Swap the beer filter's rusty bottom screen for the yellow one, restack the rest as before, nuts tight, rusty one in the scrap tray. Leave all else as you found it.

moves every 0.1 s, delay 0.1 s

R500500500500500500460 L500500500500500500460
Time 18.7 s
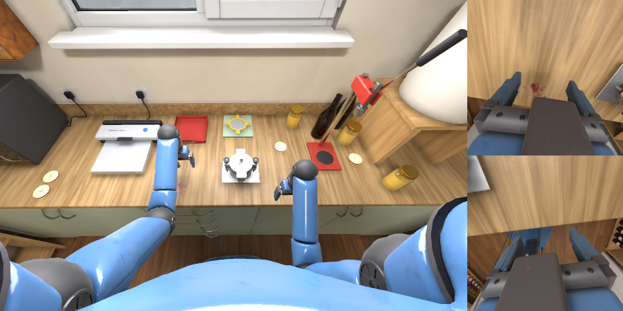C556 R563688323500600500600500508094e559655248 L442688361500600500600500508094e448644283

R497498504501499500460 L501498501500502500460
R494496510502498500460 L503496503500505500460
R488492519503497500500 L507491507500510500500
R481487530504495501460 L510487512500516500460
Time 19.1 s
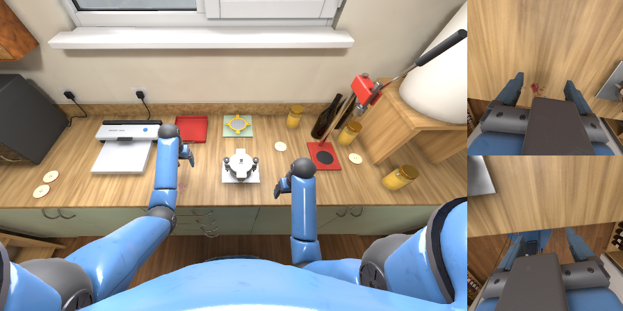C556 R560686328500600503599499511070e559655251 L444686363500600500600500500070e449643285

R477484538504494501500 L514481518500522500500
R475482541504494501500 L518477521500527500500
R475481541505493501500 L520475523500530500500
R475481539504493501500 L520475524501531500500
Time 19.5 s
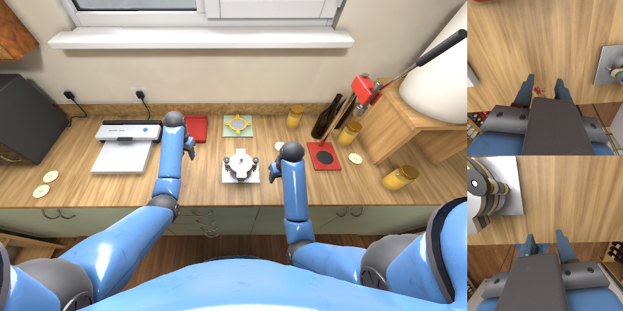C556 R549679345498600509598500521044e557653267 L451677371500600500592500461044e451636293

R475480538503493501500 L520474524501532499500
R475479538503493501500 L521474524501532499500
R475479538502493501500 L520474523501531499500
R475479538501493500500 L520473523500531500500
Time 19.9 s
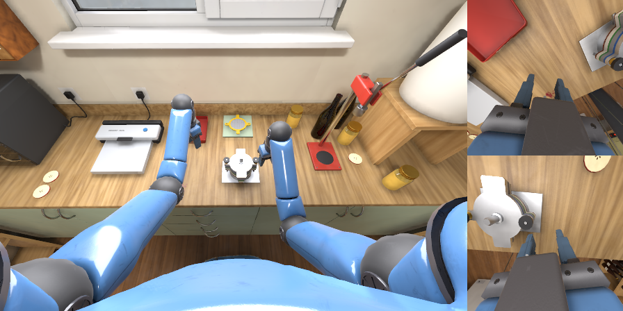C556 R538670362496599512595500531044e552647284 L460666382501600501563500422044e455627305

R475478538500494500500 L520472522500532500500
R476477537500494500500 L520472520500532500500
R476476535499493500500 L519471518500531500500
R476475534498493499500 L519469517501531500500
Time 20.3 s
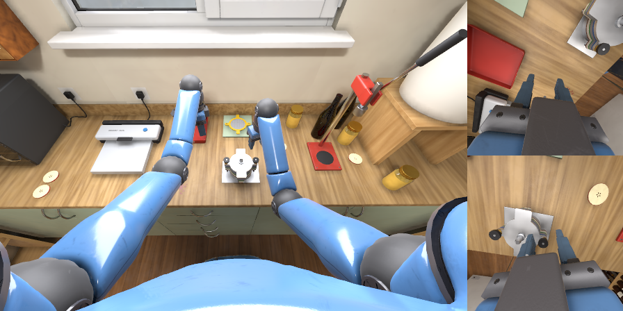C556 R526660378495599511591500540044e546636301 L468653392501600500520499402044e459613314

R476473533497493499500 L517472515501528501500
R477472532496493498500 L514477513500523501500
R477473532496493498500 L511483509500517500500
R477474531496493498500 L507489506500511500500
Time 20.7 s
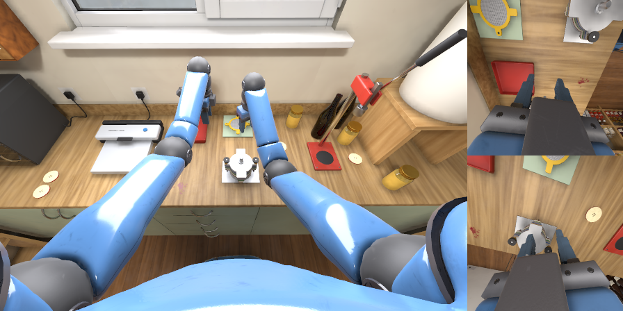C556 R515649393497600504586500550044e538617318 L475643398500600500484500401044e463602320

R482478525497495498500 L503495503500506500500
R488485517498497498500
R494492508499498499500
L500499499
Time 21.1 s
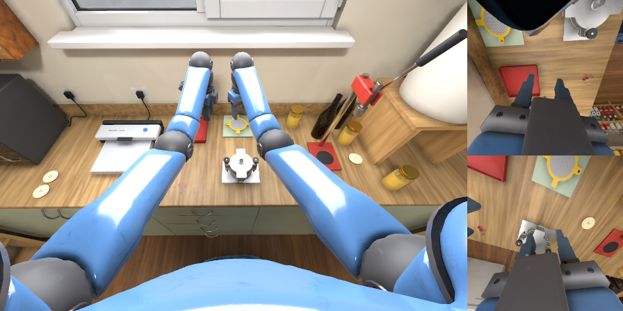C556 R510642401500600500583500555044e534600327 L476642398500600500478500402044e464600321

R500499500
hold
hold
B495499499
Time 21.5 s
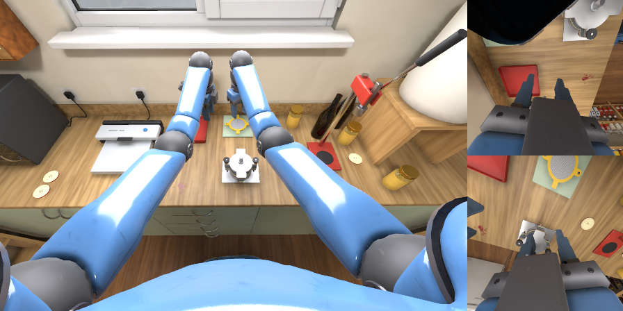C556 R509641401500600500583500555044e533600327 L476641399500600500478500402044e464600321

B484497496
B469494493
B456492490
B447490488
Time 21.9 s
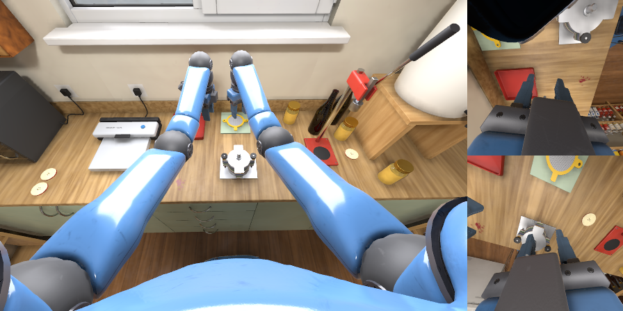C556 R510643400500600499583500555044e534600324 L476643397501600499478499402044e465599318

B445490487
B449491488
B459493491
B473495494
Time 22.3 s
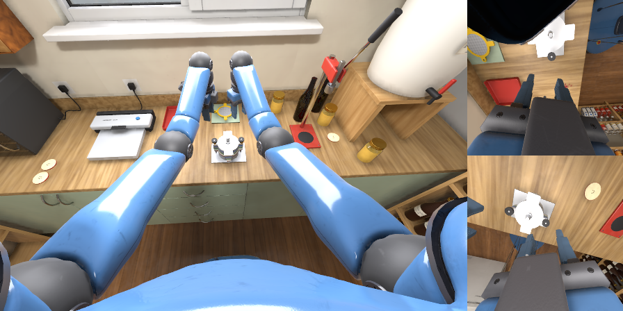C555 R509640402500600501583500555044e532600330 L475640400500600501478501402044e462600325

B489498497
hold
R499504506
L500502502500500500500
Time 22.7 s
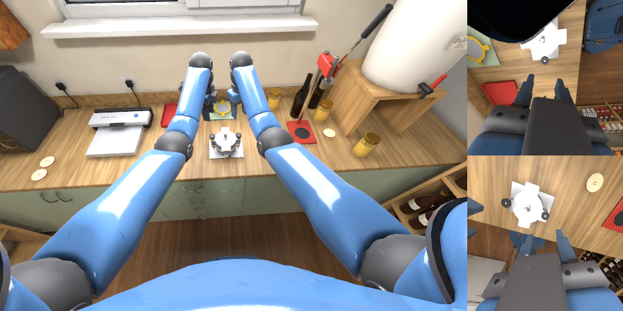C556 R510642401500600500583500555044e534600326 L476642398500600500478500402044e464600320

L501498497
hold
hold
hold
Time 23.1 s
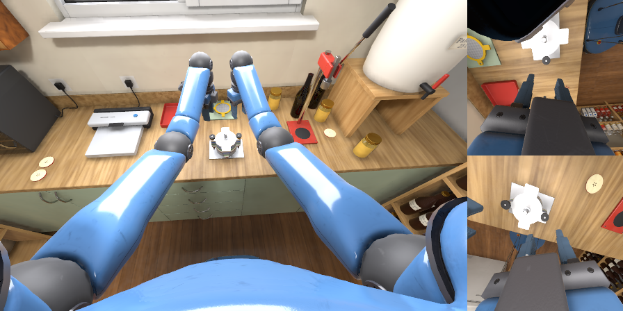C556 R509641401500600500583500555044e533600327 L476641398500600500478500402044e464600322

hold
hold
hold
R500502499e500503500 L500502499e500503500
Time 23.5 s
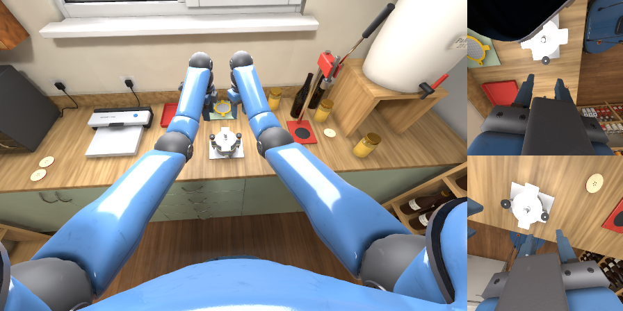C556 R510642401500600500583500555044e534600326 L476642398500600500478500402044e464600320

R501508498e500510500 L501508498e500510500
R500516498e500517500 L501516498e500517500
R500522499e500521500 L500522499e500521500
R500526501e500522499 L500526501e500522499
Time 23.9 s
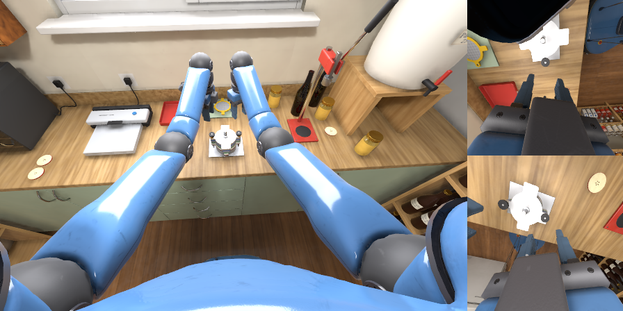C556 R509642401500600500583500555044e533601327 L476642398500600500478500402044e464601322

R500523502e500521500 L499523501e500521500
R500521501e500521500 L500521500e500521500
R500519499e500521500 L500520500e500520500
R500519498e500521500 L500519499e500520500
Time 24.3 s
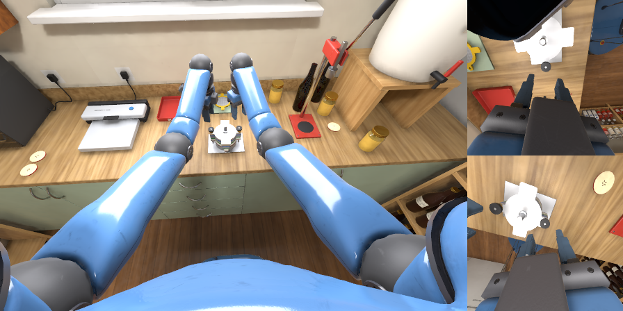C556 R510643401500600500583500555044e534601326 L476644398500600500478500402044e464601321

R500519499e500520500 L500518499e500520500
R500519500e500520500 L500519499e500520500
R500516500e500519500 L500517500e500519500
R500510500e500515501 L500510500e500515501
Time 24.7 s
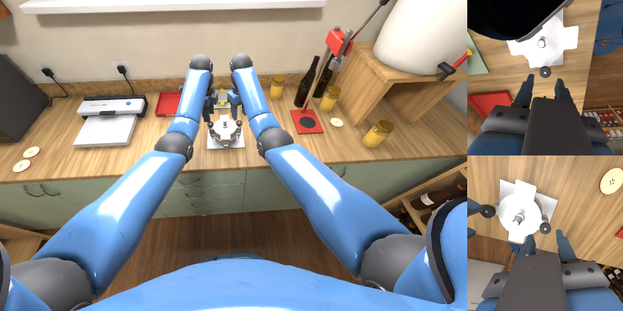C556 R510643401500600500583500555044e533601326 L476643398500600500478500402044e464601321

hold
hold
hold
hold
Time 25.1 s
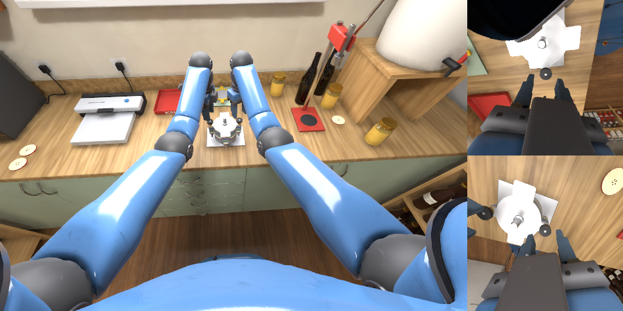C556 R510641401500600500583500555044e533600327 L476641398500600500478500402044e464600321

hold
R500506500 L500507500
R500513499 L501513500
R501517499 L501517499
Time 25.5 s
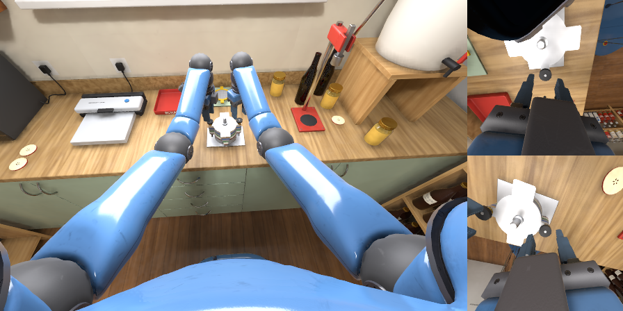C556 R510644401500600500583500555044e534601326 L476644398500600500478500402044e464601321

R501518499 L501518499
R500516499 L500516499
R500512499 L500512499
L500506499
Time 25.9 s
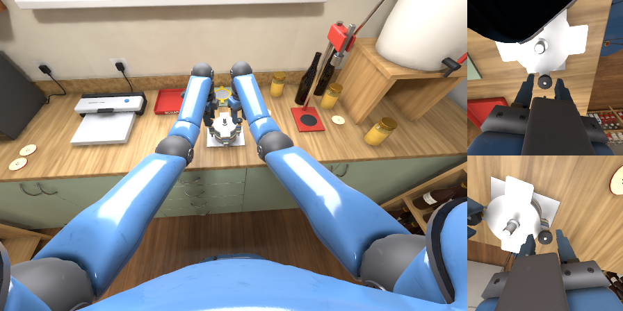C556 R510651401500600500583500555044e534604325 L476651398500600500478500402044e464603320

R500501500
hold
R500500500500500500476 L500499500500500500476
hold
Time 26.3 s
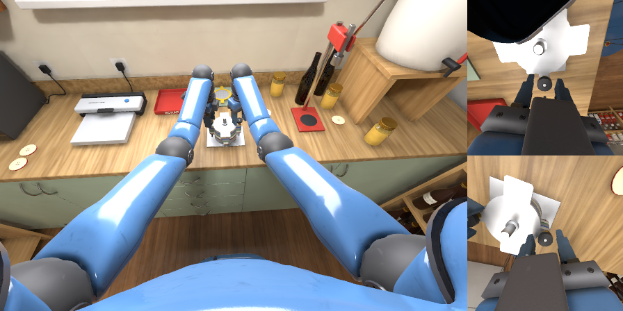C556 R510652401500600500583500555044e534604325 L476652398500600500478500402044e464603320

hold
R500499499
hold
hold
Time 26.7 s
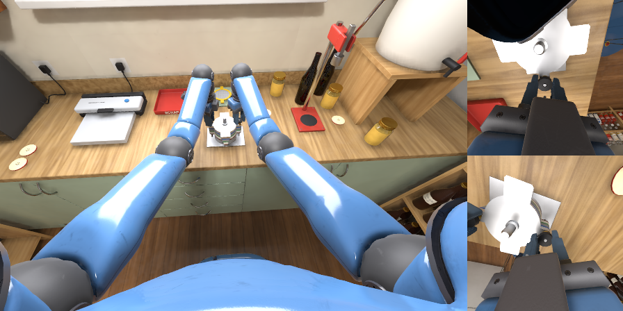C556 R510652401500600500583500555028e534604325 L476652398500600500478500402028e464603319

hold
hold
R500499499500500500490 L500500499500500500490
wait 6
R500499499500476499500 L500500500500476500500
R500499499500451499500 L500500500500451500500
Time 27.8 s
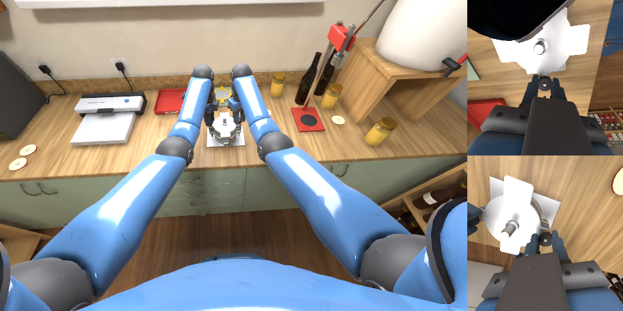C556 R510652401500600500575500566028e534603325 L476652398500600500492500400028e464603320

R500499500501441500500 L500500500500442500500
R500499500501441500500 L500500500500441500500
R500499499500441500500 L500500500500442500500
R500499499500442500500 L500500500500442500500
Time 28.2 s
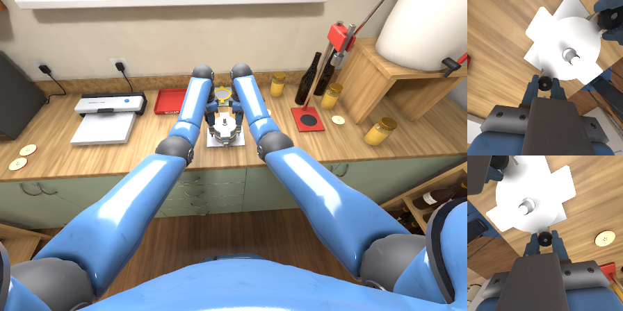C556 R510652401500600500496500600028e534603325 L476652398500600500572500430028e464603320

R500499499501442500500 L500500499500442500500
R500499499500442500500 L500500499500443500500
R500499499500443500500 L501500500500443500500
R500499500500443500510 L501500500500442500510
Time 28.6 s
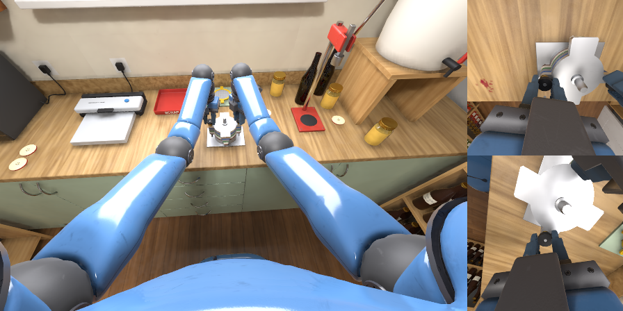C556 R510652401500600500421500561028e534603325 L476652398500600500599500511028e464603320

R500499500500442500500 L501500500500442500500
R500499500500450500500 L501500500500450500500
R500500499500490500500 L501500500500490500500
R500500499500532500500 L500500500500532500500
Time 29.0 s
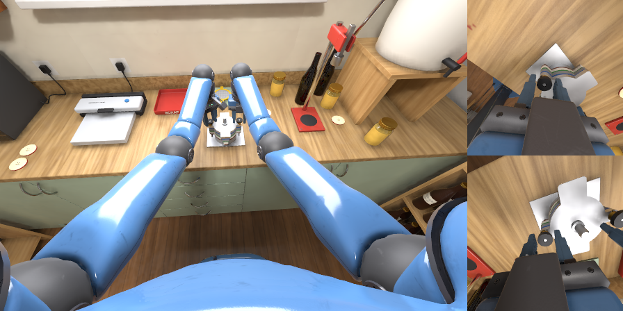C556 R510651401500600500400500509038e534603325 L476652398500600500578500563038e464603320

R500500500500552500500 L500499499500552500500
R500499500500557500500 L499499499500557500500
R500499500500558500500 L499499500500558500500
R500499500500558500500 L500499500500558500500
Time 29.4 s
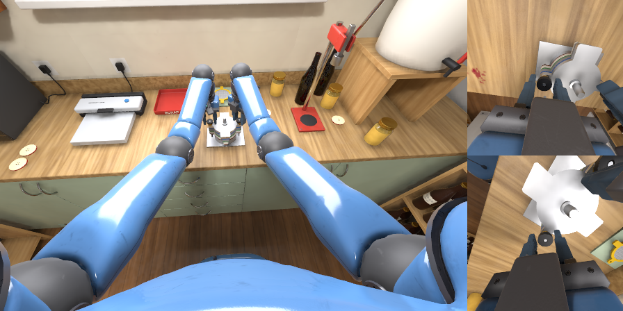C556 R510651401500600500439500579038e534603325 L476652398500600500599500485038e464603320

R500500500500558500500 L500499500500558500500
R500500499500558500500 L500500499500558500500
R500500499500557500500 L500500499500557500500
R500499499500557500500 L500500500500557500500
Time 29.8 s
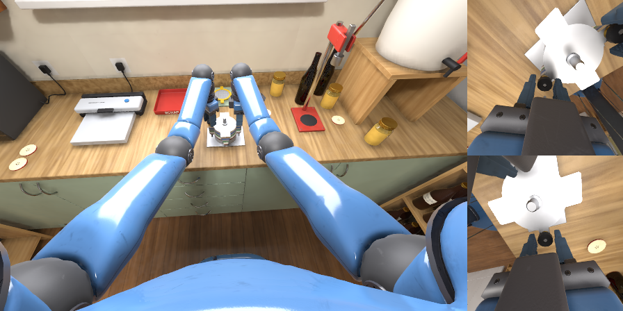C556 R510652401500600500522500597038e534603325 L476652398500600500551500414038e464603320

R500499500500557500500 L500499500500557500500
R500500500500558500500 L500499500500558500500
R500500500500558500500 L500500500500558500500
R500500499500558500500 L500500500500558500500
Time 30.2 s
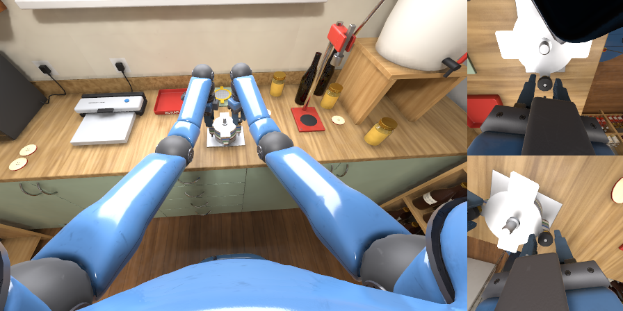C556 R510652401500600500589500545038e534603325 L476652398500600500467500406038e464603320

R500499499500558500500 L500500499500558500500
R500499500500557500487 L500499499500557500487
R500499500500556500500 L500499499500556500500
R500500500500548500500 L500500500501548500500
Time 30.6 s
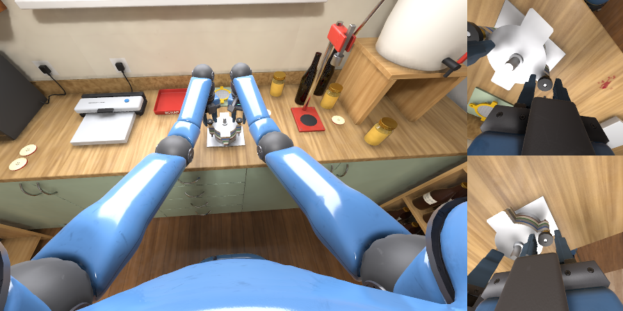C556 R510651401500600500592500460038e534603325 L476651398500600500406500465038e464603320

R500500500500508500500 L500500500500508500500
R500499500500467500500 L500499500500467500500
R500499500500448500493 L501499500500448500500
R500499500500443500500 L501499500500443500500
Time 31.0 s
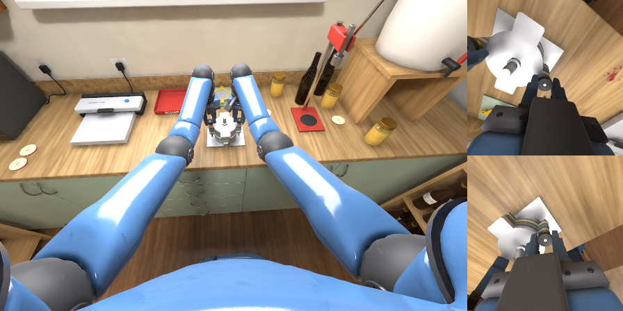C556 R510652401500600500599499487028e534603325 L476652398500600500420499441029e464603320

R500499500500442501500 L501499500500442500493
R500499500500442501500 L501499500500442500500
R500499500500442500500 L501499500501442500504
R500499500500442500500 L501499500500443500500
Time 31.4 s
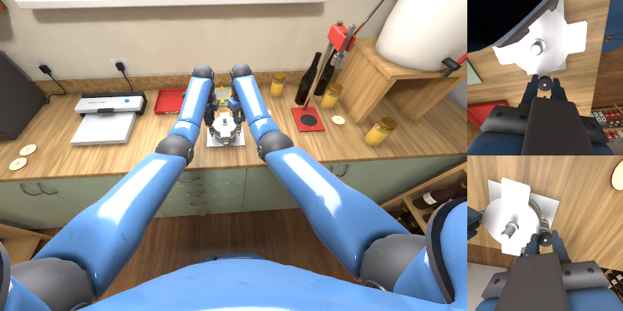C556 R510651401500600500573500568028e534603325 L476652398500600500495500400029e464603320

R499499500500443500500 L501499500500443500500
R499499500500443500500 L501499500501442500500
R499499500500442501500 L501499500500442500500
R500499500500442501500 L501499500500442500500
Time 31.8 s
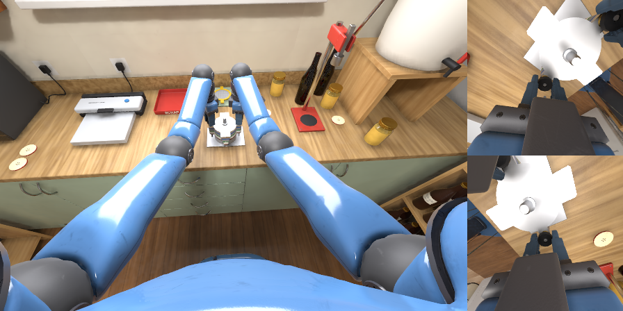C556 R510651401500600500494500600028e534603325 L476652398500600499574500432029e464603320

R500499499500442500500 L501499500501443500500
R501499500500442500505 L501499500501443500500
R500499500500442500500 L500499500500442500500
R500499500501443500510 L501499500500442500510
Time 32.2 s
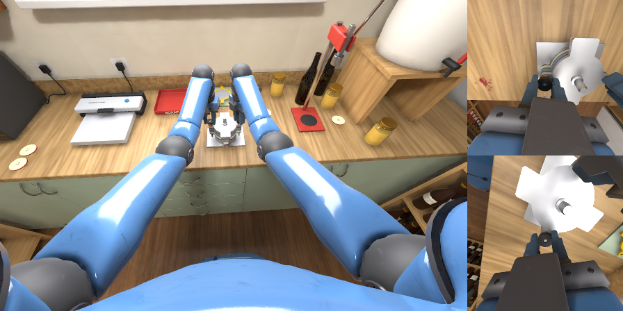C556 R510651401500600500419500559027e534603325 L476651398500600500599500513029e464603320

R500499500500444500500 L501499500500444500509
R501500499500449500500 L501499500500449500500
R501500500500468500500 L500500500500468500500
L500500499500489500500
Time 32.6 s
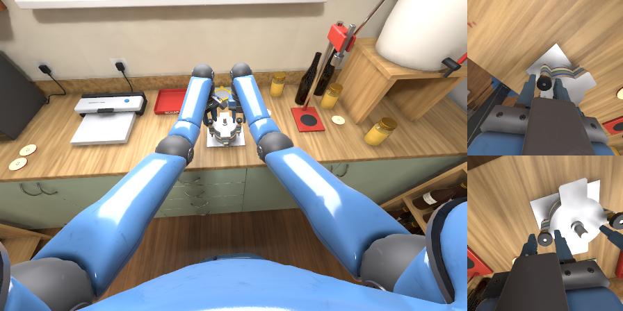C556 R510651401500600500400500493037e534603325 L476651398500600500567500574038e464603320

hold
hold
hold
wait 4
R500499499 L500499499
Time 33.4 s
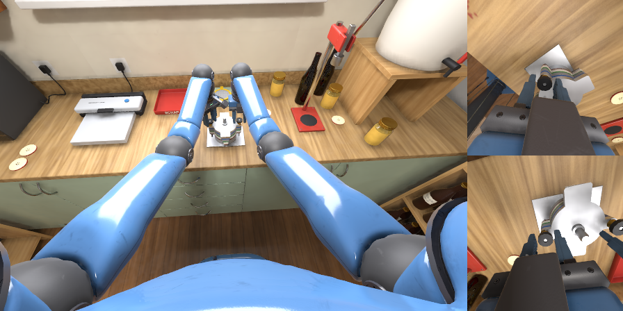C556 R510651401500600500400500492037e534603325 L476651398500600500566500575038e464603320

hold
hold
hold
R500500499500523500500 L500500500500523500500
R500500499500546500500 L500500500501546500500
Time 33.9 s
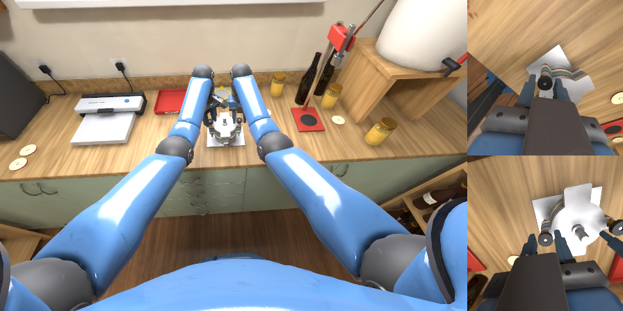C556 R510651401500600500400500497037e534604325 L476651398500600500570500572038e464603320

R500499500500555500500 L500499500501555500500
R500499500500557500500 L500499499500557500500
R500499500500557500500 L500499499500557500500
R500500499500557500500 L500500500500558500500
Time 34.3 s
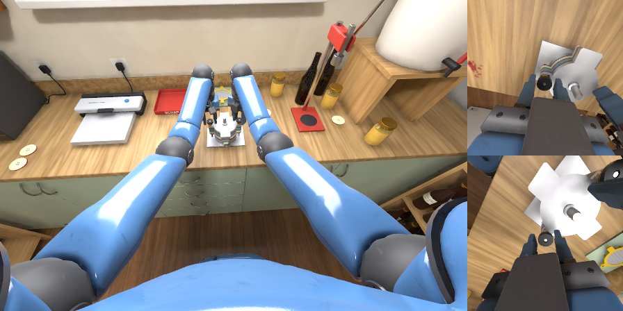C556 R510651401500600500431500572037e534603325 L476651398500600500600500496038e464604320

R500499500500558500500 L500500500500558501500
R500500500500558500500 L500499500500557501500
R500499500500558500500 L500499500500557500500
R500500499500557500500 L500500500500558500500
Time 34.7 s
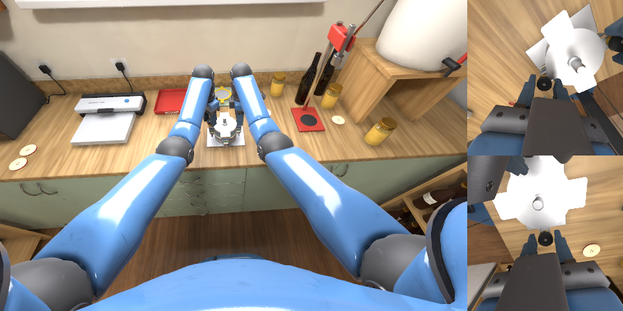C556 R510651401500600500512500599037e534603325 L476651398500600500561500421038e464603320

R500499499500557500500 L500500499500558500500
R500500499500558500500 L500499499500557500500
R500500500500558500500 L500499500500557500500
R500500500500557500500 L500499500500558500500
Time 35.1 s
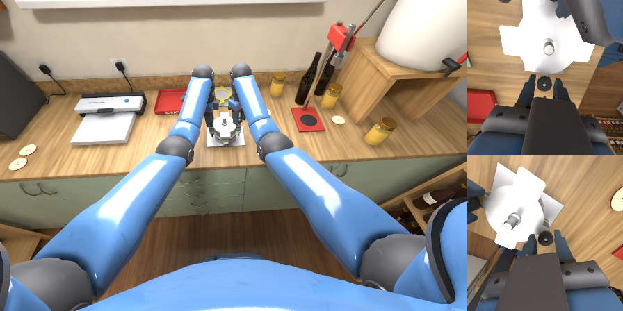C556 R510651400500600500584500554037e534604325 L476651398500600500478500403038e464603320

R500499500500557500500 L500500500500558500500
R500499500500558500487 L500500500500558500487
R500499500500557500500 L500499499500556500500
R500499499500548500500 L500499499500547500500
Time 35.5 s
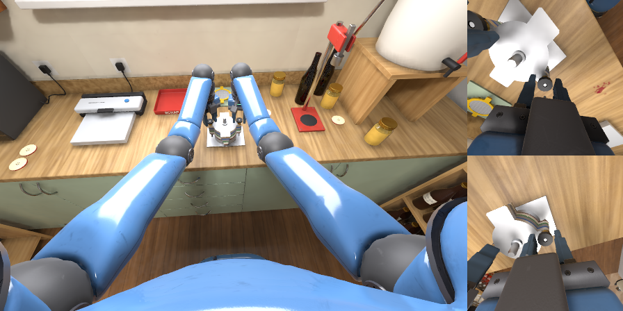C556 R510651401500600500595500470037e534603325 L476651398500600500411500455038e464603320

R500500499500508500500 L500500500500509500500
R501500500500467500500 L500500500501467500500
R501500500500448500500 L501500500501447500494
R500500500500443500496 L500500500500443499500
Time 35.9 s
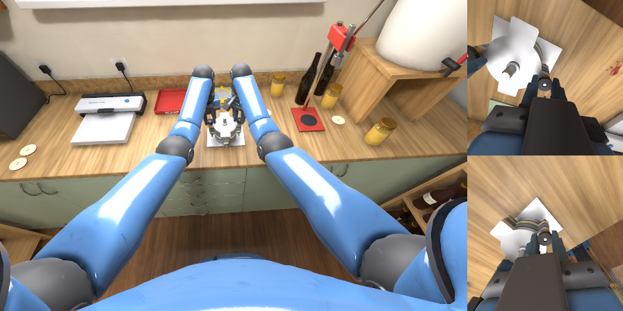C556 R510651401500600500597500476027e534603325 L476651398500600500414500449028e464603320

R500500500500442500500 L500500500500443499500
R500500500500442500500 L500500500500442500500
R500500500500442500500 L500500500500442500500
R500500500500442500500 L500500500500442500500
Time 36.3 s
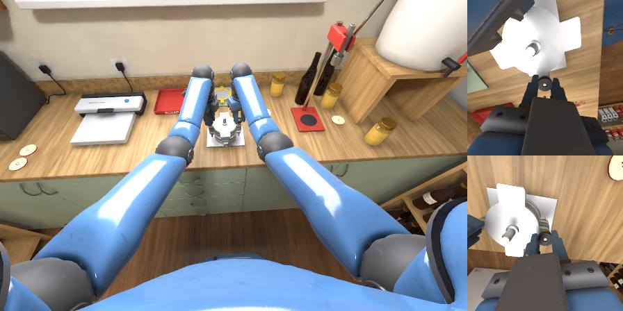C556 R510651401500600500580500560027e534603325 L476651398500600500484500401028e464603320

R500500499500442500500 L500500499500442500500
R500500499500442500500 L500500499500442500500
R500500499500443500500 L500500499500443500500
R500500499500442500500 L500500499500442500500
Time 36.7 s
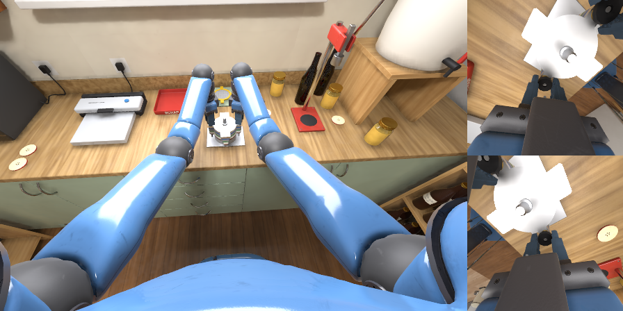C556 R510651401500600500505500600027e534604325 L476651398500600500566500424028e464603319

R499500499500442500500 L500500499500442500500
R499500499500442500500 L500500499500442500500
R499500499500442500500 L501500499500442500500
R500500498500443500510 L501500499500443499510
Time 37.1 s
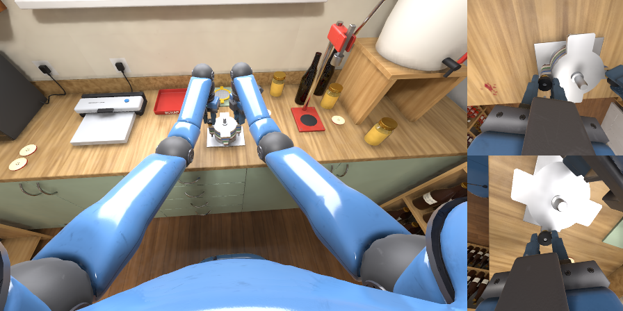C556 R510651401500600500426500568027e534603325 L476651398500600500600500503028e464603320

R500500498500444500500 L501500499500444499500
R500500498500452500500 L501500499500453500500
R500500498500491500500 L501500499500491500500
R500499500500533500500 L501500499500533500500
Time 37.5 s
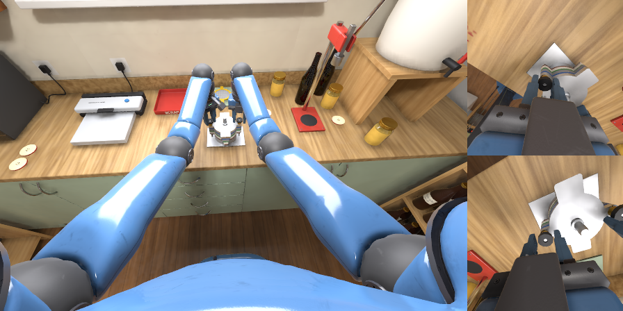C556 R510651400500600500400500503037e534604325 L476651398500600500574500567034e464603320

R500499500500553500500 L500499500500552500500
R500499500500557500500 L500499500500557500500
R500500500500557500500 L500499500500558500500
R500500500500558500500 L500499499500558500500
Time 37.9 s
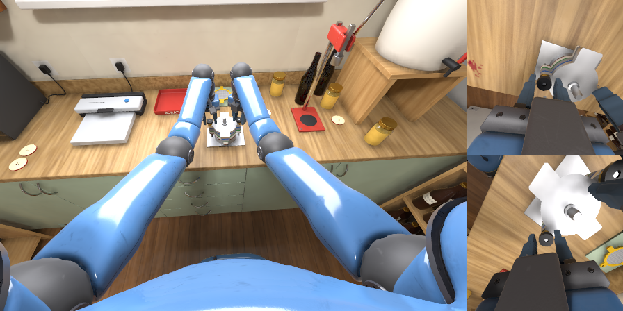C556 R510651400500600500431500572037e534604325 L476651398500600500600500496038e464603320

R500499500500558500500 L500499499500557500500
R500499500500558500500 L500500500500557500500
R500499499500558500500 L500500500500558500500
R500500499500557500500 L500499500500558500500
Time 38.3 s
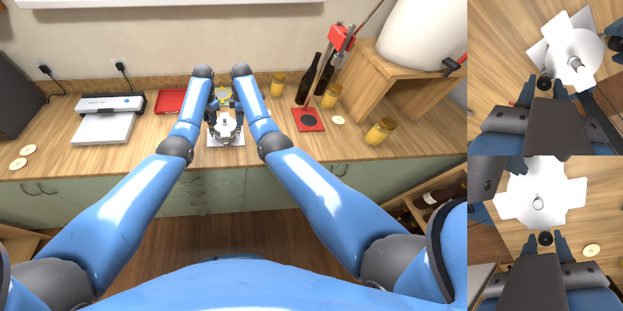C556 R510651401500600500512500599037e534604325 L476651398500600500561500421038e464603320

R500500500500557500500 L500499500500558500500
R500500500500558500500 L500500500500557500500
R500499500500558500500 L500500499501557500500
R500499499500557500500 L500499499501558500500
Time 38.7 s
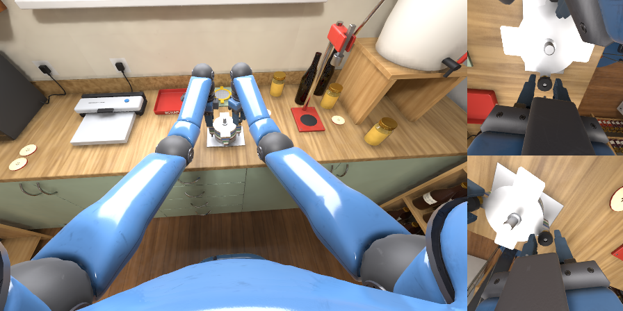C556 R510651401500600500584500554037e534604325 L476651398500600500478500403038e464603320

R500499499500557500500 L500500500500558500500
R500500500500558500487 L500500500500557500487
R500500500500557500500 L500499500500556500500
R500500500500551500500 L500499500500551500500
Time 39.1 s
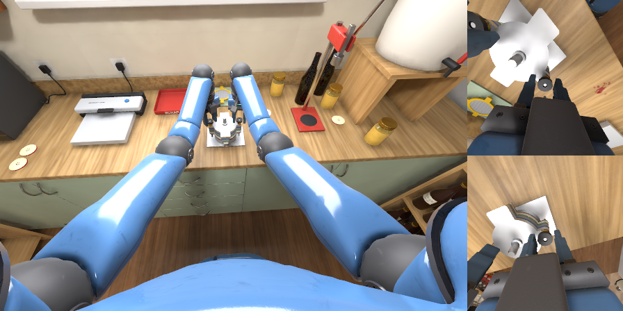C556 R510651401500600500595500470037e534603325 L476651398500600500411500455038e464603320

R500500499500531501500 L500499500500532500500
R500500499500511501500
L501500499501502500492
R500500499500499500493 L501500499501500500500
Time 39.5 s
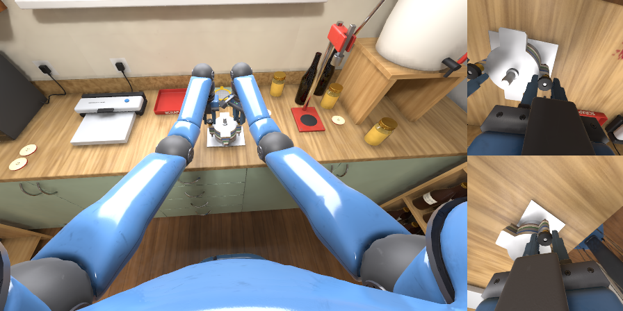C556 R510651401500600500577500436029e534603325 L476651398500600500400500492029e464603320

R500500499500499500504
L501500499500500500504
R501500499500500500500
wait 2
R501500499500477500500 L501500499500476500500
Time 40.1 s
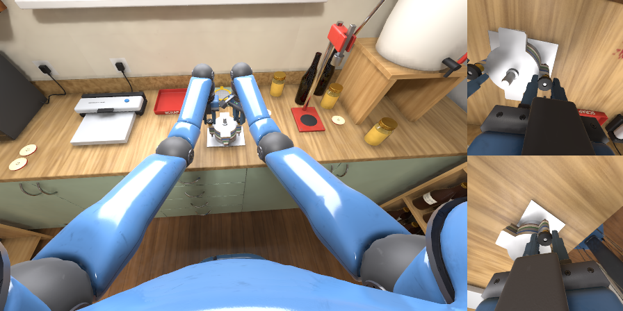C556 R510651401500600500577500437029e534604325 L476651398500600500400500493029e464603319

R501500499500454500500 L501500499500453500500
R500500499500445500500 L501500499500445500500
R500500500500443500500 L501500499500443500500
R500500500500442500500 L501500499500442499500
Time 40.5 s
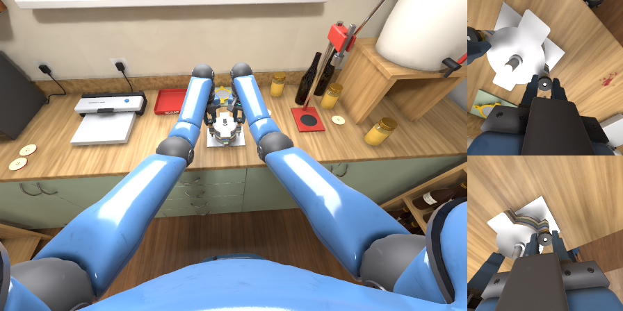C556 R510651401500600500600500498029e534603325 L476651398500600500426500433029e464603320

R500500500500442500500 L501500499500442499500
R500500499500443500500 L501500499500441499500
R500500499500443500500 L501500499500441500500
R500500499500442500500 L501500499500442500500
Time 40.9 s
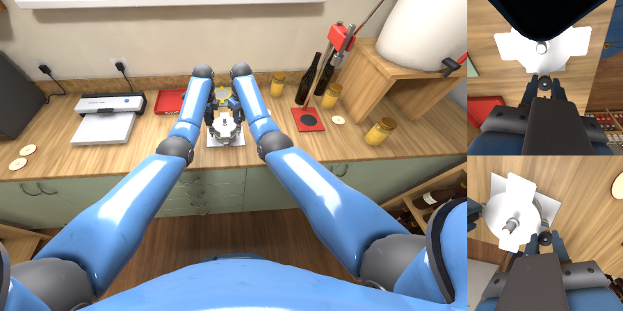C556 R510651401500600500566500575029e534603325 L476651398500600500505500400029e464603320

R500500499500442500500 L501500499500442499500
R500500499500442500500 L501500499500442499500
R500500499500442500500 L501500499500442500500
R500500499500442500500 L501500499500442500500
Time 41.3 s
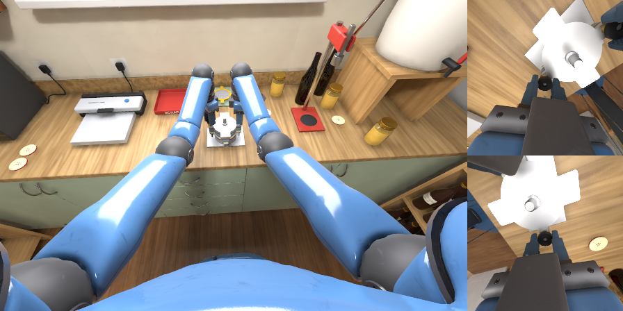C556 R510651401500600500483500599029e534603325 L476651398500600500580500440029e464603320

R500500499500443500500 L501500499500442499500
R500500499500443500500 L501500499500442500500
R500500498500442500510 L501500499500442500510
R500500498500443500509 L501500499500444499509
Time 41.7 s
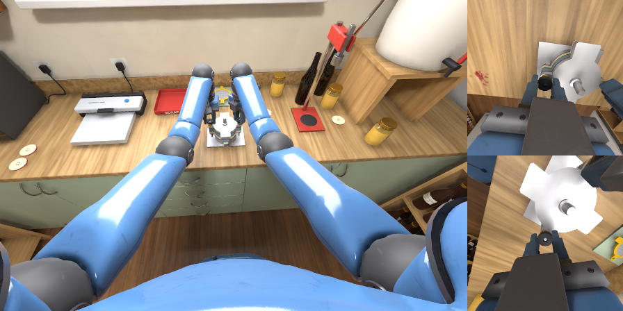C556 R510651401500600500413500550029e534604325 L476651398500600500597500524029e464603320

R500500498499453500500 L501500499500453500500
R500500498499491500500 L501500499500491500500
R500499499500533500500 L500499500500533500500
R500499500501552500500 L499499500500552500500
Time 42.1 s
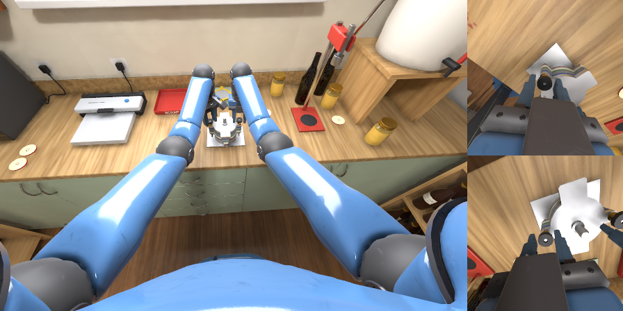C556 R510651400500600500401500516038e534603325 L476651398500600500582500557038e464603320

R500499500500557500500 L499499500500557499500
R500500500500558500500 L500500500500557499500
R500499500500558500500 L500500500500557500500
R500500499500557500500 L500499499501558500500
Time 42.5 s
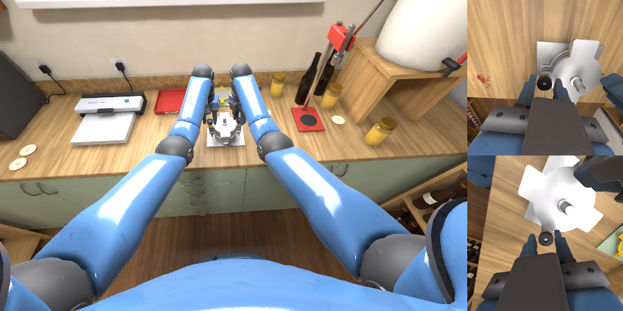C556 R510651401500600500448500586038e534603325 L476651398500600500597500475038e464603320

R500499499500557500500 L500499499501558500500
R500499499500558500500 L500500499500558500500
R500499500500558500500 L500500500500558501500
R500500500500558500500 L500499500500557501500
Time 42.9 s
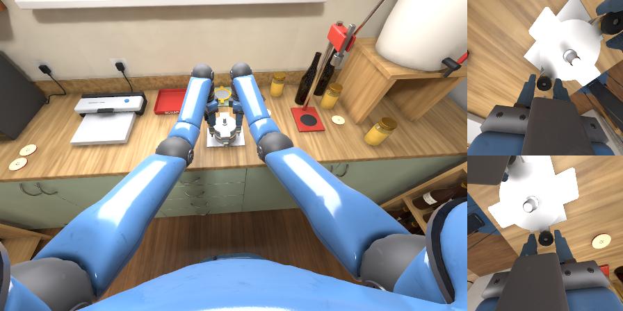C556 R510651400500600500533500594038e534603325 L476651398500600500541500409038e464603320

R500500500500557500500 L500499500500557500500
R500500500500557500500 L500499500500558500500
R500499500500558500500 L500500500500558500500
R500499499500558500500 L500500499500557500500
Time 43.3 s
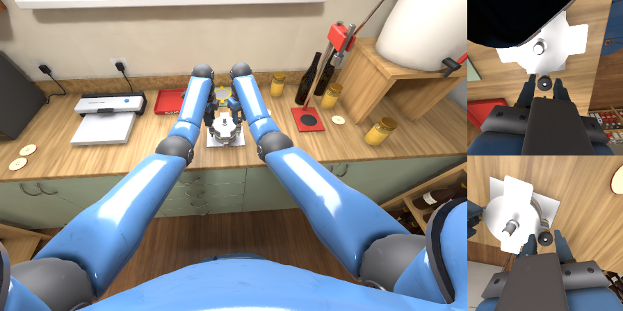C556 R510651401500600500594500535038e534603325 L476651398500600500456500410038e464603320

R500500499500557500487 L500499499500557500487
R500500500500556500500 L500500500500556500500
R500500500500548500500 L500500500500548500500
R500499500500509500500 L500499500500509500500
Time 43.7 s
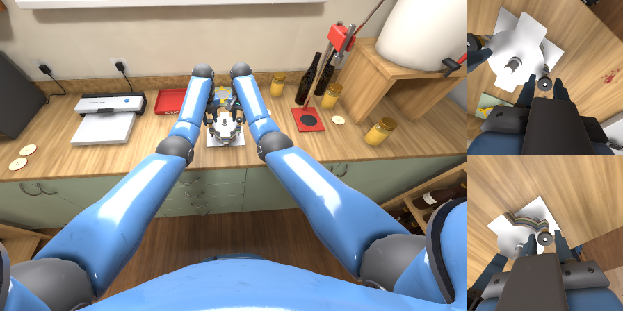C556 R510651401500600500588500452036e534603325 L476651398500600500404500473036e464603320

R500499499500467500500 L500499500500467500500
R500499499500447500495 L501499500501447500495
R500499499500443500500 L501499500501443500500
R500499499500442500500 L500499500500442500500
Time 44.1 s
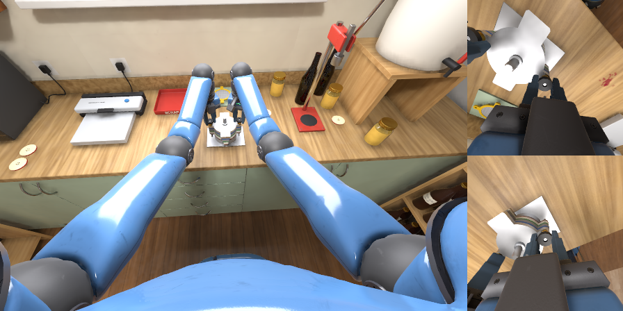C556 R510651401500600500600500498027e534603325 L476651398500600500427500432027e464603320

R500499499500442500500 L500499500500442500500
R500499499500442500500 L500499500500443500500
R500499499500442500500 L500499499500443500500
R500499499500443500500 L500499499500442500500
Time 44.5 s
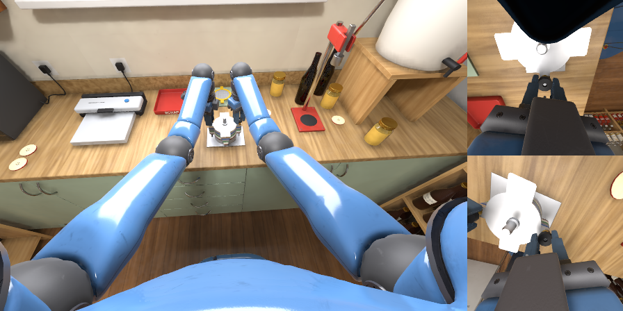C556 R510651401500600500565500576027e534604325 L476651398500600500505500400027e464603320

R500499499500443500500 L500499499500442500500
R500499499500442500500 L500499499500442500500
R500499499500442500500 L501499499500442500500
R500499499500442500500 L501499499500442500500
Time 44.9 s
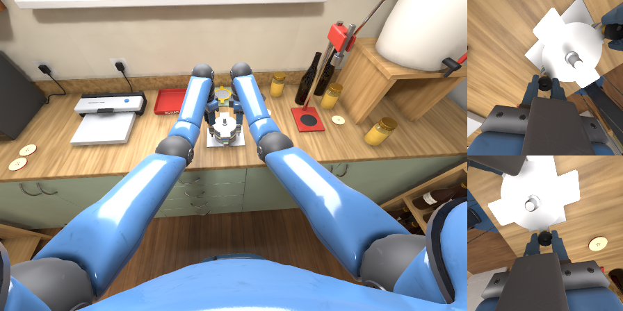C556 R510651401500600500483500599027e534604325 L476651398500600500581500441027e464603320

R500500499500443500500 L501499499500443500500
R500500499500443500500 L501499499500443500500
R500499499500442500510 L501499499500443500510
R500499498500443500500 L501499499500443500500
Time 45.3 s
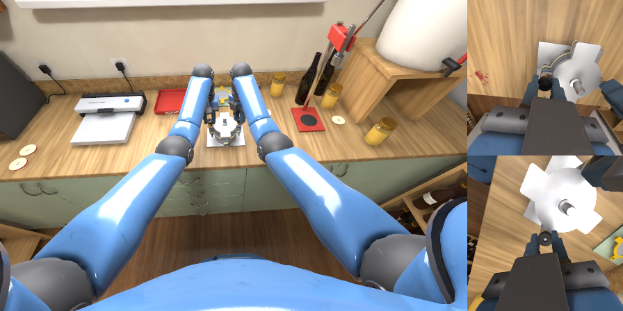C556 R510651401500600500413500550027e534604325 L476651398500600500597500524027e464603320

R500499498500449500500 L501499499500448500500
R500500498500469500500 L501499499500469500500
R500499499500489500500 L501499499500489500500
hold
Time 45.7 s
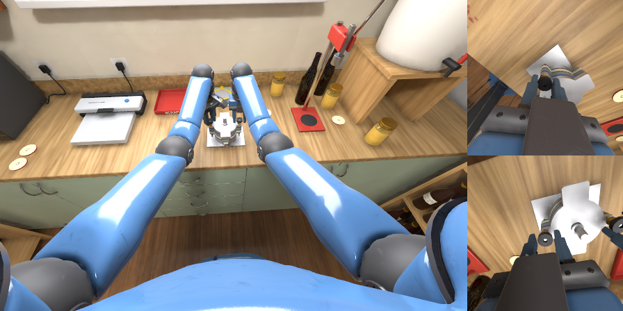C556 R510651400500600500400500492037e534604325 L476651398500600500566500575037e464603320

hold
R500500500
hold
hold
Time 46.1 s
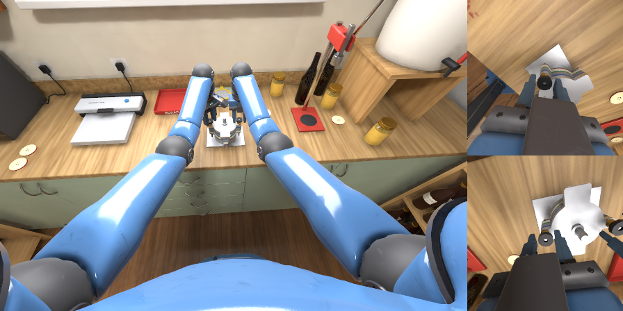C556 R510651401500600500400500492037e534604325 L476651398500600500566500575037e464603320

hold
R500500499500523500500 L500500499500523500500
R500500500500546500500 L500500500500547500500
R500500500500555500500 L500500500500555500500
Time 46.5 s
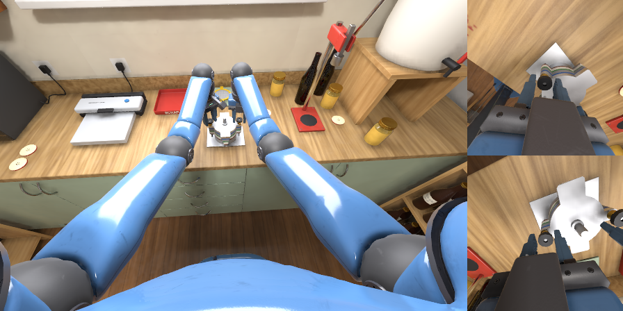C556 R510651401500600500403500526037e534604325 L476651398500600500588500548037e464603320

R500499500500557500500 L500499500500557500500
R500499500500558500500 L500499499500558500500
R500499500500558500500 L500499499500558500500
R500500499500557500500 L500500499500557500500
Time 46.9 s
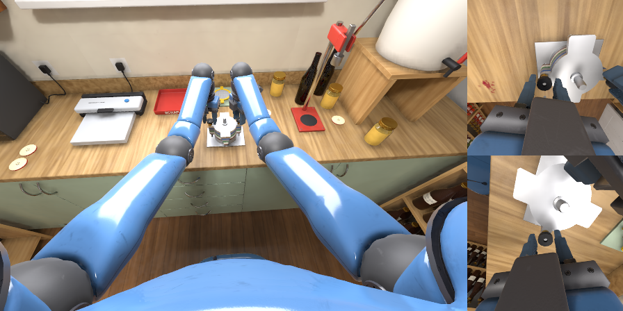C556 R510651401500600500458500591037e534604325 L476651398500600500593500464037e464603320

R500500499500557500500 L500500500500557500500
R500500500500558500500 L500500500500558500500
R500499500500558500500 L500499500500558500500
R500499500500558500500 L500499500500558500500
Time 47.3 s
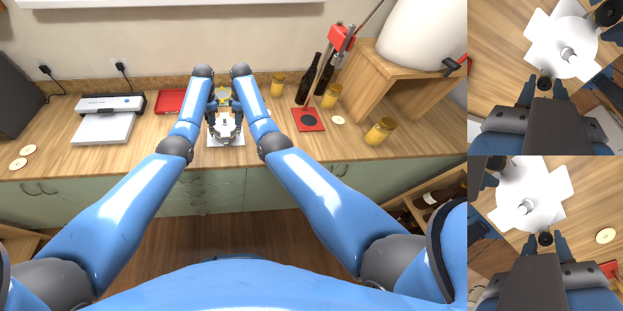C556 R510651401500600500543500590037e534603325 L476651398500600500531500405037e464603320

R500499499500557500500 L500499500500558500500
R500500499500557500500 L500500499500557500500
R500500500500558501500 L500500499500557500500
R500499500500558501500 L500500500500558500500
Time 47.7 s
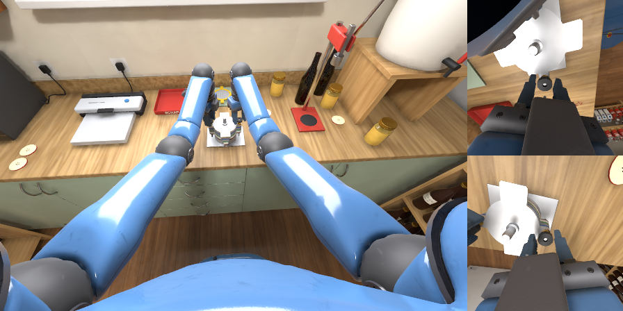C556 R510651401500600500597500524037e534603325 L476651398500600499447499415037e464603320

R500499500500557500487 L500499500500558500487
R500500499500556500500 L500499500500556500500
R500500499500548500500 L500500499500547499500
R500500500500509500500 L500500499500509499500
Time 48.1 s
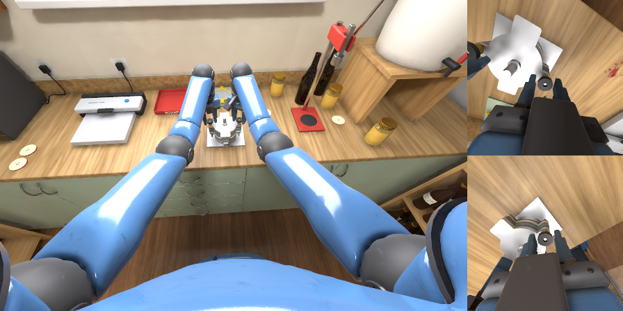C556 R510651400500600500584500446037e534604325 L476651398500600500402500480031e464603320

R500499500500467500500 L500500500501467500500
R500499500500447500500 L500500500500447500500
R500499500500443500500 L500499500500443500500
R500499500500443500493 L500499500500443500494
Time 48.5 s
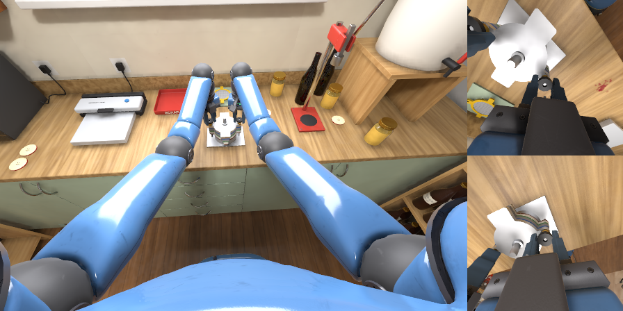C556 R510651401500600500600500509029e534603325 L476651398500600500435500424029e464603320

R500499500500443500504 L500499500500442500500
R500499500500442500500 L500499500500442500500
R500499500500442500500 L500499499500443500500
R500499500500442500500 L500500499500442500500
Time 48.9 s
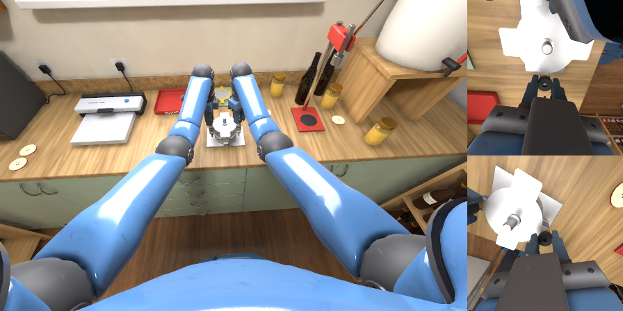C556 R510651401500600500556500583029e534603325 L476651398500600500516500401028e464603320

R500499500500442500500 L500500499500442500500
R500499499500442500500 L500500499500442500500
R499499499500443500500 L500500499500442500500
R499499499500443500500 L500500499500443500500
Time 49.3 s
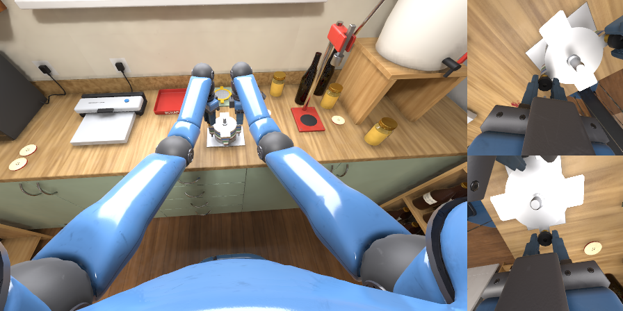C556 R510651401500600500473500596029e534603325 L476651398500600500587500450028e464603320

R499499499500442500500 L500500499500443500500
R499499499500442500500 L500500499500442500500
R499499499500442500510 L500500499500442500510
R500499499500443500509 L501500499500444500500
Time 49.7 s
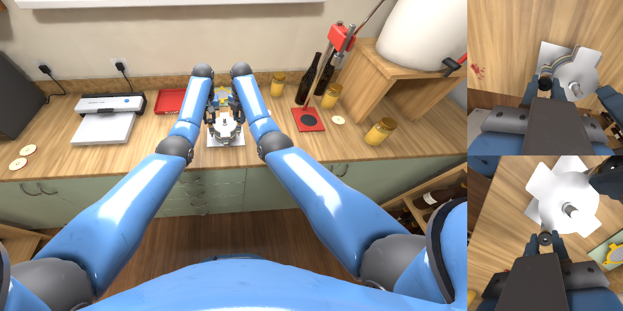C556 R510650401500600500408500540039e534603325 L476651398500600500594500535028e464603320

R500499499500453500500 L501500499500453500500
R501500499500492500500 L500499499500491500500
R500500499500533500500 L500499500500532500500
R500500500500552500500 L500499500500552500500
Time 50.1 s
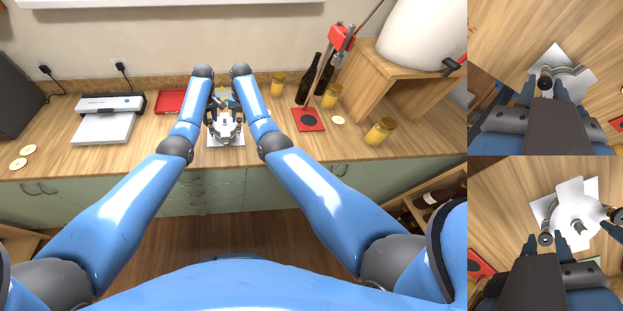C556 R510650401500600500403500526038e534604325 L476651398500600500587500549038e464603320

R500500500500557500500 L500499500500557500500
R500499500500558500500 L499499499500558500500
R500499500500558500500 L500499499500558500500
R500500499500557500500 L500500500500558500500
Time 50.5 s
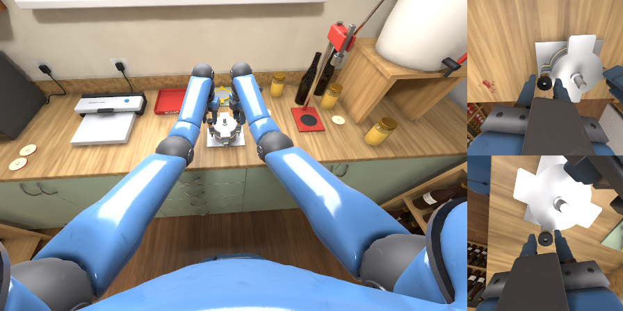C556 R510650401500600500458500591038e534603325 L476650398500600500593500464038e464603320

R500500499500557500500 L500500500500558500500
R500500500500558500500 L500499500500557500500
R500499500500558500500 L500499500500557500500
R500499499500558500500 L500500500500558500500
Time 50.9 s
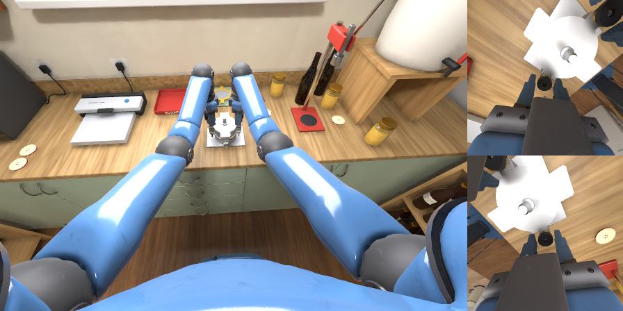C556 R510650401500600500543500590038e534603325 L476650398500600500532500405038e464603320

R500500499500558500500 L500500499500558500500
R500500500500557500500 L500499499500558500500
R500499500500557500500 L500499500500558500500
R500499500500558500500 L500500500500557500500
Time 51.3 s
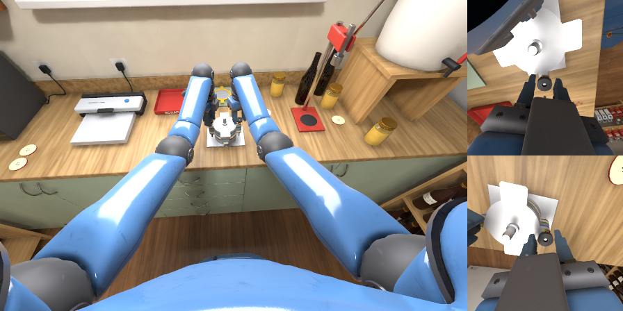C556 R510650401500600500597500525038e534603325 L476650398500600499447499415038e464603320

R500500500500558500487 L500500500501557500486
R500500499500556500500 L500500499501556500500
R500499499500551500500 L500499499500552500500
R500499500500531500500 L500499500500532500500
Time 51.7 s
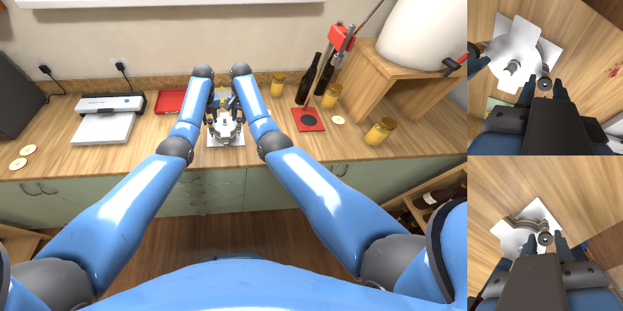C556 R510650401500600500583500444030e534603325 L476651398500600500401500483028e464603320

R501500500500511500500
R501500500500502500492 L500499500500501500500
R501500500500500500500 L500499500500500500495
hold
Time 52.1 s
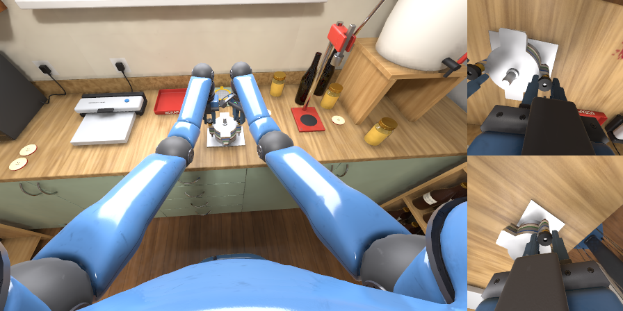C556 R510650401500600500577500436029e534603325 L476651398500600500400500492027e464603320

R501500500500500500504
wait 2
R501500500500477500500 L500499500500477500500
R501500500500453500500 L500499500500454500500
R501499500500444500500 L500499500500445500500
R500499500500443500500 L500499500500443500500
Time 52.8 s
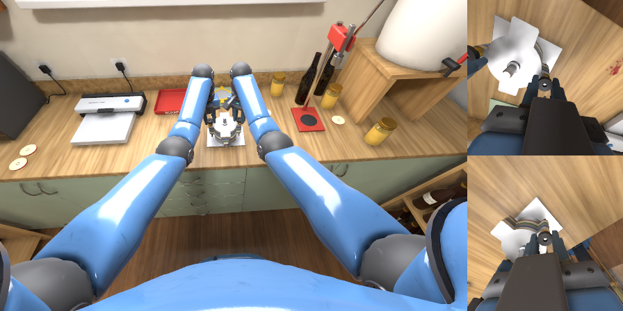C556 R510650401500600500597500476029e534603325 L476651398500600500414500450027e464603320

R500499500500442501500 L500499500500442500500
R500499500500441501500 L500499500500442500500
R500499500500442500500 L500499500500443500500
R500499500500442500500 L500499499500443500500
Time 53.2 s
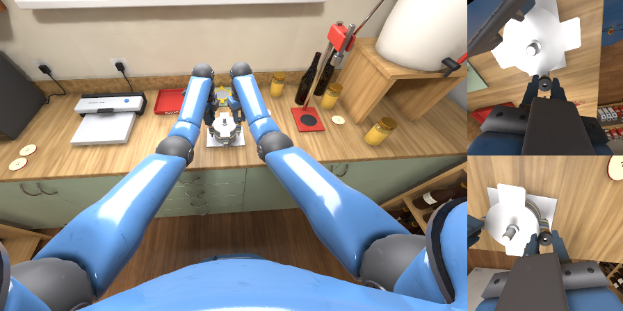C556 R510650401500600500580500560029e534603325 L476651398500600500484500401027e464603320

R500499500500442500500 L500499499500442500500
R500499500500442500500 L500499499500442500500
R499499500500443500500 L500499499500442500500
R499499499500443500500 L500499499500442500500
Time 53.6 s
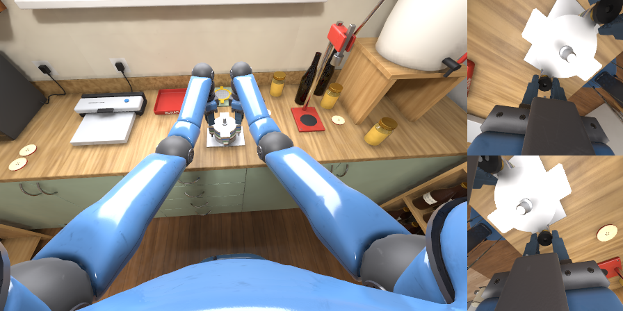C556 R510650401500600500505500600029e534603325 L476651398500600500565500424027e464603320

R499500499500442500500 L500499499500442500500
R499500499500442500500 L500499499500443500500
R499500499500442500500 L500499499500443500500
R499500499500442500510 L500499499500442500510
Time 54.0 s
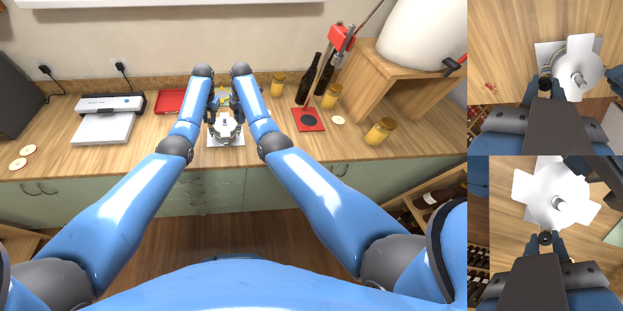C556 R510650401500600500426500568029e534603325 L476650398500600500600500502027e464603320

R500500498500444500509 L501499499500443500500
R500500498500453500500 L501499499501453500500
R500500498499491500500 L501499499501492500500
R500499499500533500500 L501499499500533500500
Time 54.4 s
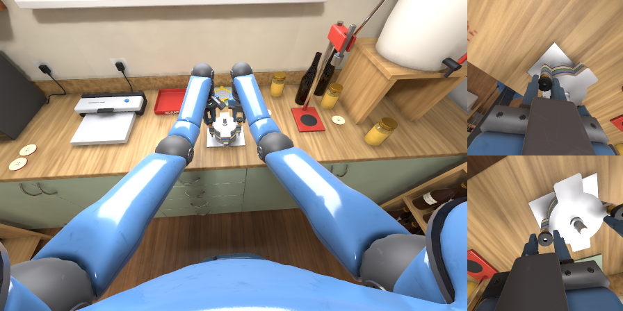C556 R510651400500600500400500503038e534603325 L476650398500600500574500567033e464603319

R500499500500553500500 L500499499500552500500
R500500500500557500500 L500500500500556500500
R500499500500557500500 L499500500500557500500
R500499500500557500500 L499500500500558500500
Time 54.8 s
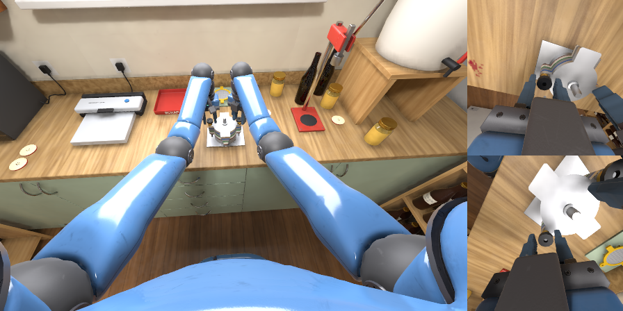C556 R510650401500600500431500572038e534604325 L476650398500600500600500496037e464603320

R500499500500557500500 L500500499500558500500
R500499499500558500500 L500499499500558500500
R500500499500558500500 L500499499500557500500
R500500500500558500500 L500500500500558500500
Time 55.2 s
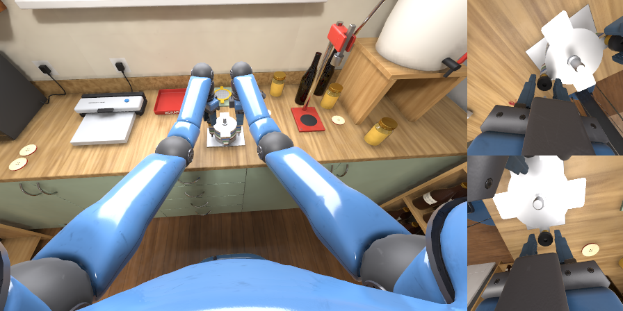C556 R510650401500600500512500599038e534604325 L476650398500600500560500420037e464603320

R500500500500557500500 L500500500500558500500
R500499500500557500500 L500499500501557500500
R500499499500558500500 L500499500501557500500
R500499499500558500500 L500500499500558500500
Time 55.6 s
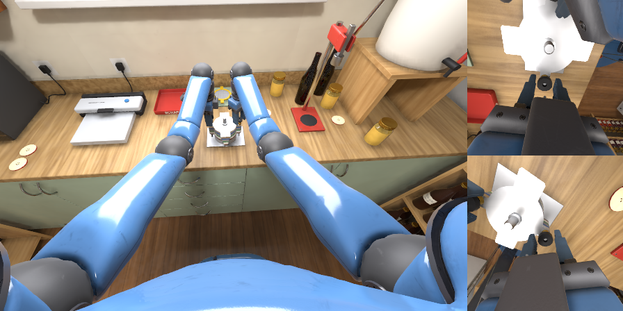C556 R510650401500600500584500555038e534603325 L476650398500600500478500403037e464603320

R500500499500558501500 L500499499500558500500
R500500500500557501487 L500499500500557500487
R501500500500556500500 L500500500501556500500
R500499500500548500500 L500500500501548500500
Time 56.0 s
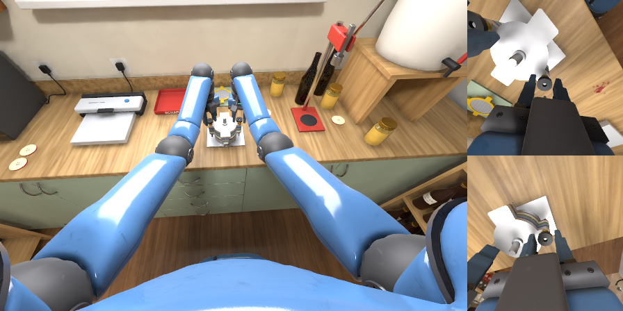C556 R510650401500600500596500471038e534603325 L476650398500600500411500455036e464603320

R500499500500508500500 L500500500500509500500
R500499500500467500500 L500500500500467500500
R500499499500448500494 L500500500500447500493
R500499499500443500500 L500500500500443500500
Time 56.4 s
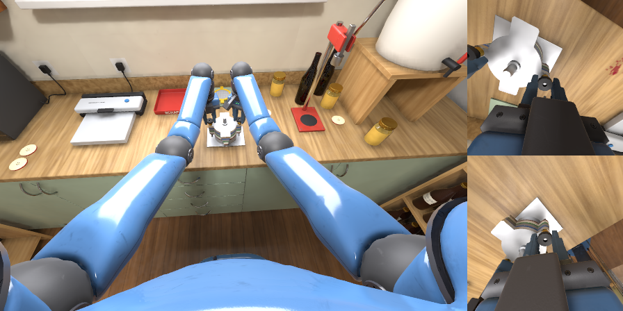C556 R510650401500600500597500476028e534603325 L476650398500600500414500450029e464603320

R500500500500442500500 L500500499500443500504
R500500500500442500500 L500500499500442500500
R500500500500443500500 L500500499500442500500
R500500500500443500500 L500500499500442500500
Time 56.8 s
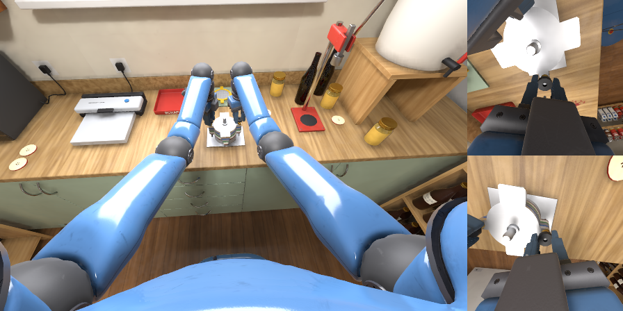C556 R510650401500600500580500560027e534603325 L476650398500600500484500401029e464603320

R500500499500442500500 L500500499500442500500
R500500499500442500500 L500500500500442500500
R500500499500442500500 L500500500499443500500
R500500499500442500500 L500500499500443500500
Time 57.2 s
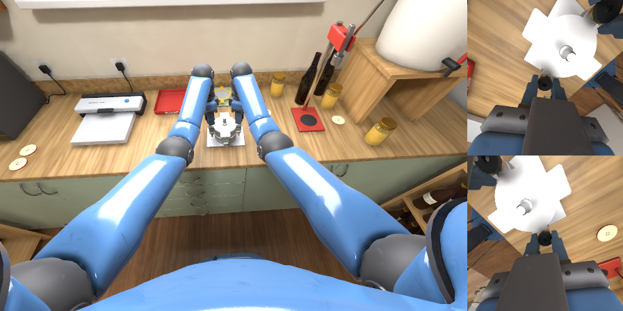C556 R510650401500600500505500600027e534603325 L476650398500600500566500425029e464603320

R500500499500442500500 L500500499500442500500
R500500499500442500500 L500500499500442500500
R500500499500442500500 L500500499500442500500
R500500499500443500500 L500500499500443500500
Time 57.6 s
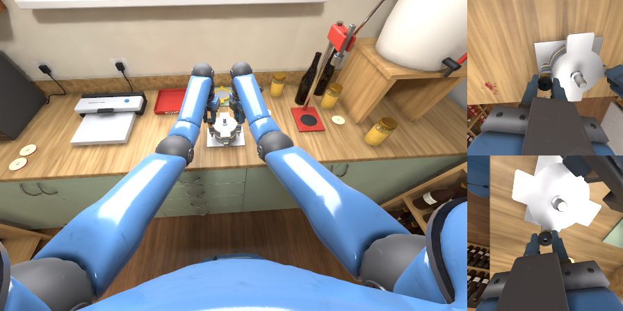C556 R510650401500600500426500567027e534603325 L476650398500600500600500503029e464603320

R500500499500444500500 L500500499500444500500
R500500499500449500500 L501500499500449500500
R500500499500469500500 L501500499500468500500
R500500499500489500500
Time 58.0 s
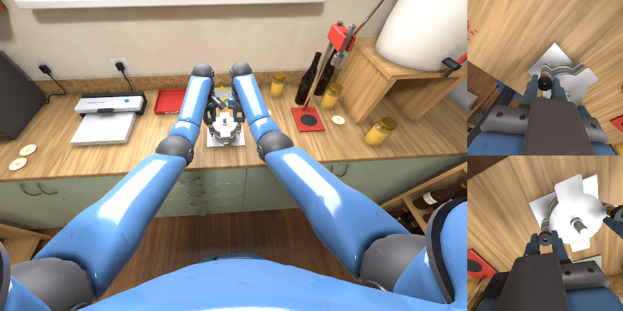C556 R510650401500600500400500496027e534603325 L476650398500600500569500572029e464603320

hold
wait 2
R500499499 L500499499
R500498499 L501498499
R500496499 L501497499
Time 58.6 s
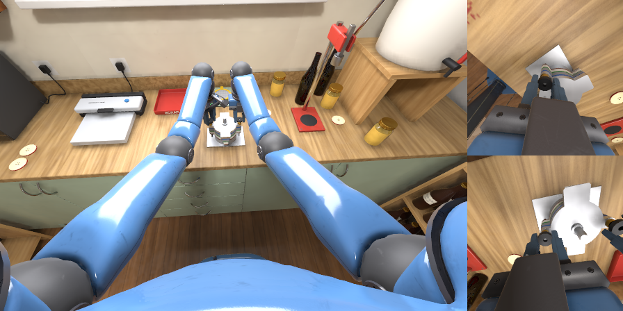C556 R510650401500600500400500492027e534603325 L476650398500600500566500575029e464603320

R500495499 L501495499
R500494499 L500494499
R500495499 L500494499
R501496499
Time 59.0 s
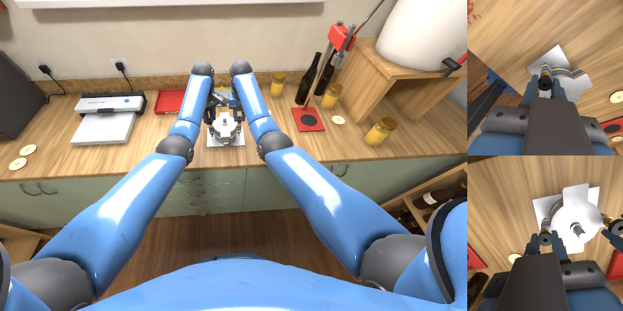C556 R510648401500600500400500492027e534603325 L476648398500600500566500575029e464602320

hold
L500499500
hold
L500499500
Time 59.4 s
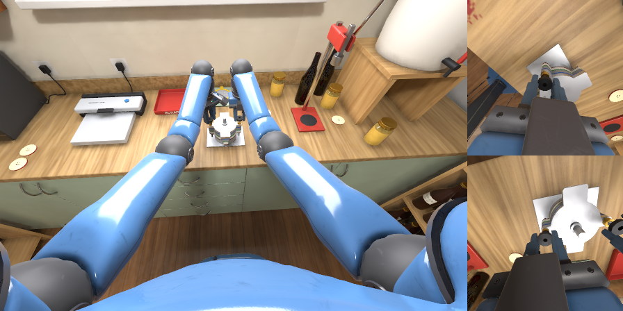C556 R510648401500600500400500492027e534603326 L476648398500600500566500575029e464602320

R500495500 L500495499
R502490499500502500500 L498490498500502500500
R506489498500506500500 L493490498500507500500
R510493498500511500500 L488493497500512500500
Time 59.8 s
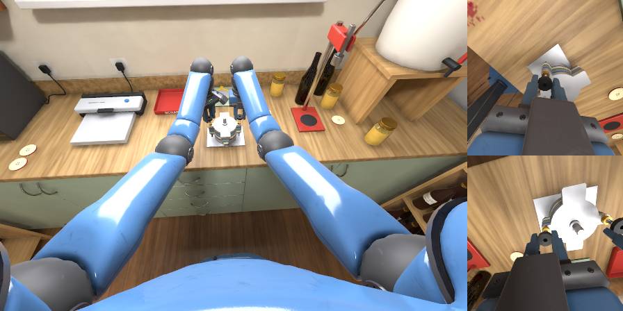C556 R511645400500600500400500496027e534603326 L475645398500600500570500571029e463602320

R515498499500517500500 L483499497500519500500
R518503499500522500500 L479504496500525500500
R520509499500527500500 L479511496500529500500
R519513498500530500500 L480517496500531500500
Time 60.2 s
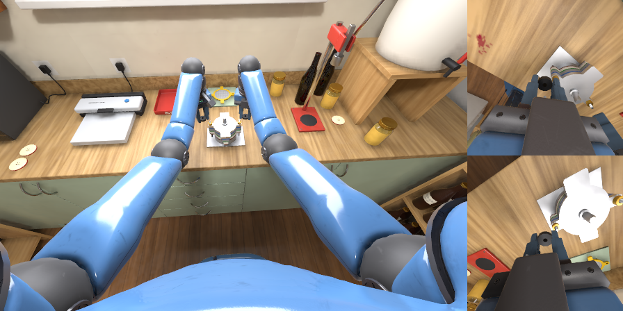C556 R519646400500600500404500529027e538607325 L466647396500600500591500542029e459607318

R516517498500531500500 L483522496500532500500
R514521498500531500500 L485526495500532500500
R513523498500531500500 L487528495500532500500
R512524497500531500500 L487528496500532500500
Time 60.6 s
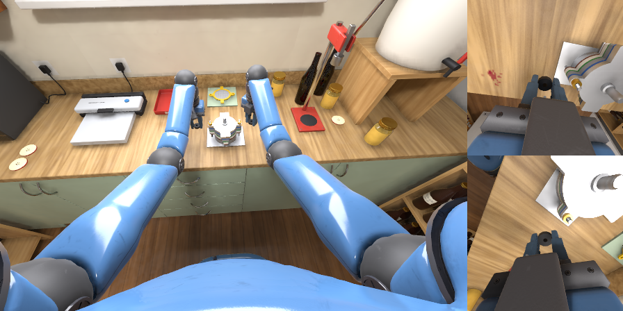C556 R525655399500600500428500570027e542612323 L459658394500600500600500495029e455613315

R512524498500531500500 L487528496500531501500
R512525498500530500500 L489526497501529500500
R511524498500529500500 L491524497500524500500
R510522498500527500500 L493521498500517500500
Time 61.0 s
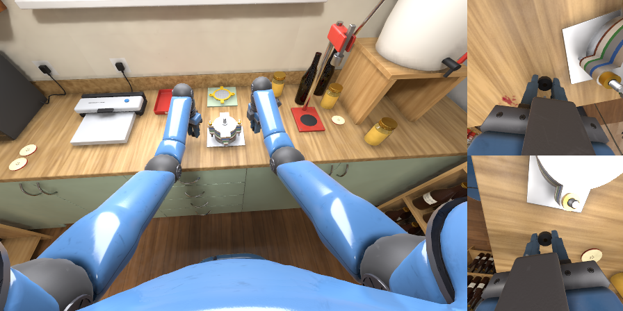C556 R530666399500600500467500594027e545616321 L454670392500600500588500453029e453617313

R508519498500521500500 L496518499500510500500
R506518498500515500500 L498516499500505500500
R503516499500509500500 L500512499
R501514500 L500509499501500500515
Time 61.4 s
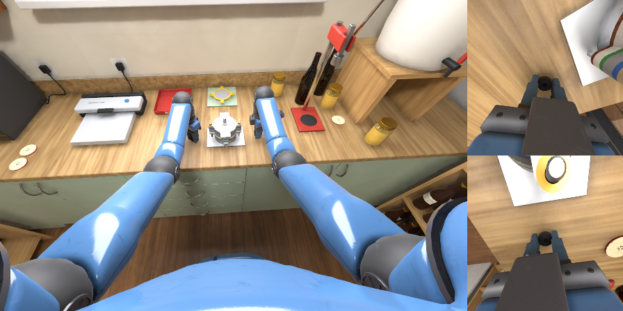C556 R533675398500600500491500600027e547618320 L453677392500600500583500445029e452617312

R500511500501501500500 L500505500
R500508500501501500517 L500501500500500500500
R500505499500500500500
R500501500
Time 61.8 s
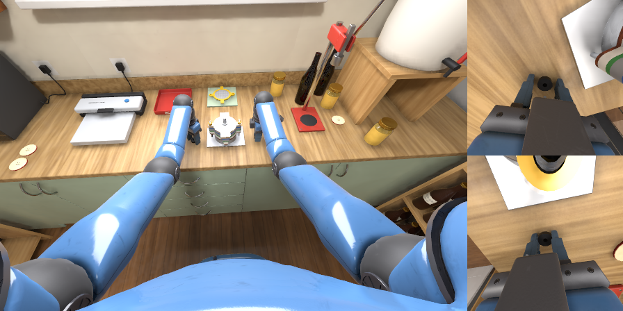C556 R533678398500600500492500600027e547618319 L453678392500600500583500445044e452618312

hold
hold
hold
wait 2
R500492500 L500492500
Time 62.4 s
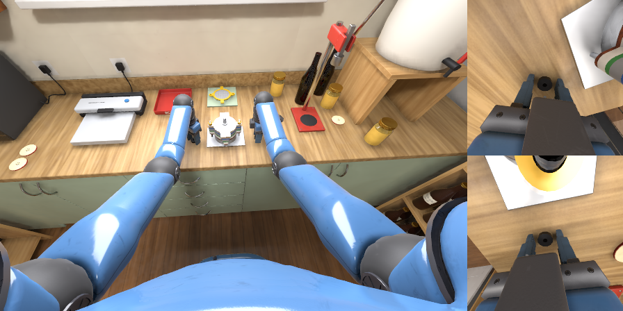C556 R533679398500600500492500600044e547618319 L453678392500600500583500445044e452618312

R499485499500500500497 L501483500500499500492
R497484497500503502500 L508474498502496499500
R494488494500506504500 L517468496505492497500
R489491491500511508500 L526464494507488496500
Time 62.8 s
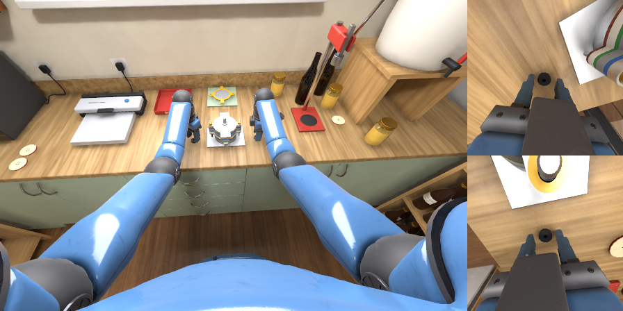C556 R532673397498600500495500600044e547619318 L456670392501600503586500448036e454620310

R483493487500517512500 L533463494509484495500
R479494484502521516500 L537465496511482495500
R476496482504524518500 L538466499511481496500
R475498481506526519500 L540468503511481497500
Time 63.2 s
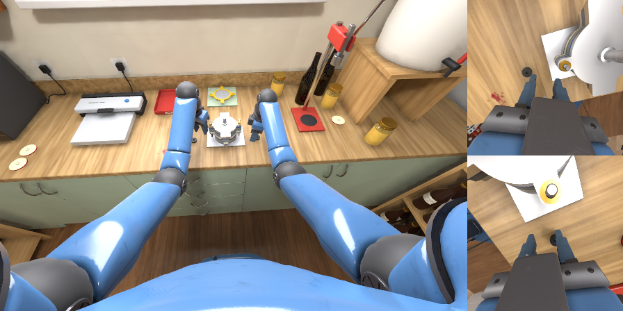C556 R524670392479598506523499597041e549630309 L470654390505598519596500471036e460626305

R475498482507526518500 L541471506512481497500
R476499483509526517500 L539476508512482498500
R477499484511526516500 L534481509511484499500
R477498485513526515500 L524487507508489500500
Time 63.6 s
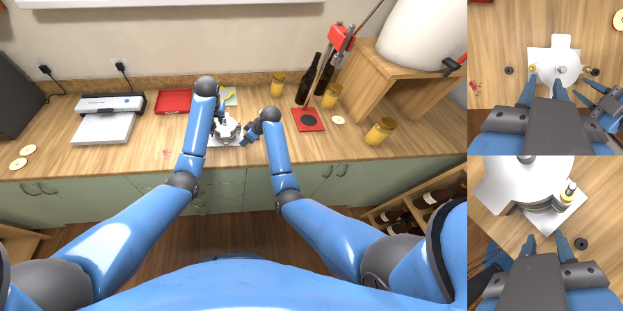C556 R514670384461587530559499581041e551645289 L488642394500593537600500499036e470625304

R478496486514526514500 L514492505504493500500
R479496487515526512500 L506497502502497500500
R479496488516526510500
R480495489517526508500 L499500500
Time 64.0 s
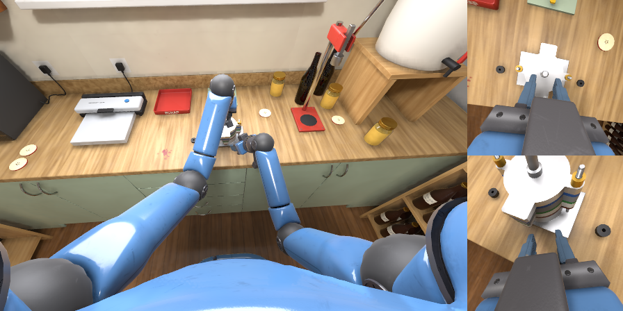C556 R504668378464569562586500551041e551653267 L493639395496591542600500508036e473624304

R482494490518525507500
R485495492516521505500
R488496493513517503500
R492496495510513502500
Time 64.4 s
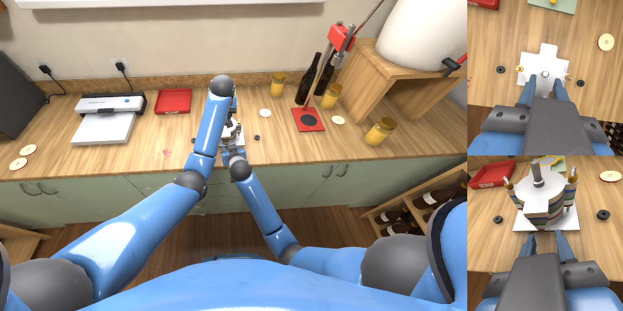C556 R497666373484548586598500518041e551654258 L493639396496591542600500508036e473624304

R496497497506508501500
R498498499
R500500500501501500500
hold
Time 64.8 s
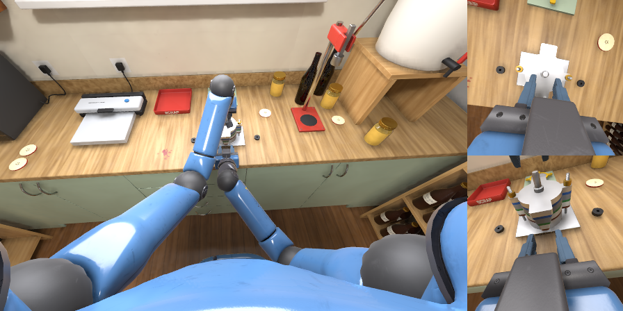C556 R495665372492541591600500508041e550654258 L493639396496591542600500508036e473624304

hold
R500501505 L500505502
R499504511 L500510504
R499506515 L499513506
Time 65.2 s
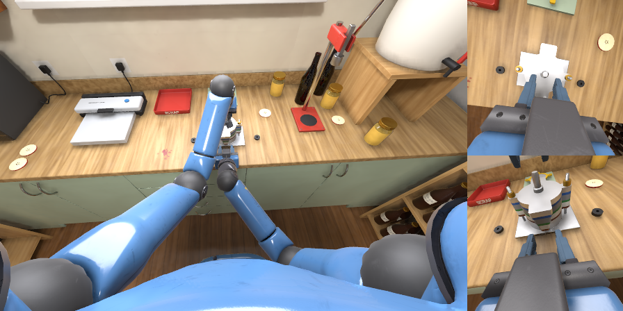C556 R495665374492540591600500508041e549654260 L493641396496591542600500508036e473624304

R499508517499501500500 L499515507
R499507515 L500514507
R500505513500500500500 L500512506
R500504511 L500509504
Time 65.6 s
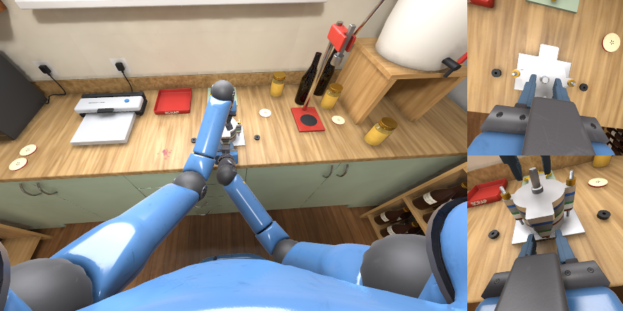C556 R494669380493541591600500507041e546653264 L493647399496591542600500508036e472624304

R499504508 L500507503
R499502504 L500504502
hold
hold
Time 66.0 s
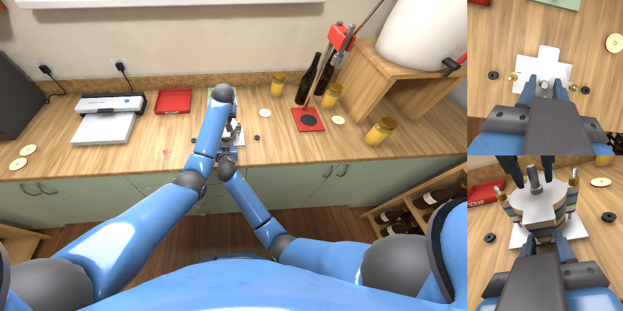C556 R494670383493541591600500508041e545652266 L493650401496591542600500508036e472624304

R500499500500500500460 L500500499500500500464
hold
hold
hold
hold
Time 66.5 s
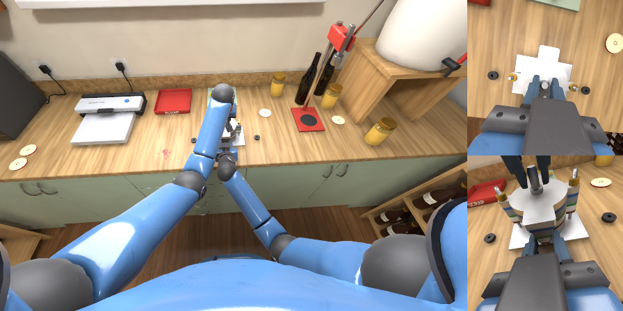C556 R494670384493541591600500508025e545652266 L493650400496591542600500508016e472624304

R500500499
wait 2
L500494500
L500488500
L500478500
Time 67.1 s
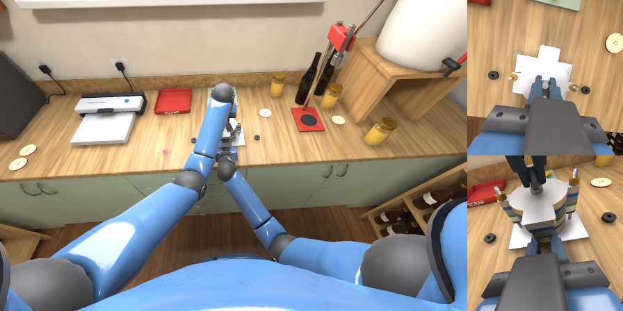C556 R494670383493541591600500508024e545652265 L493648400496591542600500508016e472623304

L500472500
L500473500
L500482499
L500490499
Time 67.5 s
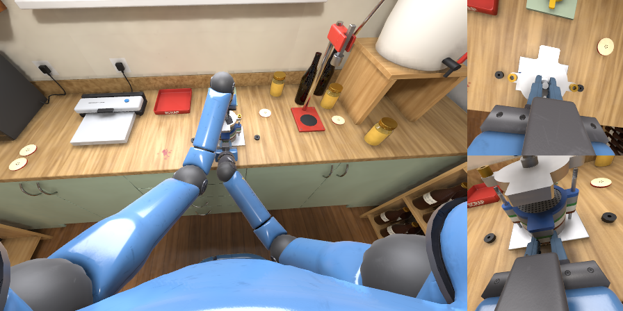C556 R494670383493541591600500508024e545652266 L493639400496591542600500508016e473620307

hold
hold
hold
L495497500
L489495501500499500500
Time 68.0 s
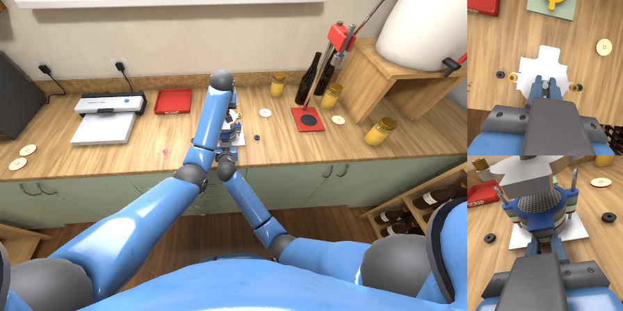C556 R494670383493541591600500508024e545652266 L493638400496591542600500508016e473620307

L478493502500498500500
L468492503501497500500
L458494504500495500500
R500499499 L451497504500495500500
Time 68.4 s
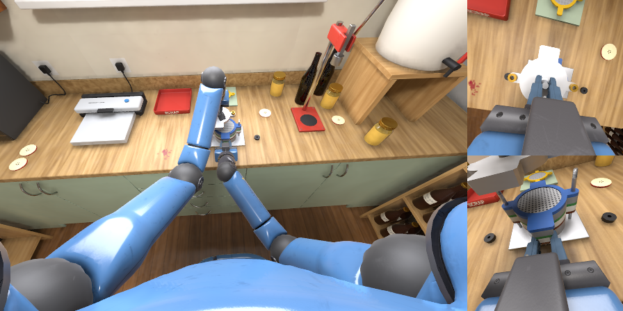C556 R494670383493541591600500508024e545652266 L481636402495591542599500512016e467620308

R500496499 L448503504500494500500
R500491499 L449509503500494500500
R500482500 L452516502501494500500
R500474500 L456524501501494500500
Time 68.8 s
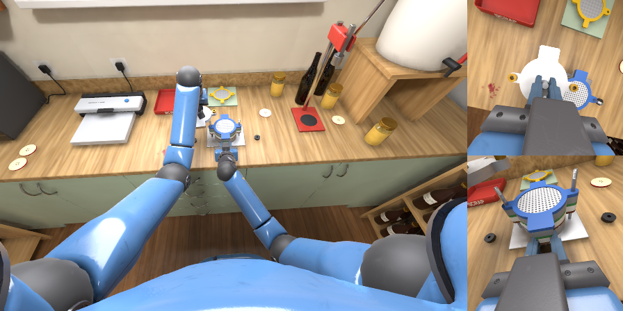C556 R494669383493543590600500508024e545652266 L459639403492591541598500520016e456623307

R500468499 L459530499500494500500
R500467499 L462532498500494500500
R500467499 L465533498501495501500
R500470499 L468533498500496501500
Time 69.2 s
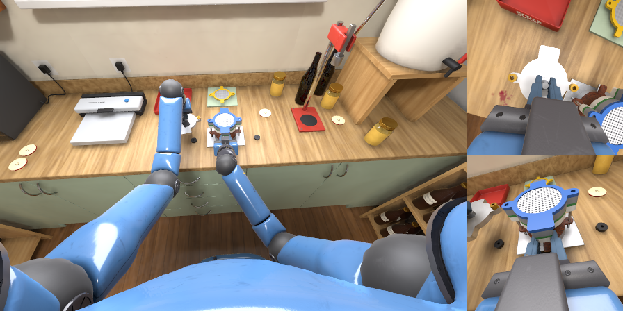C556 R494656383493543590600500508024e544651268 L441653403488591540596500529016e449627303

R501477499 L475529498500496500500
R501485499 L483525498
R501492499 L491519499
L497512499
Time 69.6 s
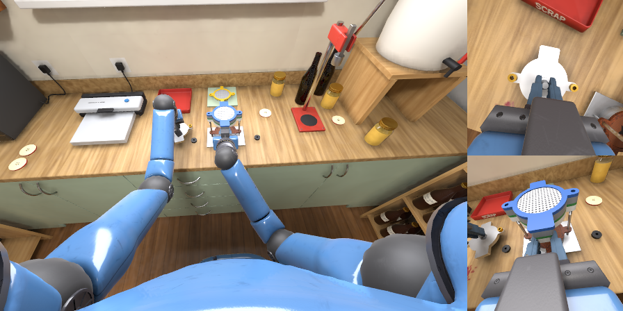C556 R494649383493543590600500508024e543651269 L431666403486591540594500533016e446629301

L501508498
R500497499 L501507498500499500521
hold
L500500499
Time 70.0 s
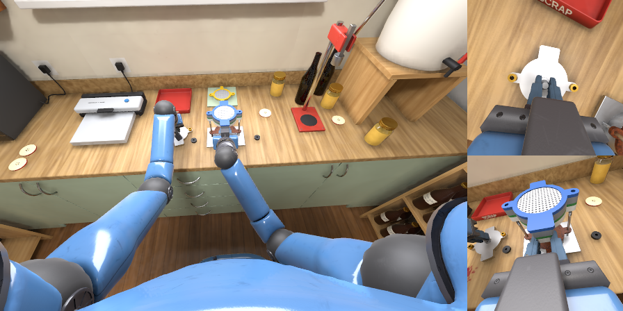C556 R494648383493542590600500508024e542651269 L430671403486591540594500534016e446630301

hold
hold
hold
hold
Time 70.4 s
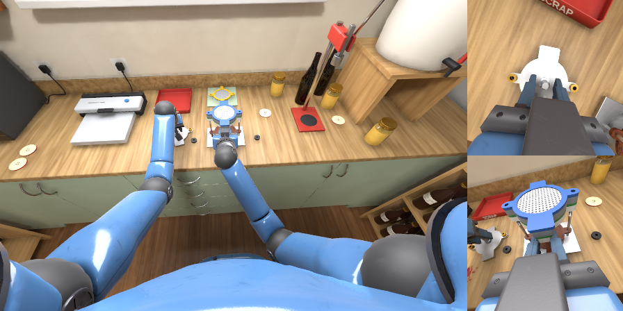C556 R494648383493542590600500508024e542651269 L430672403486591540594500534037e446630301

hold
R505496501 L502492496
R510494504 L503486493
R518492507 L504483491
R526491510503500501500 L508482489501501500500
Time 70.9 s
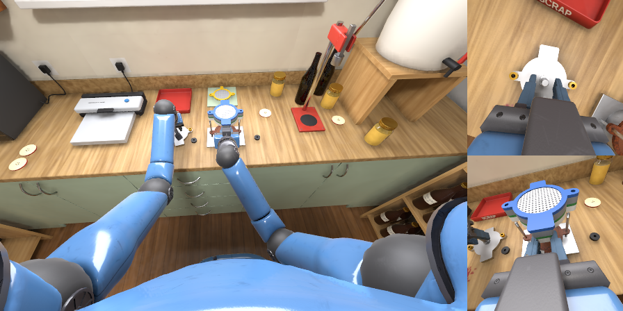C556 R497647385493543590600500508024e544651270 L431668401486591540594500534037e446631300

R532493513 L519485487502503501500
R534495514503501500500 L532490484503504501500
R534497514 L540494482505504502500
R533498513 L544496481505505502500
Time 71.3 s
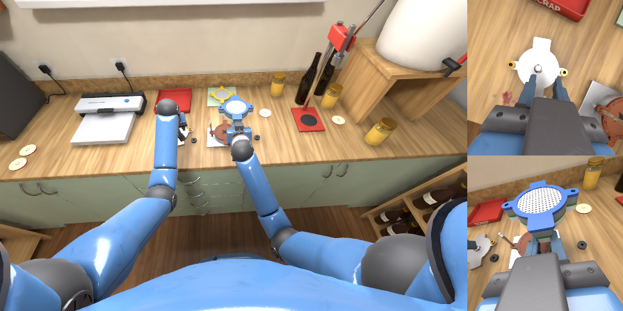C556 R511646391493541591600500508024e548651271 L441662396487589544595500530037e452637293

R533499513 L546496481505506501500
R532499513 L546496481505506501500
R530499512 L546497481505506501500
R528498511 L546497481506506501500
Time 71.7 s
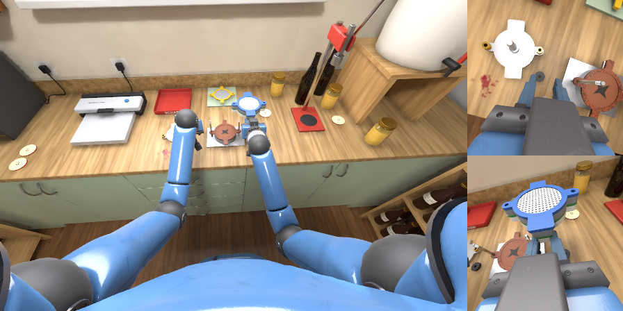C556 R523647397493541591600500508024e550651273 L459661389488585551597500522037e457642285

R521499508 L546497481506505501500
R513498505 L547497481505505500500
L545497482505506500500
R501497499 L541497483505506500500
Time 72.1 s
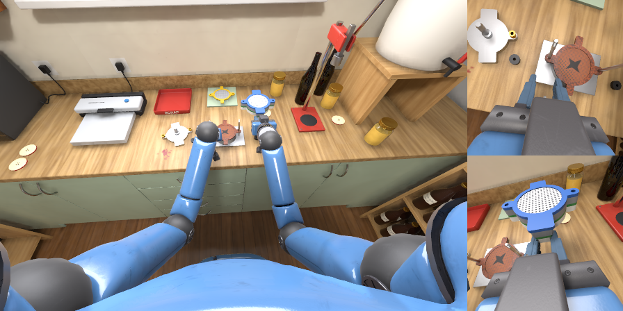C556 R533647402493541591600500507024e553650275 L482660380492580560599500513037e464646275

R500498498503500500500 L531498487504504500500
R500498499 L520498492503502500500
L509499495
L502499498
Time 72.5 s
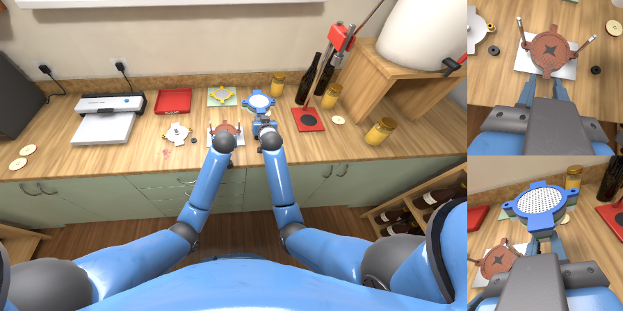C556 R533647402493540591600500507024e553651274 L495659376495576564600500508037e467647272

hold
hold
hold
hold
R500496499
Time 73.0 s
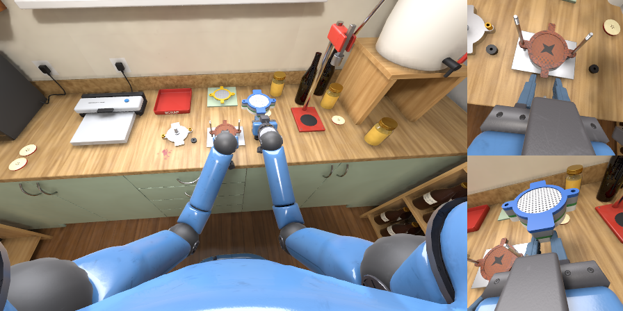C556 R533647402493540591600500507024e553651274 L495659375495576564600500508037e467647272

hold
hold
hold
L499505504
L499511509
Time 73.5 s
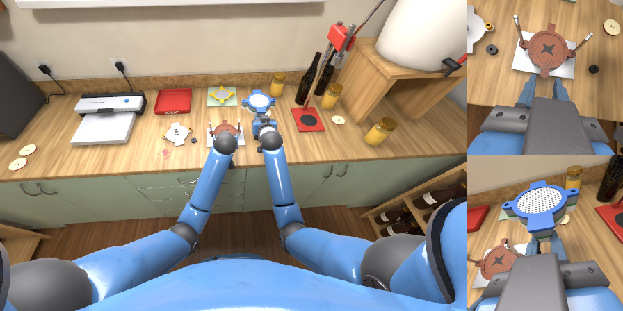C556 R533647402493540591600500507024e553651274 L495659376495576564600500508037e467647272

L499514512
L499515512500501500500
L499513510
L499509507500500500500
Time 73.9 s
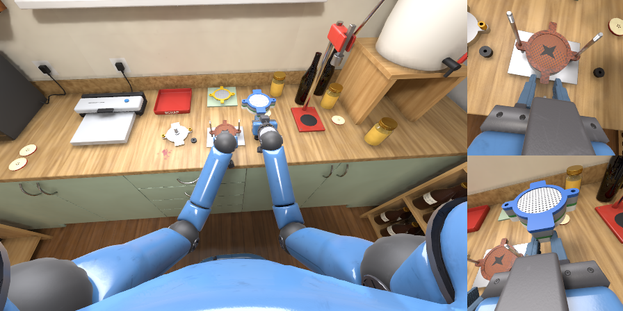C556 R533647402493540591600500507024e553651274 L494666381495577564600500507037e467646274

R500497498 L500504504
hold
L500499499
L499499498500500500464
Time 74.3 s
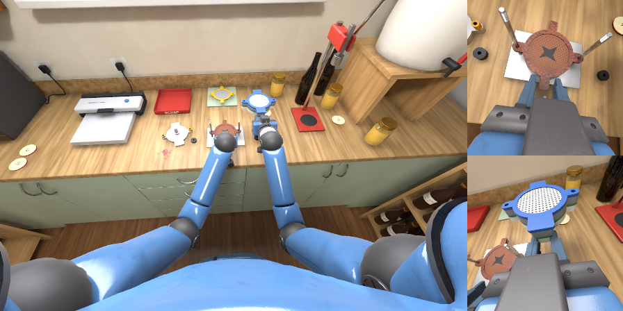C556 R533647401493540591600500507024e553651274 L494668383495577564600500508037e467646275

hold
hold
hold
hold
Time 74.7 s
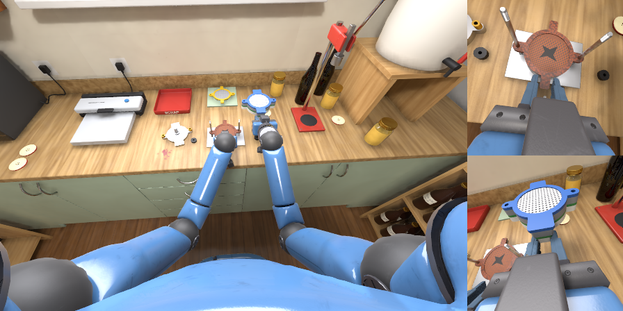C556 R533647401493540591600500507024e553651274 L494668383495577564600500508020e467646275

hold
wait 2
L501495500
L501489500
L500481499
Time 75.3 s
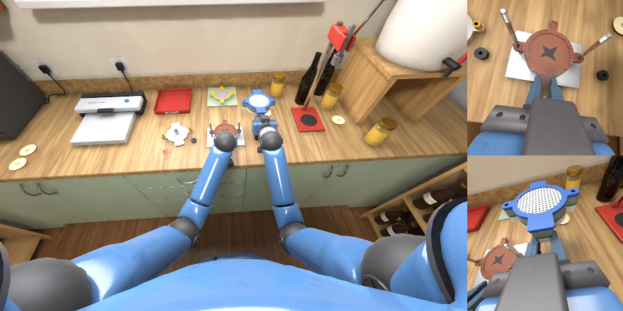C556 R533647401493540591600500507024e553651274 L494666383495577564600500508019e467646275

L500476499
L500473499
L500471499
L500471499
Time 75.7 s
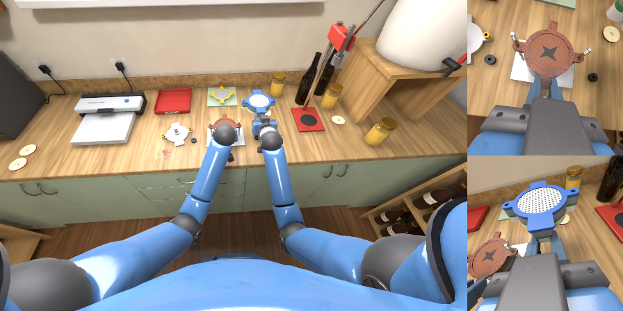C556 R533647401493540591600500507024e553651274 L494655383495577564600500508019e469644278

L500472500
L500477499
L500484499
L500492499
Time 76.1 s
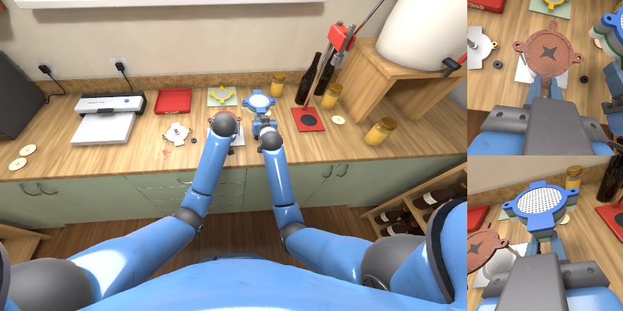C556 R533647401493540591600500507024e553651274 L494645383495577564600500507019e470642282

L499497499
hold
hold
L493496503501499500500
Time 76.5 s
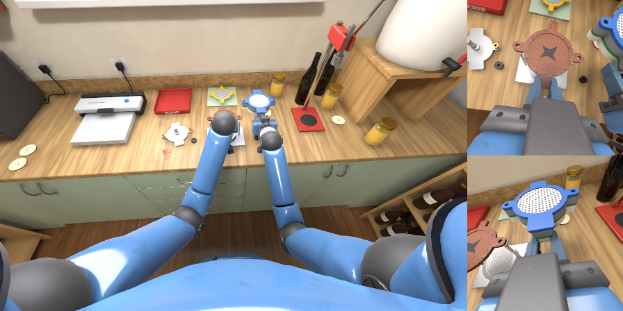C556 R533647401493540591600500507024e553651274 L494645383495577564600500508019e470641282

L484494507501497500500
L471494513500493500500
L460495518500491500500
L454499520500490500500
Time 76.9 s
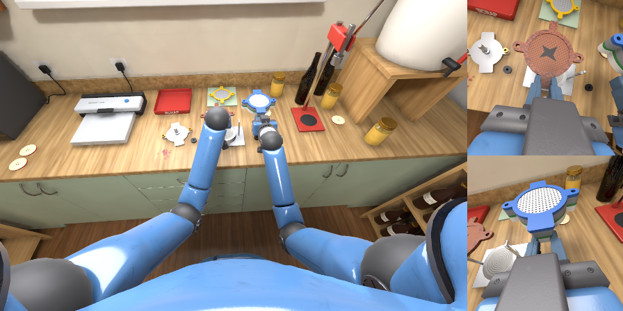C556 R533647401493540591600500507024e553651274 L482643388489577563599500516019e467640286

L452504520500489500500
L453508519500489500500
L454512519500489500500
L454513519500489500500
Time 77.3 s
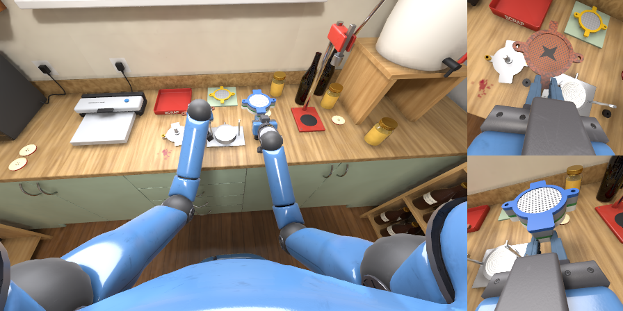C556 R533647401493540591600500507024e553651274 L461647397479577560594500533019e461637292

L454515518500490500500
L455516518500490500500
L455516518500490500500
L455516518500490500500
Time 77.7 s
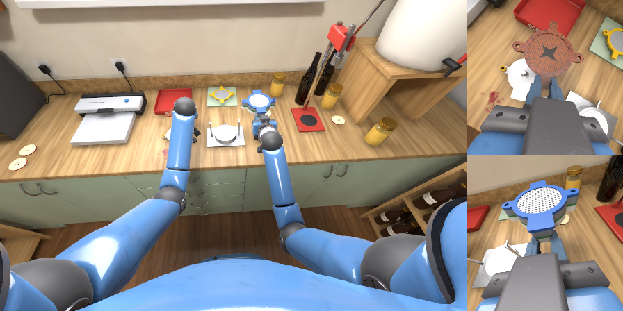C556 R533647401493540591600500507024e553651274 L440654406470578555588500547019e454633297

L455516518500490500500
L456516518501490500500
L460514517501490500500
L470510512500493500500
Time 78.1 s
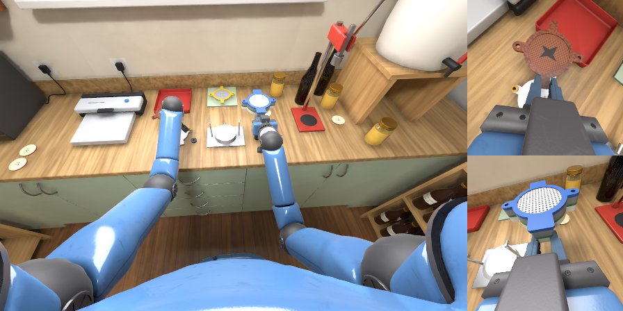C556 R533647401493540591600500507024e553651274 L421662413462578550580500560019e448626305

L481506507500496500500
L491502503
hold
hold
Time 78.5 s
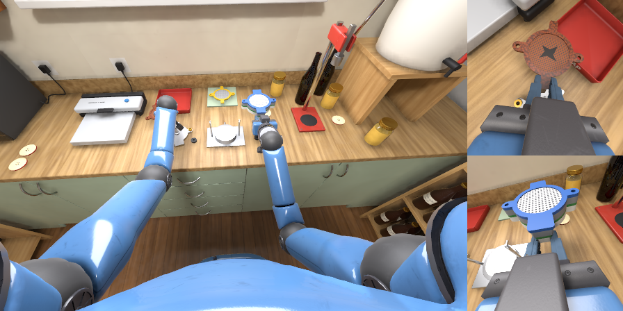C556 R533647401493540591600500507024e553651274 L415664415461579548577500563019e445623308

hold
hold
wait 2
B504499500
B510497500
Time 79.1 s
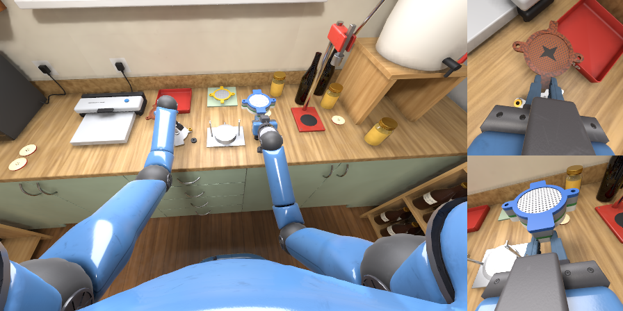C556 R533647401493540591600500507024e553651275 L416664416461578548577500563019e446623308

B516495500
B520494500
B524493500
B527493500
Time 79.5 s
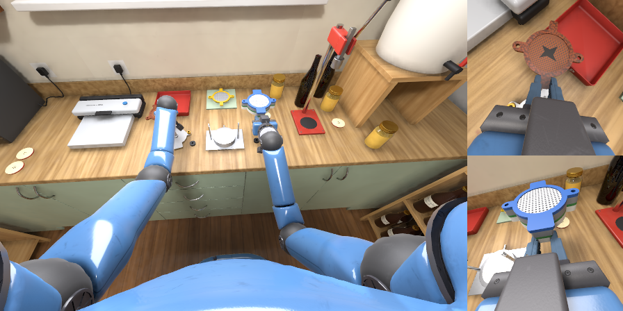C556 R533647401493540591600500507024e553651276 L416664416461578548578500563019e446623309

B529492500
B530492500
B531491500
B531491499
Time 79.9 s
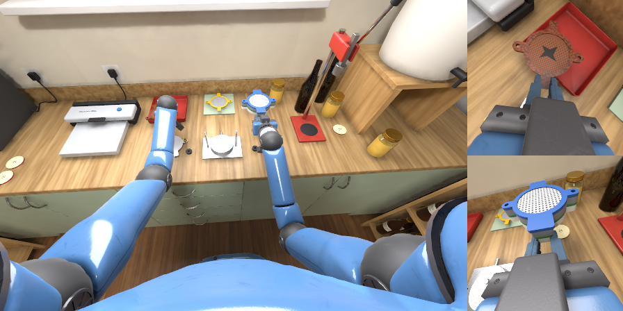C556 R533647401493540591600500507024e553651276 L416664416461578548577500563019e446623310

B529492499
B526493500
B524493500
B520494500
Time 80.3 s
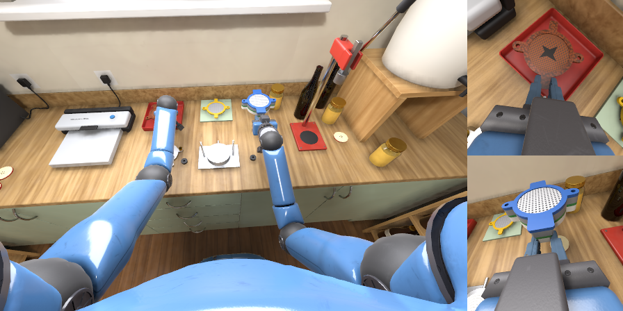C556 R533647401493540591600500507024e553651275 L416664415461579548577500563019e446623308

B515496500
B510498500
B506499500
hold
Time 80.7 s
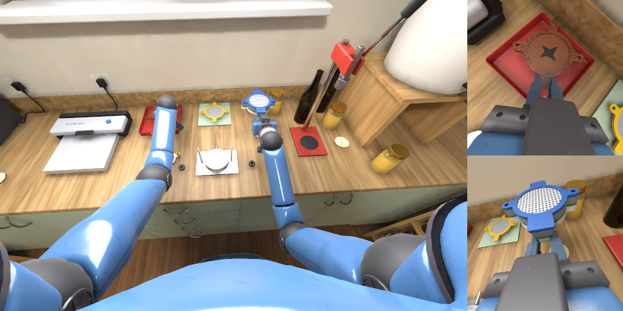C556 R533647401493540591600500507024e553651274 L416664415461579548577500563019e445623307

hold
hold
hold
hold
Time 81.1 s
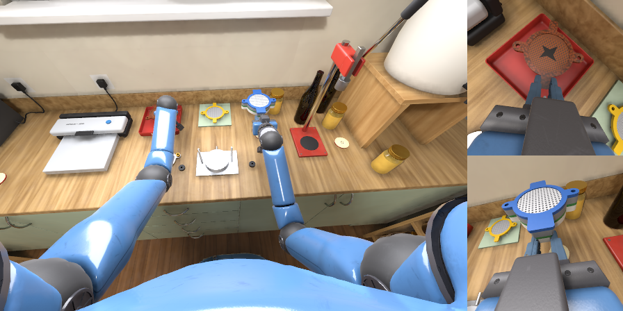C556 R533646401493540591600500507024e553651275 L416664416461578548577500563019e446623308

R500498500
hold
hold
hold
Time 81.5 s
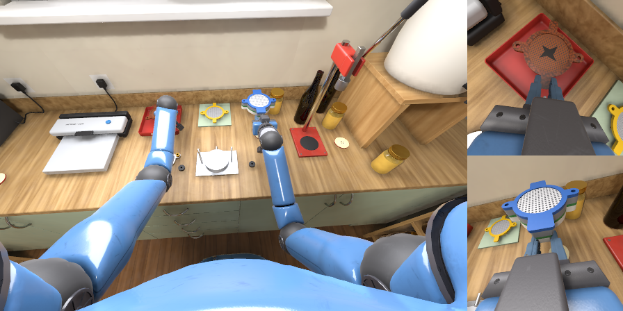C556 R533647401493540591600500507024e553651274 L416664415461578548577500563019e445623307

R500498498 L499504499
L498510499
L498515499
L499517499
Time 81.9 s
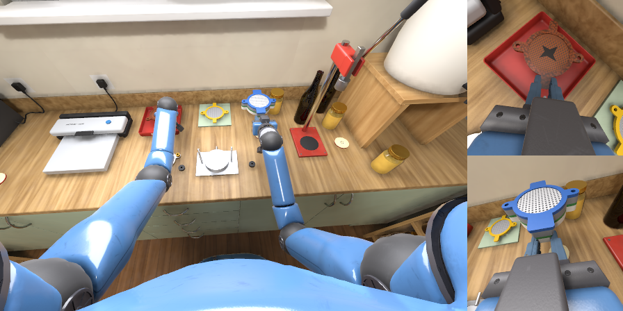C556 R533647401493540591600500507024e553651274 L415667416461578548578500563019e445623308

L499516499
L500514499
L500510499
L500506499500499500512
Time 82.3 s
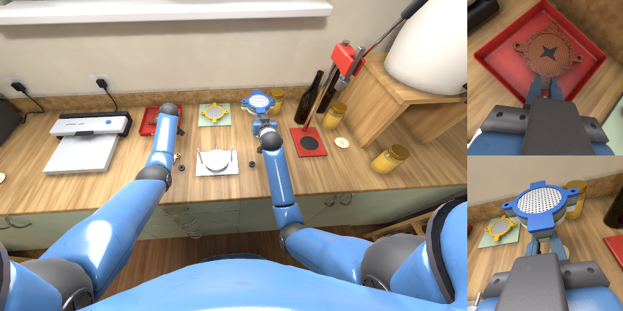C556 R533647401493540591600500507024e553651274 L415675415461578548577500563019e445622308

L500502499
hold
hold
R500497499
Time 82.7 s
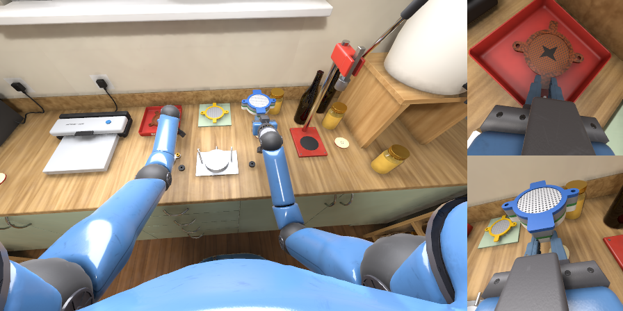C556 R533647401493540591600500507024e553651274 L415676416460578548577500564022e445622308

hold
hold
hold
L503493495
L506487491
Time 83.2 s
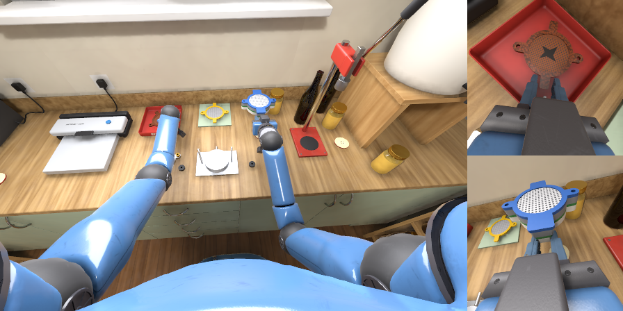C556 R533647401493540591600500507024e553651274 L415676415460579547577500564031e445623307

L509482488
L512479487500501500505
L520483491501504500500
L529488496501507501500
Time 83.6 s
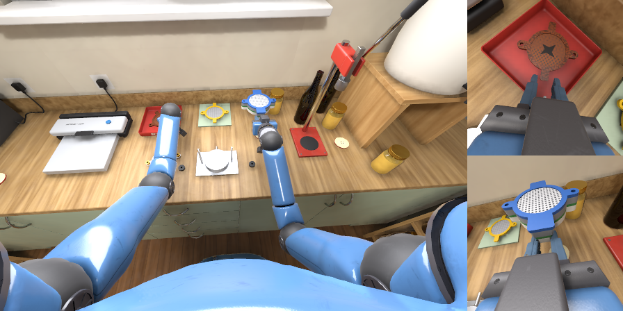C556 R533647401493540591600500507024e553651274 L420668411461578549578500563031e448629302

L541493501500512501500
L549497504500515500500
L554499505501516500500
L554498504501516500500
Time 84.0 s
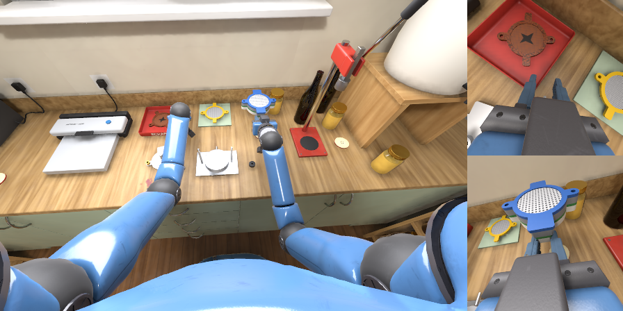C556 R533647401493540591600500507024e553651274 L439666412470578556588500547036e454631300

L554499504501517500500
L554499505501517500500
L553499505501516500500
L549499504501515500500
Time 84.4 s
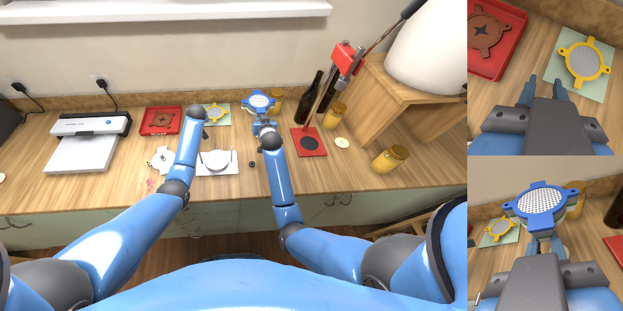C556 R533647401493540591600500507024e553651274 L463665415485577562597500523036e461630300

L537499502501512500500
L524499501500508500500
L511499500
L503499499500501499500
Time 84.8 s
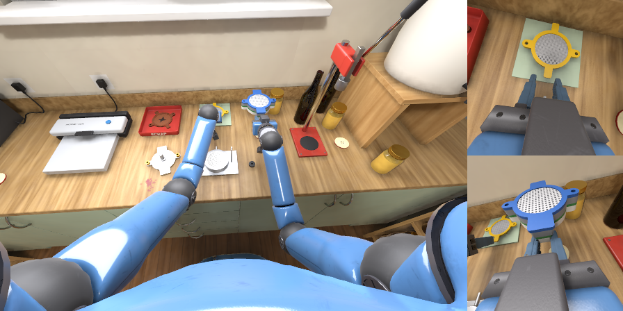C556 R533647401493540591600500507024e553651274 L478665416495576564600501508036e464629301

hold
hold
hold
hold
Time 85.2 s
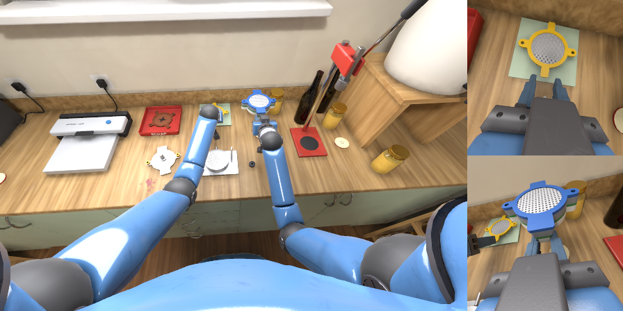C556 R533647401493540591600500507024e553651274 L478665416496577564600500507036e464629301

L499504504
L498510509
L498514512
L499516513
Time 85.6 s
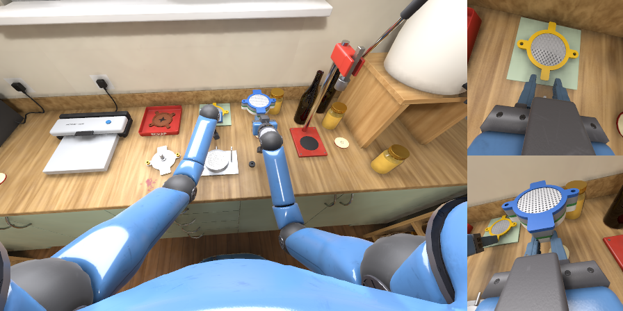C556 R533647401493540591600500507024e553651274 L477670420495577564600500507036e464626304

L500512512
L500508508
L499504503
hold
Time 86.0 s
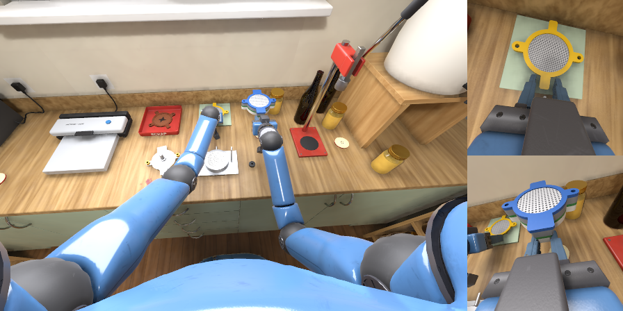C556 R533647401493540591600500507024e553651274 L477674424495577564600500507036e465621308

hold
L500499499500499500464
hold
hold
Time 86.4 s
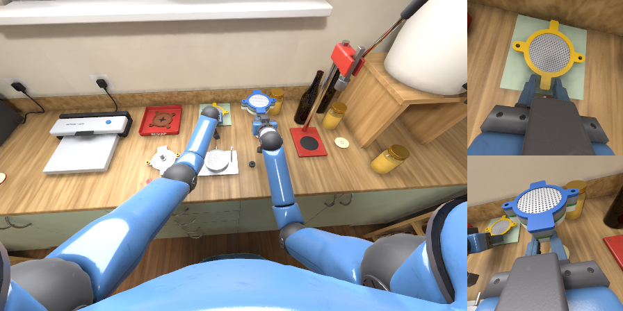C556 R533647401493540591600500507024e553651274 L477674424495577564600500508036e465621308

hold
hold
hold
hold
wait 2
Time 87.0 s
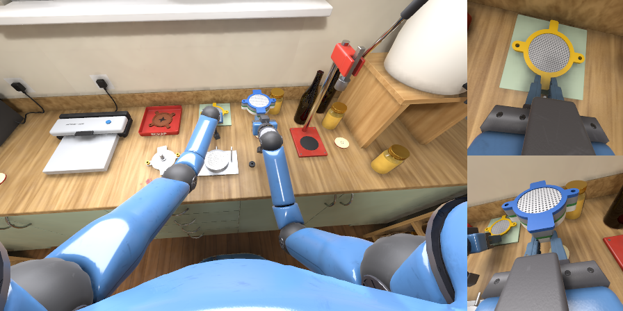C556 R533647401493540591600500507024e553651274 L477674424495577564600500508019e465621308

L500492499
L501485497
L503480491
L506478483
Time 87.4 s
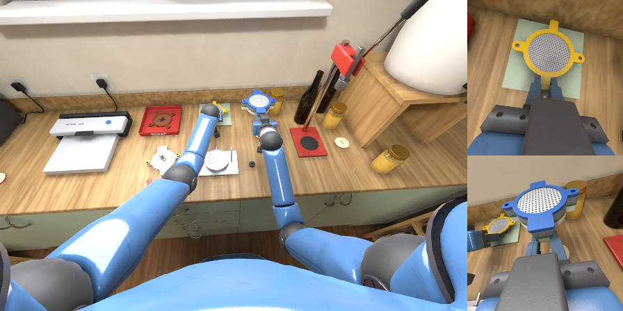C556 R533647401493540591600500507024e553651274 L478669422495577564600500508019e465623306

L510475473
L513474465
L515474461
L516475460
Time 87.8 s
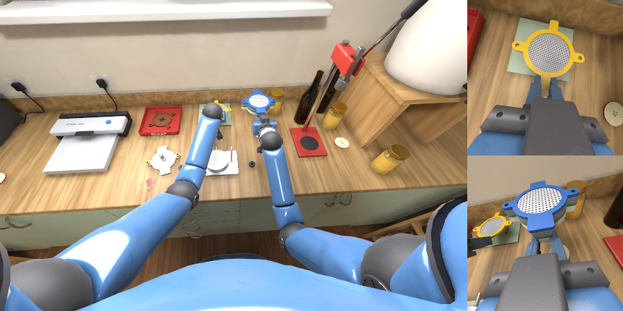C556 R533647401493540591600500507024e553651274 L483658409495577564600500508019e466633296

L516476460
L515477461
L515477462
L514479464
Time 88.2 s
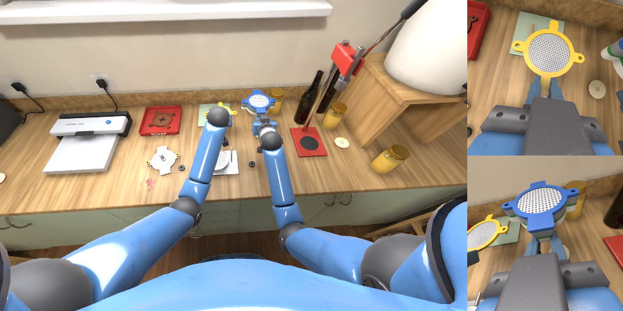C556 R533647401493540591600500507024e553651274 L490648392495577564600500508019e469639287

L511484473
L507489483
L503495492
hold
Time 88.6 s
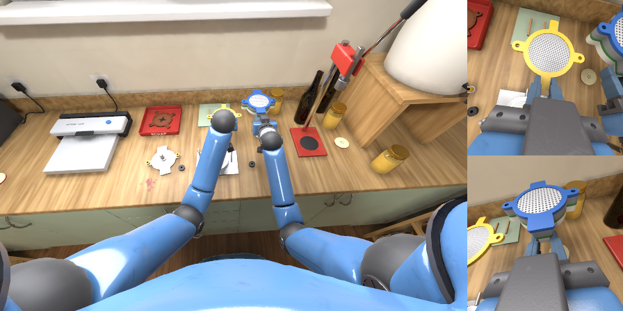C556 R533647401493540591600500507024e553651274 L494643384495577564600500508019e470641284

hold
hold
B499500500
B492502500
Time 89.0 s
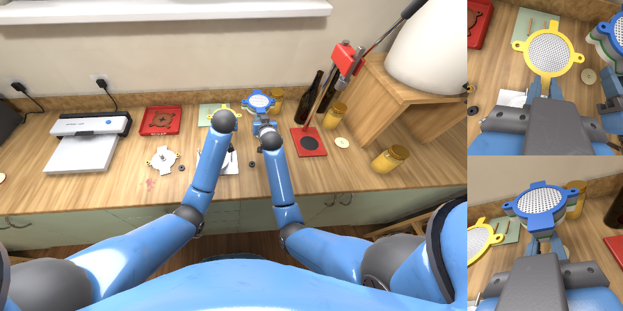C556 R533647401493540591600500507024e553651274 L494644384495577564600500508019e470641283

B479506500
B464510500
B453513500
B447515500
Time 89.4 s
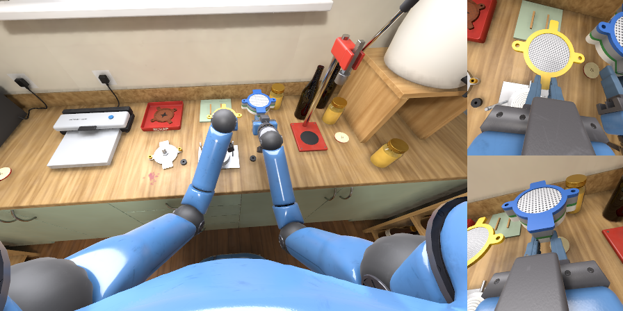C556 R533648401493541591600500507024e552650272 L494644383495577563600500508019e470640282

B446515500
B449514500
B458511500
B471508500
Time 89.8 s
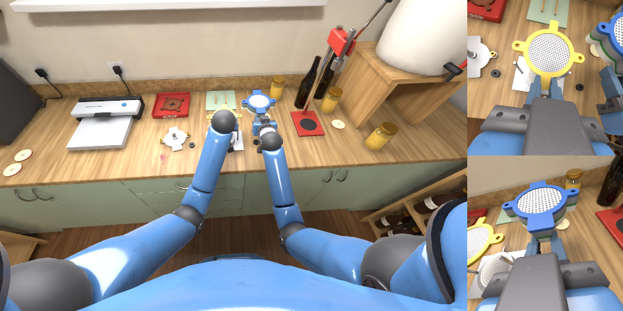C555 R533646402493540592600500507024e553651276 L494643384495576564600500508019e471641285

B485504500
hold
hold
hold
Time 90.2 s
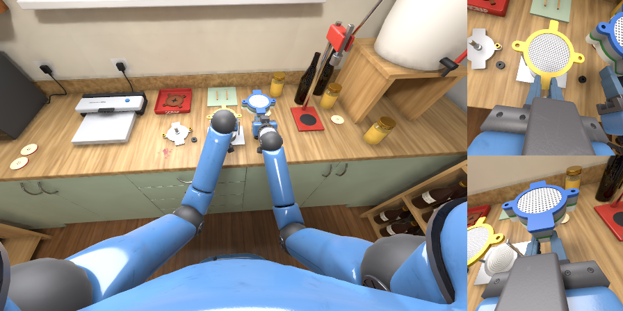C556 R533647401493540591600500507024e553651274 L494643384495577564600500508019e471641284

hold
hold
hold
hold
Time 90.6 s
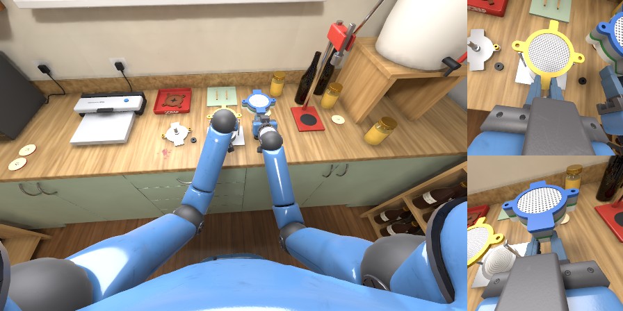C556 R533647402493540591600500507024e553651275 L494643384495577564600500508019e471641284

hold
hold
hold
R500498498 L500501498
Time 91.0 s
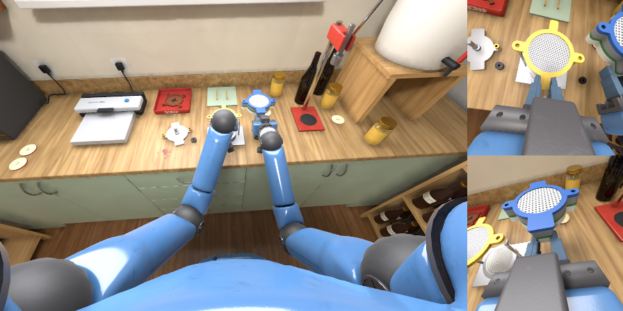C556 R533647401493540591600500507024e553651274 L494644384495577564600500508019e470641283

L500503497
L500505498
L500506499
L500504500
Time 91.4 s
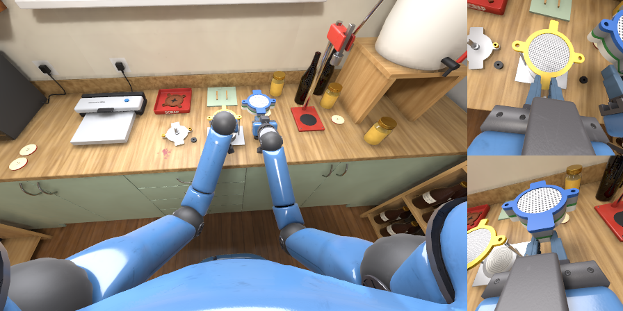C556 R533647401493540591600500507024e553651274 L494646384495577564600500508019e470641283

hold
hold
hold
hold
hold
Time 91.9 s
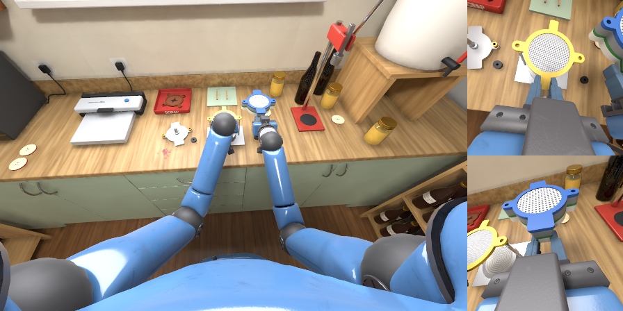C556 R533647401493540591600500507024e553651274 L494647384495577564600500508019e470641282

hold
L499498499
hold
hold
hold
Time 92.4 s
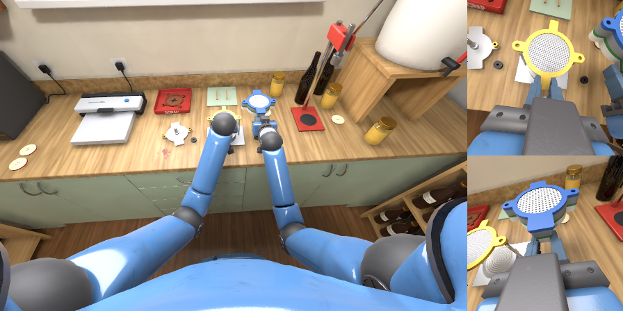C556 R533647401493540591600500507024e553651274 L494646384495577564600500508019e470641282

L500503498
L500507499
L500508499
L500507499
hold
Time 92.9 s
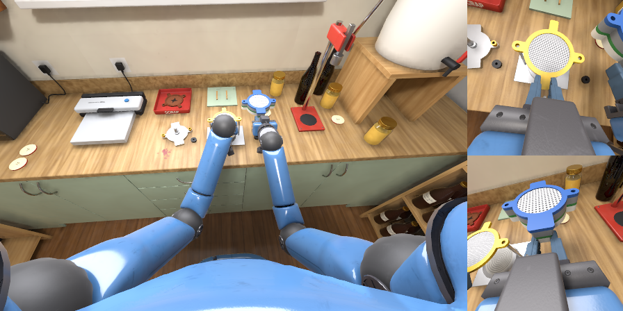C556 R533647401493540591600500507024e553651274 L494649384495577564600500508019e469642281

hold
hold
R500497499 L500504498
L500510498
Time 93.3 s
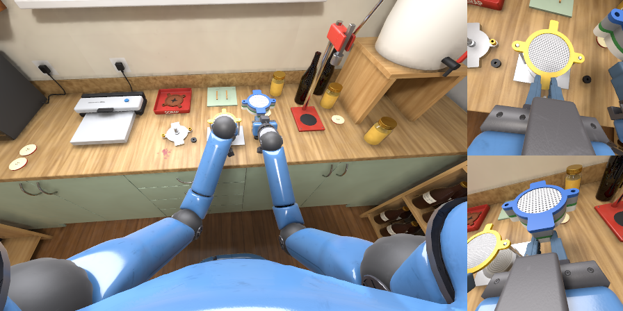C556 R533647401493540591600500507024e553651274 L494650384495577564600500508019e469643280

L500516499
L500521498
L500522498
L500522498
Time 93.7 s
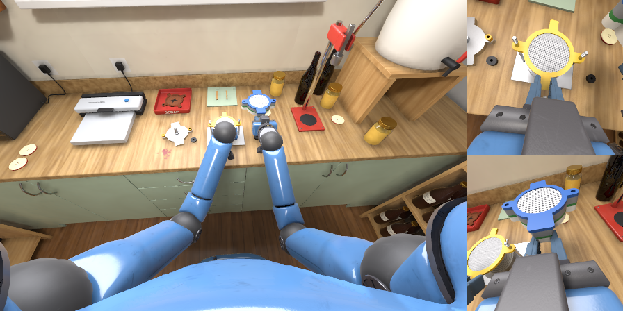C556 R533647401493540591600500507024e553651274 L494659384495577564600500508019e468644277

L500520498
L500517498
L500512498
L500507499499500500517
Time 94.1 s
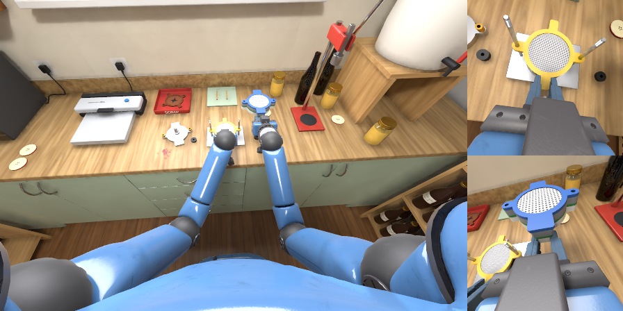C556 R533647401493540591600500507024e553651274 L494667383495577564600500508019e467646275

hold
hold
hold
hold
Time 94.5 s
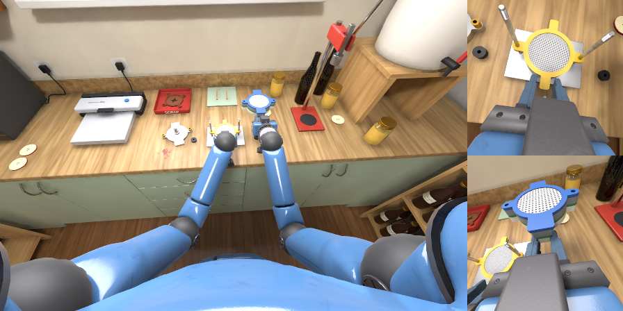C556 R533647401493540591600500507024e553651274 L494669384495577563600500508036e467646275

hold
R495497497 L500493494
R489497495 L499487489
R481496491 L494486489500499500500
R474496487 L487486494499498500500
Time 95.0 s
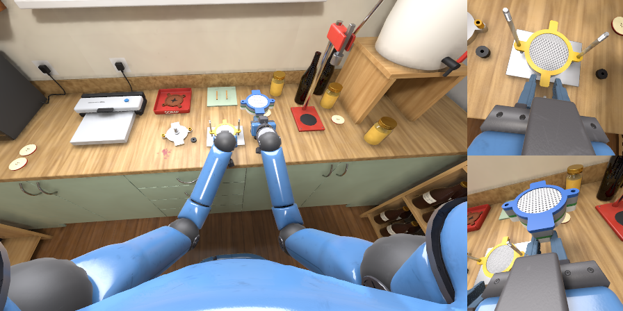C556 R530647400494540591600500507024e551651273 L493665381495577564600500508036e466646274

R469496486 L471488503497497499500
R467497486 L457491511495495499500
R467497486 L451496515494494499500
R467498486 L449498517494494499500
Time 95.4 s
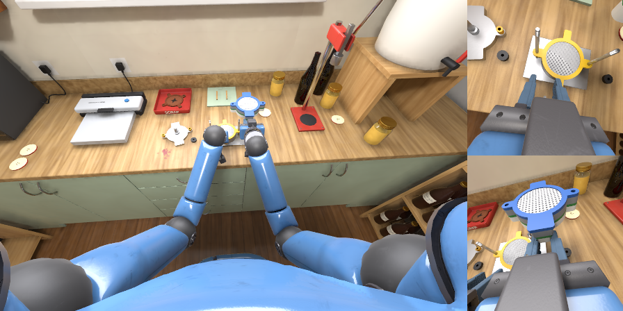C556 R516646394494540591600500507024e548651271 L479661383492580559599499514036e462645279

R467498486 L449499517494494500500
R467500485501499500500 L449499517494494500500
R468502486 L449499517494493499500
R471505488 L450499517494493499500
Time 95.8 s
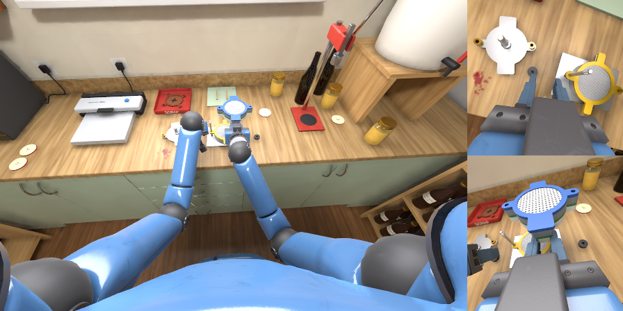C556 R502647387493540591600500507024e544651270 L456661391488586550597500523036e455640289

R479504491 L451499517495494499500
R487502494 L454499517495494498500
R494500497 L465498512496496499500
L478498507498497500500
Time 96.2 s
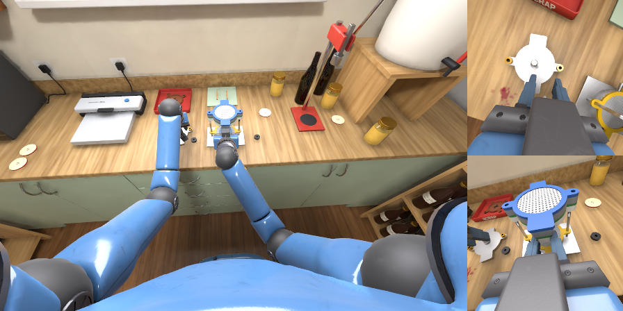C556 R494649384493541591600500508024e543651269 L436661398486590541595499532036e448632298

L490499503
L497499500
hold
hold
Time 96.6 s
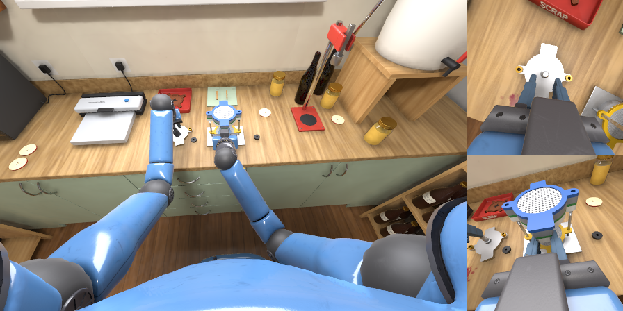C556 R494649384493541591600500508024e542651269 L431661399485590540594500534036e446631300

hold
hold
R500498500
L501499499
hold
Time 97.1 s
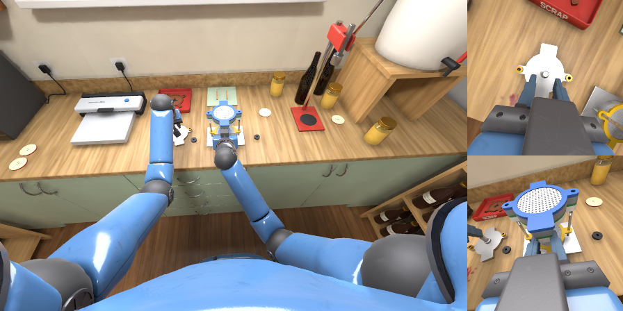C556 R494649384493541591600500508024e542651269 L431661399485590540594500534036e446631300

R500498499
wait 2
R501501499 L499504501
R501504499 L499509504
R501506499 L498512506
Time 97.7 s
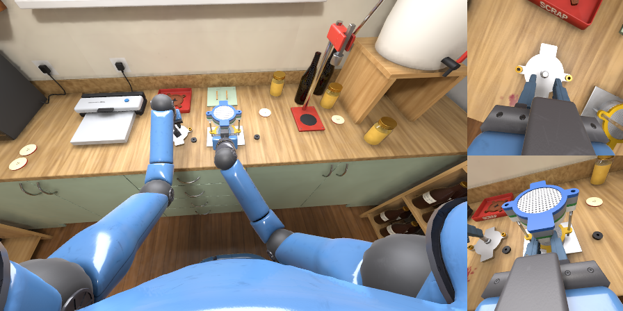C556 R494651384493541591600500508024e543651269 L431663400485591540594500534036e446631300

R500505499 L498513506500500499500
R500502499 L498513505
R500499499 L498511504
L498509503
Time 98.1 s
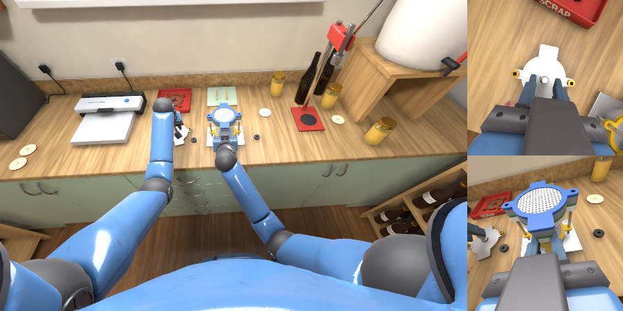C556 R494653384493541591600500508024e543651268 L430668403486591540594499534036e446630301

L499507503
L500504502
L500500500
hold
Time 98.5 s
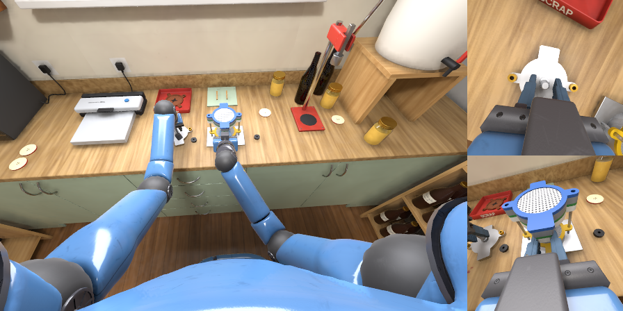C556 R494653384493541591600500508024e543651268 L430671404486591540594499534036e445629302

L500499499500500500464
hold
hold
hold
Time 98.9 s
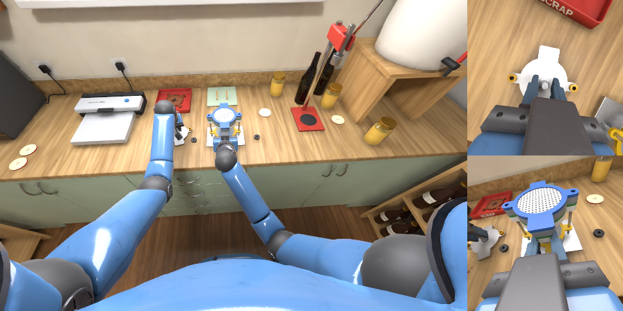C556 R494653384493541591600500508024e543651268 L430671404486591540594499534016e445629302

L500499499
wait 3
R500502499 L500495499
R500507499 L500491499
R500514499 L500482500
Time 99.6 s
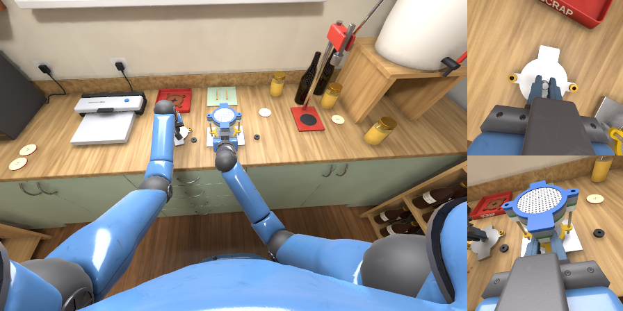C556 R494654384493540591600500508024e544651268 L430671404486591539594499534016e445629302

R500520499 L500475500
R501527499 L500471500
R500520499 L500472500
R500516499 L500478499
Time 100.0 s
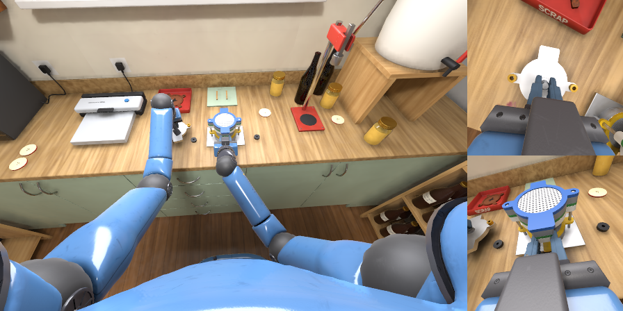C556 R494663384493540591600500508024e545652266 L430661404486591540594499534016e445627303

R500513499 L500485498
R500509499 L500492499
R500506499500500500518
hold
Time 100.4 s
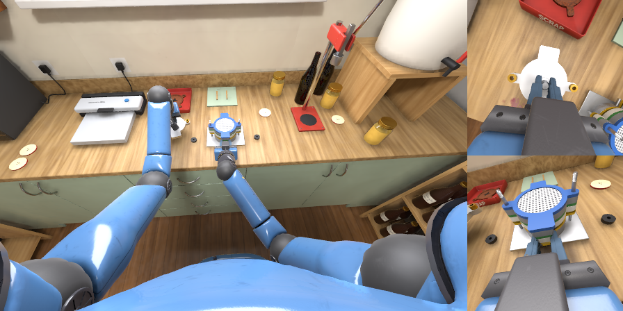C556 R494670384493541591600500508024e545652266 L430656404486591540594499534016e445626304

hold
hold
hold
hold
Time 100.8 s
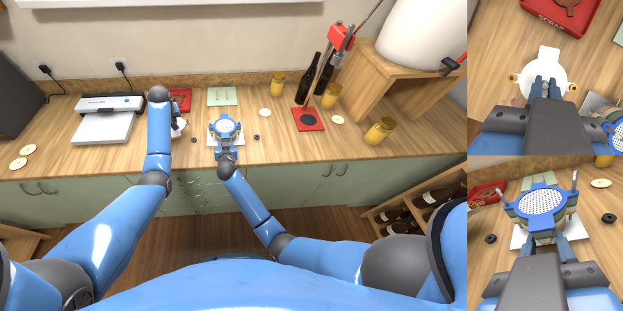C556 R494669384493540591600500508042e545652266 L430656404486591540594499534016e445626305

hold
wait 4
R501500499
hold
hold
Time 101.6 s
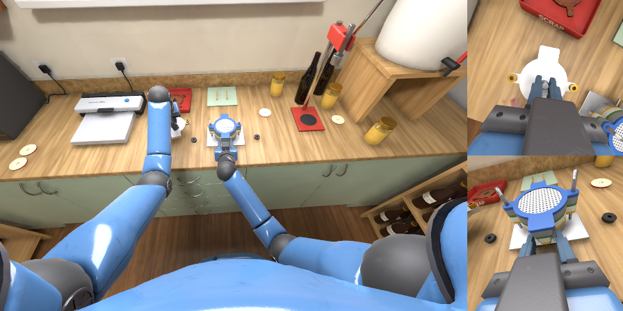C556 R494670384493541591600500508042e545652266 L430656404486591540594499534016e445626304

hold
R500496492 L505495499500501501500
R501493484 L511491499
R502491480 L520484498501502500500
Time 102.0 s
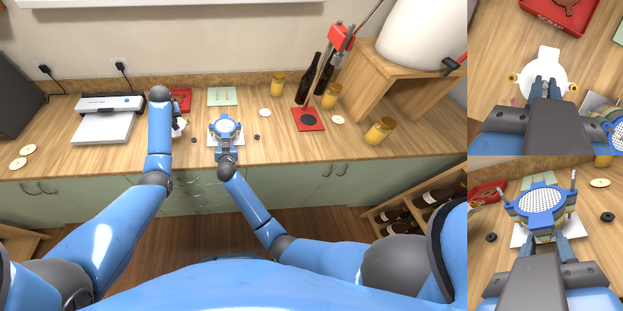C556 R494669381493541591600500508042e547653263 L432655404486591540594500533016e446626305

R502491481499499500500 L528478498501504500500
R504494487497496500500 L536473498500505500500
R507498494494492499500 L542470498500505500500
R511501500490487498500 L546470498500505500500
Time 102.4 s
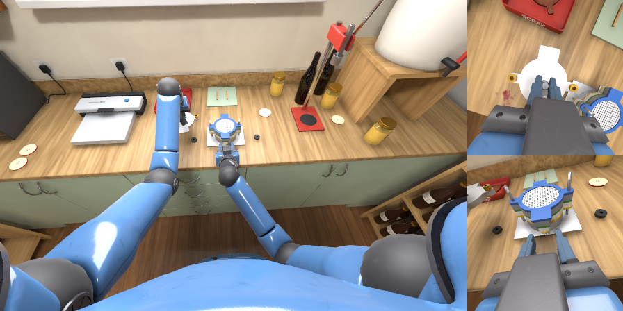C556 R496666375487545588599500514042e550654260 L447645404489591541596500527016e453624307

R514502503487482497500 L548473498500506500500
R517503505485478496500 L550480497500506500500
R518503507483476494500 L551487495500506500500
R518502508483474492500 L552494494500507499500
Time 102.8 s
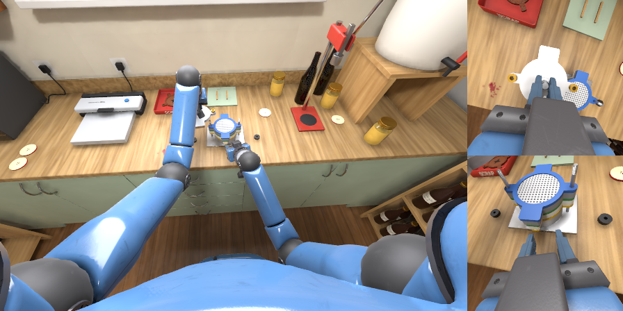C556 R503668378467565568590500544042e551653267 L469636403492591541598500518016e462620309

R518501509484473490500 L551499495500507499500
R519501510486474488500 L545503495500506500500
R521501512487474487500 L537505496501505500500
R522501513487474486500 L525505497
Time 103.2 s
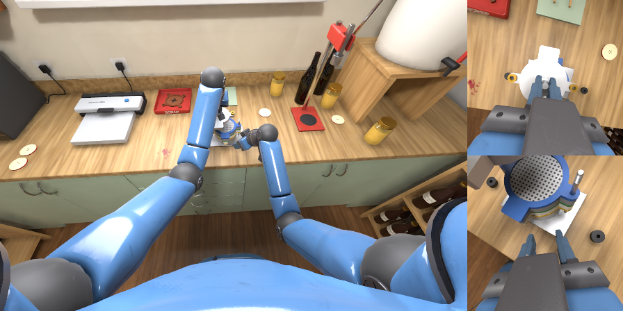C556 R512669383458583536565499576042e551645287 L489638401496591542600500509016e471620308

R522499514489475484500 L514504497500502500500
R523499515491475483500 L506500498
R523499516492475482500
R524499517494475482500 L499498499
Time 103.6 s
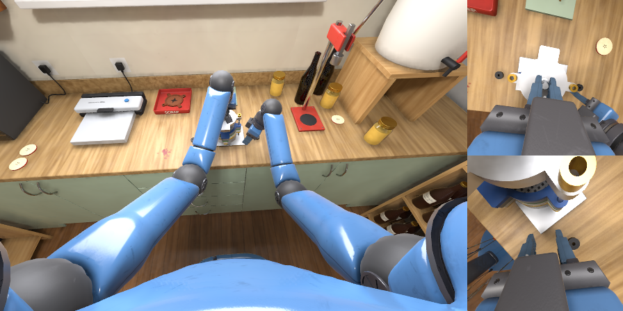C556 R522669390473596509531500595042e550631308 L493639401497591542600500507016e473620307

R524498517496475482500
R521498515498479484500
R517498512500483487500
R512499508501488491500
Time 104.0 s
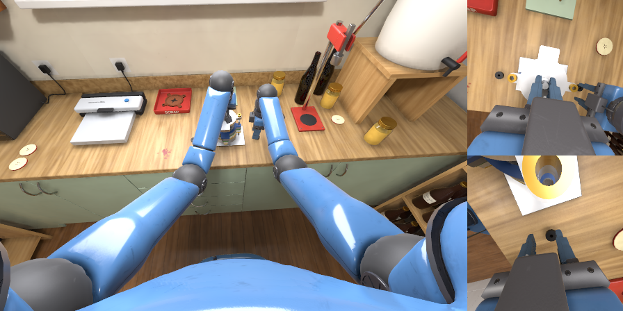C556 R531668397495600500499500600042e547619319 L493639401497591542600500507016e473620307

R507499505501493494500
R503499502
R501499500500499499500
hold
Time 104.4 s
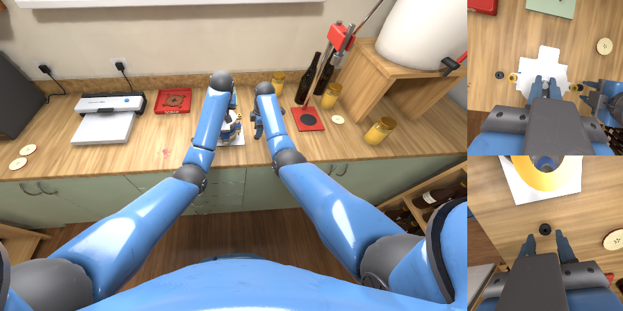C556 R533668399500600500492500600042e546617320 L493639401497591542600500507016e473620307

hold
L500501499
L500505499500499499500
L500507499
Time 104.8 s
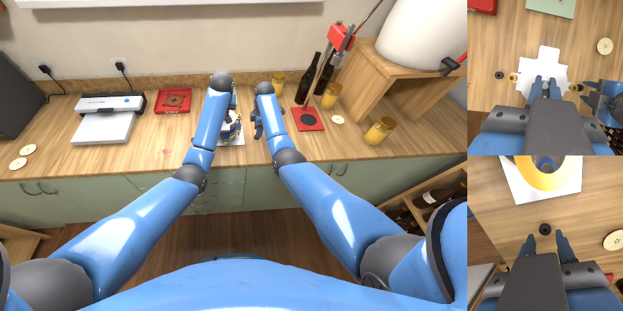C556 R533668399500600500492500600042e546617320 L493641401497591542600499508016e472620307

L500506499
hold
L500499499
hold
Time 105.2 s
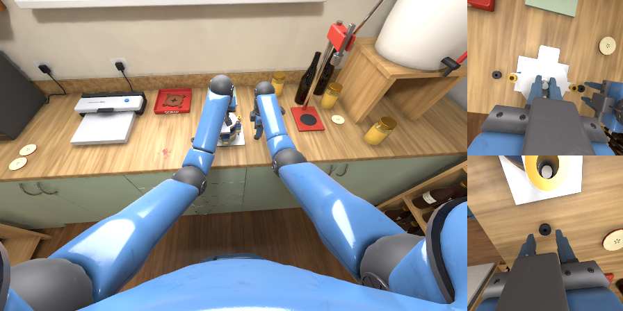C556 R533668399500600500492500600042e546617320 L492643401498591542600499508016e472621306

hold
L500501499
L500506499
L500510499
L500511499
L500509499
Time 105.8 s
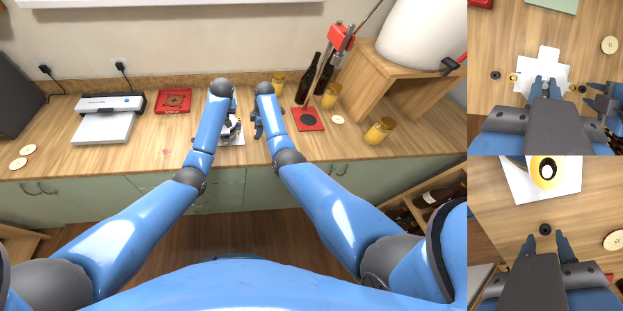C556 R533668399500600500492500600042e546617320 L493647401498591542600499508016e472622305

L500507499500500500521
L501503499
hold
L500500499
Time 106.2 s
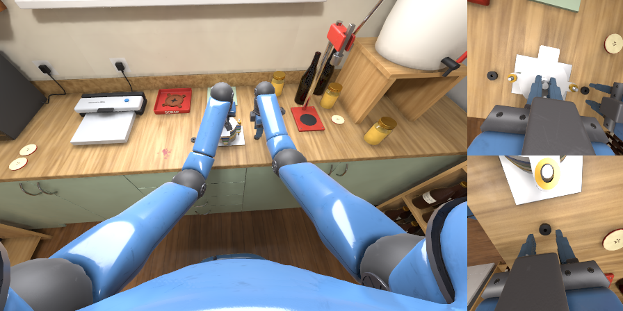C556 R533668399500600500492500600042e546617320 L493650401498591542600499508030e472623305

hold
hold
hold
hold
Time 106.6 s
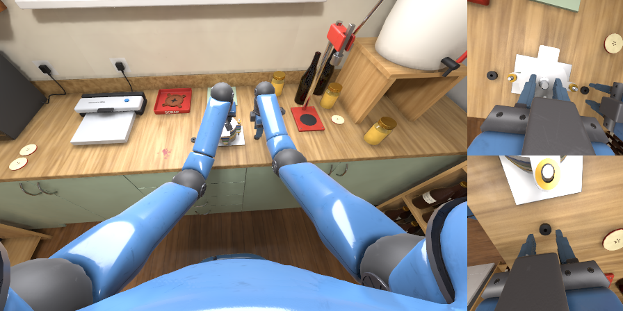C556 R533668399500600500492500600042e546617320 L493650401498591542600499508037e472623305

L500493496
L500487493
L499483491
L497483490499502500508
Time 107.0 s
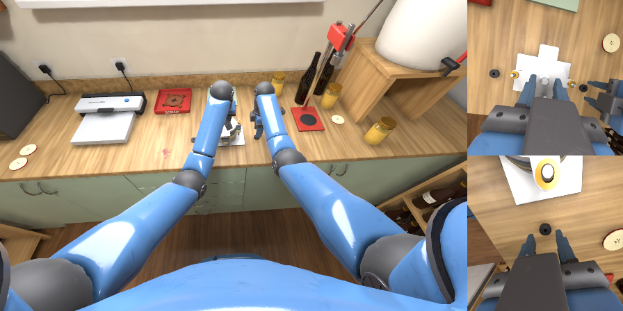C556 R533668399500600500492500600042e546617320 L492645399498591542600499508037e472624304

L491489489497505500500
L482497488494509501500
L472507488491514501500
L463515490489517501500
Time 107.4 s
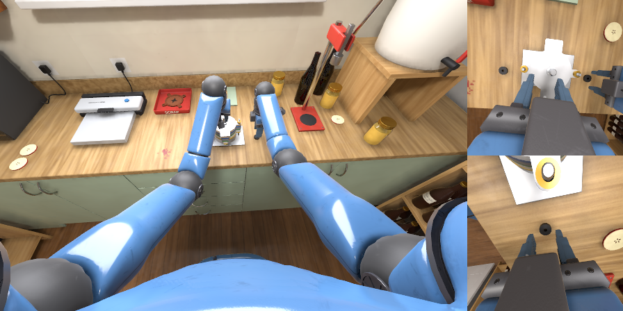C556 R533668399500600500492500600042e546617320 L485644394502594534600500494045e467625305

L460522493488518502500
L460527497488519503500
L461530500489519504500
L463531501489518505500
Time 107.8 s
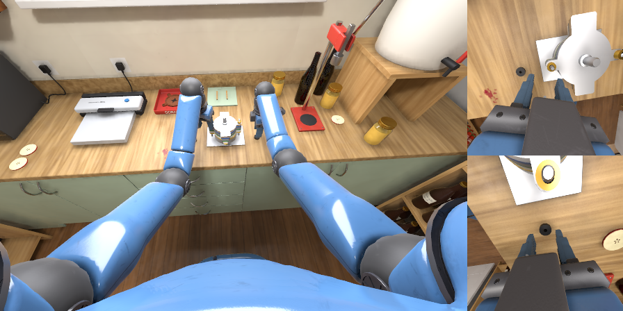C556 R533668399500600500492500600042e547617320 L467655392506599515594500466045e458623307

L466530501490516505500
L470526502492514505500
L478519502494510504500
L487511501497506502500
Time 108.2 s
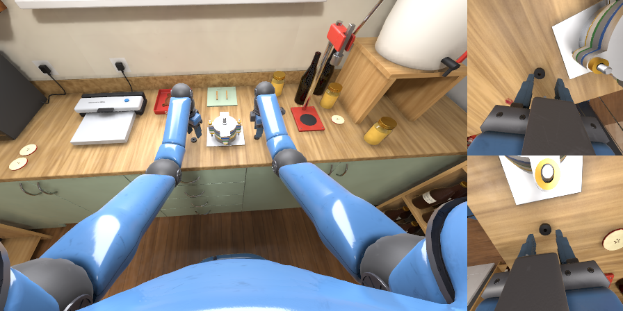C556 R533668399500600500492500600042e547617320 L455667392501600501585500447045e453617312

L494504500499503501500
hold
hold
L501500500
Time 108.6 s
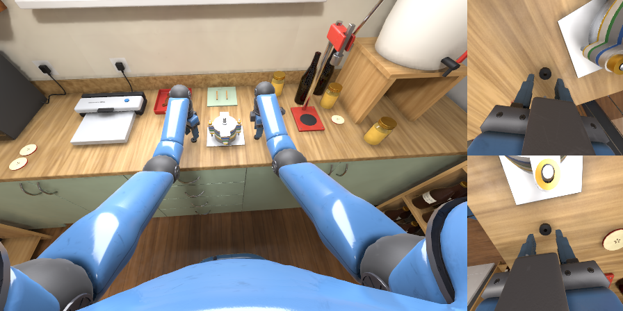C556 R533668399500600500492500600042e546617320 L453668392500600500583500445045e452617313

hold
R500501500 L500501500
R500506500 L500506500
R500512500 L501512500
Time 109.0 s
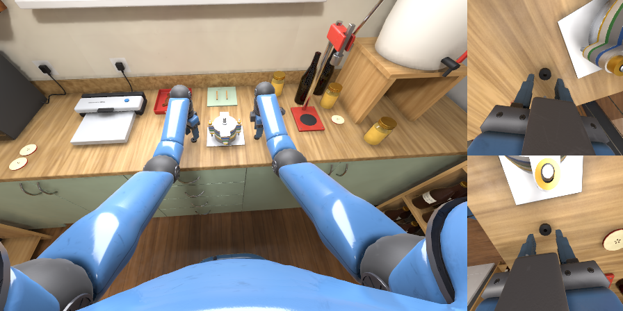C556 R533669399500600500492500600042e546617320 L453670393500600500583500445045e452617313

R499516500 L501516500
R499518499 L500518500
R500516500 L500516500
R500512500 L500511500
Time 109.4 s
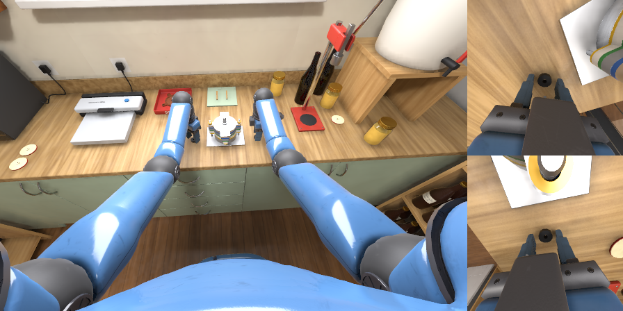C556 R533677399500600500492500600042e546617320 L453677393500600500584500445045e452617313

L500505500
R500501499
hold
R500500499500500500478 L500499500500500501476
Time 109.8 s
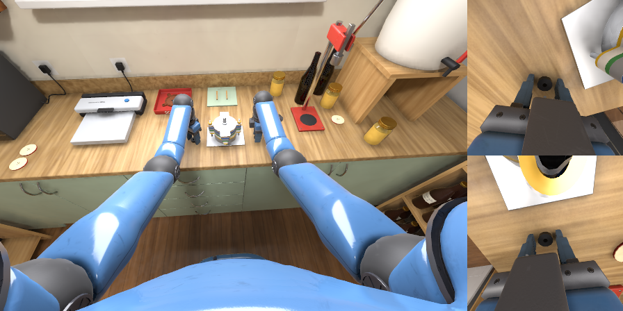C556 R533678399500600500492500600042e546617320 L453678393500600500584500445045e452617313

hold
hold
R500499500
hold
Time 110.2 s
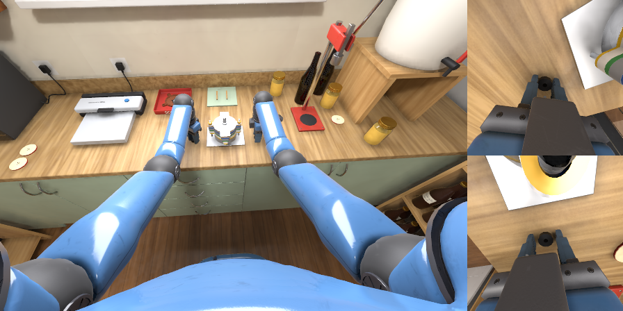C556 R533678399500600500492500600028e546617320 L453678393499600500584500445029e452616313

hold
hold
hold
R500492500 L500492499
R500485500500500500490 L501484499500499500500
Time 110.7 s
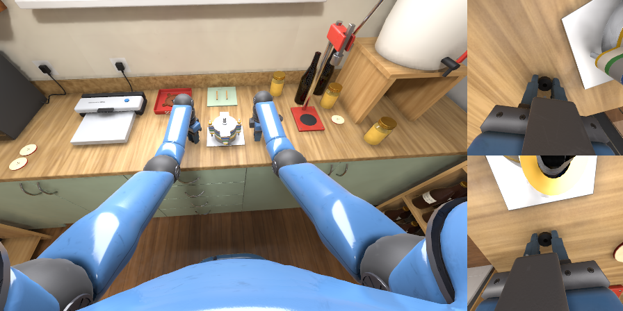C556 R533677399500600500492500600027e546617320 L453677393499600500584500445029e452617313

R499482500500496500500 L502480500500496500500
R497481500500492500500 L504479501500491500500
R494480501500486500500 L507478501500484500500
R492480501500480500500 L509476502500478500500
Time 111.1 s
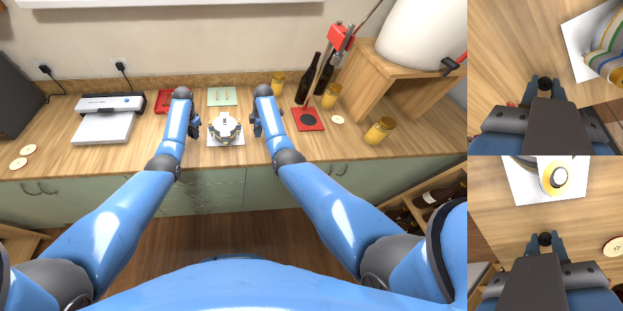C556 R531669399500600500480500598027e546616321 L455668393499600500591501458029e453616313

R490478502500475500500 L511474503500473500500
R489476502500472500500 L513471503500470499500
R488474502500471500500 L514471503500469499500
R487474501500470500500 L514471503500469500500
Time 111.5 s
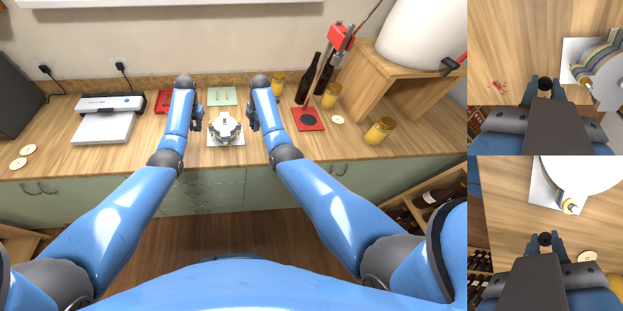C556 R527659400500600500442500581027e543612323 L460656395500600500600500501029e456612316

R487475501500470500500 L515473503500469500500
R488476502500470500500 L516476504500468500500
R487478502500470500500 L518482505499469500500
R485481502500470500500 L519488506500470500500
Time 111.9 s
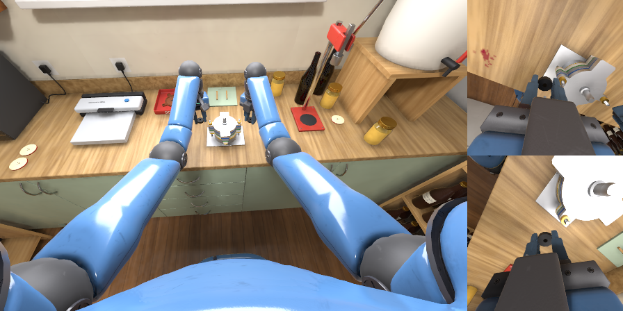C556 R521648401500600500412500547027e540607325 L467646397500600499588501547029e460605320

R483487502500471500500 L519496505500474500500
R481492502500472500500 L517503504500479500500
R482499501500475500500 L512504503501486499500
R485503501500480501500 L507503502501491499500
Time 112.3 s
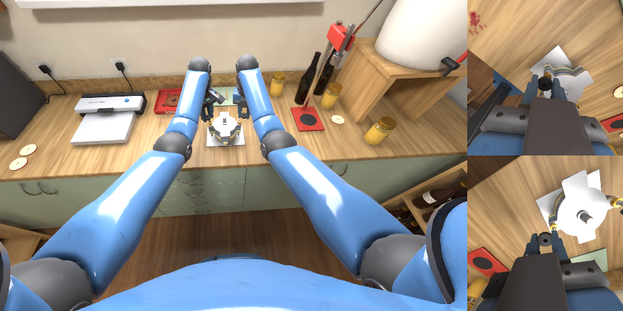C556 R513645402500600500400500506027e535602326 L475646399500600500569500572029e463601321

R489505500500487501500 L503502501
R493503499500493500500 L502501500500499500500
R497502499500497500500
R499500500 L500499499
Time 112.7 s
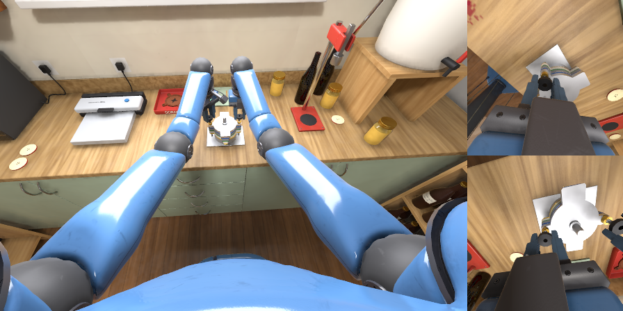C556 R510646401500600500400500493027e534601326 L476647399500600500566500575029e464600321

hold
hold
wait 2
R500502499501499500500 L500502500
R500505499 L500505500
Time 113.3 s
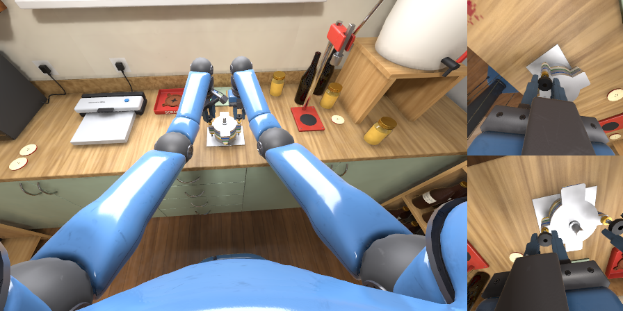C556 R510646402500600500400500493027e534601326 L476647399500600500566500575029e464600321

R500507499 L500506500
R501506500 L500506499
R500506500 L500505499
R500505500 L500507500
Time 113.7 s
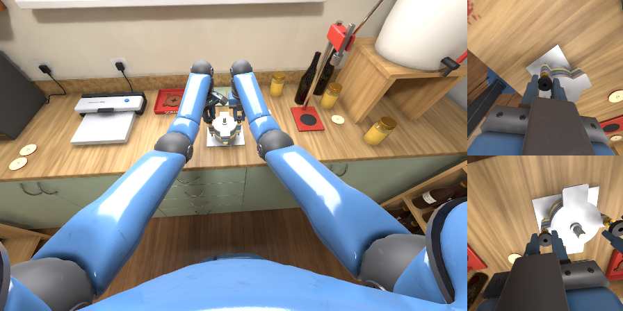C556 R510649402500600500400500492027e534602326 L476649399500600500566500575029e464601321

R500503500
hold
hold
R500501500500523500506 L500500500500523500504
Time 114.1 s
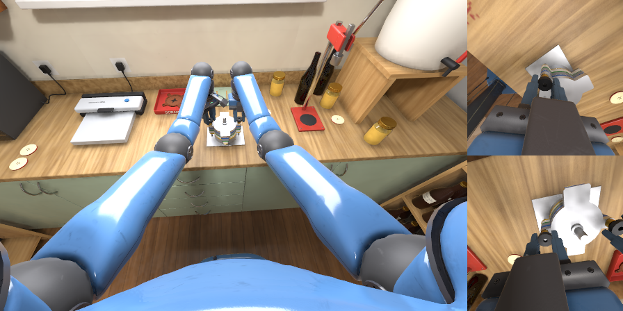C556 R510650402500600500400500492027e534602326 L476650399500600500566500575029e464601321

R500501500500546500500 L500500500500546500500
R500501500500555500500 L500500500500555500500
R500501500500558500500 L500500500500557500500
R500501500500559500500 L500500500500557500500
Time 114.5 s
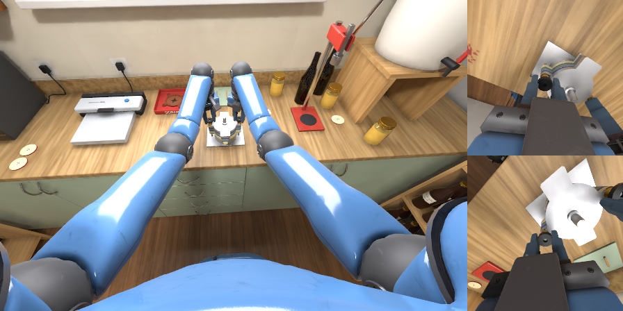C556 R509650402500600500416500555027e534602326 L476650399500600500598500518029e464601321

R500501500499558500500 L500500500501558500500
R500500500499558500500 L500500500501558500500
R500500500500558500500 L500500500500557500500
R500500500500558500500 L500500500500558500500
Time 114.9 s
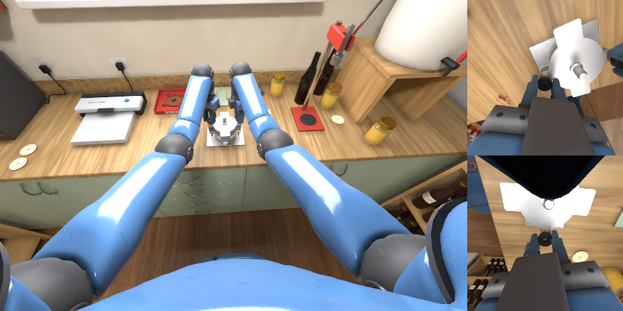C556 R509650402500600500489500599027e533602326 L476650399500600500577500436029e464602321

R500500500500558500500 L500500500500558500500
R500500500500558500500 L500500500500557500500
R500500500500557500500 L500500500501557500500
R500500500500557500500 L500500500500558500500
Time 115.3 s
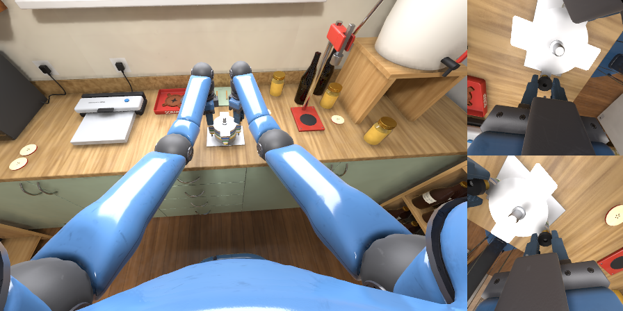C556 R509650402500600500570500571027e533601326 L476650399500600500500500400029e464602320

R500500500500558500500 L500500500500558500500
R500500500500558500500 L500500500501558500500
R500500500500557500510 L500500500500558500510
R500500500500556500500 L499500500500556500509
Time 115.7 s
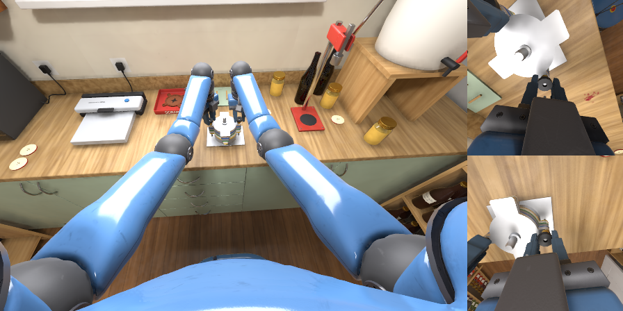C556 R510650402500600500600500492027e534601326 L476650399500600500422500437029e464601321

R500500500500548500500 L499500500501547500500
R500500500500509500500 L500500500501509500500
R500500500500467500500 L500500500500467500500
R500499499500448500500 L500499500500448500500
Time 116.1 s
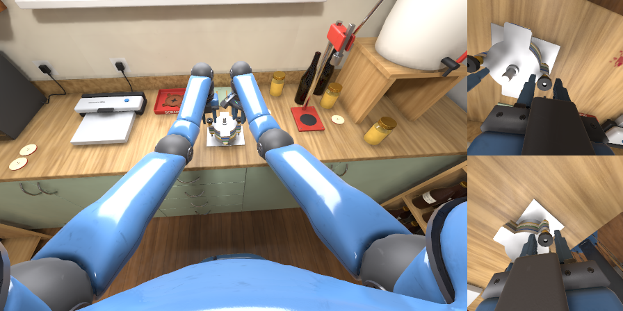C556 R510651402500600500590500457037e534601326 L476651399500600500405500468038e464602320

R500499499500443500500 L500499500500443500500
R500500499500442500500 L500500499500442500500
R500500500500442500500 L500500500500442500500
R500499500500442500500 L500500500500443500500
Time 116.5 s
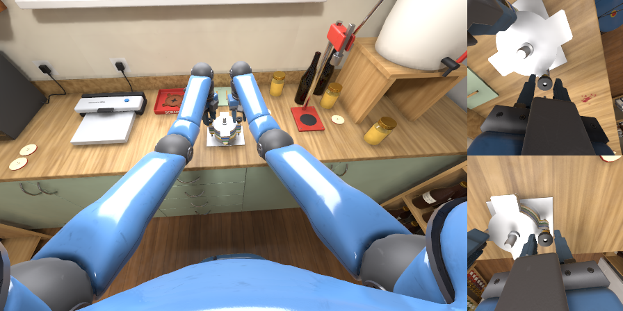C556 R510651402500600500591500541037e534602326 L476650399500600500463500407038e464602320

R500499500500443500500 L500499500500443500500
R500500499500443500500 L500500499500442500500
R500500499500442500500 L500500499500442500500
R500500499500442500500 L500499500500442500500
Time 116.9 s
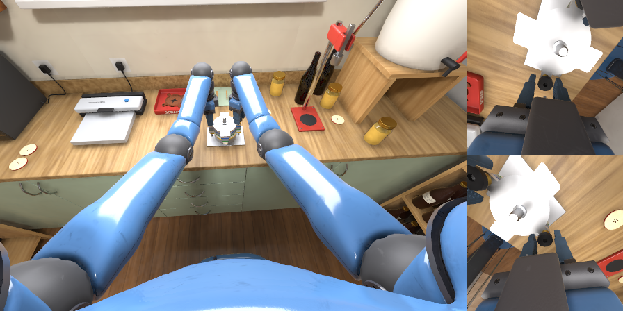C556 R510651402500600500527500596037e534602326 L476651399500600500548500412038e464602320

R500500500500443500500 L500499500500443500500
R500500500500443500500 L500500500500443500500
R500499500500442500500 L500500499500442500500
R500499499500442500500 L500499500500442500500
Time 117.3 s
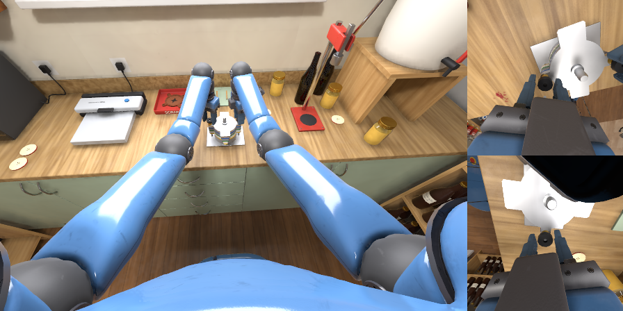C556 R509651402500600500443500582037e534602326 L476651399499600500598501480038e464602320

R500499499500442500487 L500499500500443500487
R500500500500444500500 L500499500501444500500
R500500500500453500500 L500499499501452500500
R500500500500491500500 L500500499500491499500
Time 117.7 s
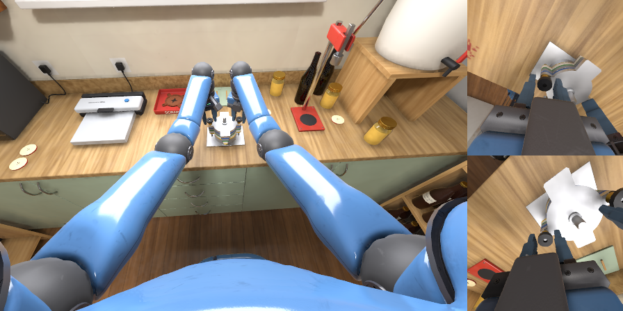C556 R510651402500600500401500511029e534602326 L476650399499600500579500561038e464602320

R500499500500533500500 L500500500500533500500
R500499500500553500500 L500500500500552500500
R500499500500557500493 L500500500500557500495
R500499500500557500504 L500500500500558500500
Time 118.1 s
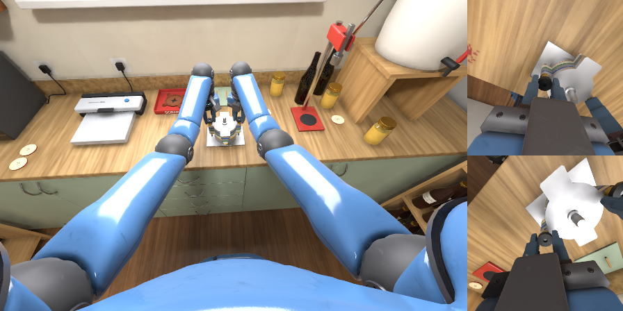C556 R510651402500600500417500555029e534601326 L476650399500600500598500518028e464602320

R500499500500557500500 L500500500500558500500
R500499500500558500500 L500500500500558500500
R500499500500558500500 L500500500500558500500
R500499500500558500500 L500500500500557500500
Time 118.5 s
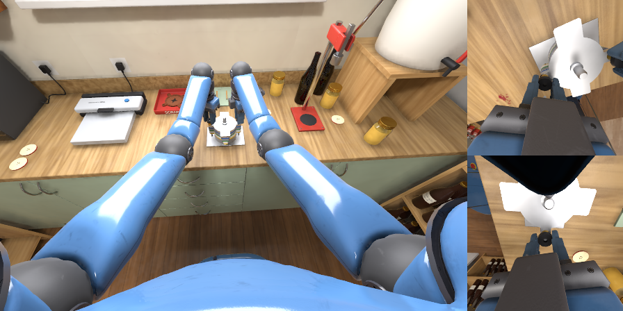C556 R510651402500600500490500599029e534602326 L476650399500600500576500435027e464602320

R500499500500558500500 L499500500500557500500
R500499500500557500500 L499500500500558500500
R500499500500558500500 L499500500500558500500
R500499500500558500500 L499500500500557500500
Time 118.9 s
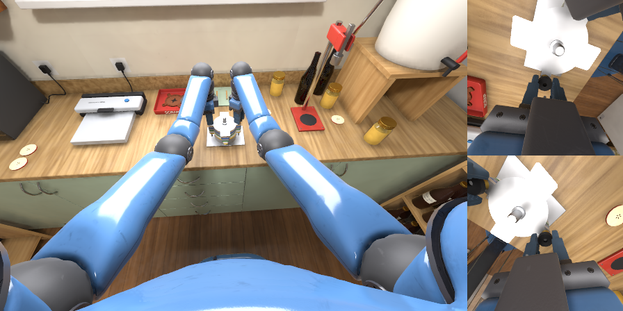C556 R509651402500600500570500572029e534602326 L476650399500600500499500400027e464602321

R500499500500557500500 L499500500501557500500
R500499500500558500500 L500500501501558500500
R500499500500558500510 L500500501500558500510
R500499500500556500509 L500500501501556500500
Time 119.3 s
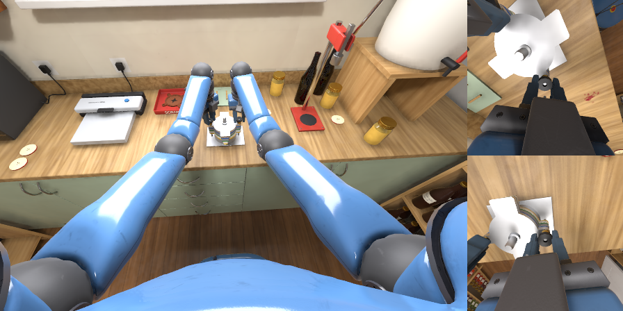C556 R509651402500600500600500492029e534602326 L476650399500600499422500437027e464601321

R500499500500551500500 L500500501501551500500
R500499500500532500500 L500500500500532500500
R500500499
hold
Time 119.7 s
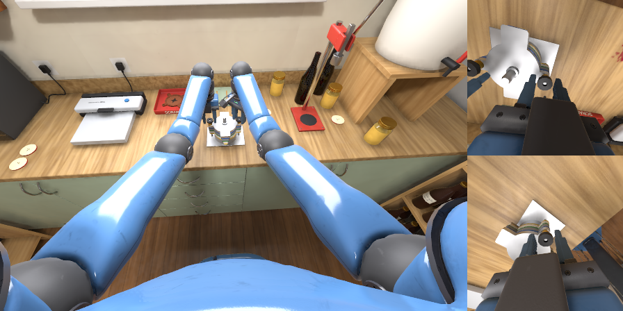C556 R510651402500600500577500437038e534602326 L476651399500600500400500492037e464601321

L500499499500500500500
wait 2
L500500500
hold
R500500500500488500500 L500499500500488500500
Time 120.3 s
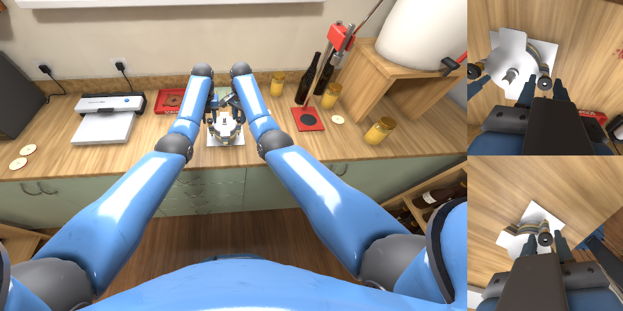C556 R510651402500600500578500437038e534602326 L476651399500600500400500492037e464601321

R500500499500466500500 L500499500500466500500
R500499499500450500500 L500500499500450500500
R500499500500444500500 L500500499500444500500
R500499500500443500500 L500499500500442500500
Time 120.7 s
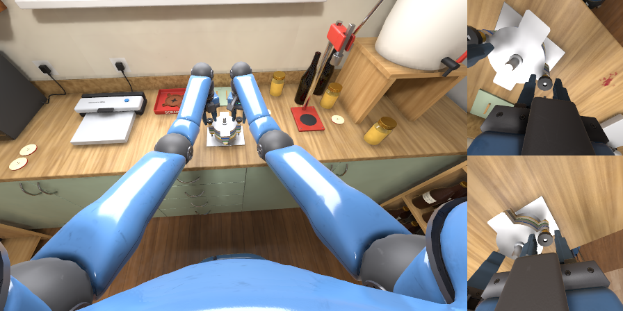C556 R509651402500600500600500498038e534602326 L476651399500600500426500432037e464602321

R500500500500442500500 L500499500500442500500
R500500499500442500500 L500500500500442500500
R500499499500442500500 L500500499500442500500
R500499500500442500500 L500500499500443500500
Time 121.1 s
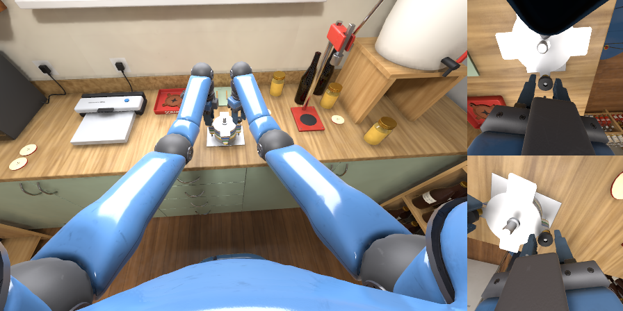C556 R510651401500600500565500576038e534602326 L476651399500600500506500400037e464602320

R500500500500443500500 L500500499500443500500
R500500500500443500500 L500500500500442500500
R500499500501442500500 L500500500500442500500
R500499500501442500500 L500499500500443500500
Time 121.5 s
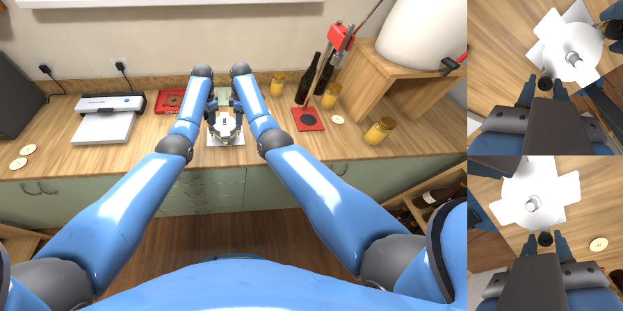C556 R510651402500600500483500599038e534602326 L476651399500600501581501441037e464602320

R500500499500442500500 L500499499500442500500
R500500499500443500500 L500499499500442500500
R500499500500443500500 L500500499500443500500
R500500500500443500487 L500500500500443499487
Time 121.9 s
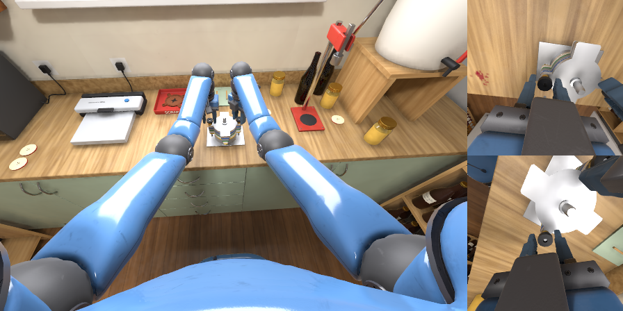C556 R509651402500600500413500550038e534602326 L476651399499600500597501524037e464602320

R500500500500444500500 L500500500500444499500
R500499499501470500500 L500499500500470500500
R500499500501514500500 L500499500500515500500
R500499500500545500494 L500499499500545500500
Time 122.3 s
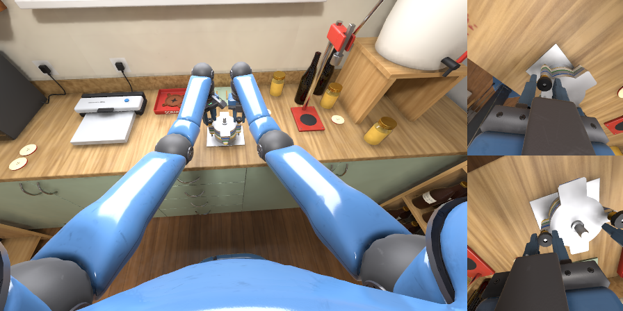C556 R510651401500600500401500516029e534602326 L476651399500600500583500556029e464602320

R500499500500556500500 L500499500500555500500
R500499500500558500500 L500499500500558500500
R500499500500558500500 L500499500500558500493
R500499500500557500500 L500499500500558500504
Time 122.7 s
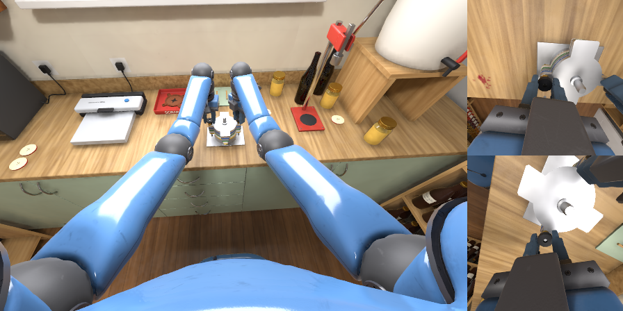C556 R510651402500600500448500586028e534602326 L476651399500600500597500474029e464601321

R500499500500558500500 L500499500500558500500
R500499500500558500500 L499499500501558500500
R500499500500558500500 L499499500500557500500
R500499500500558500500 L499499500500557500500
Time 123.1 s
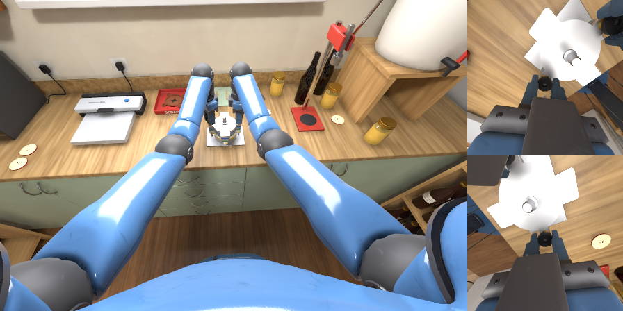C556 R509651402500600500533500594028e533602326 L476651399500600500542500409029e464602320

R500499500500557500500 L499499500500558500500
R500499500500557500500 L499499500500558500500
R500499500500558500500 L499499500501557500500
R500499500500558500500 L499499500500558500500
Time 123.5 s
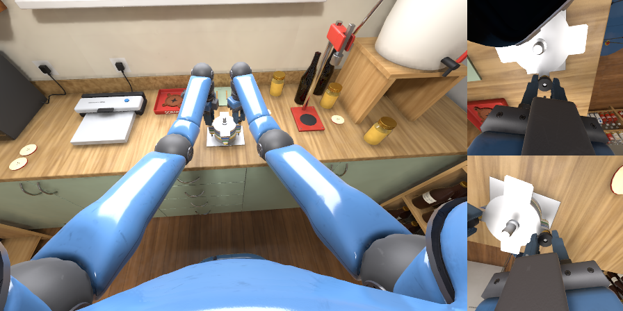C556 R509651402500600500594500535028e534602326 L476651399500600500457500410029e464602320

R500499500500558500500 L499499500500558500500
R500499500500557500510 L499499501501557500510
R500499500500556500500 L499499501501555500509
R500499500500530500500
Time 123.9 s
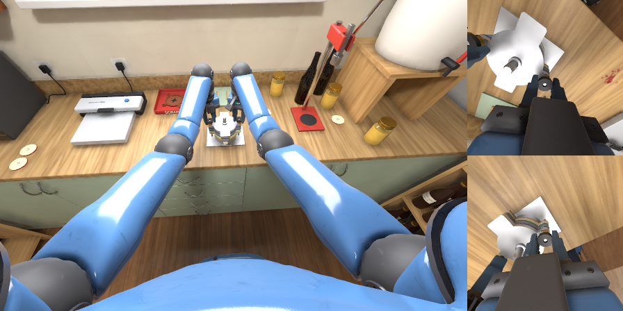C556 R510651402500600500587500451035e534602326 L476651399500600500403500474028e464602321

R500499499500486500500 L500499500500486500500
R500500499500455500500 L500500499500455500500
R500500499500444500500 L500500499500444500500
R500500499500442500500 L500500500500442500500
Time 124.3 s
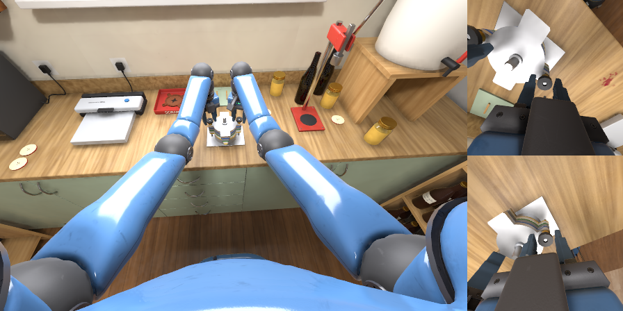C556 R510651402500600500600500498038e534602326 L476651399500600500427500432038e464602320

R500500499500442500500 L501500500500442500500
R500500500500443500500 L501500499500443500500
R500500500500443500500 L500500499500443500500
R500499500500442500500 L500500500500442500500
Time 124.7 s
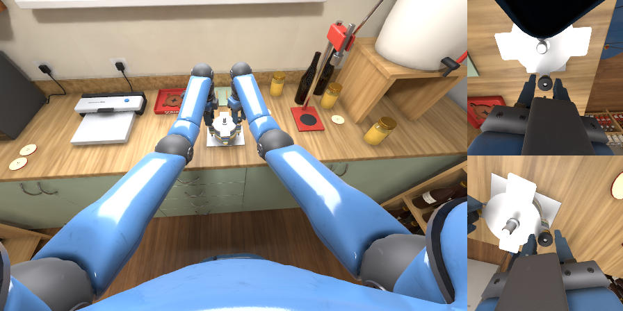C556 R510651402500600500565500576038e534602326 L476651399500600500505500400038e464602320

R500499499500442500500 L500499500500442500500
R500499499500442500500 L500499499500442500500
R500500500500443500500 L500499499500443500500
R500500500501443500500 L500500500500443500500
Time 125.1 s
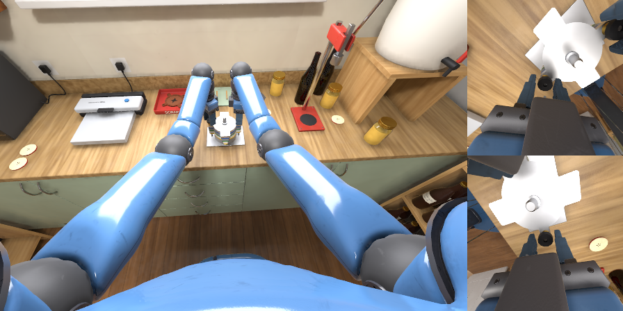C556 R510651402500600499483501599038e534601326 L476651399500600500580501441038e464602320

R500499500501442500500 L500500500500442500500
R500499500500442500500 L500500499500442499500
R500500500500442500500 L500499499500443499500
R500500499500443500486 L499499500500443500487
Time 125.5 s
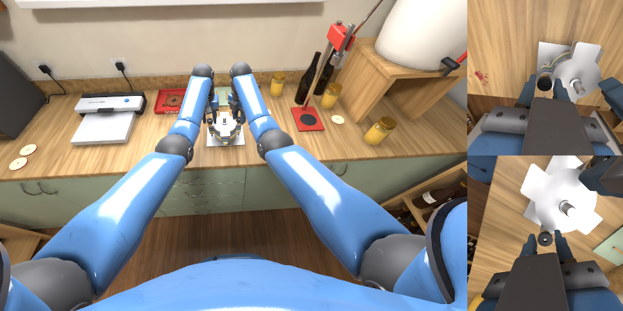C556 R510651402500600500413500550038e534602326 L476651399500600500597500524038e464602320

R500500499500445500500 L500499500500444500500
R500499500500458500500 L500500500500458500500
R500500500500480500500 L500500500500480500500
hold
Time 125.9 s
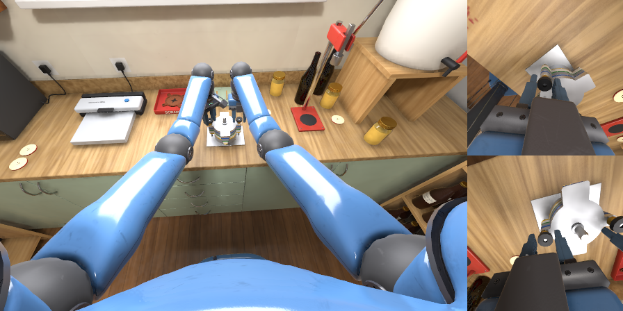C556 R510651402500600500400500492030e534602326 L475651399500600500566500575028e464601321

hold
R500500499500500500500
R500500499500500500493 L500499500500500500495
hold
R500500499500500500504
hold
R500500499500504500500 L500499500500504500500
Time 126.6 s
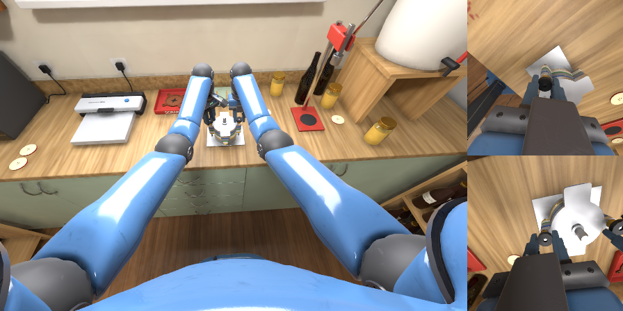C556 R510651402500600500400500492029e534602326 L476651399500600500566500575027e464601321

R500500499500523500500 L500499500500523500500
R500500499500544500500 L500499500500544500500
R500500499500554500500 L500499499500554500500
R500500499500557500500 L500499499500557500500
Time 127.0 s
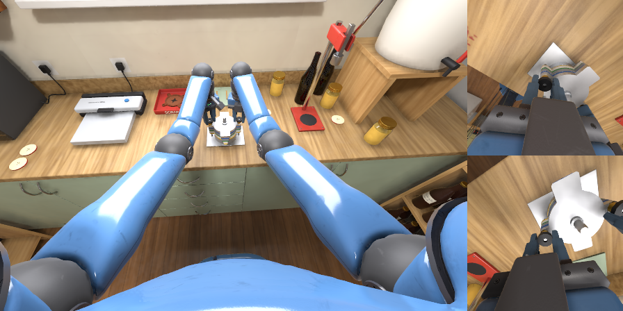C556 R510651402500600500407500536029e534602326 L476651399500600500592500539027e464602320

R500500499500558500500 L500499499500558500500
R500500499500557500500 L500499499500558500500
R500500499500557500500 L500499499500558500500
R500500500500558500500 L500499499500557500500
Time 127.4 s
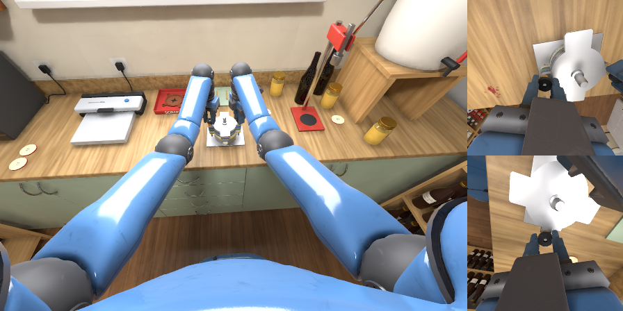C556 R510651401500600500468500595029e534602326 L476651399500600500589500454027e464602320

R500500500500558500500 L499499500500557500500
R500500500500558500500 L499499500500558500500
R500500500500558500500 L499499500500558500500
R500500500500558500500 L499499500500558500500
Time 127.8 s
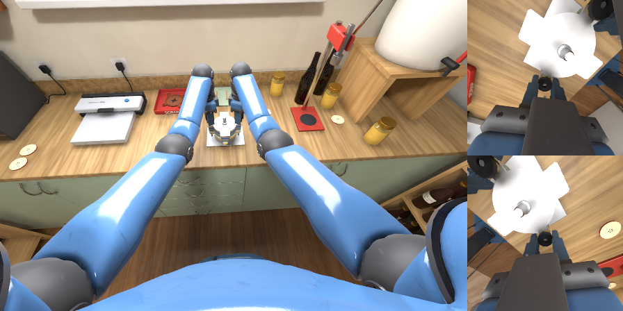C556 R509651402500600500553500585029e533602326 L476651399500600500521500402027e464602321

R500500500500558500500 L499499500500557500500
R500500500500557500500 L499499500500557500500
R500500500500557500500 L499499500500558500500
R500500500500558500510 L499499501500558500510
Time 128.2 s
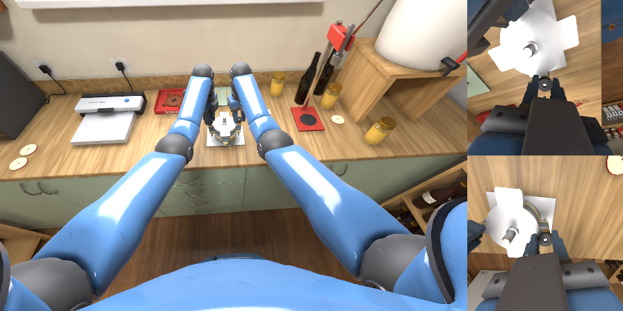C556 R510651402500600500599500514029e534602326 L476651399500600500438500421027e464602321

R500500500500557500509 L499499501500556500500
R500500500500548500500 L499499501501547500500
R500500500500508500500 L500499501500509500500
R500499500500467500500 L500500500500468500500
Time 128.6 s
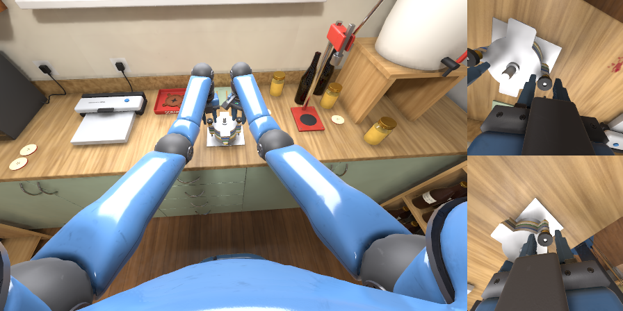C556 R510651402500600500584500445038e534602326 L476651399500600500402500481037e464601321

R500499500500448500500 L500499499500448500500
R500499499500443500500 L500500499500443500500
R500499499500442500500 L500500499500442500500
R499500500500442500500 L500500499500442500500
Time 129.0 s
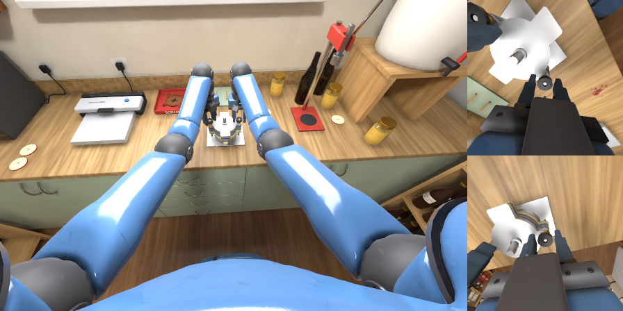C556 R510651402500600500598500520038e534602326 L476651399500600500443500418037e464602320

R500500500500442500500 L500500500500442500500
R500499500500443500500 L500500500500443500500
R500499500500443500500 L500499500500443500500
R500499499500442500500 L500499499500442500500
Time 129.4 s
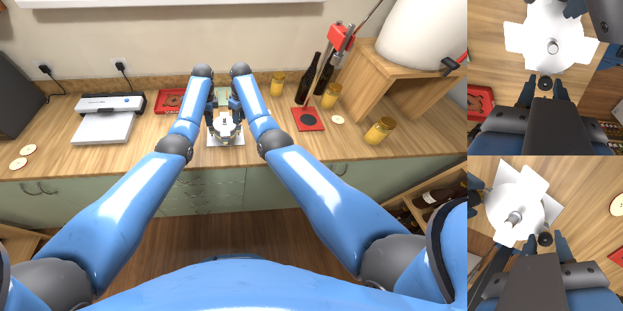C556 R510651402500600500547500588038e534601326 L476651399500600500527500404037e464602320

R500500499500442500500 L500499499500442500500
R500500500500443500500 L500500500500442500500
R500500500500443500500 L500500500500443500500
R500499500500442500500 L500500500500443500500
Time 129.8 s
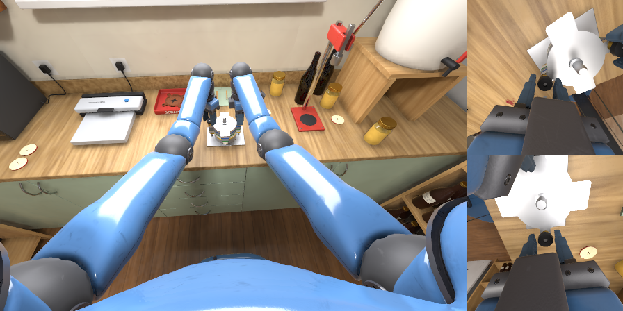C556 R510651402500600500462500593038e534602326 L476651399500600500592500460037e464602320

R500499500500442500500 L500499499500442500500
R500499500500443500487 L500499499500442500487
R500500499500444500500 L500500500500444500500
R500500499500452500500 L500500500500453500500
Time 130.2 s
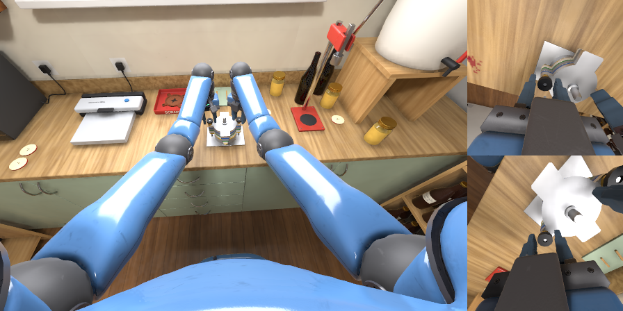C556 R510651402501600500405501530038e534602326 L476651399499600500590501545037e464601321

R500500500500491500500 L500499500500492500500
R500500500500533501493 L500499500500533500500
R500500500500553501500 L500499500500552500500
R500500500500557500500 L500499500500556500500
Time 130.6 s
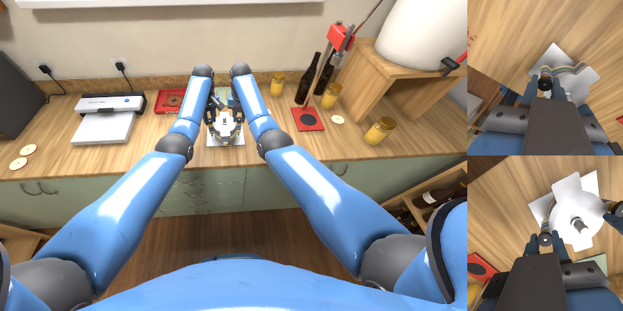C556 R510651402500600500407500536029e534602326 L476651399499600500592501539029e464601321

R500500500500558500500 L500499500500557500493
R500500500500558500500 L500499500500558499504
R500500500500557500500 L500499500500558500500
R500500500500557500500 L500499500500558500500
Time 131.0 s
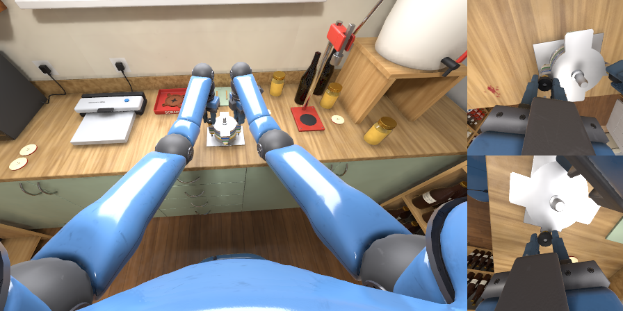C556 R509651402500600500468500595029e534602326 L476651399500600500589500454029e464602320

R500500500500558500500 L499499500500558500500
R500500500500558500500 L499499500500558500500
R500500500500558500500 L499499500500557500500
R500500500500558500500 L499499500500557500500
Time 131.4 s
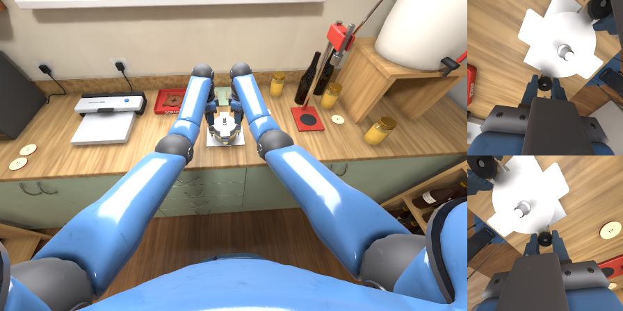C556 R509651402500600500553500585029e534602326 L476651399500600500521500402029e464602320

R500500500500557500500 L499499500500557500500
R500500500500557500500 L499499500500558500500
R500500500500558500500 L499499500500558500500
R500500500500558500510 L499499500500557500510
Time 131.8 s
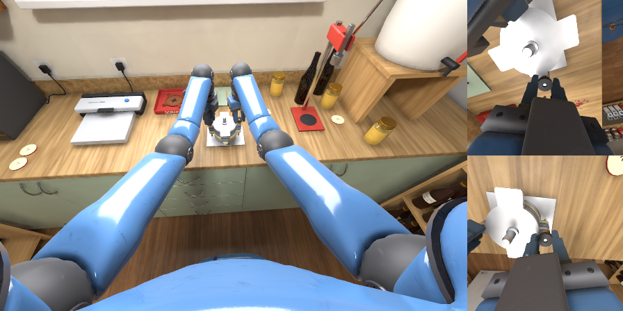C556 R509651402500600500599500514029e534602326 L476651399500600500438500422029e464602320

R500500500500556500509 L499499501500556500509
R500500500500551500500 L499499501500551500500
R500500500500532500500 L500499501500532500500
hold
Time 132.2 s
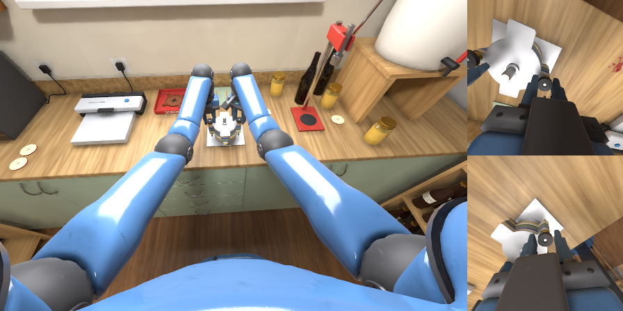C556 R510651402500600500580500440039e534602326 L476651399500600500401500488038e464601321

hold
R500499499 L500500499
hold
hold
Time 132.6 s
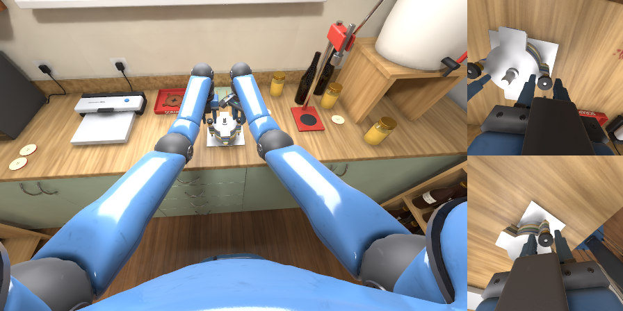C556 R510651402500600500577500437038e534602326 L476651399500600500400500492038e464601321

hold
hold
hold
R500500500500477500500 L500500500500477500500
R500499500500454500500 L500499499500454500500
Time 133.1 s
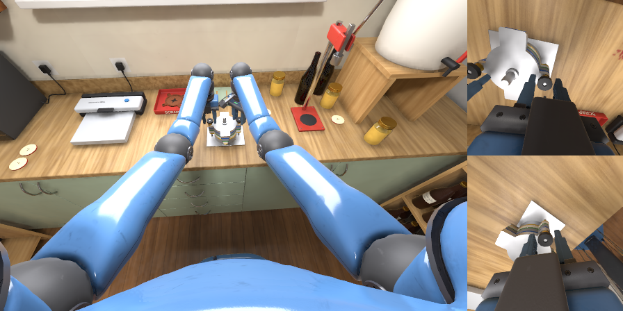C556 R510651402500600500586500449038e534602326 L476651399500600500403500478038e464601321

R500499499500446500500 L500499499500445500500
R500499499500443500500 L500500500500443500500
R500500500500442500500 L500500500500443500500
R500500500500442500500 L500499500500443500500
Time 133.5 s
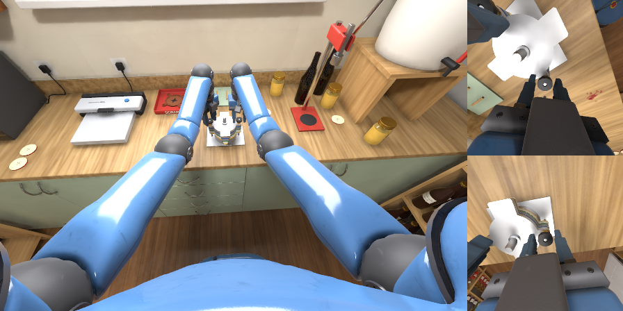C556 R510651402500600500595500531038e534602326 L476651399501600500453500412038e464602320

R500500500500443500500 L500500499500443500500
R500499499500443500500 L500500499500442500500
R500499499500442500500 L500500500500442500500
R500500500500442500500 L500499500500443500500
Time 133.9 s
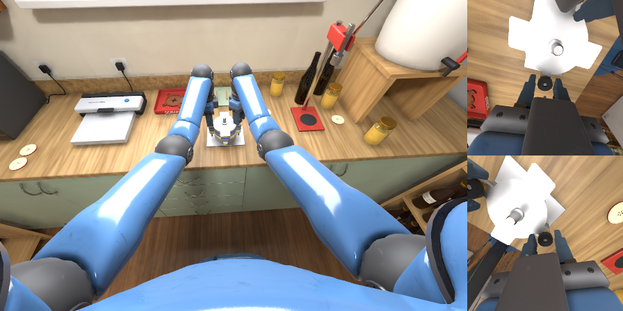C556 R510651401500600500537500593038e534602326 L476651399500600501538500407038e464602320

R500500500500443500500 L500499499500443500500
R500499500500443500500 L500500499500442500500
R500499500501442500500 L500500500500442500500
R500499500501442500500 L500499500500442500500
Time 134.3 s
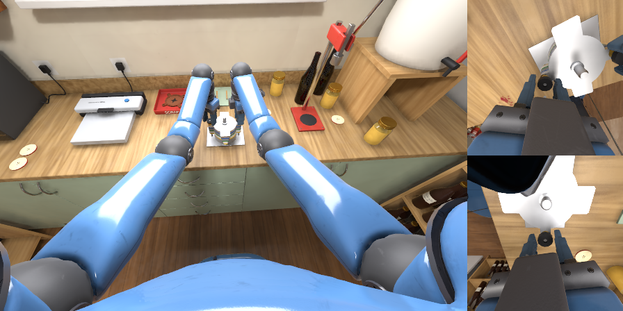C556 R510651402500600500452500588038e534602326 L476651399499600501595501470038e464602320

R500500499500442500500 L500499499500442499500
R500500499500443500487 L500499499500443499487
R500500500500444500500 L500500500500444500500
R500500500500452500500 L500500500500452500500
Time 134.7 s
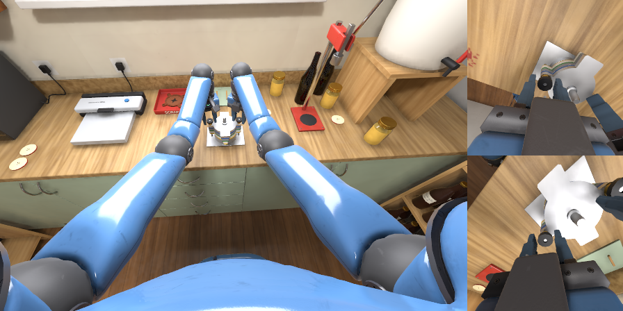C556 R510651402500600500402500520037e534602326 L476651399500600500584500554038e464602320

R500499500500492500500 L500500500500492500500
R500499500501533500495 L500499500500533500500
R500499500501552500500 L500499500500552500495
R500499500500557500500 L500499500500557500500
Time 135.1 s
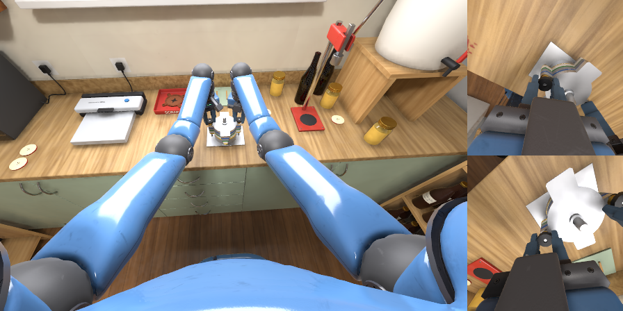C556 R510651402500600500411500546027e534602326 L476651399500600500596500529028e464602320

R500499500500558500500 L500499500500558500500
R500499500500558500500 L500499500500558500500
R500499500500557500500 L500499500500557500500
R500499500500557500500 L500499500500557500500
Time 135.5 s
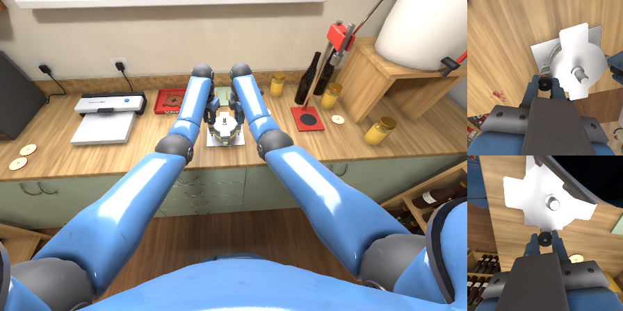C556 R510651402500600500478500598027e534602326 L476651399500600500583500445027e464602320

R500499500500558500500 L500499500500558500500
R500499500500558500500 L499499500500558500500
R500499500500558500500 L499499500500558500500
R500499500500558500500 L499499500500558500500
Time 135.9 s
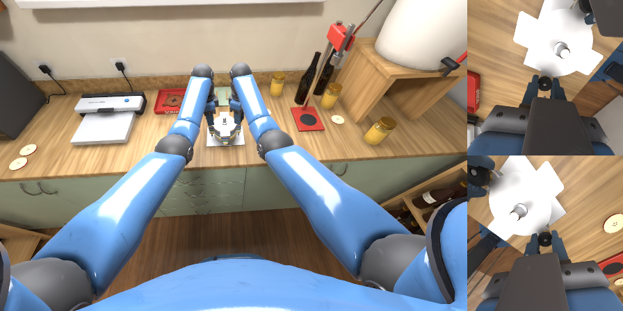C556 R509652402500600500562500579027e533602326 L476651399500600500510500400027e464602320

R500499500500558500500 L499499500500557500500
R500499500500557500500 L499499500500557500500
R500499500500557500500 L499499500500558500500
R500499500500558500510 L500499500500558500510
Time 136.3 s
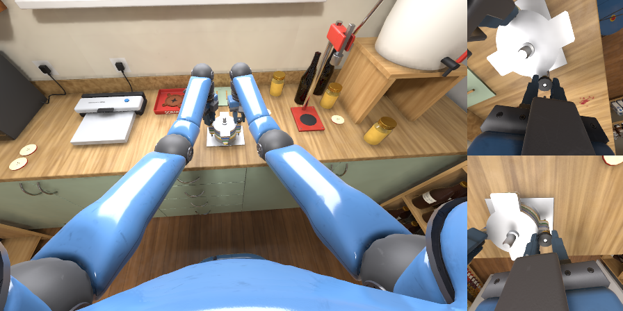C556 R509652402500600500600500503027e533602326 L476651399500600500430500429027e464602320

R500499500500557501500 L500499500500556500500
R500499500500548501500 L500499500500547500500
R500500500500508500500 L500499500500509500500
R500500499500467500500 L500499500500468500500
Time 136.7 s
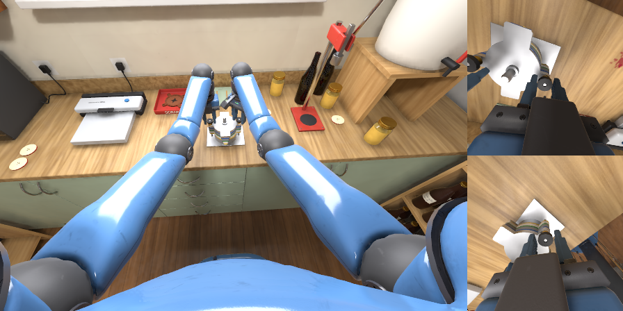C556 R510651402500600500587500450037e534602326 L476651399500600500403500476037e464601321

R499500499500448500500 L500500500500447500500
R500500499500443500500 L500500500500443500500
R500500499500442500500 L500500499500443500500
R500499500500442500500 L500500499500442500500
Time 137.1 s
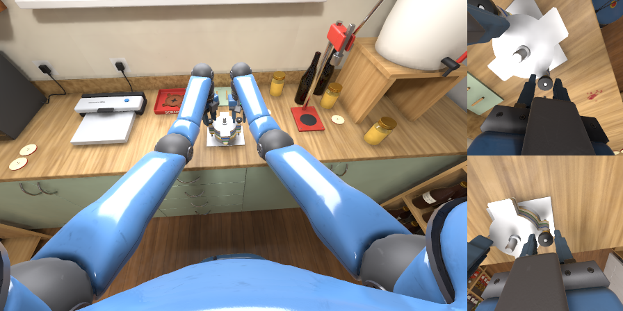C556 R510651401500600500595500531037e534602326 L476651399500600500452500412037e464602320

R500499500500442500500 L500500499500442500500
R500499500500443500500 L500500500500443500500
R500500499500443500500 L500500500500443500500
R500500500501442500500 L500499500500442500500
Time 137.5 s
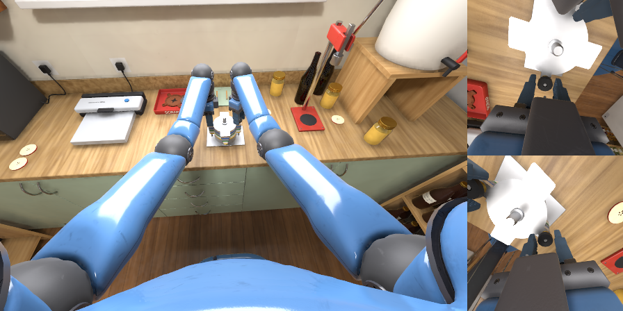C556 R509651402500600499537500593037e534602326 L476651399500600500537500407037e464602320

R500500500501442500500 L500499499500442500500
R500499499500443500500 L500499499500442500500
R500499499500443500500 L500500499500442500500
R500500500500442500500 L500500500500443500500
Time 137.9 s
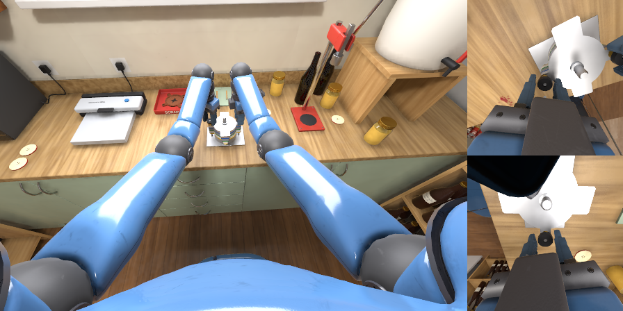C556 R509651402500600500452500588037e534602326 L476651399500600500595500470037e464602320

R500500500500442500500 L500500500500443500500
R500499500500443500487 L500499500500443500487
R500499500500444500500 L500499499500443500500
R500500499500448500500 L500499499500448500500
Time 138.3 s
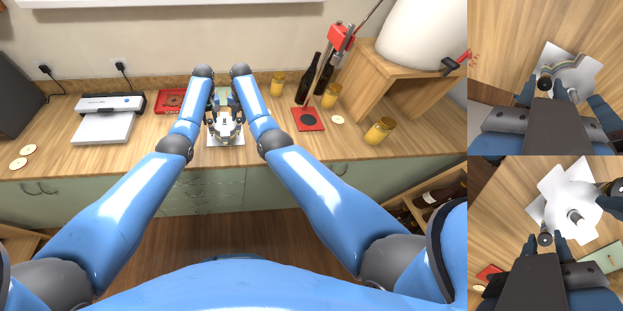C556 R509651402500600500402500520037e534602326 L476651399499600500584501554037e464602320

R500500499501468500500 L500500500500468500500
hold
R500499500500499500500
hold
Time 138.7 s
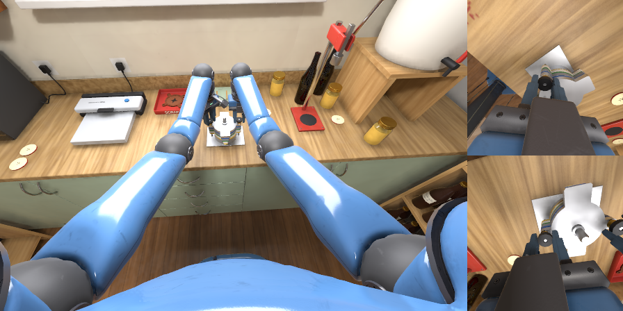C556 R510651402500600500400500492029e534602326 L476651399499600499566501575029e464601321

R500499500500500500493 L500499500501500500494
hold
R500499500500500500504
hold
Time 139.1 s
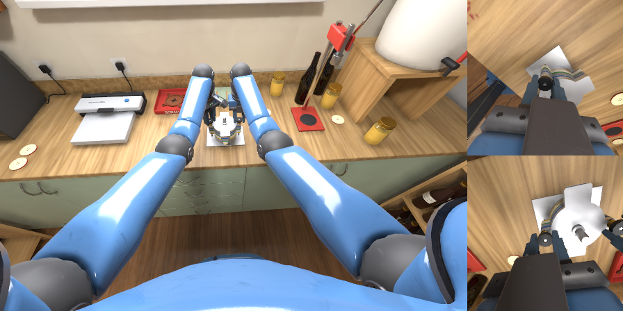C556 R510651402500600500400500492029e534602326 L476651399499600500566501575029e464602320

L500499500500500499500
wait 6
L499499501
hold
hold
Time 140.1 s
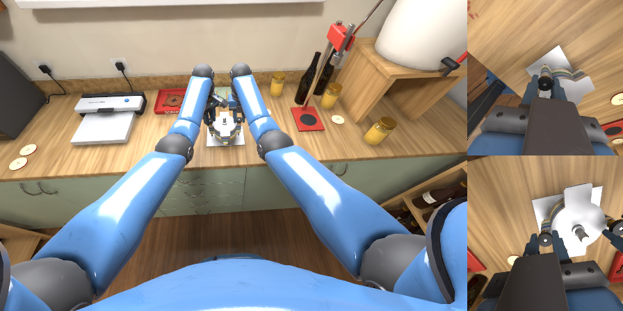C556 R509651402500600500400500492029e534602326 L476651399500600500566501575029e464601321

R500499500500523500500 L499499501501523500500
R500499500500546500500 L499499501501547500500
R500499500500555500500 L499499501500556500500
R500499500500557500500 L499499501500557500500
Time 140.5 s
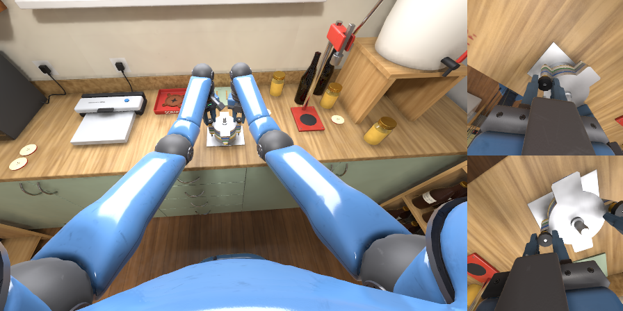C556 R509652402500600500407500536029e534602326 L476651399500600500592500539029e464602321

R500499500500558500500 L499499501501558500500
R500499500500557500500 L499499501501558500500
R500499500500557500500 L499499501500558500500
R500499500500558500500 L499499501500558500500
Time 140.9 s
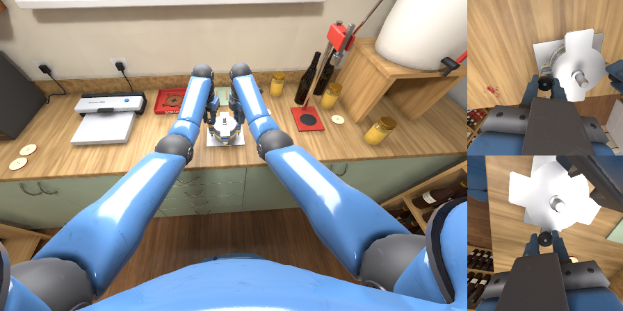C556 R509652402500600500468500595029e533602326 L476651399500600500589500454029e464602320

R500499500500558500500 L499499501501558500500
R500499500500558500500 L499499501501559500500
R500499500500558500500 L499499501500559500500
R500499500500558500500 L499499501500558500500
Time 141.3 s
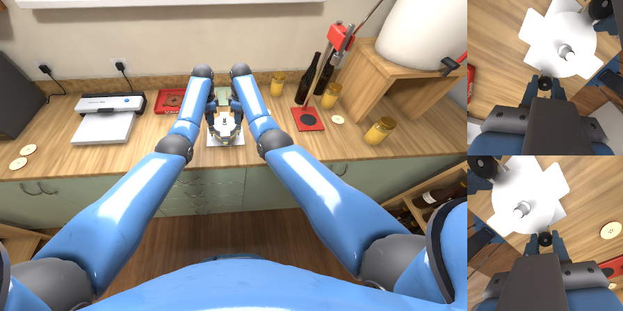C556 R509652402500600500553500585029e534602326 L476651399500600500521500402029e464602320

R500499500500557500500 L499499501501558500500
R500499500500557500500 L499499501501558500500
R500499500500558500500 L499499501501558500500
R500499500500558500510 L499499501501558500510
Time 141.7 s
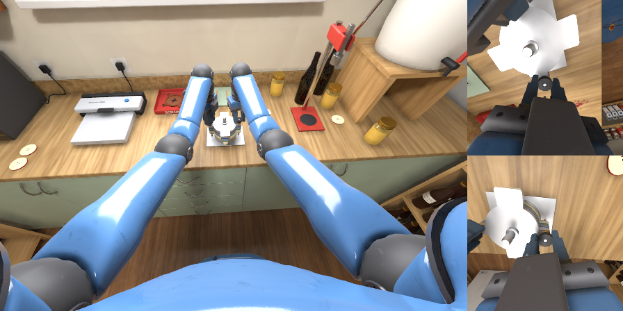C556 R509652402500600500599500514029e534602326 L476652399500600500439500421029e464602321

R500499500500556500509 L499499501500557500500
R500499500500547500500 L499499501500549500500
R500499500500509500500 L499499501501510500500
R500500499500468500500 L499499501501468500500
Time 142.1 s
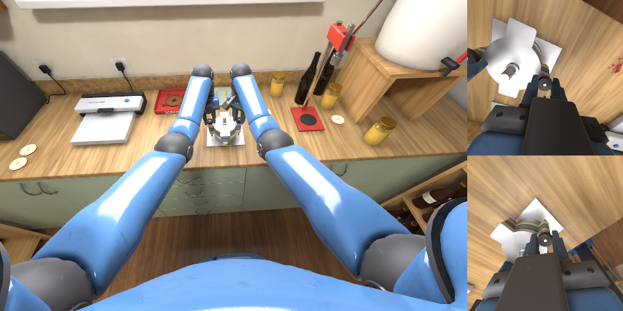C556 R509651402500600500584500446039e534602326 L475651399500600499402500481036e464601321

R499500499500448500500 L500500499500448500500
R500500499500443500500 L500500499500443500500
R500500499500442500500 L501500499500442500500
R500500499500442500500 L501500500500443500500
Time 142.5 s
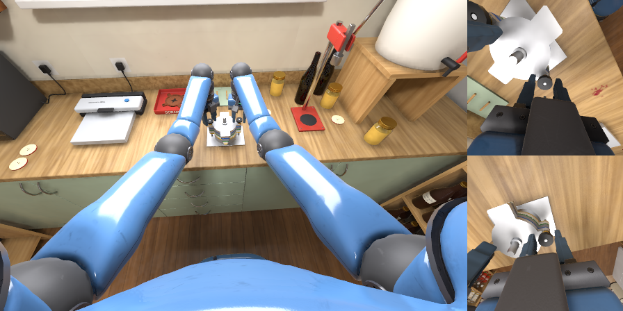C556 R510652402500600500598500520038e534602326 L475651399500600500443500418039e464602320

R500500500500442500500 L500500500500443500500
R500499500500442500500 L500499500500442500500
R500499500500442500500 L500499500500442500500
R500499500500443500500 L500499499500443500500
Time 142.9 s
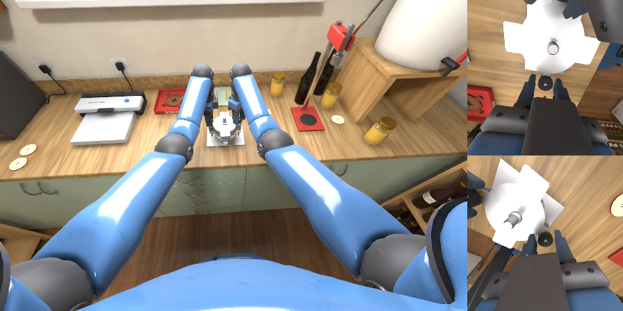C556 R509652402500600500547500588038e534602326 L476651399500600500527500404039e464602320

R500500500501443500500 L500500499500443500500
R500500499501443500500 L500500500500442500500
R500500499500442500500 L500499500500442500500
R500499500500442500500 L500499499500442500500
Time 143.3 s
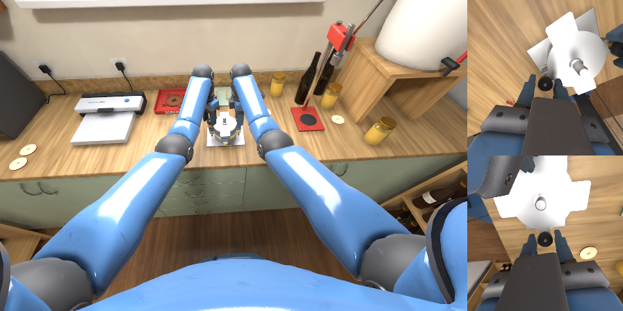C556 R509652402500600500462500593038e534602326 L476651399500600500592500460039e464602320

R500499500500443500500 L500500499500442500500
R500500500500443500485 L500500500500443500485
R500500499500443500500 L500499500500444500500
R500499499500451500500 L500499500500451500500
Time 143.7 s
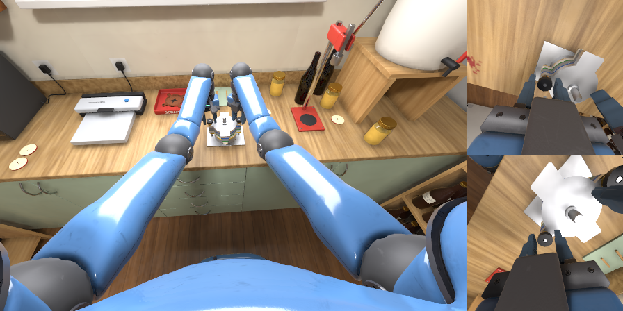C556 R509652402500600500405500530038e534602326 L476651399500600500590500544039e464601321

R500499500500482500500 L500500499500482500500
R500499500500516500500 L500500499500516500500
R500500500501540500500 L500500500500540500500
R500500499500552500500 L500500500500553500500
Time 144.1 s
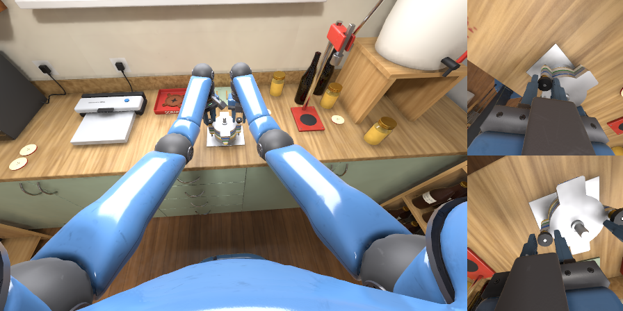C556 R510652402500600500402500521027e534602326 L476651399499600500585501553029e464601321

R500500499500556500500 L500500500500557500500
R500500499500558500500 L500500500500558500490
R500500499500558500493 L499500499500558500500
R500500500500558500504 L499499499500558500500
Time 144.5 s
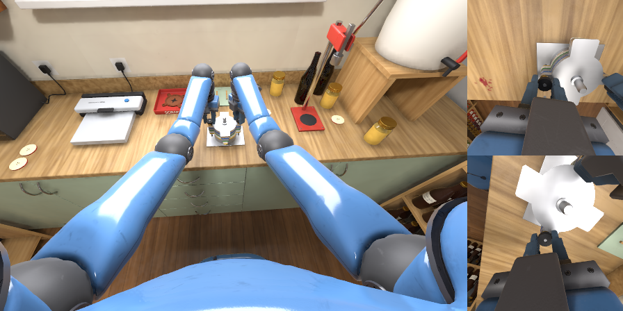C556 R510652402500600500452500588027e534602326 L476651399500600500595500470029e464602320

R500500500500558500500 L499499500500558500500
R500500500500559500500 L499499500500559500500
R500500500500559500500 L499499500500559500500
R500500500500556500500 L498499500500556500500
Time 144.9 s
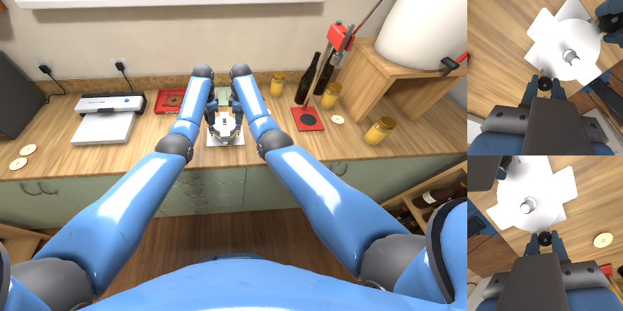C556 R509652402500600500536500593027e533602326 L476651399500600500538500408029e464602321

R500500500500542500500 L498499500500542500500
R499500500500528500500 L499499501501528500500
R499499500500522500500 L500499501501521500500
R499499500500520500500 L500499500500519500504
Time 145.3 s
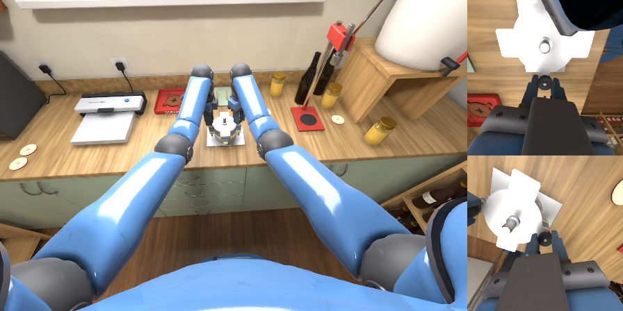C556 R510652402500600500581500559027e534602326 L475651399500600500482500402028e463602320

R499499500500520500500 L500499500500520500500
R500499500500521500500 L500499500500521500500
R500499500500521500500 L500499500500520500500
R500499500500520500500 L500499500500520500500
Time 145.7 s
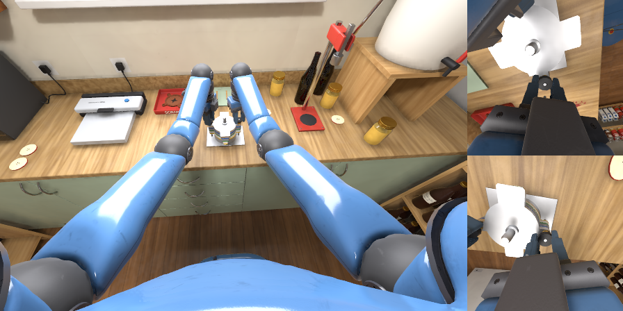C556 R510652401500600500594500533027e534602326 L475651399500600500455500411027e463602320

R500499500500520500500 L500499500500521500500
R500499500500521500500 L500499500501521500500
R500499500500521500500 L500499500501521500500
R500499500500520500500 L500500500500520500500
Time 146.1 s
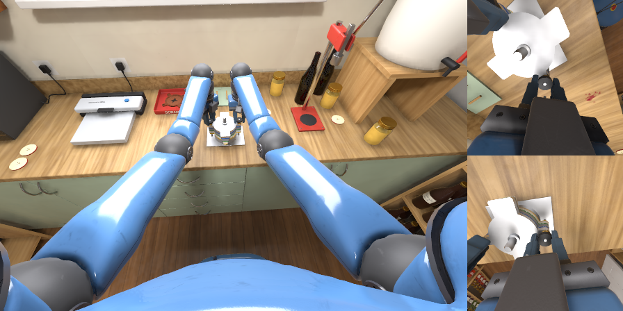C556 R510652401500600500600500505028e534602326 L475651399500600500432500427029e464602320

R500499500500517500500 L500500499500517500490
R500499499500514500490 L500500499500514500500
R500500499500512500500 L500500499500512500500
R500500500500512500500 L500500499500511500500
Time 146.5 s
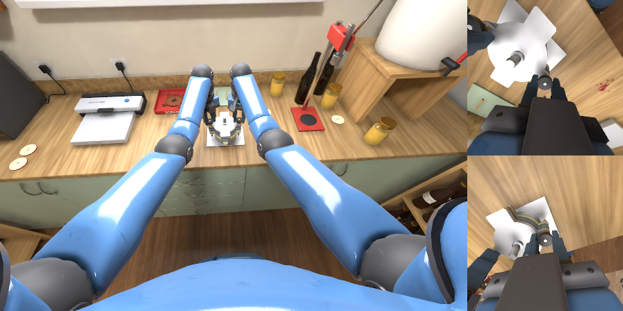C556 R510652401500600500598500483029e534602326 L475651399500600500417500445029e463602320

R500500500500512500500 L500500499500511500500
R500499499500511500500 L500500500500511500500
R500499499500507500500 L500500500500507500500
hold
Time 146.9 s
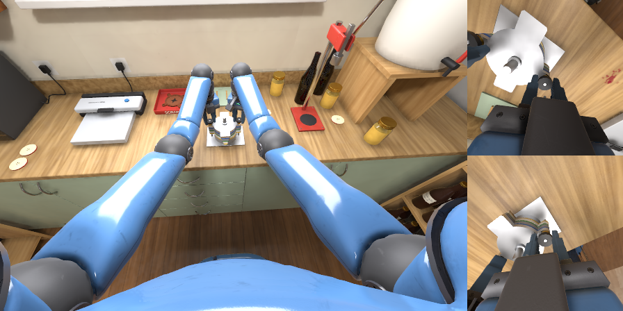C556 R510652401500600500595500468029e534602326 L476651399500600500410500457029e464602320

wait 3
L500500499
hold
hold
R500499500500510500500 L500500499500510500500
R500499500500520500500 L500500499500520500500
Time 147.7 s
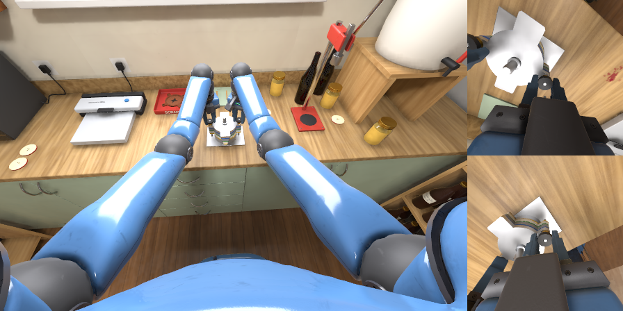C556 R510652401500600499594500466029e534602326 L476651399500600500408500460029e464602320

R500500500500524500500 L500500499500523500500
R500500500501522500500 L500500500500521500500
R500500499500513500500 L500500500500514500500
R500500500500496500500 L500500499500496500500
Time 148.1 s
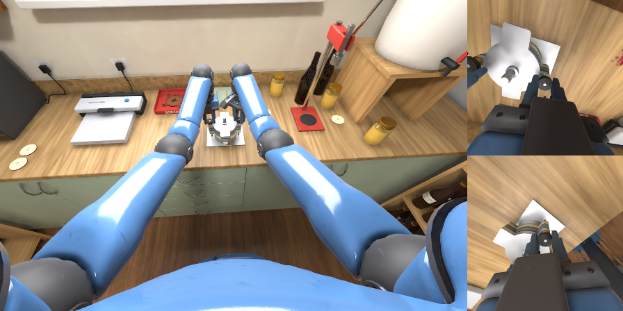C556 R510652402500600500579500439027e534602326 L476651399500600500401500488028e464602321

hold
hold
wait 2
R500500500500498500511
hold
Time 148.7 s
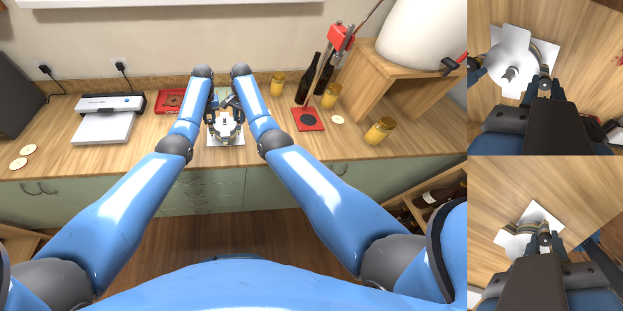C556 R510652402500600500582500442027e534602326 L476651399500600500401500483027e464602320

hold
hold
hold
hold
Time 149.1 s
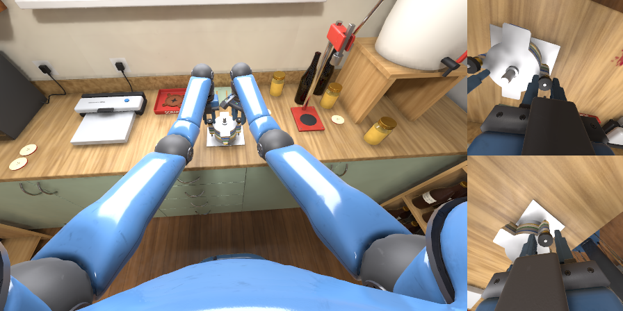C556 R510652402500600500582500443038e534602326 L476651399500600500401500483027e464602320

R500499499500493500500
R499499499500474500500
R499499499500455500500
R500499500500446500500
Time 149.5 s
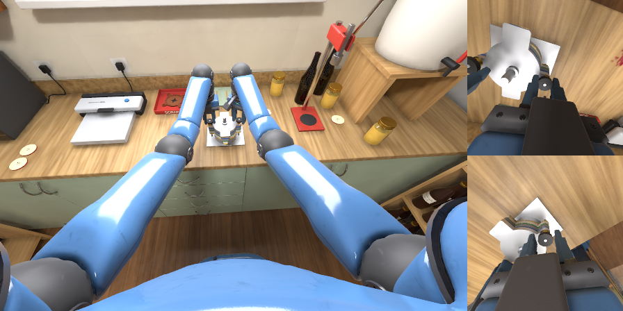C556 R509651402500600500597500477038e534602326 L476651399500600500402500483027e464602320

R500500500500444500500
R500500500500443500500
R500500500500443500483
R500499500500445500500
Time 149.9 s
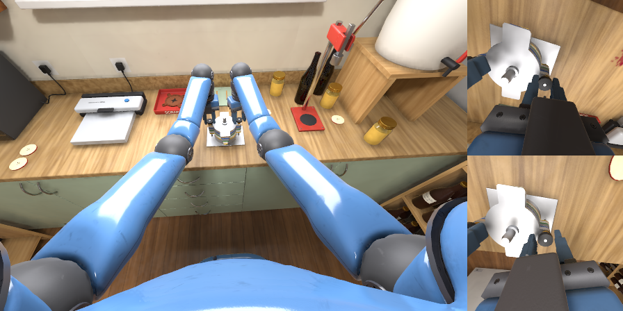C556 R509652402500600500581500559038e534602326 L476651399500600500402500483027e464602320

R500499500500453500500
R500500499500474500500
R500500499501492500500
hold
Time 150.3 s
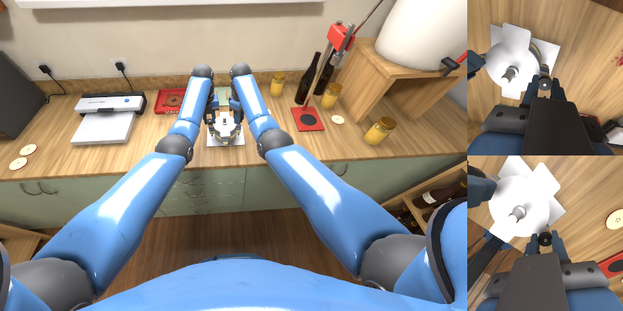C556 R509652402500600500548500588027e534602326 L476651399500600500402500483027e464602320

hold
R500500500500500500490
hold
hold
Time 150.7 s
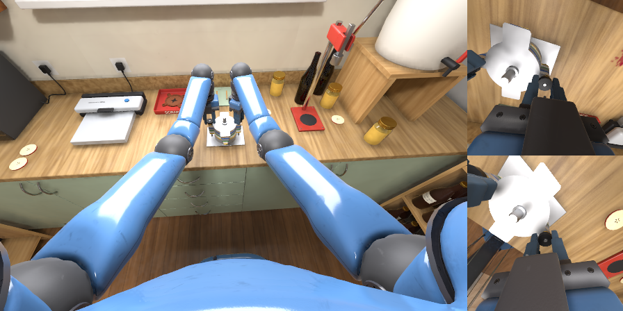C556 R509652402500600500548500588027e534602326 L476651399500600500402500482027e464602320

hold
R500500500500513500500
R500500500500527500500
R500500499500536500500
R500500500500495500500
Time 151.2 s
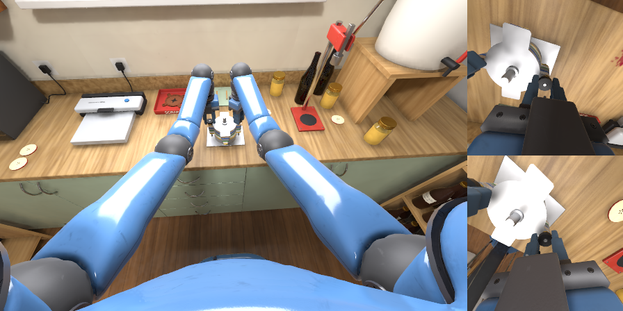C556 R509652402500600500568500573028e534602326 L476651399500600500402500482027e464602320

R500500500500479500490
R500500500500493500490
R500500500500501500490
hold
R500500500500501500519 L500500500500500500519
hold
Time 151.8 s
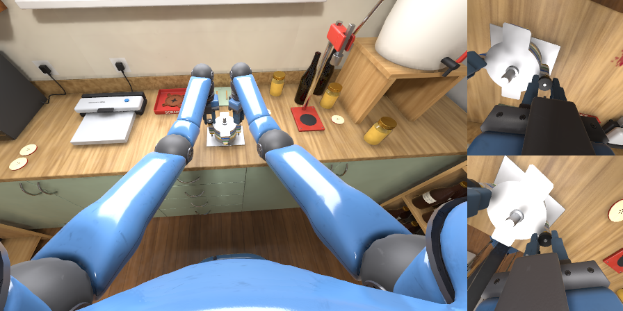C556 R509652402500600500559500581027e534602326 L476651399500600500402500482027e464602320

hold
hold
hold
R500499499
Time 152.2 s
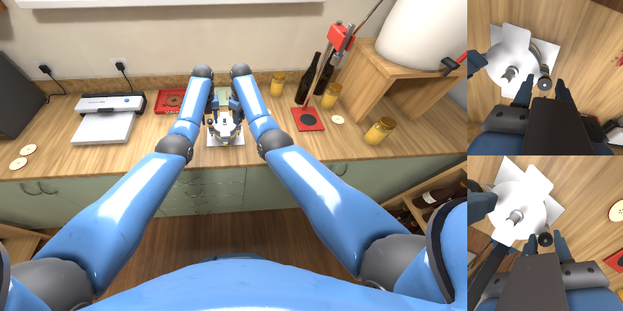C556 R509652402500600500560500580046e534602326 L476652399500600500402500482046e464602320

hold
hold
hold
R500493500 L500493500
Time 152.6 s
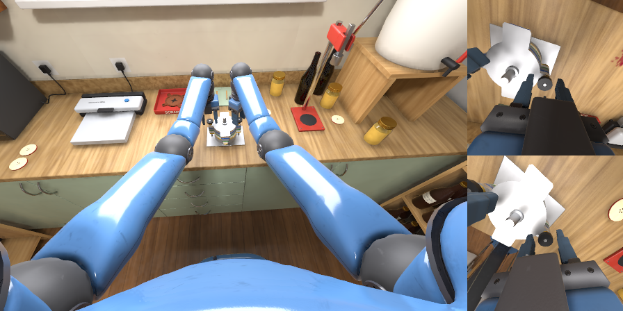C556 R509651402500600500560500580046e534602326 L476652399500600500402500482046e464602320

R501486500 L499486500
R503480500502500500500 L497480499501500500500
R507479499504500499500 L493479498504500500500
R518483498509500499500 L482483497508500500500
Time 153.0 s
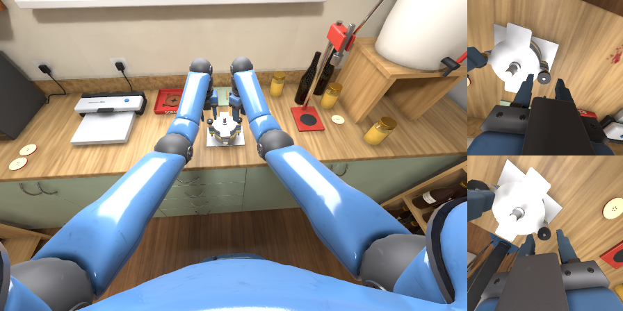C556 R511644402500600503560497580046e534603325 L474644399500600503402501482046e463603320

R529488497513500500500 L472489494512500501500
R536493495514500501500 L465493490515500501500
R539496494514499502500 L462495488515500501500
R531498494511500501500 L470497490511500501500
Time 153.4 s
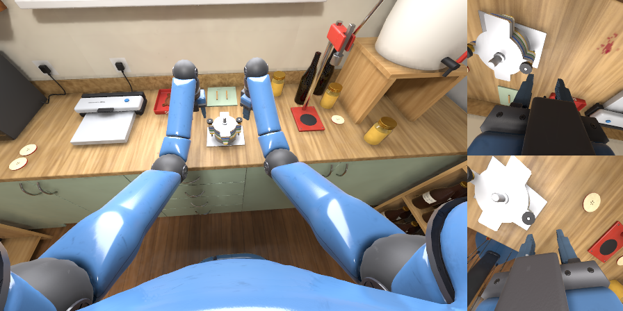C556 R526640400498597524560482578046e543620317 L460640395499597523402503483046e456620310

R520499496506500501500 L482499493507500501500
R509500499503500500500 L491500497
R502500500
hold
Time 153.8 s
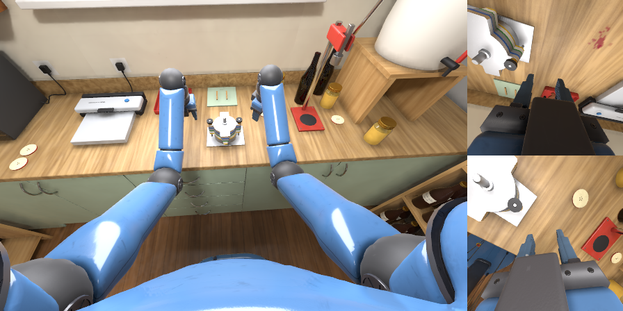C556 R531640399498595530560477577046e546624314 L455640393498596530402503483046e454624307

hold
hold
hold
hold
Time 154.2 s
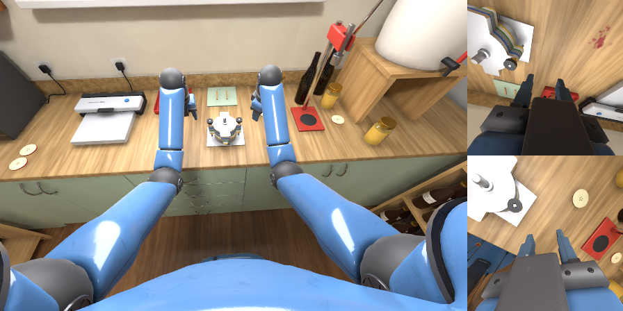C556 R531640399498595530560477577046e546624314 L455640393498596529402503483046e454624307

L501499500
hold
hold
hold
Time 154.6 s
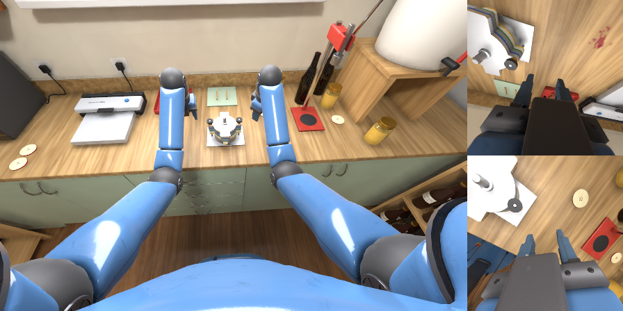C556 R531640399498595530560477577046e546624314 L455640393498596529402503483046e454624307

hold
hold
hold
hold
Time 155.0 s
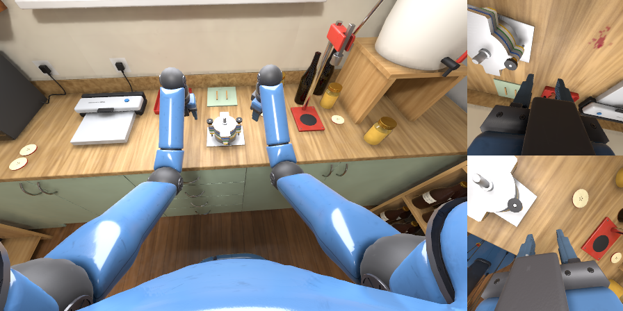C556 R531640399498595530560477577046e546624314 L455640393498596529402503483046e454624307

hold
hold
hold
hold
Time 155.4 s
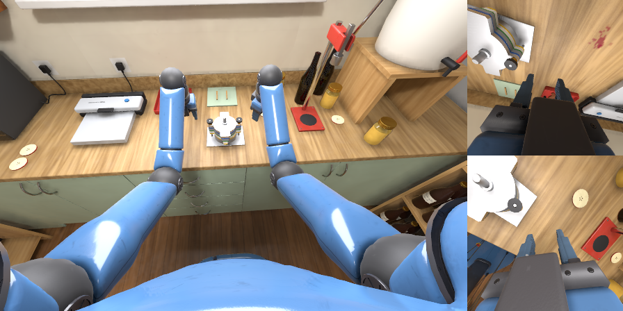C556 R531640399498595530560477577046e546624314 L455640393498596529402503483046e454624307

done
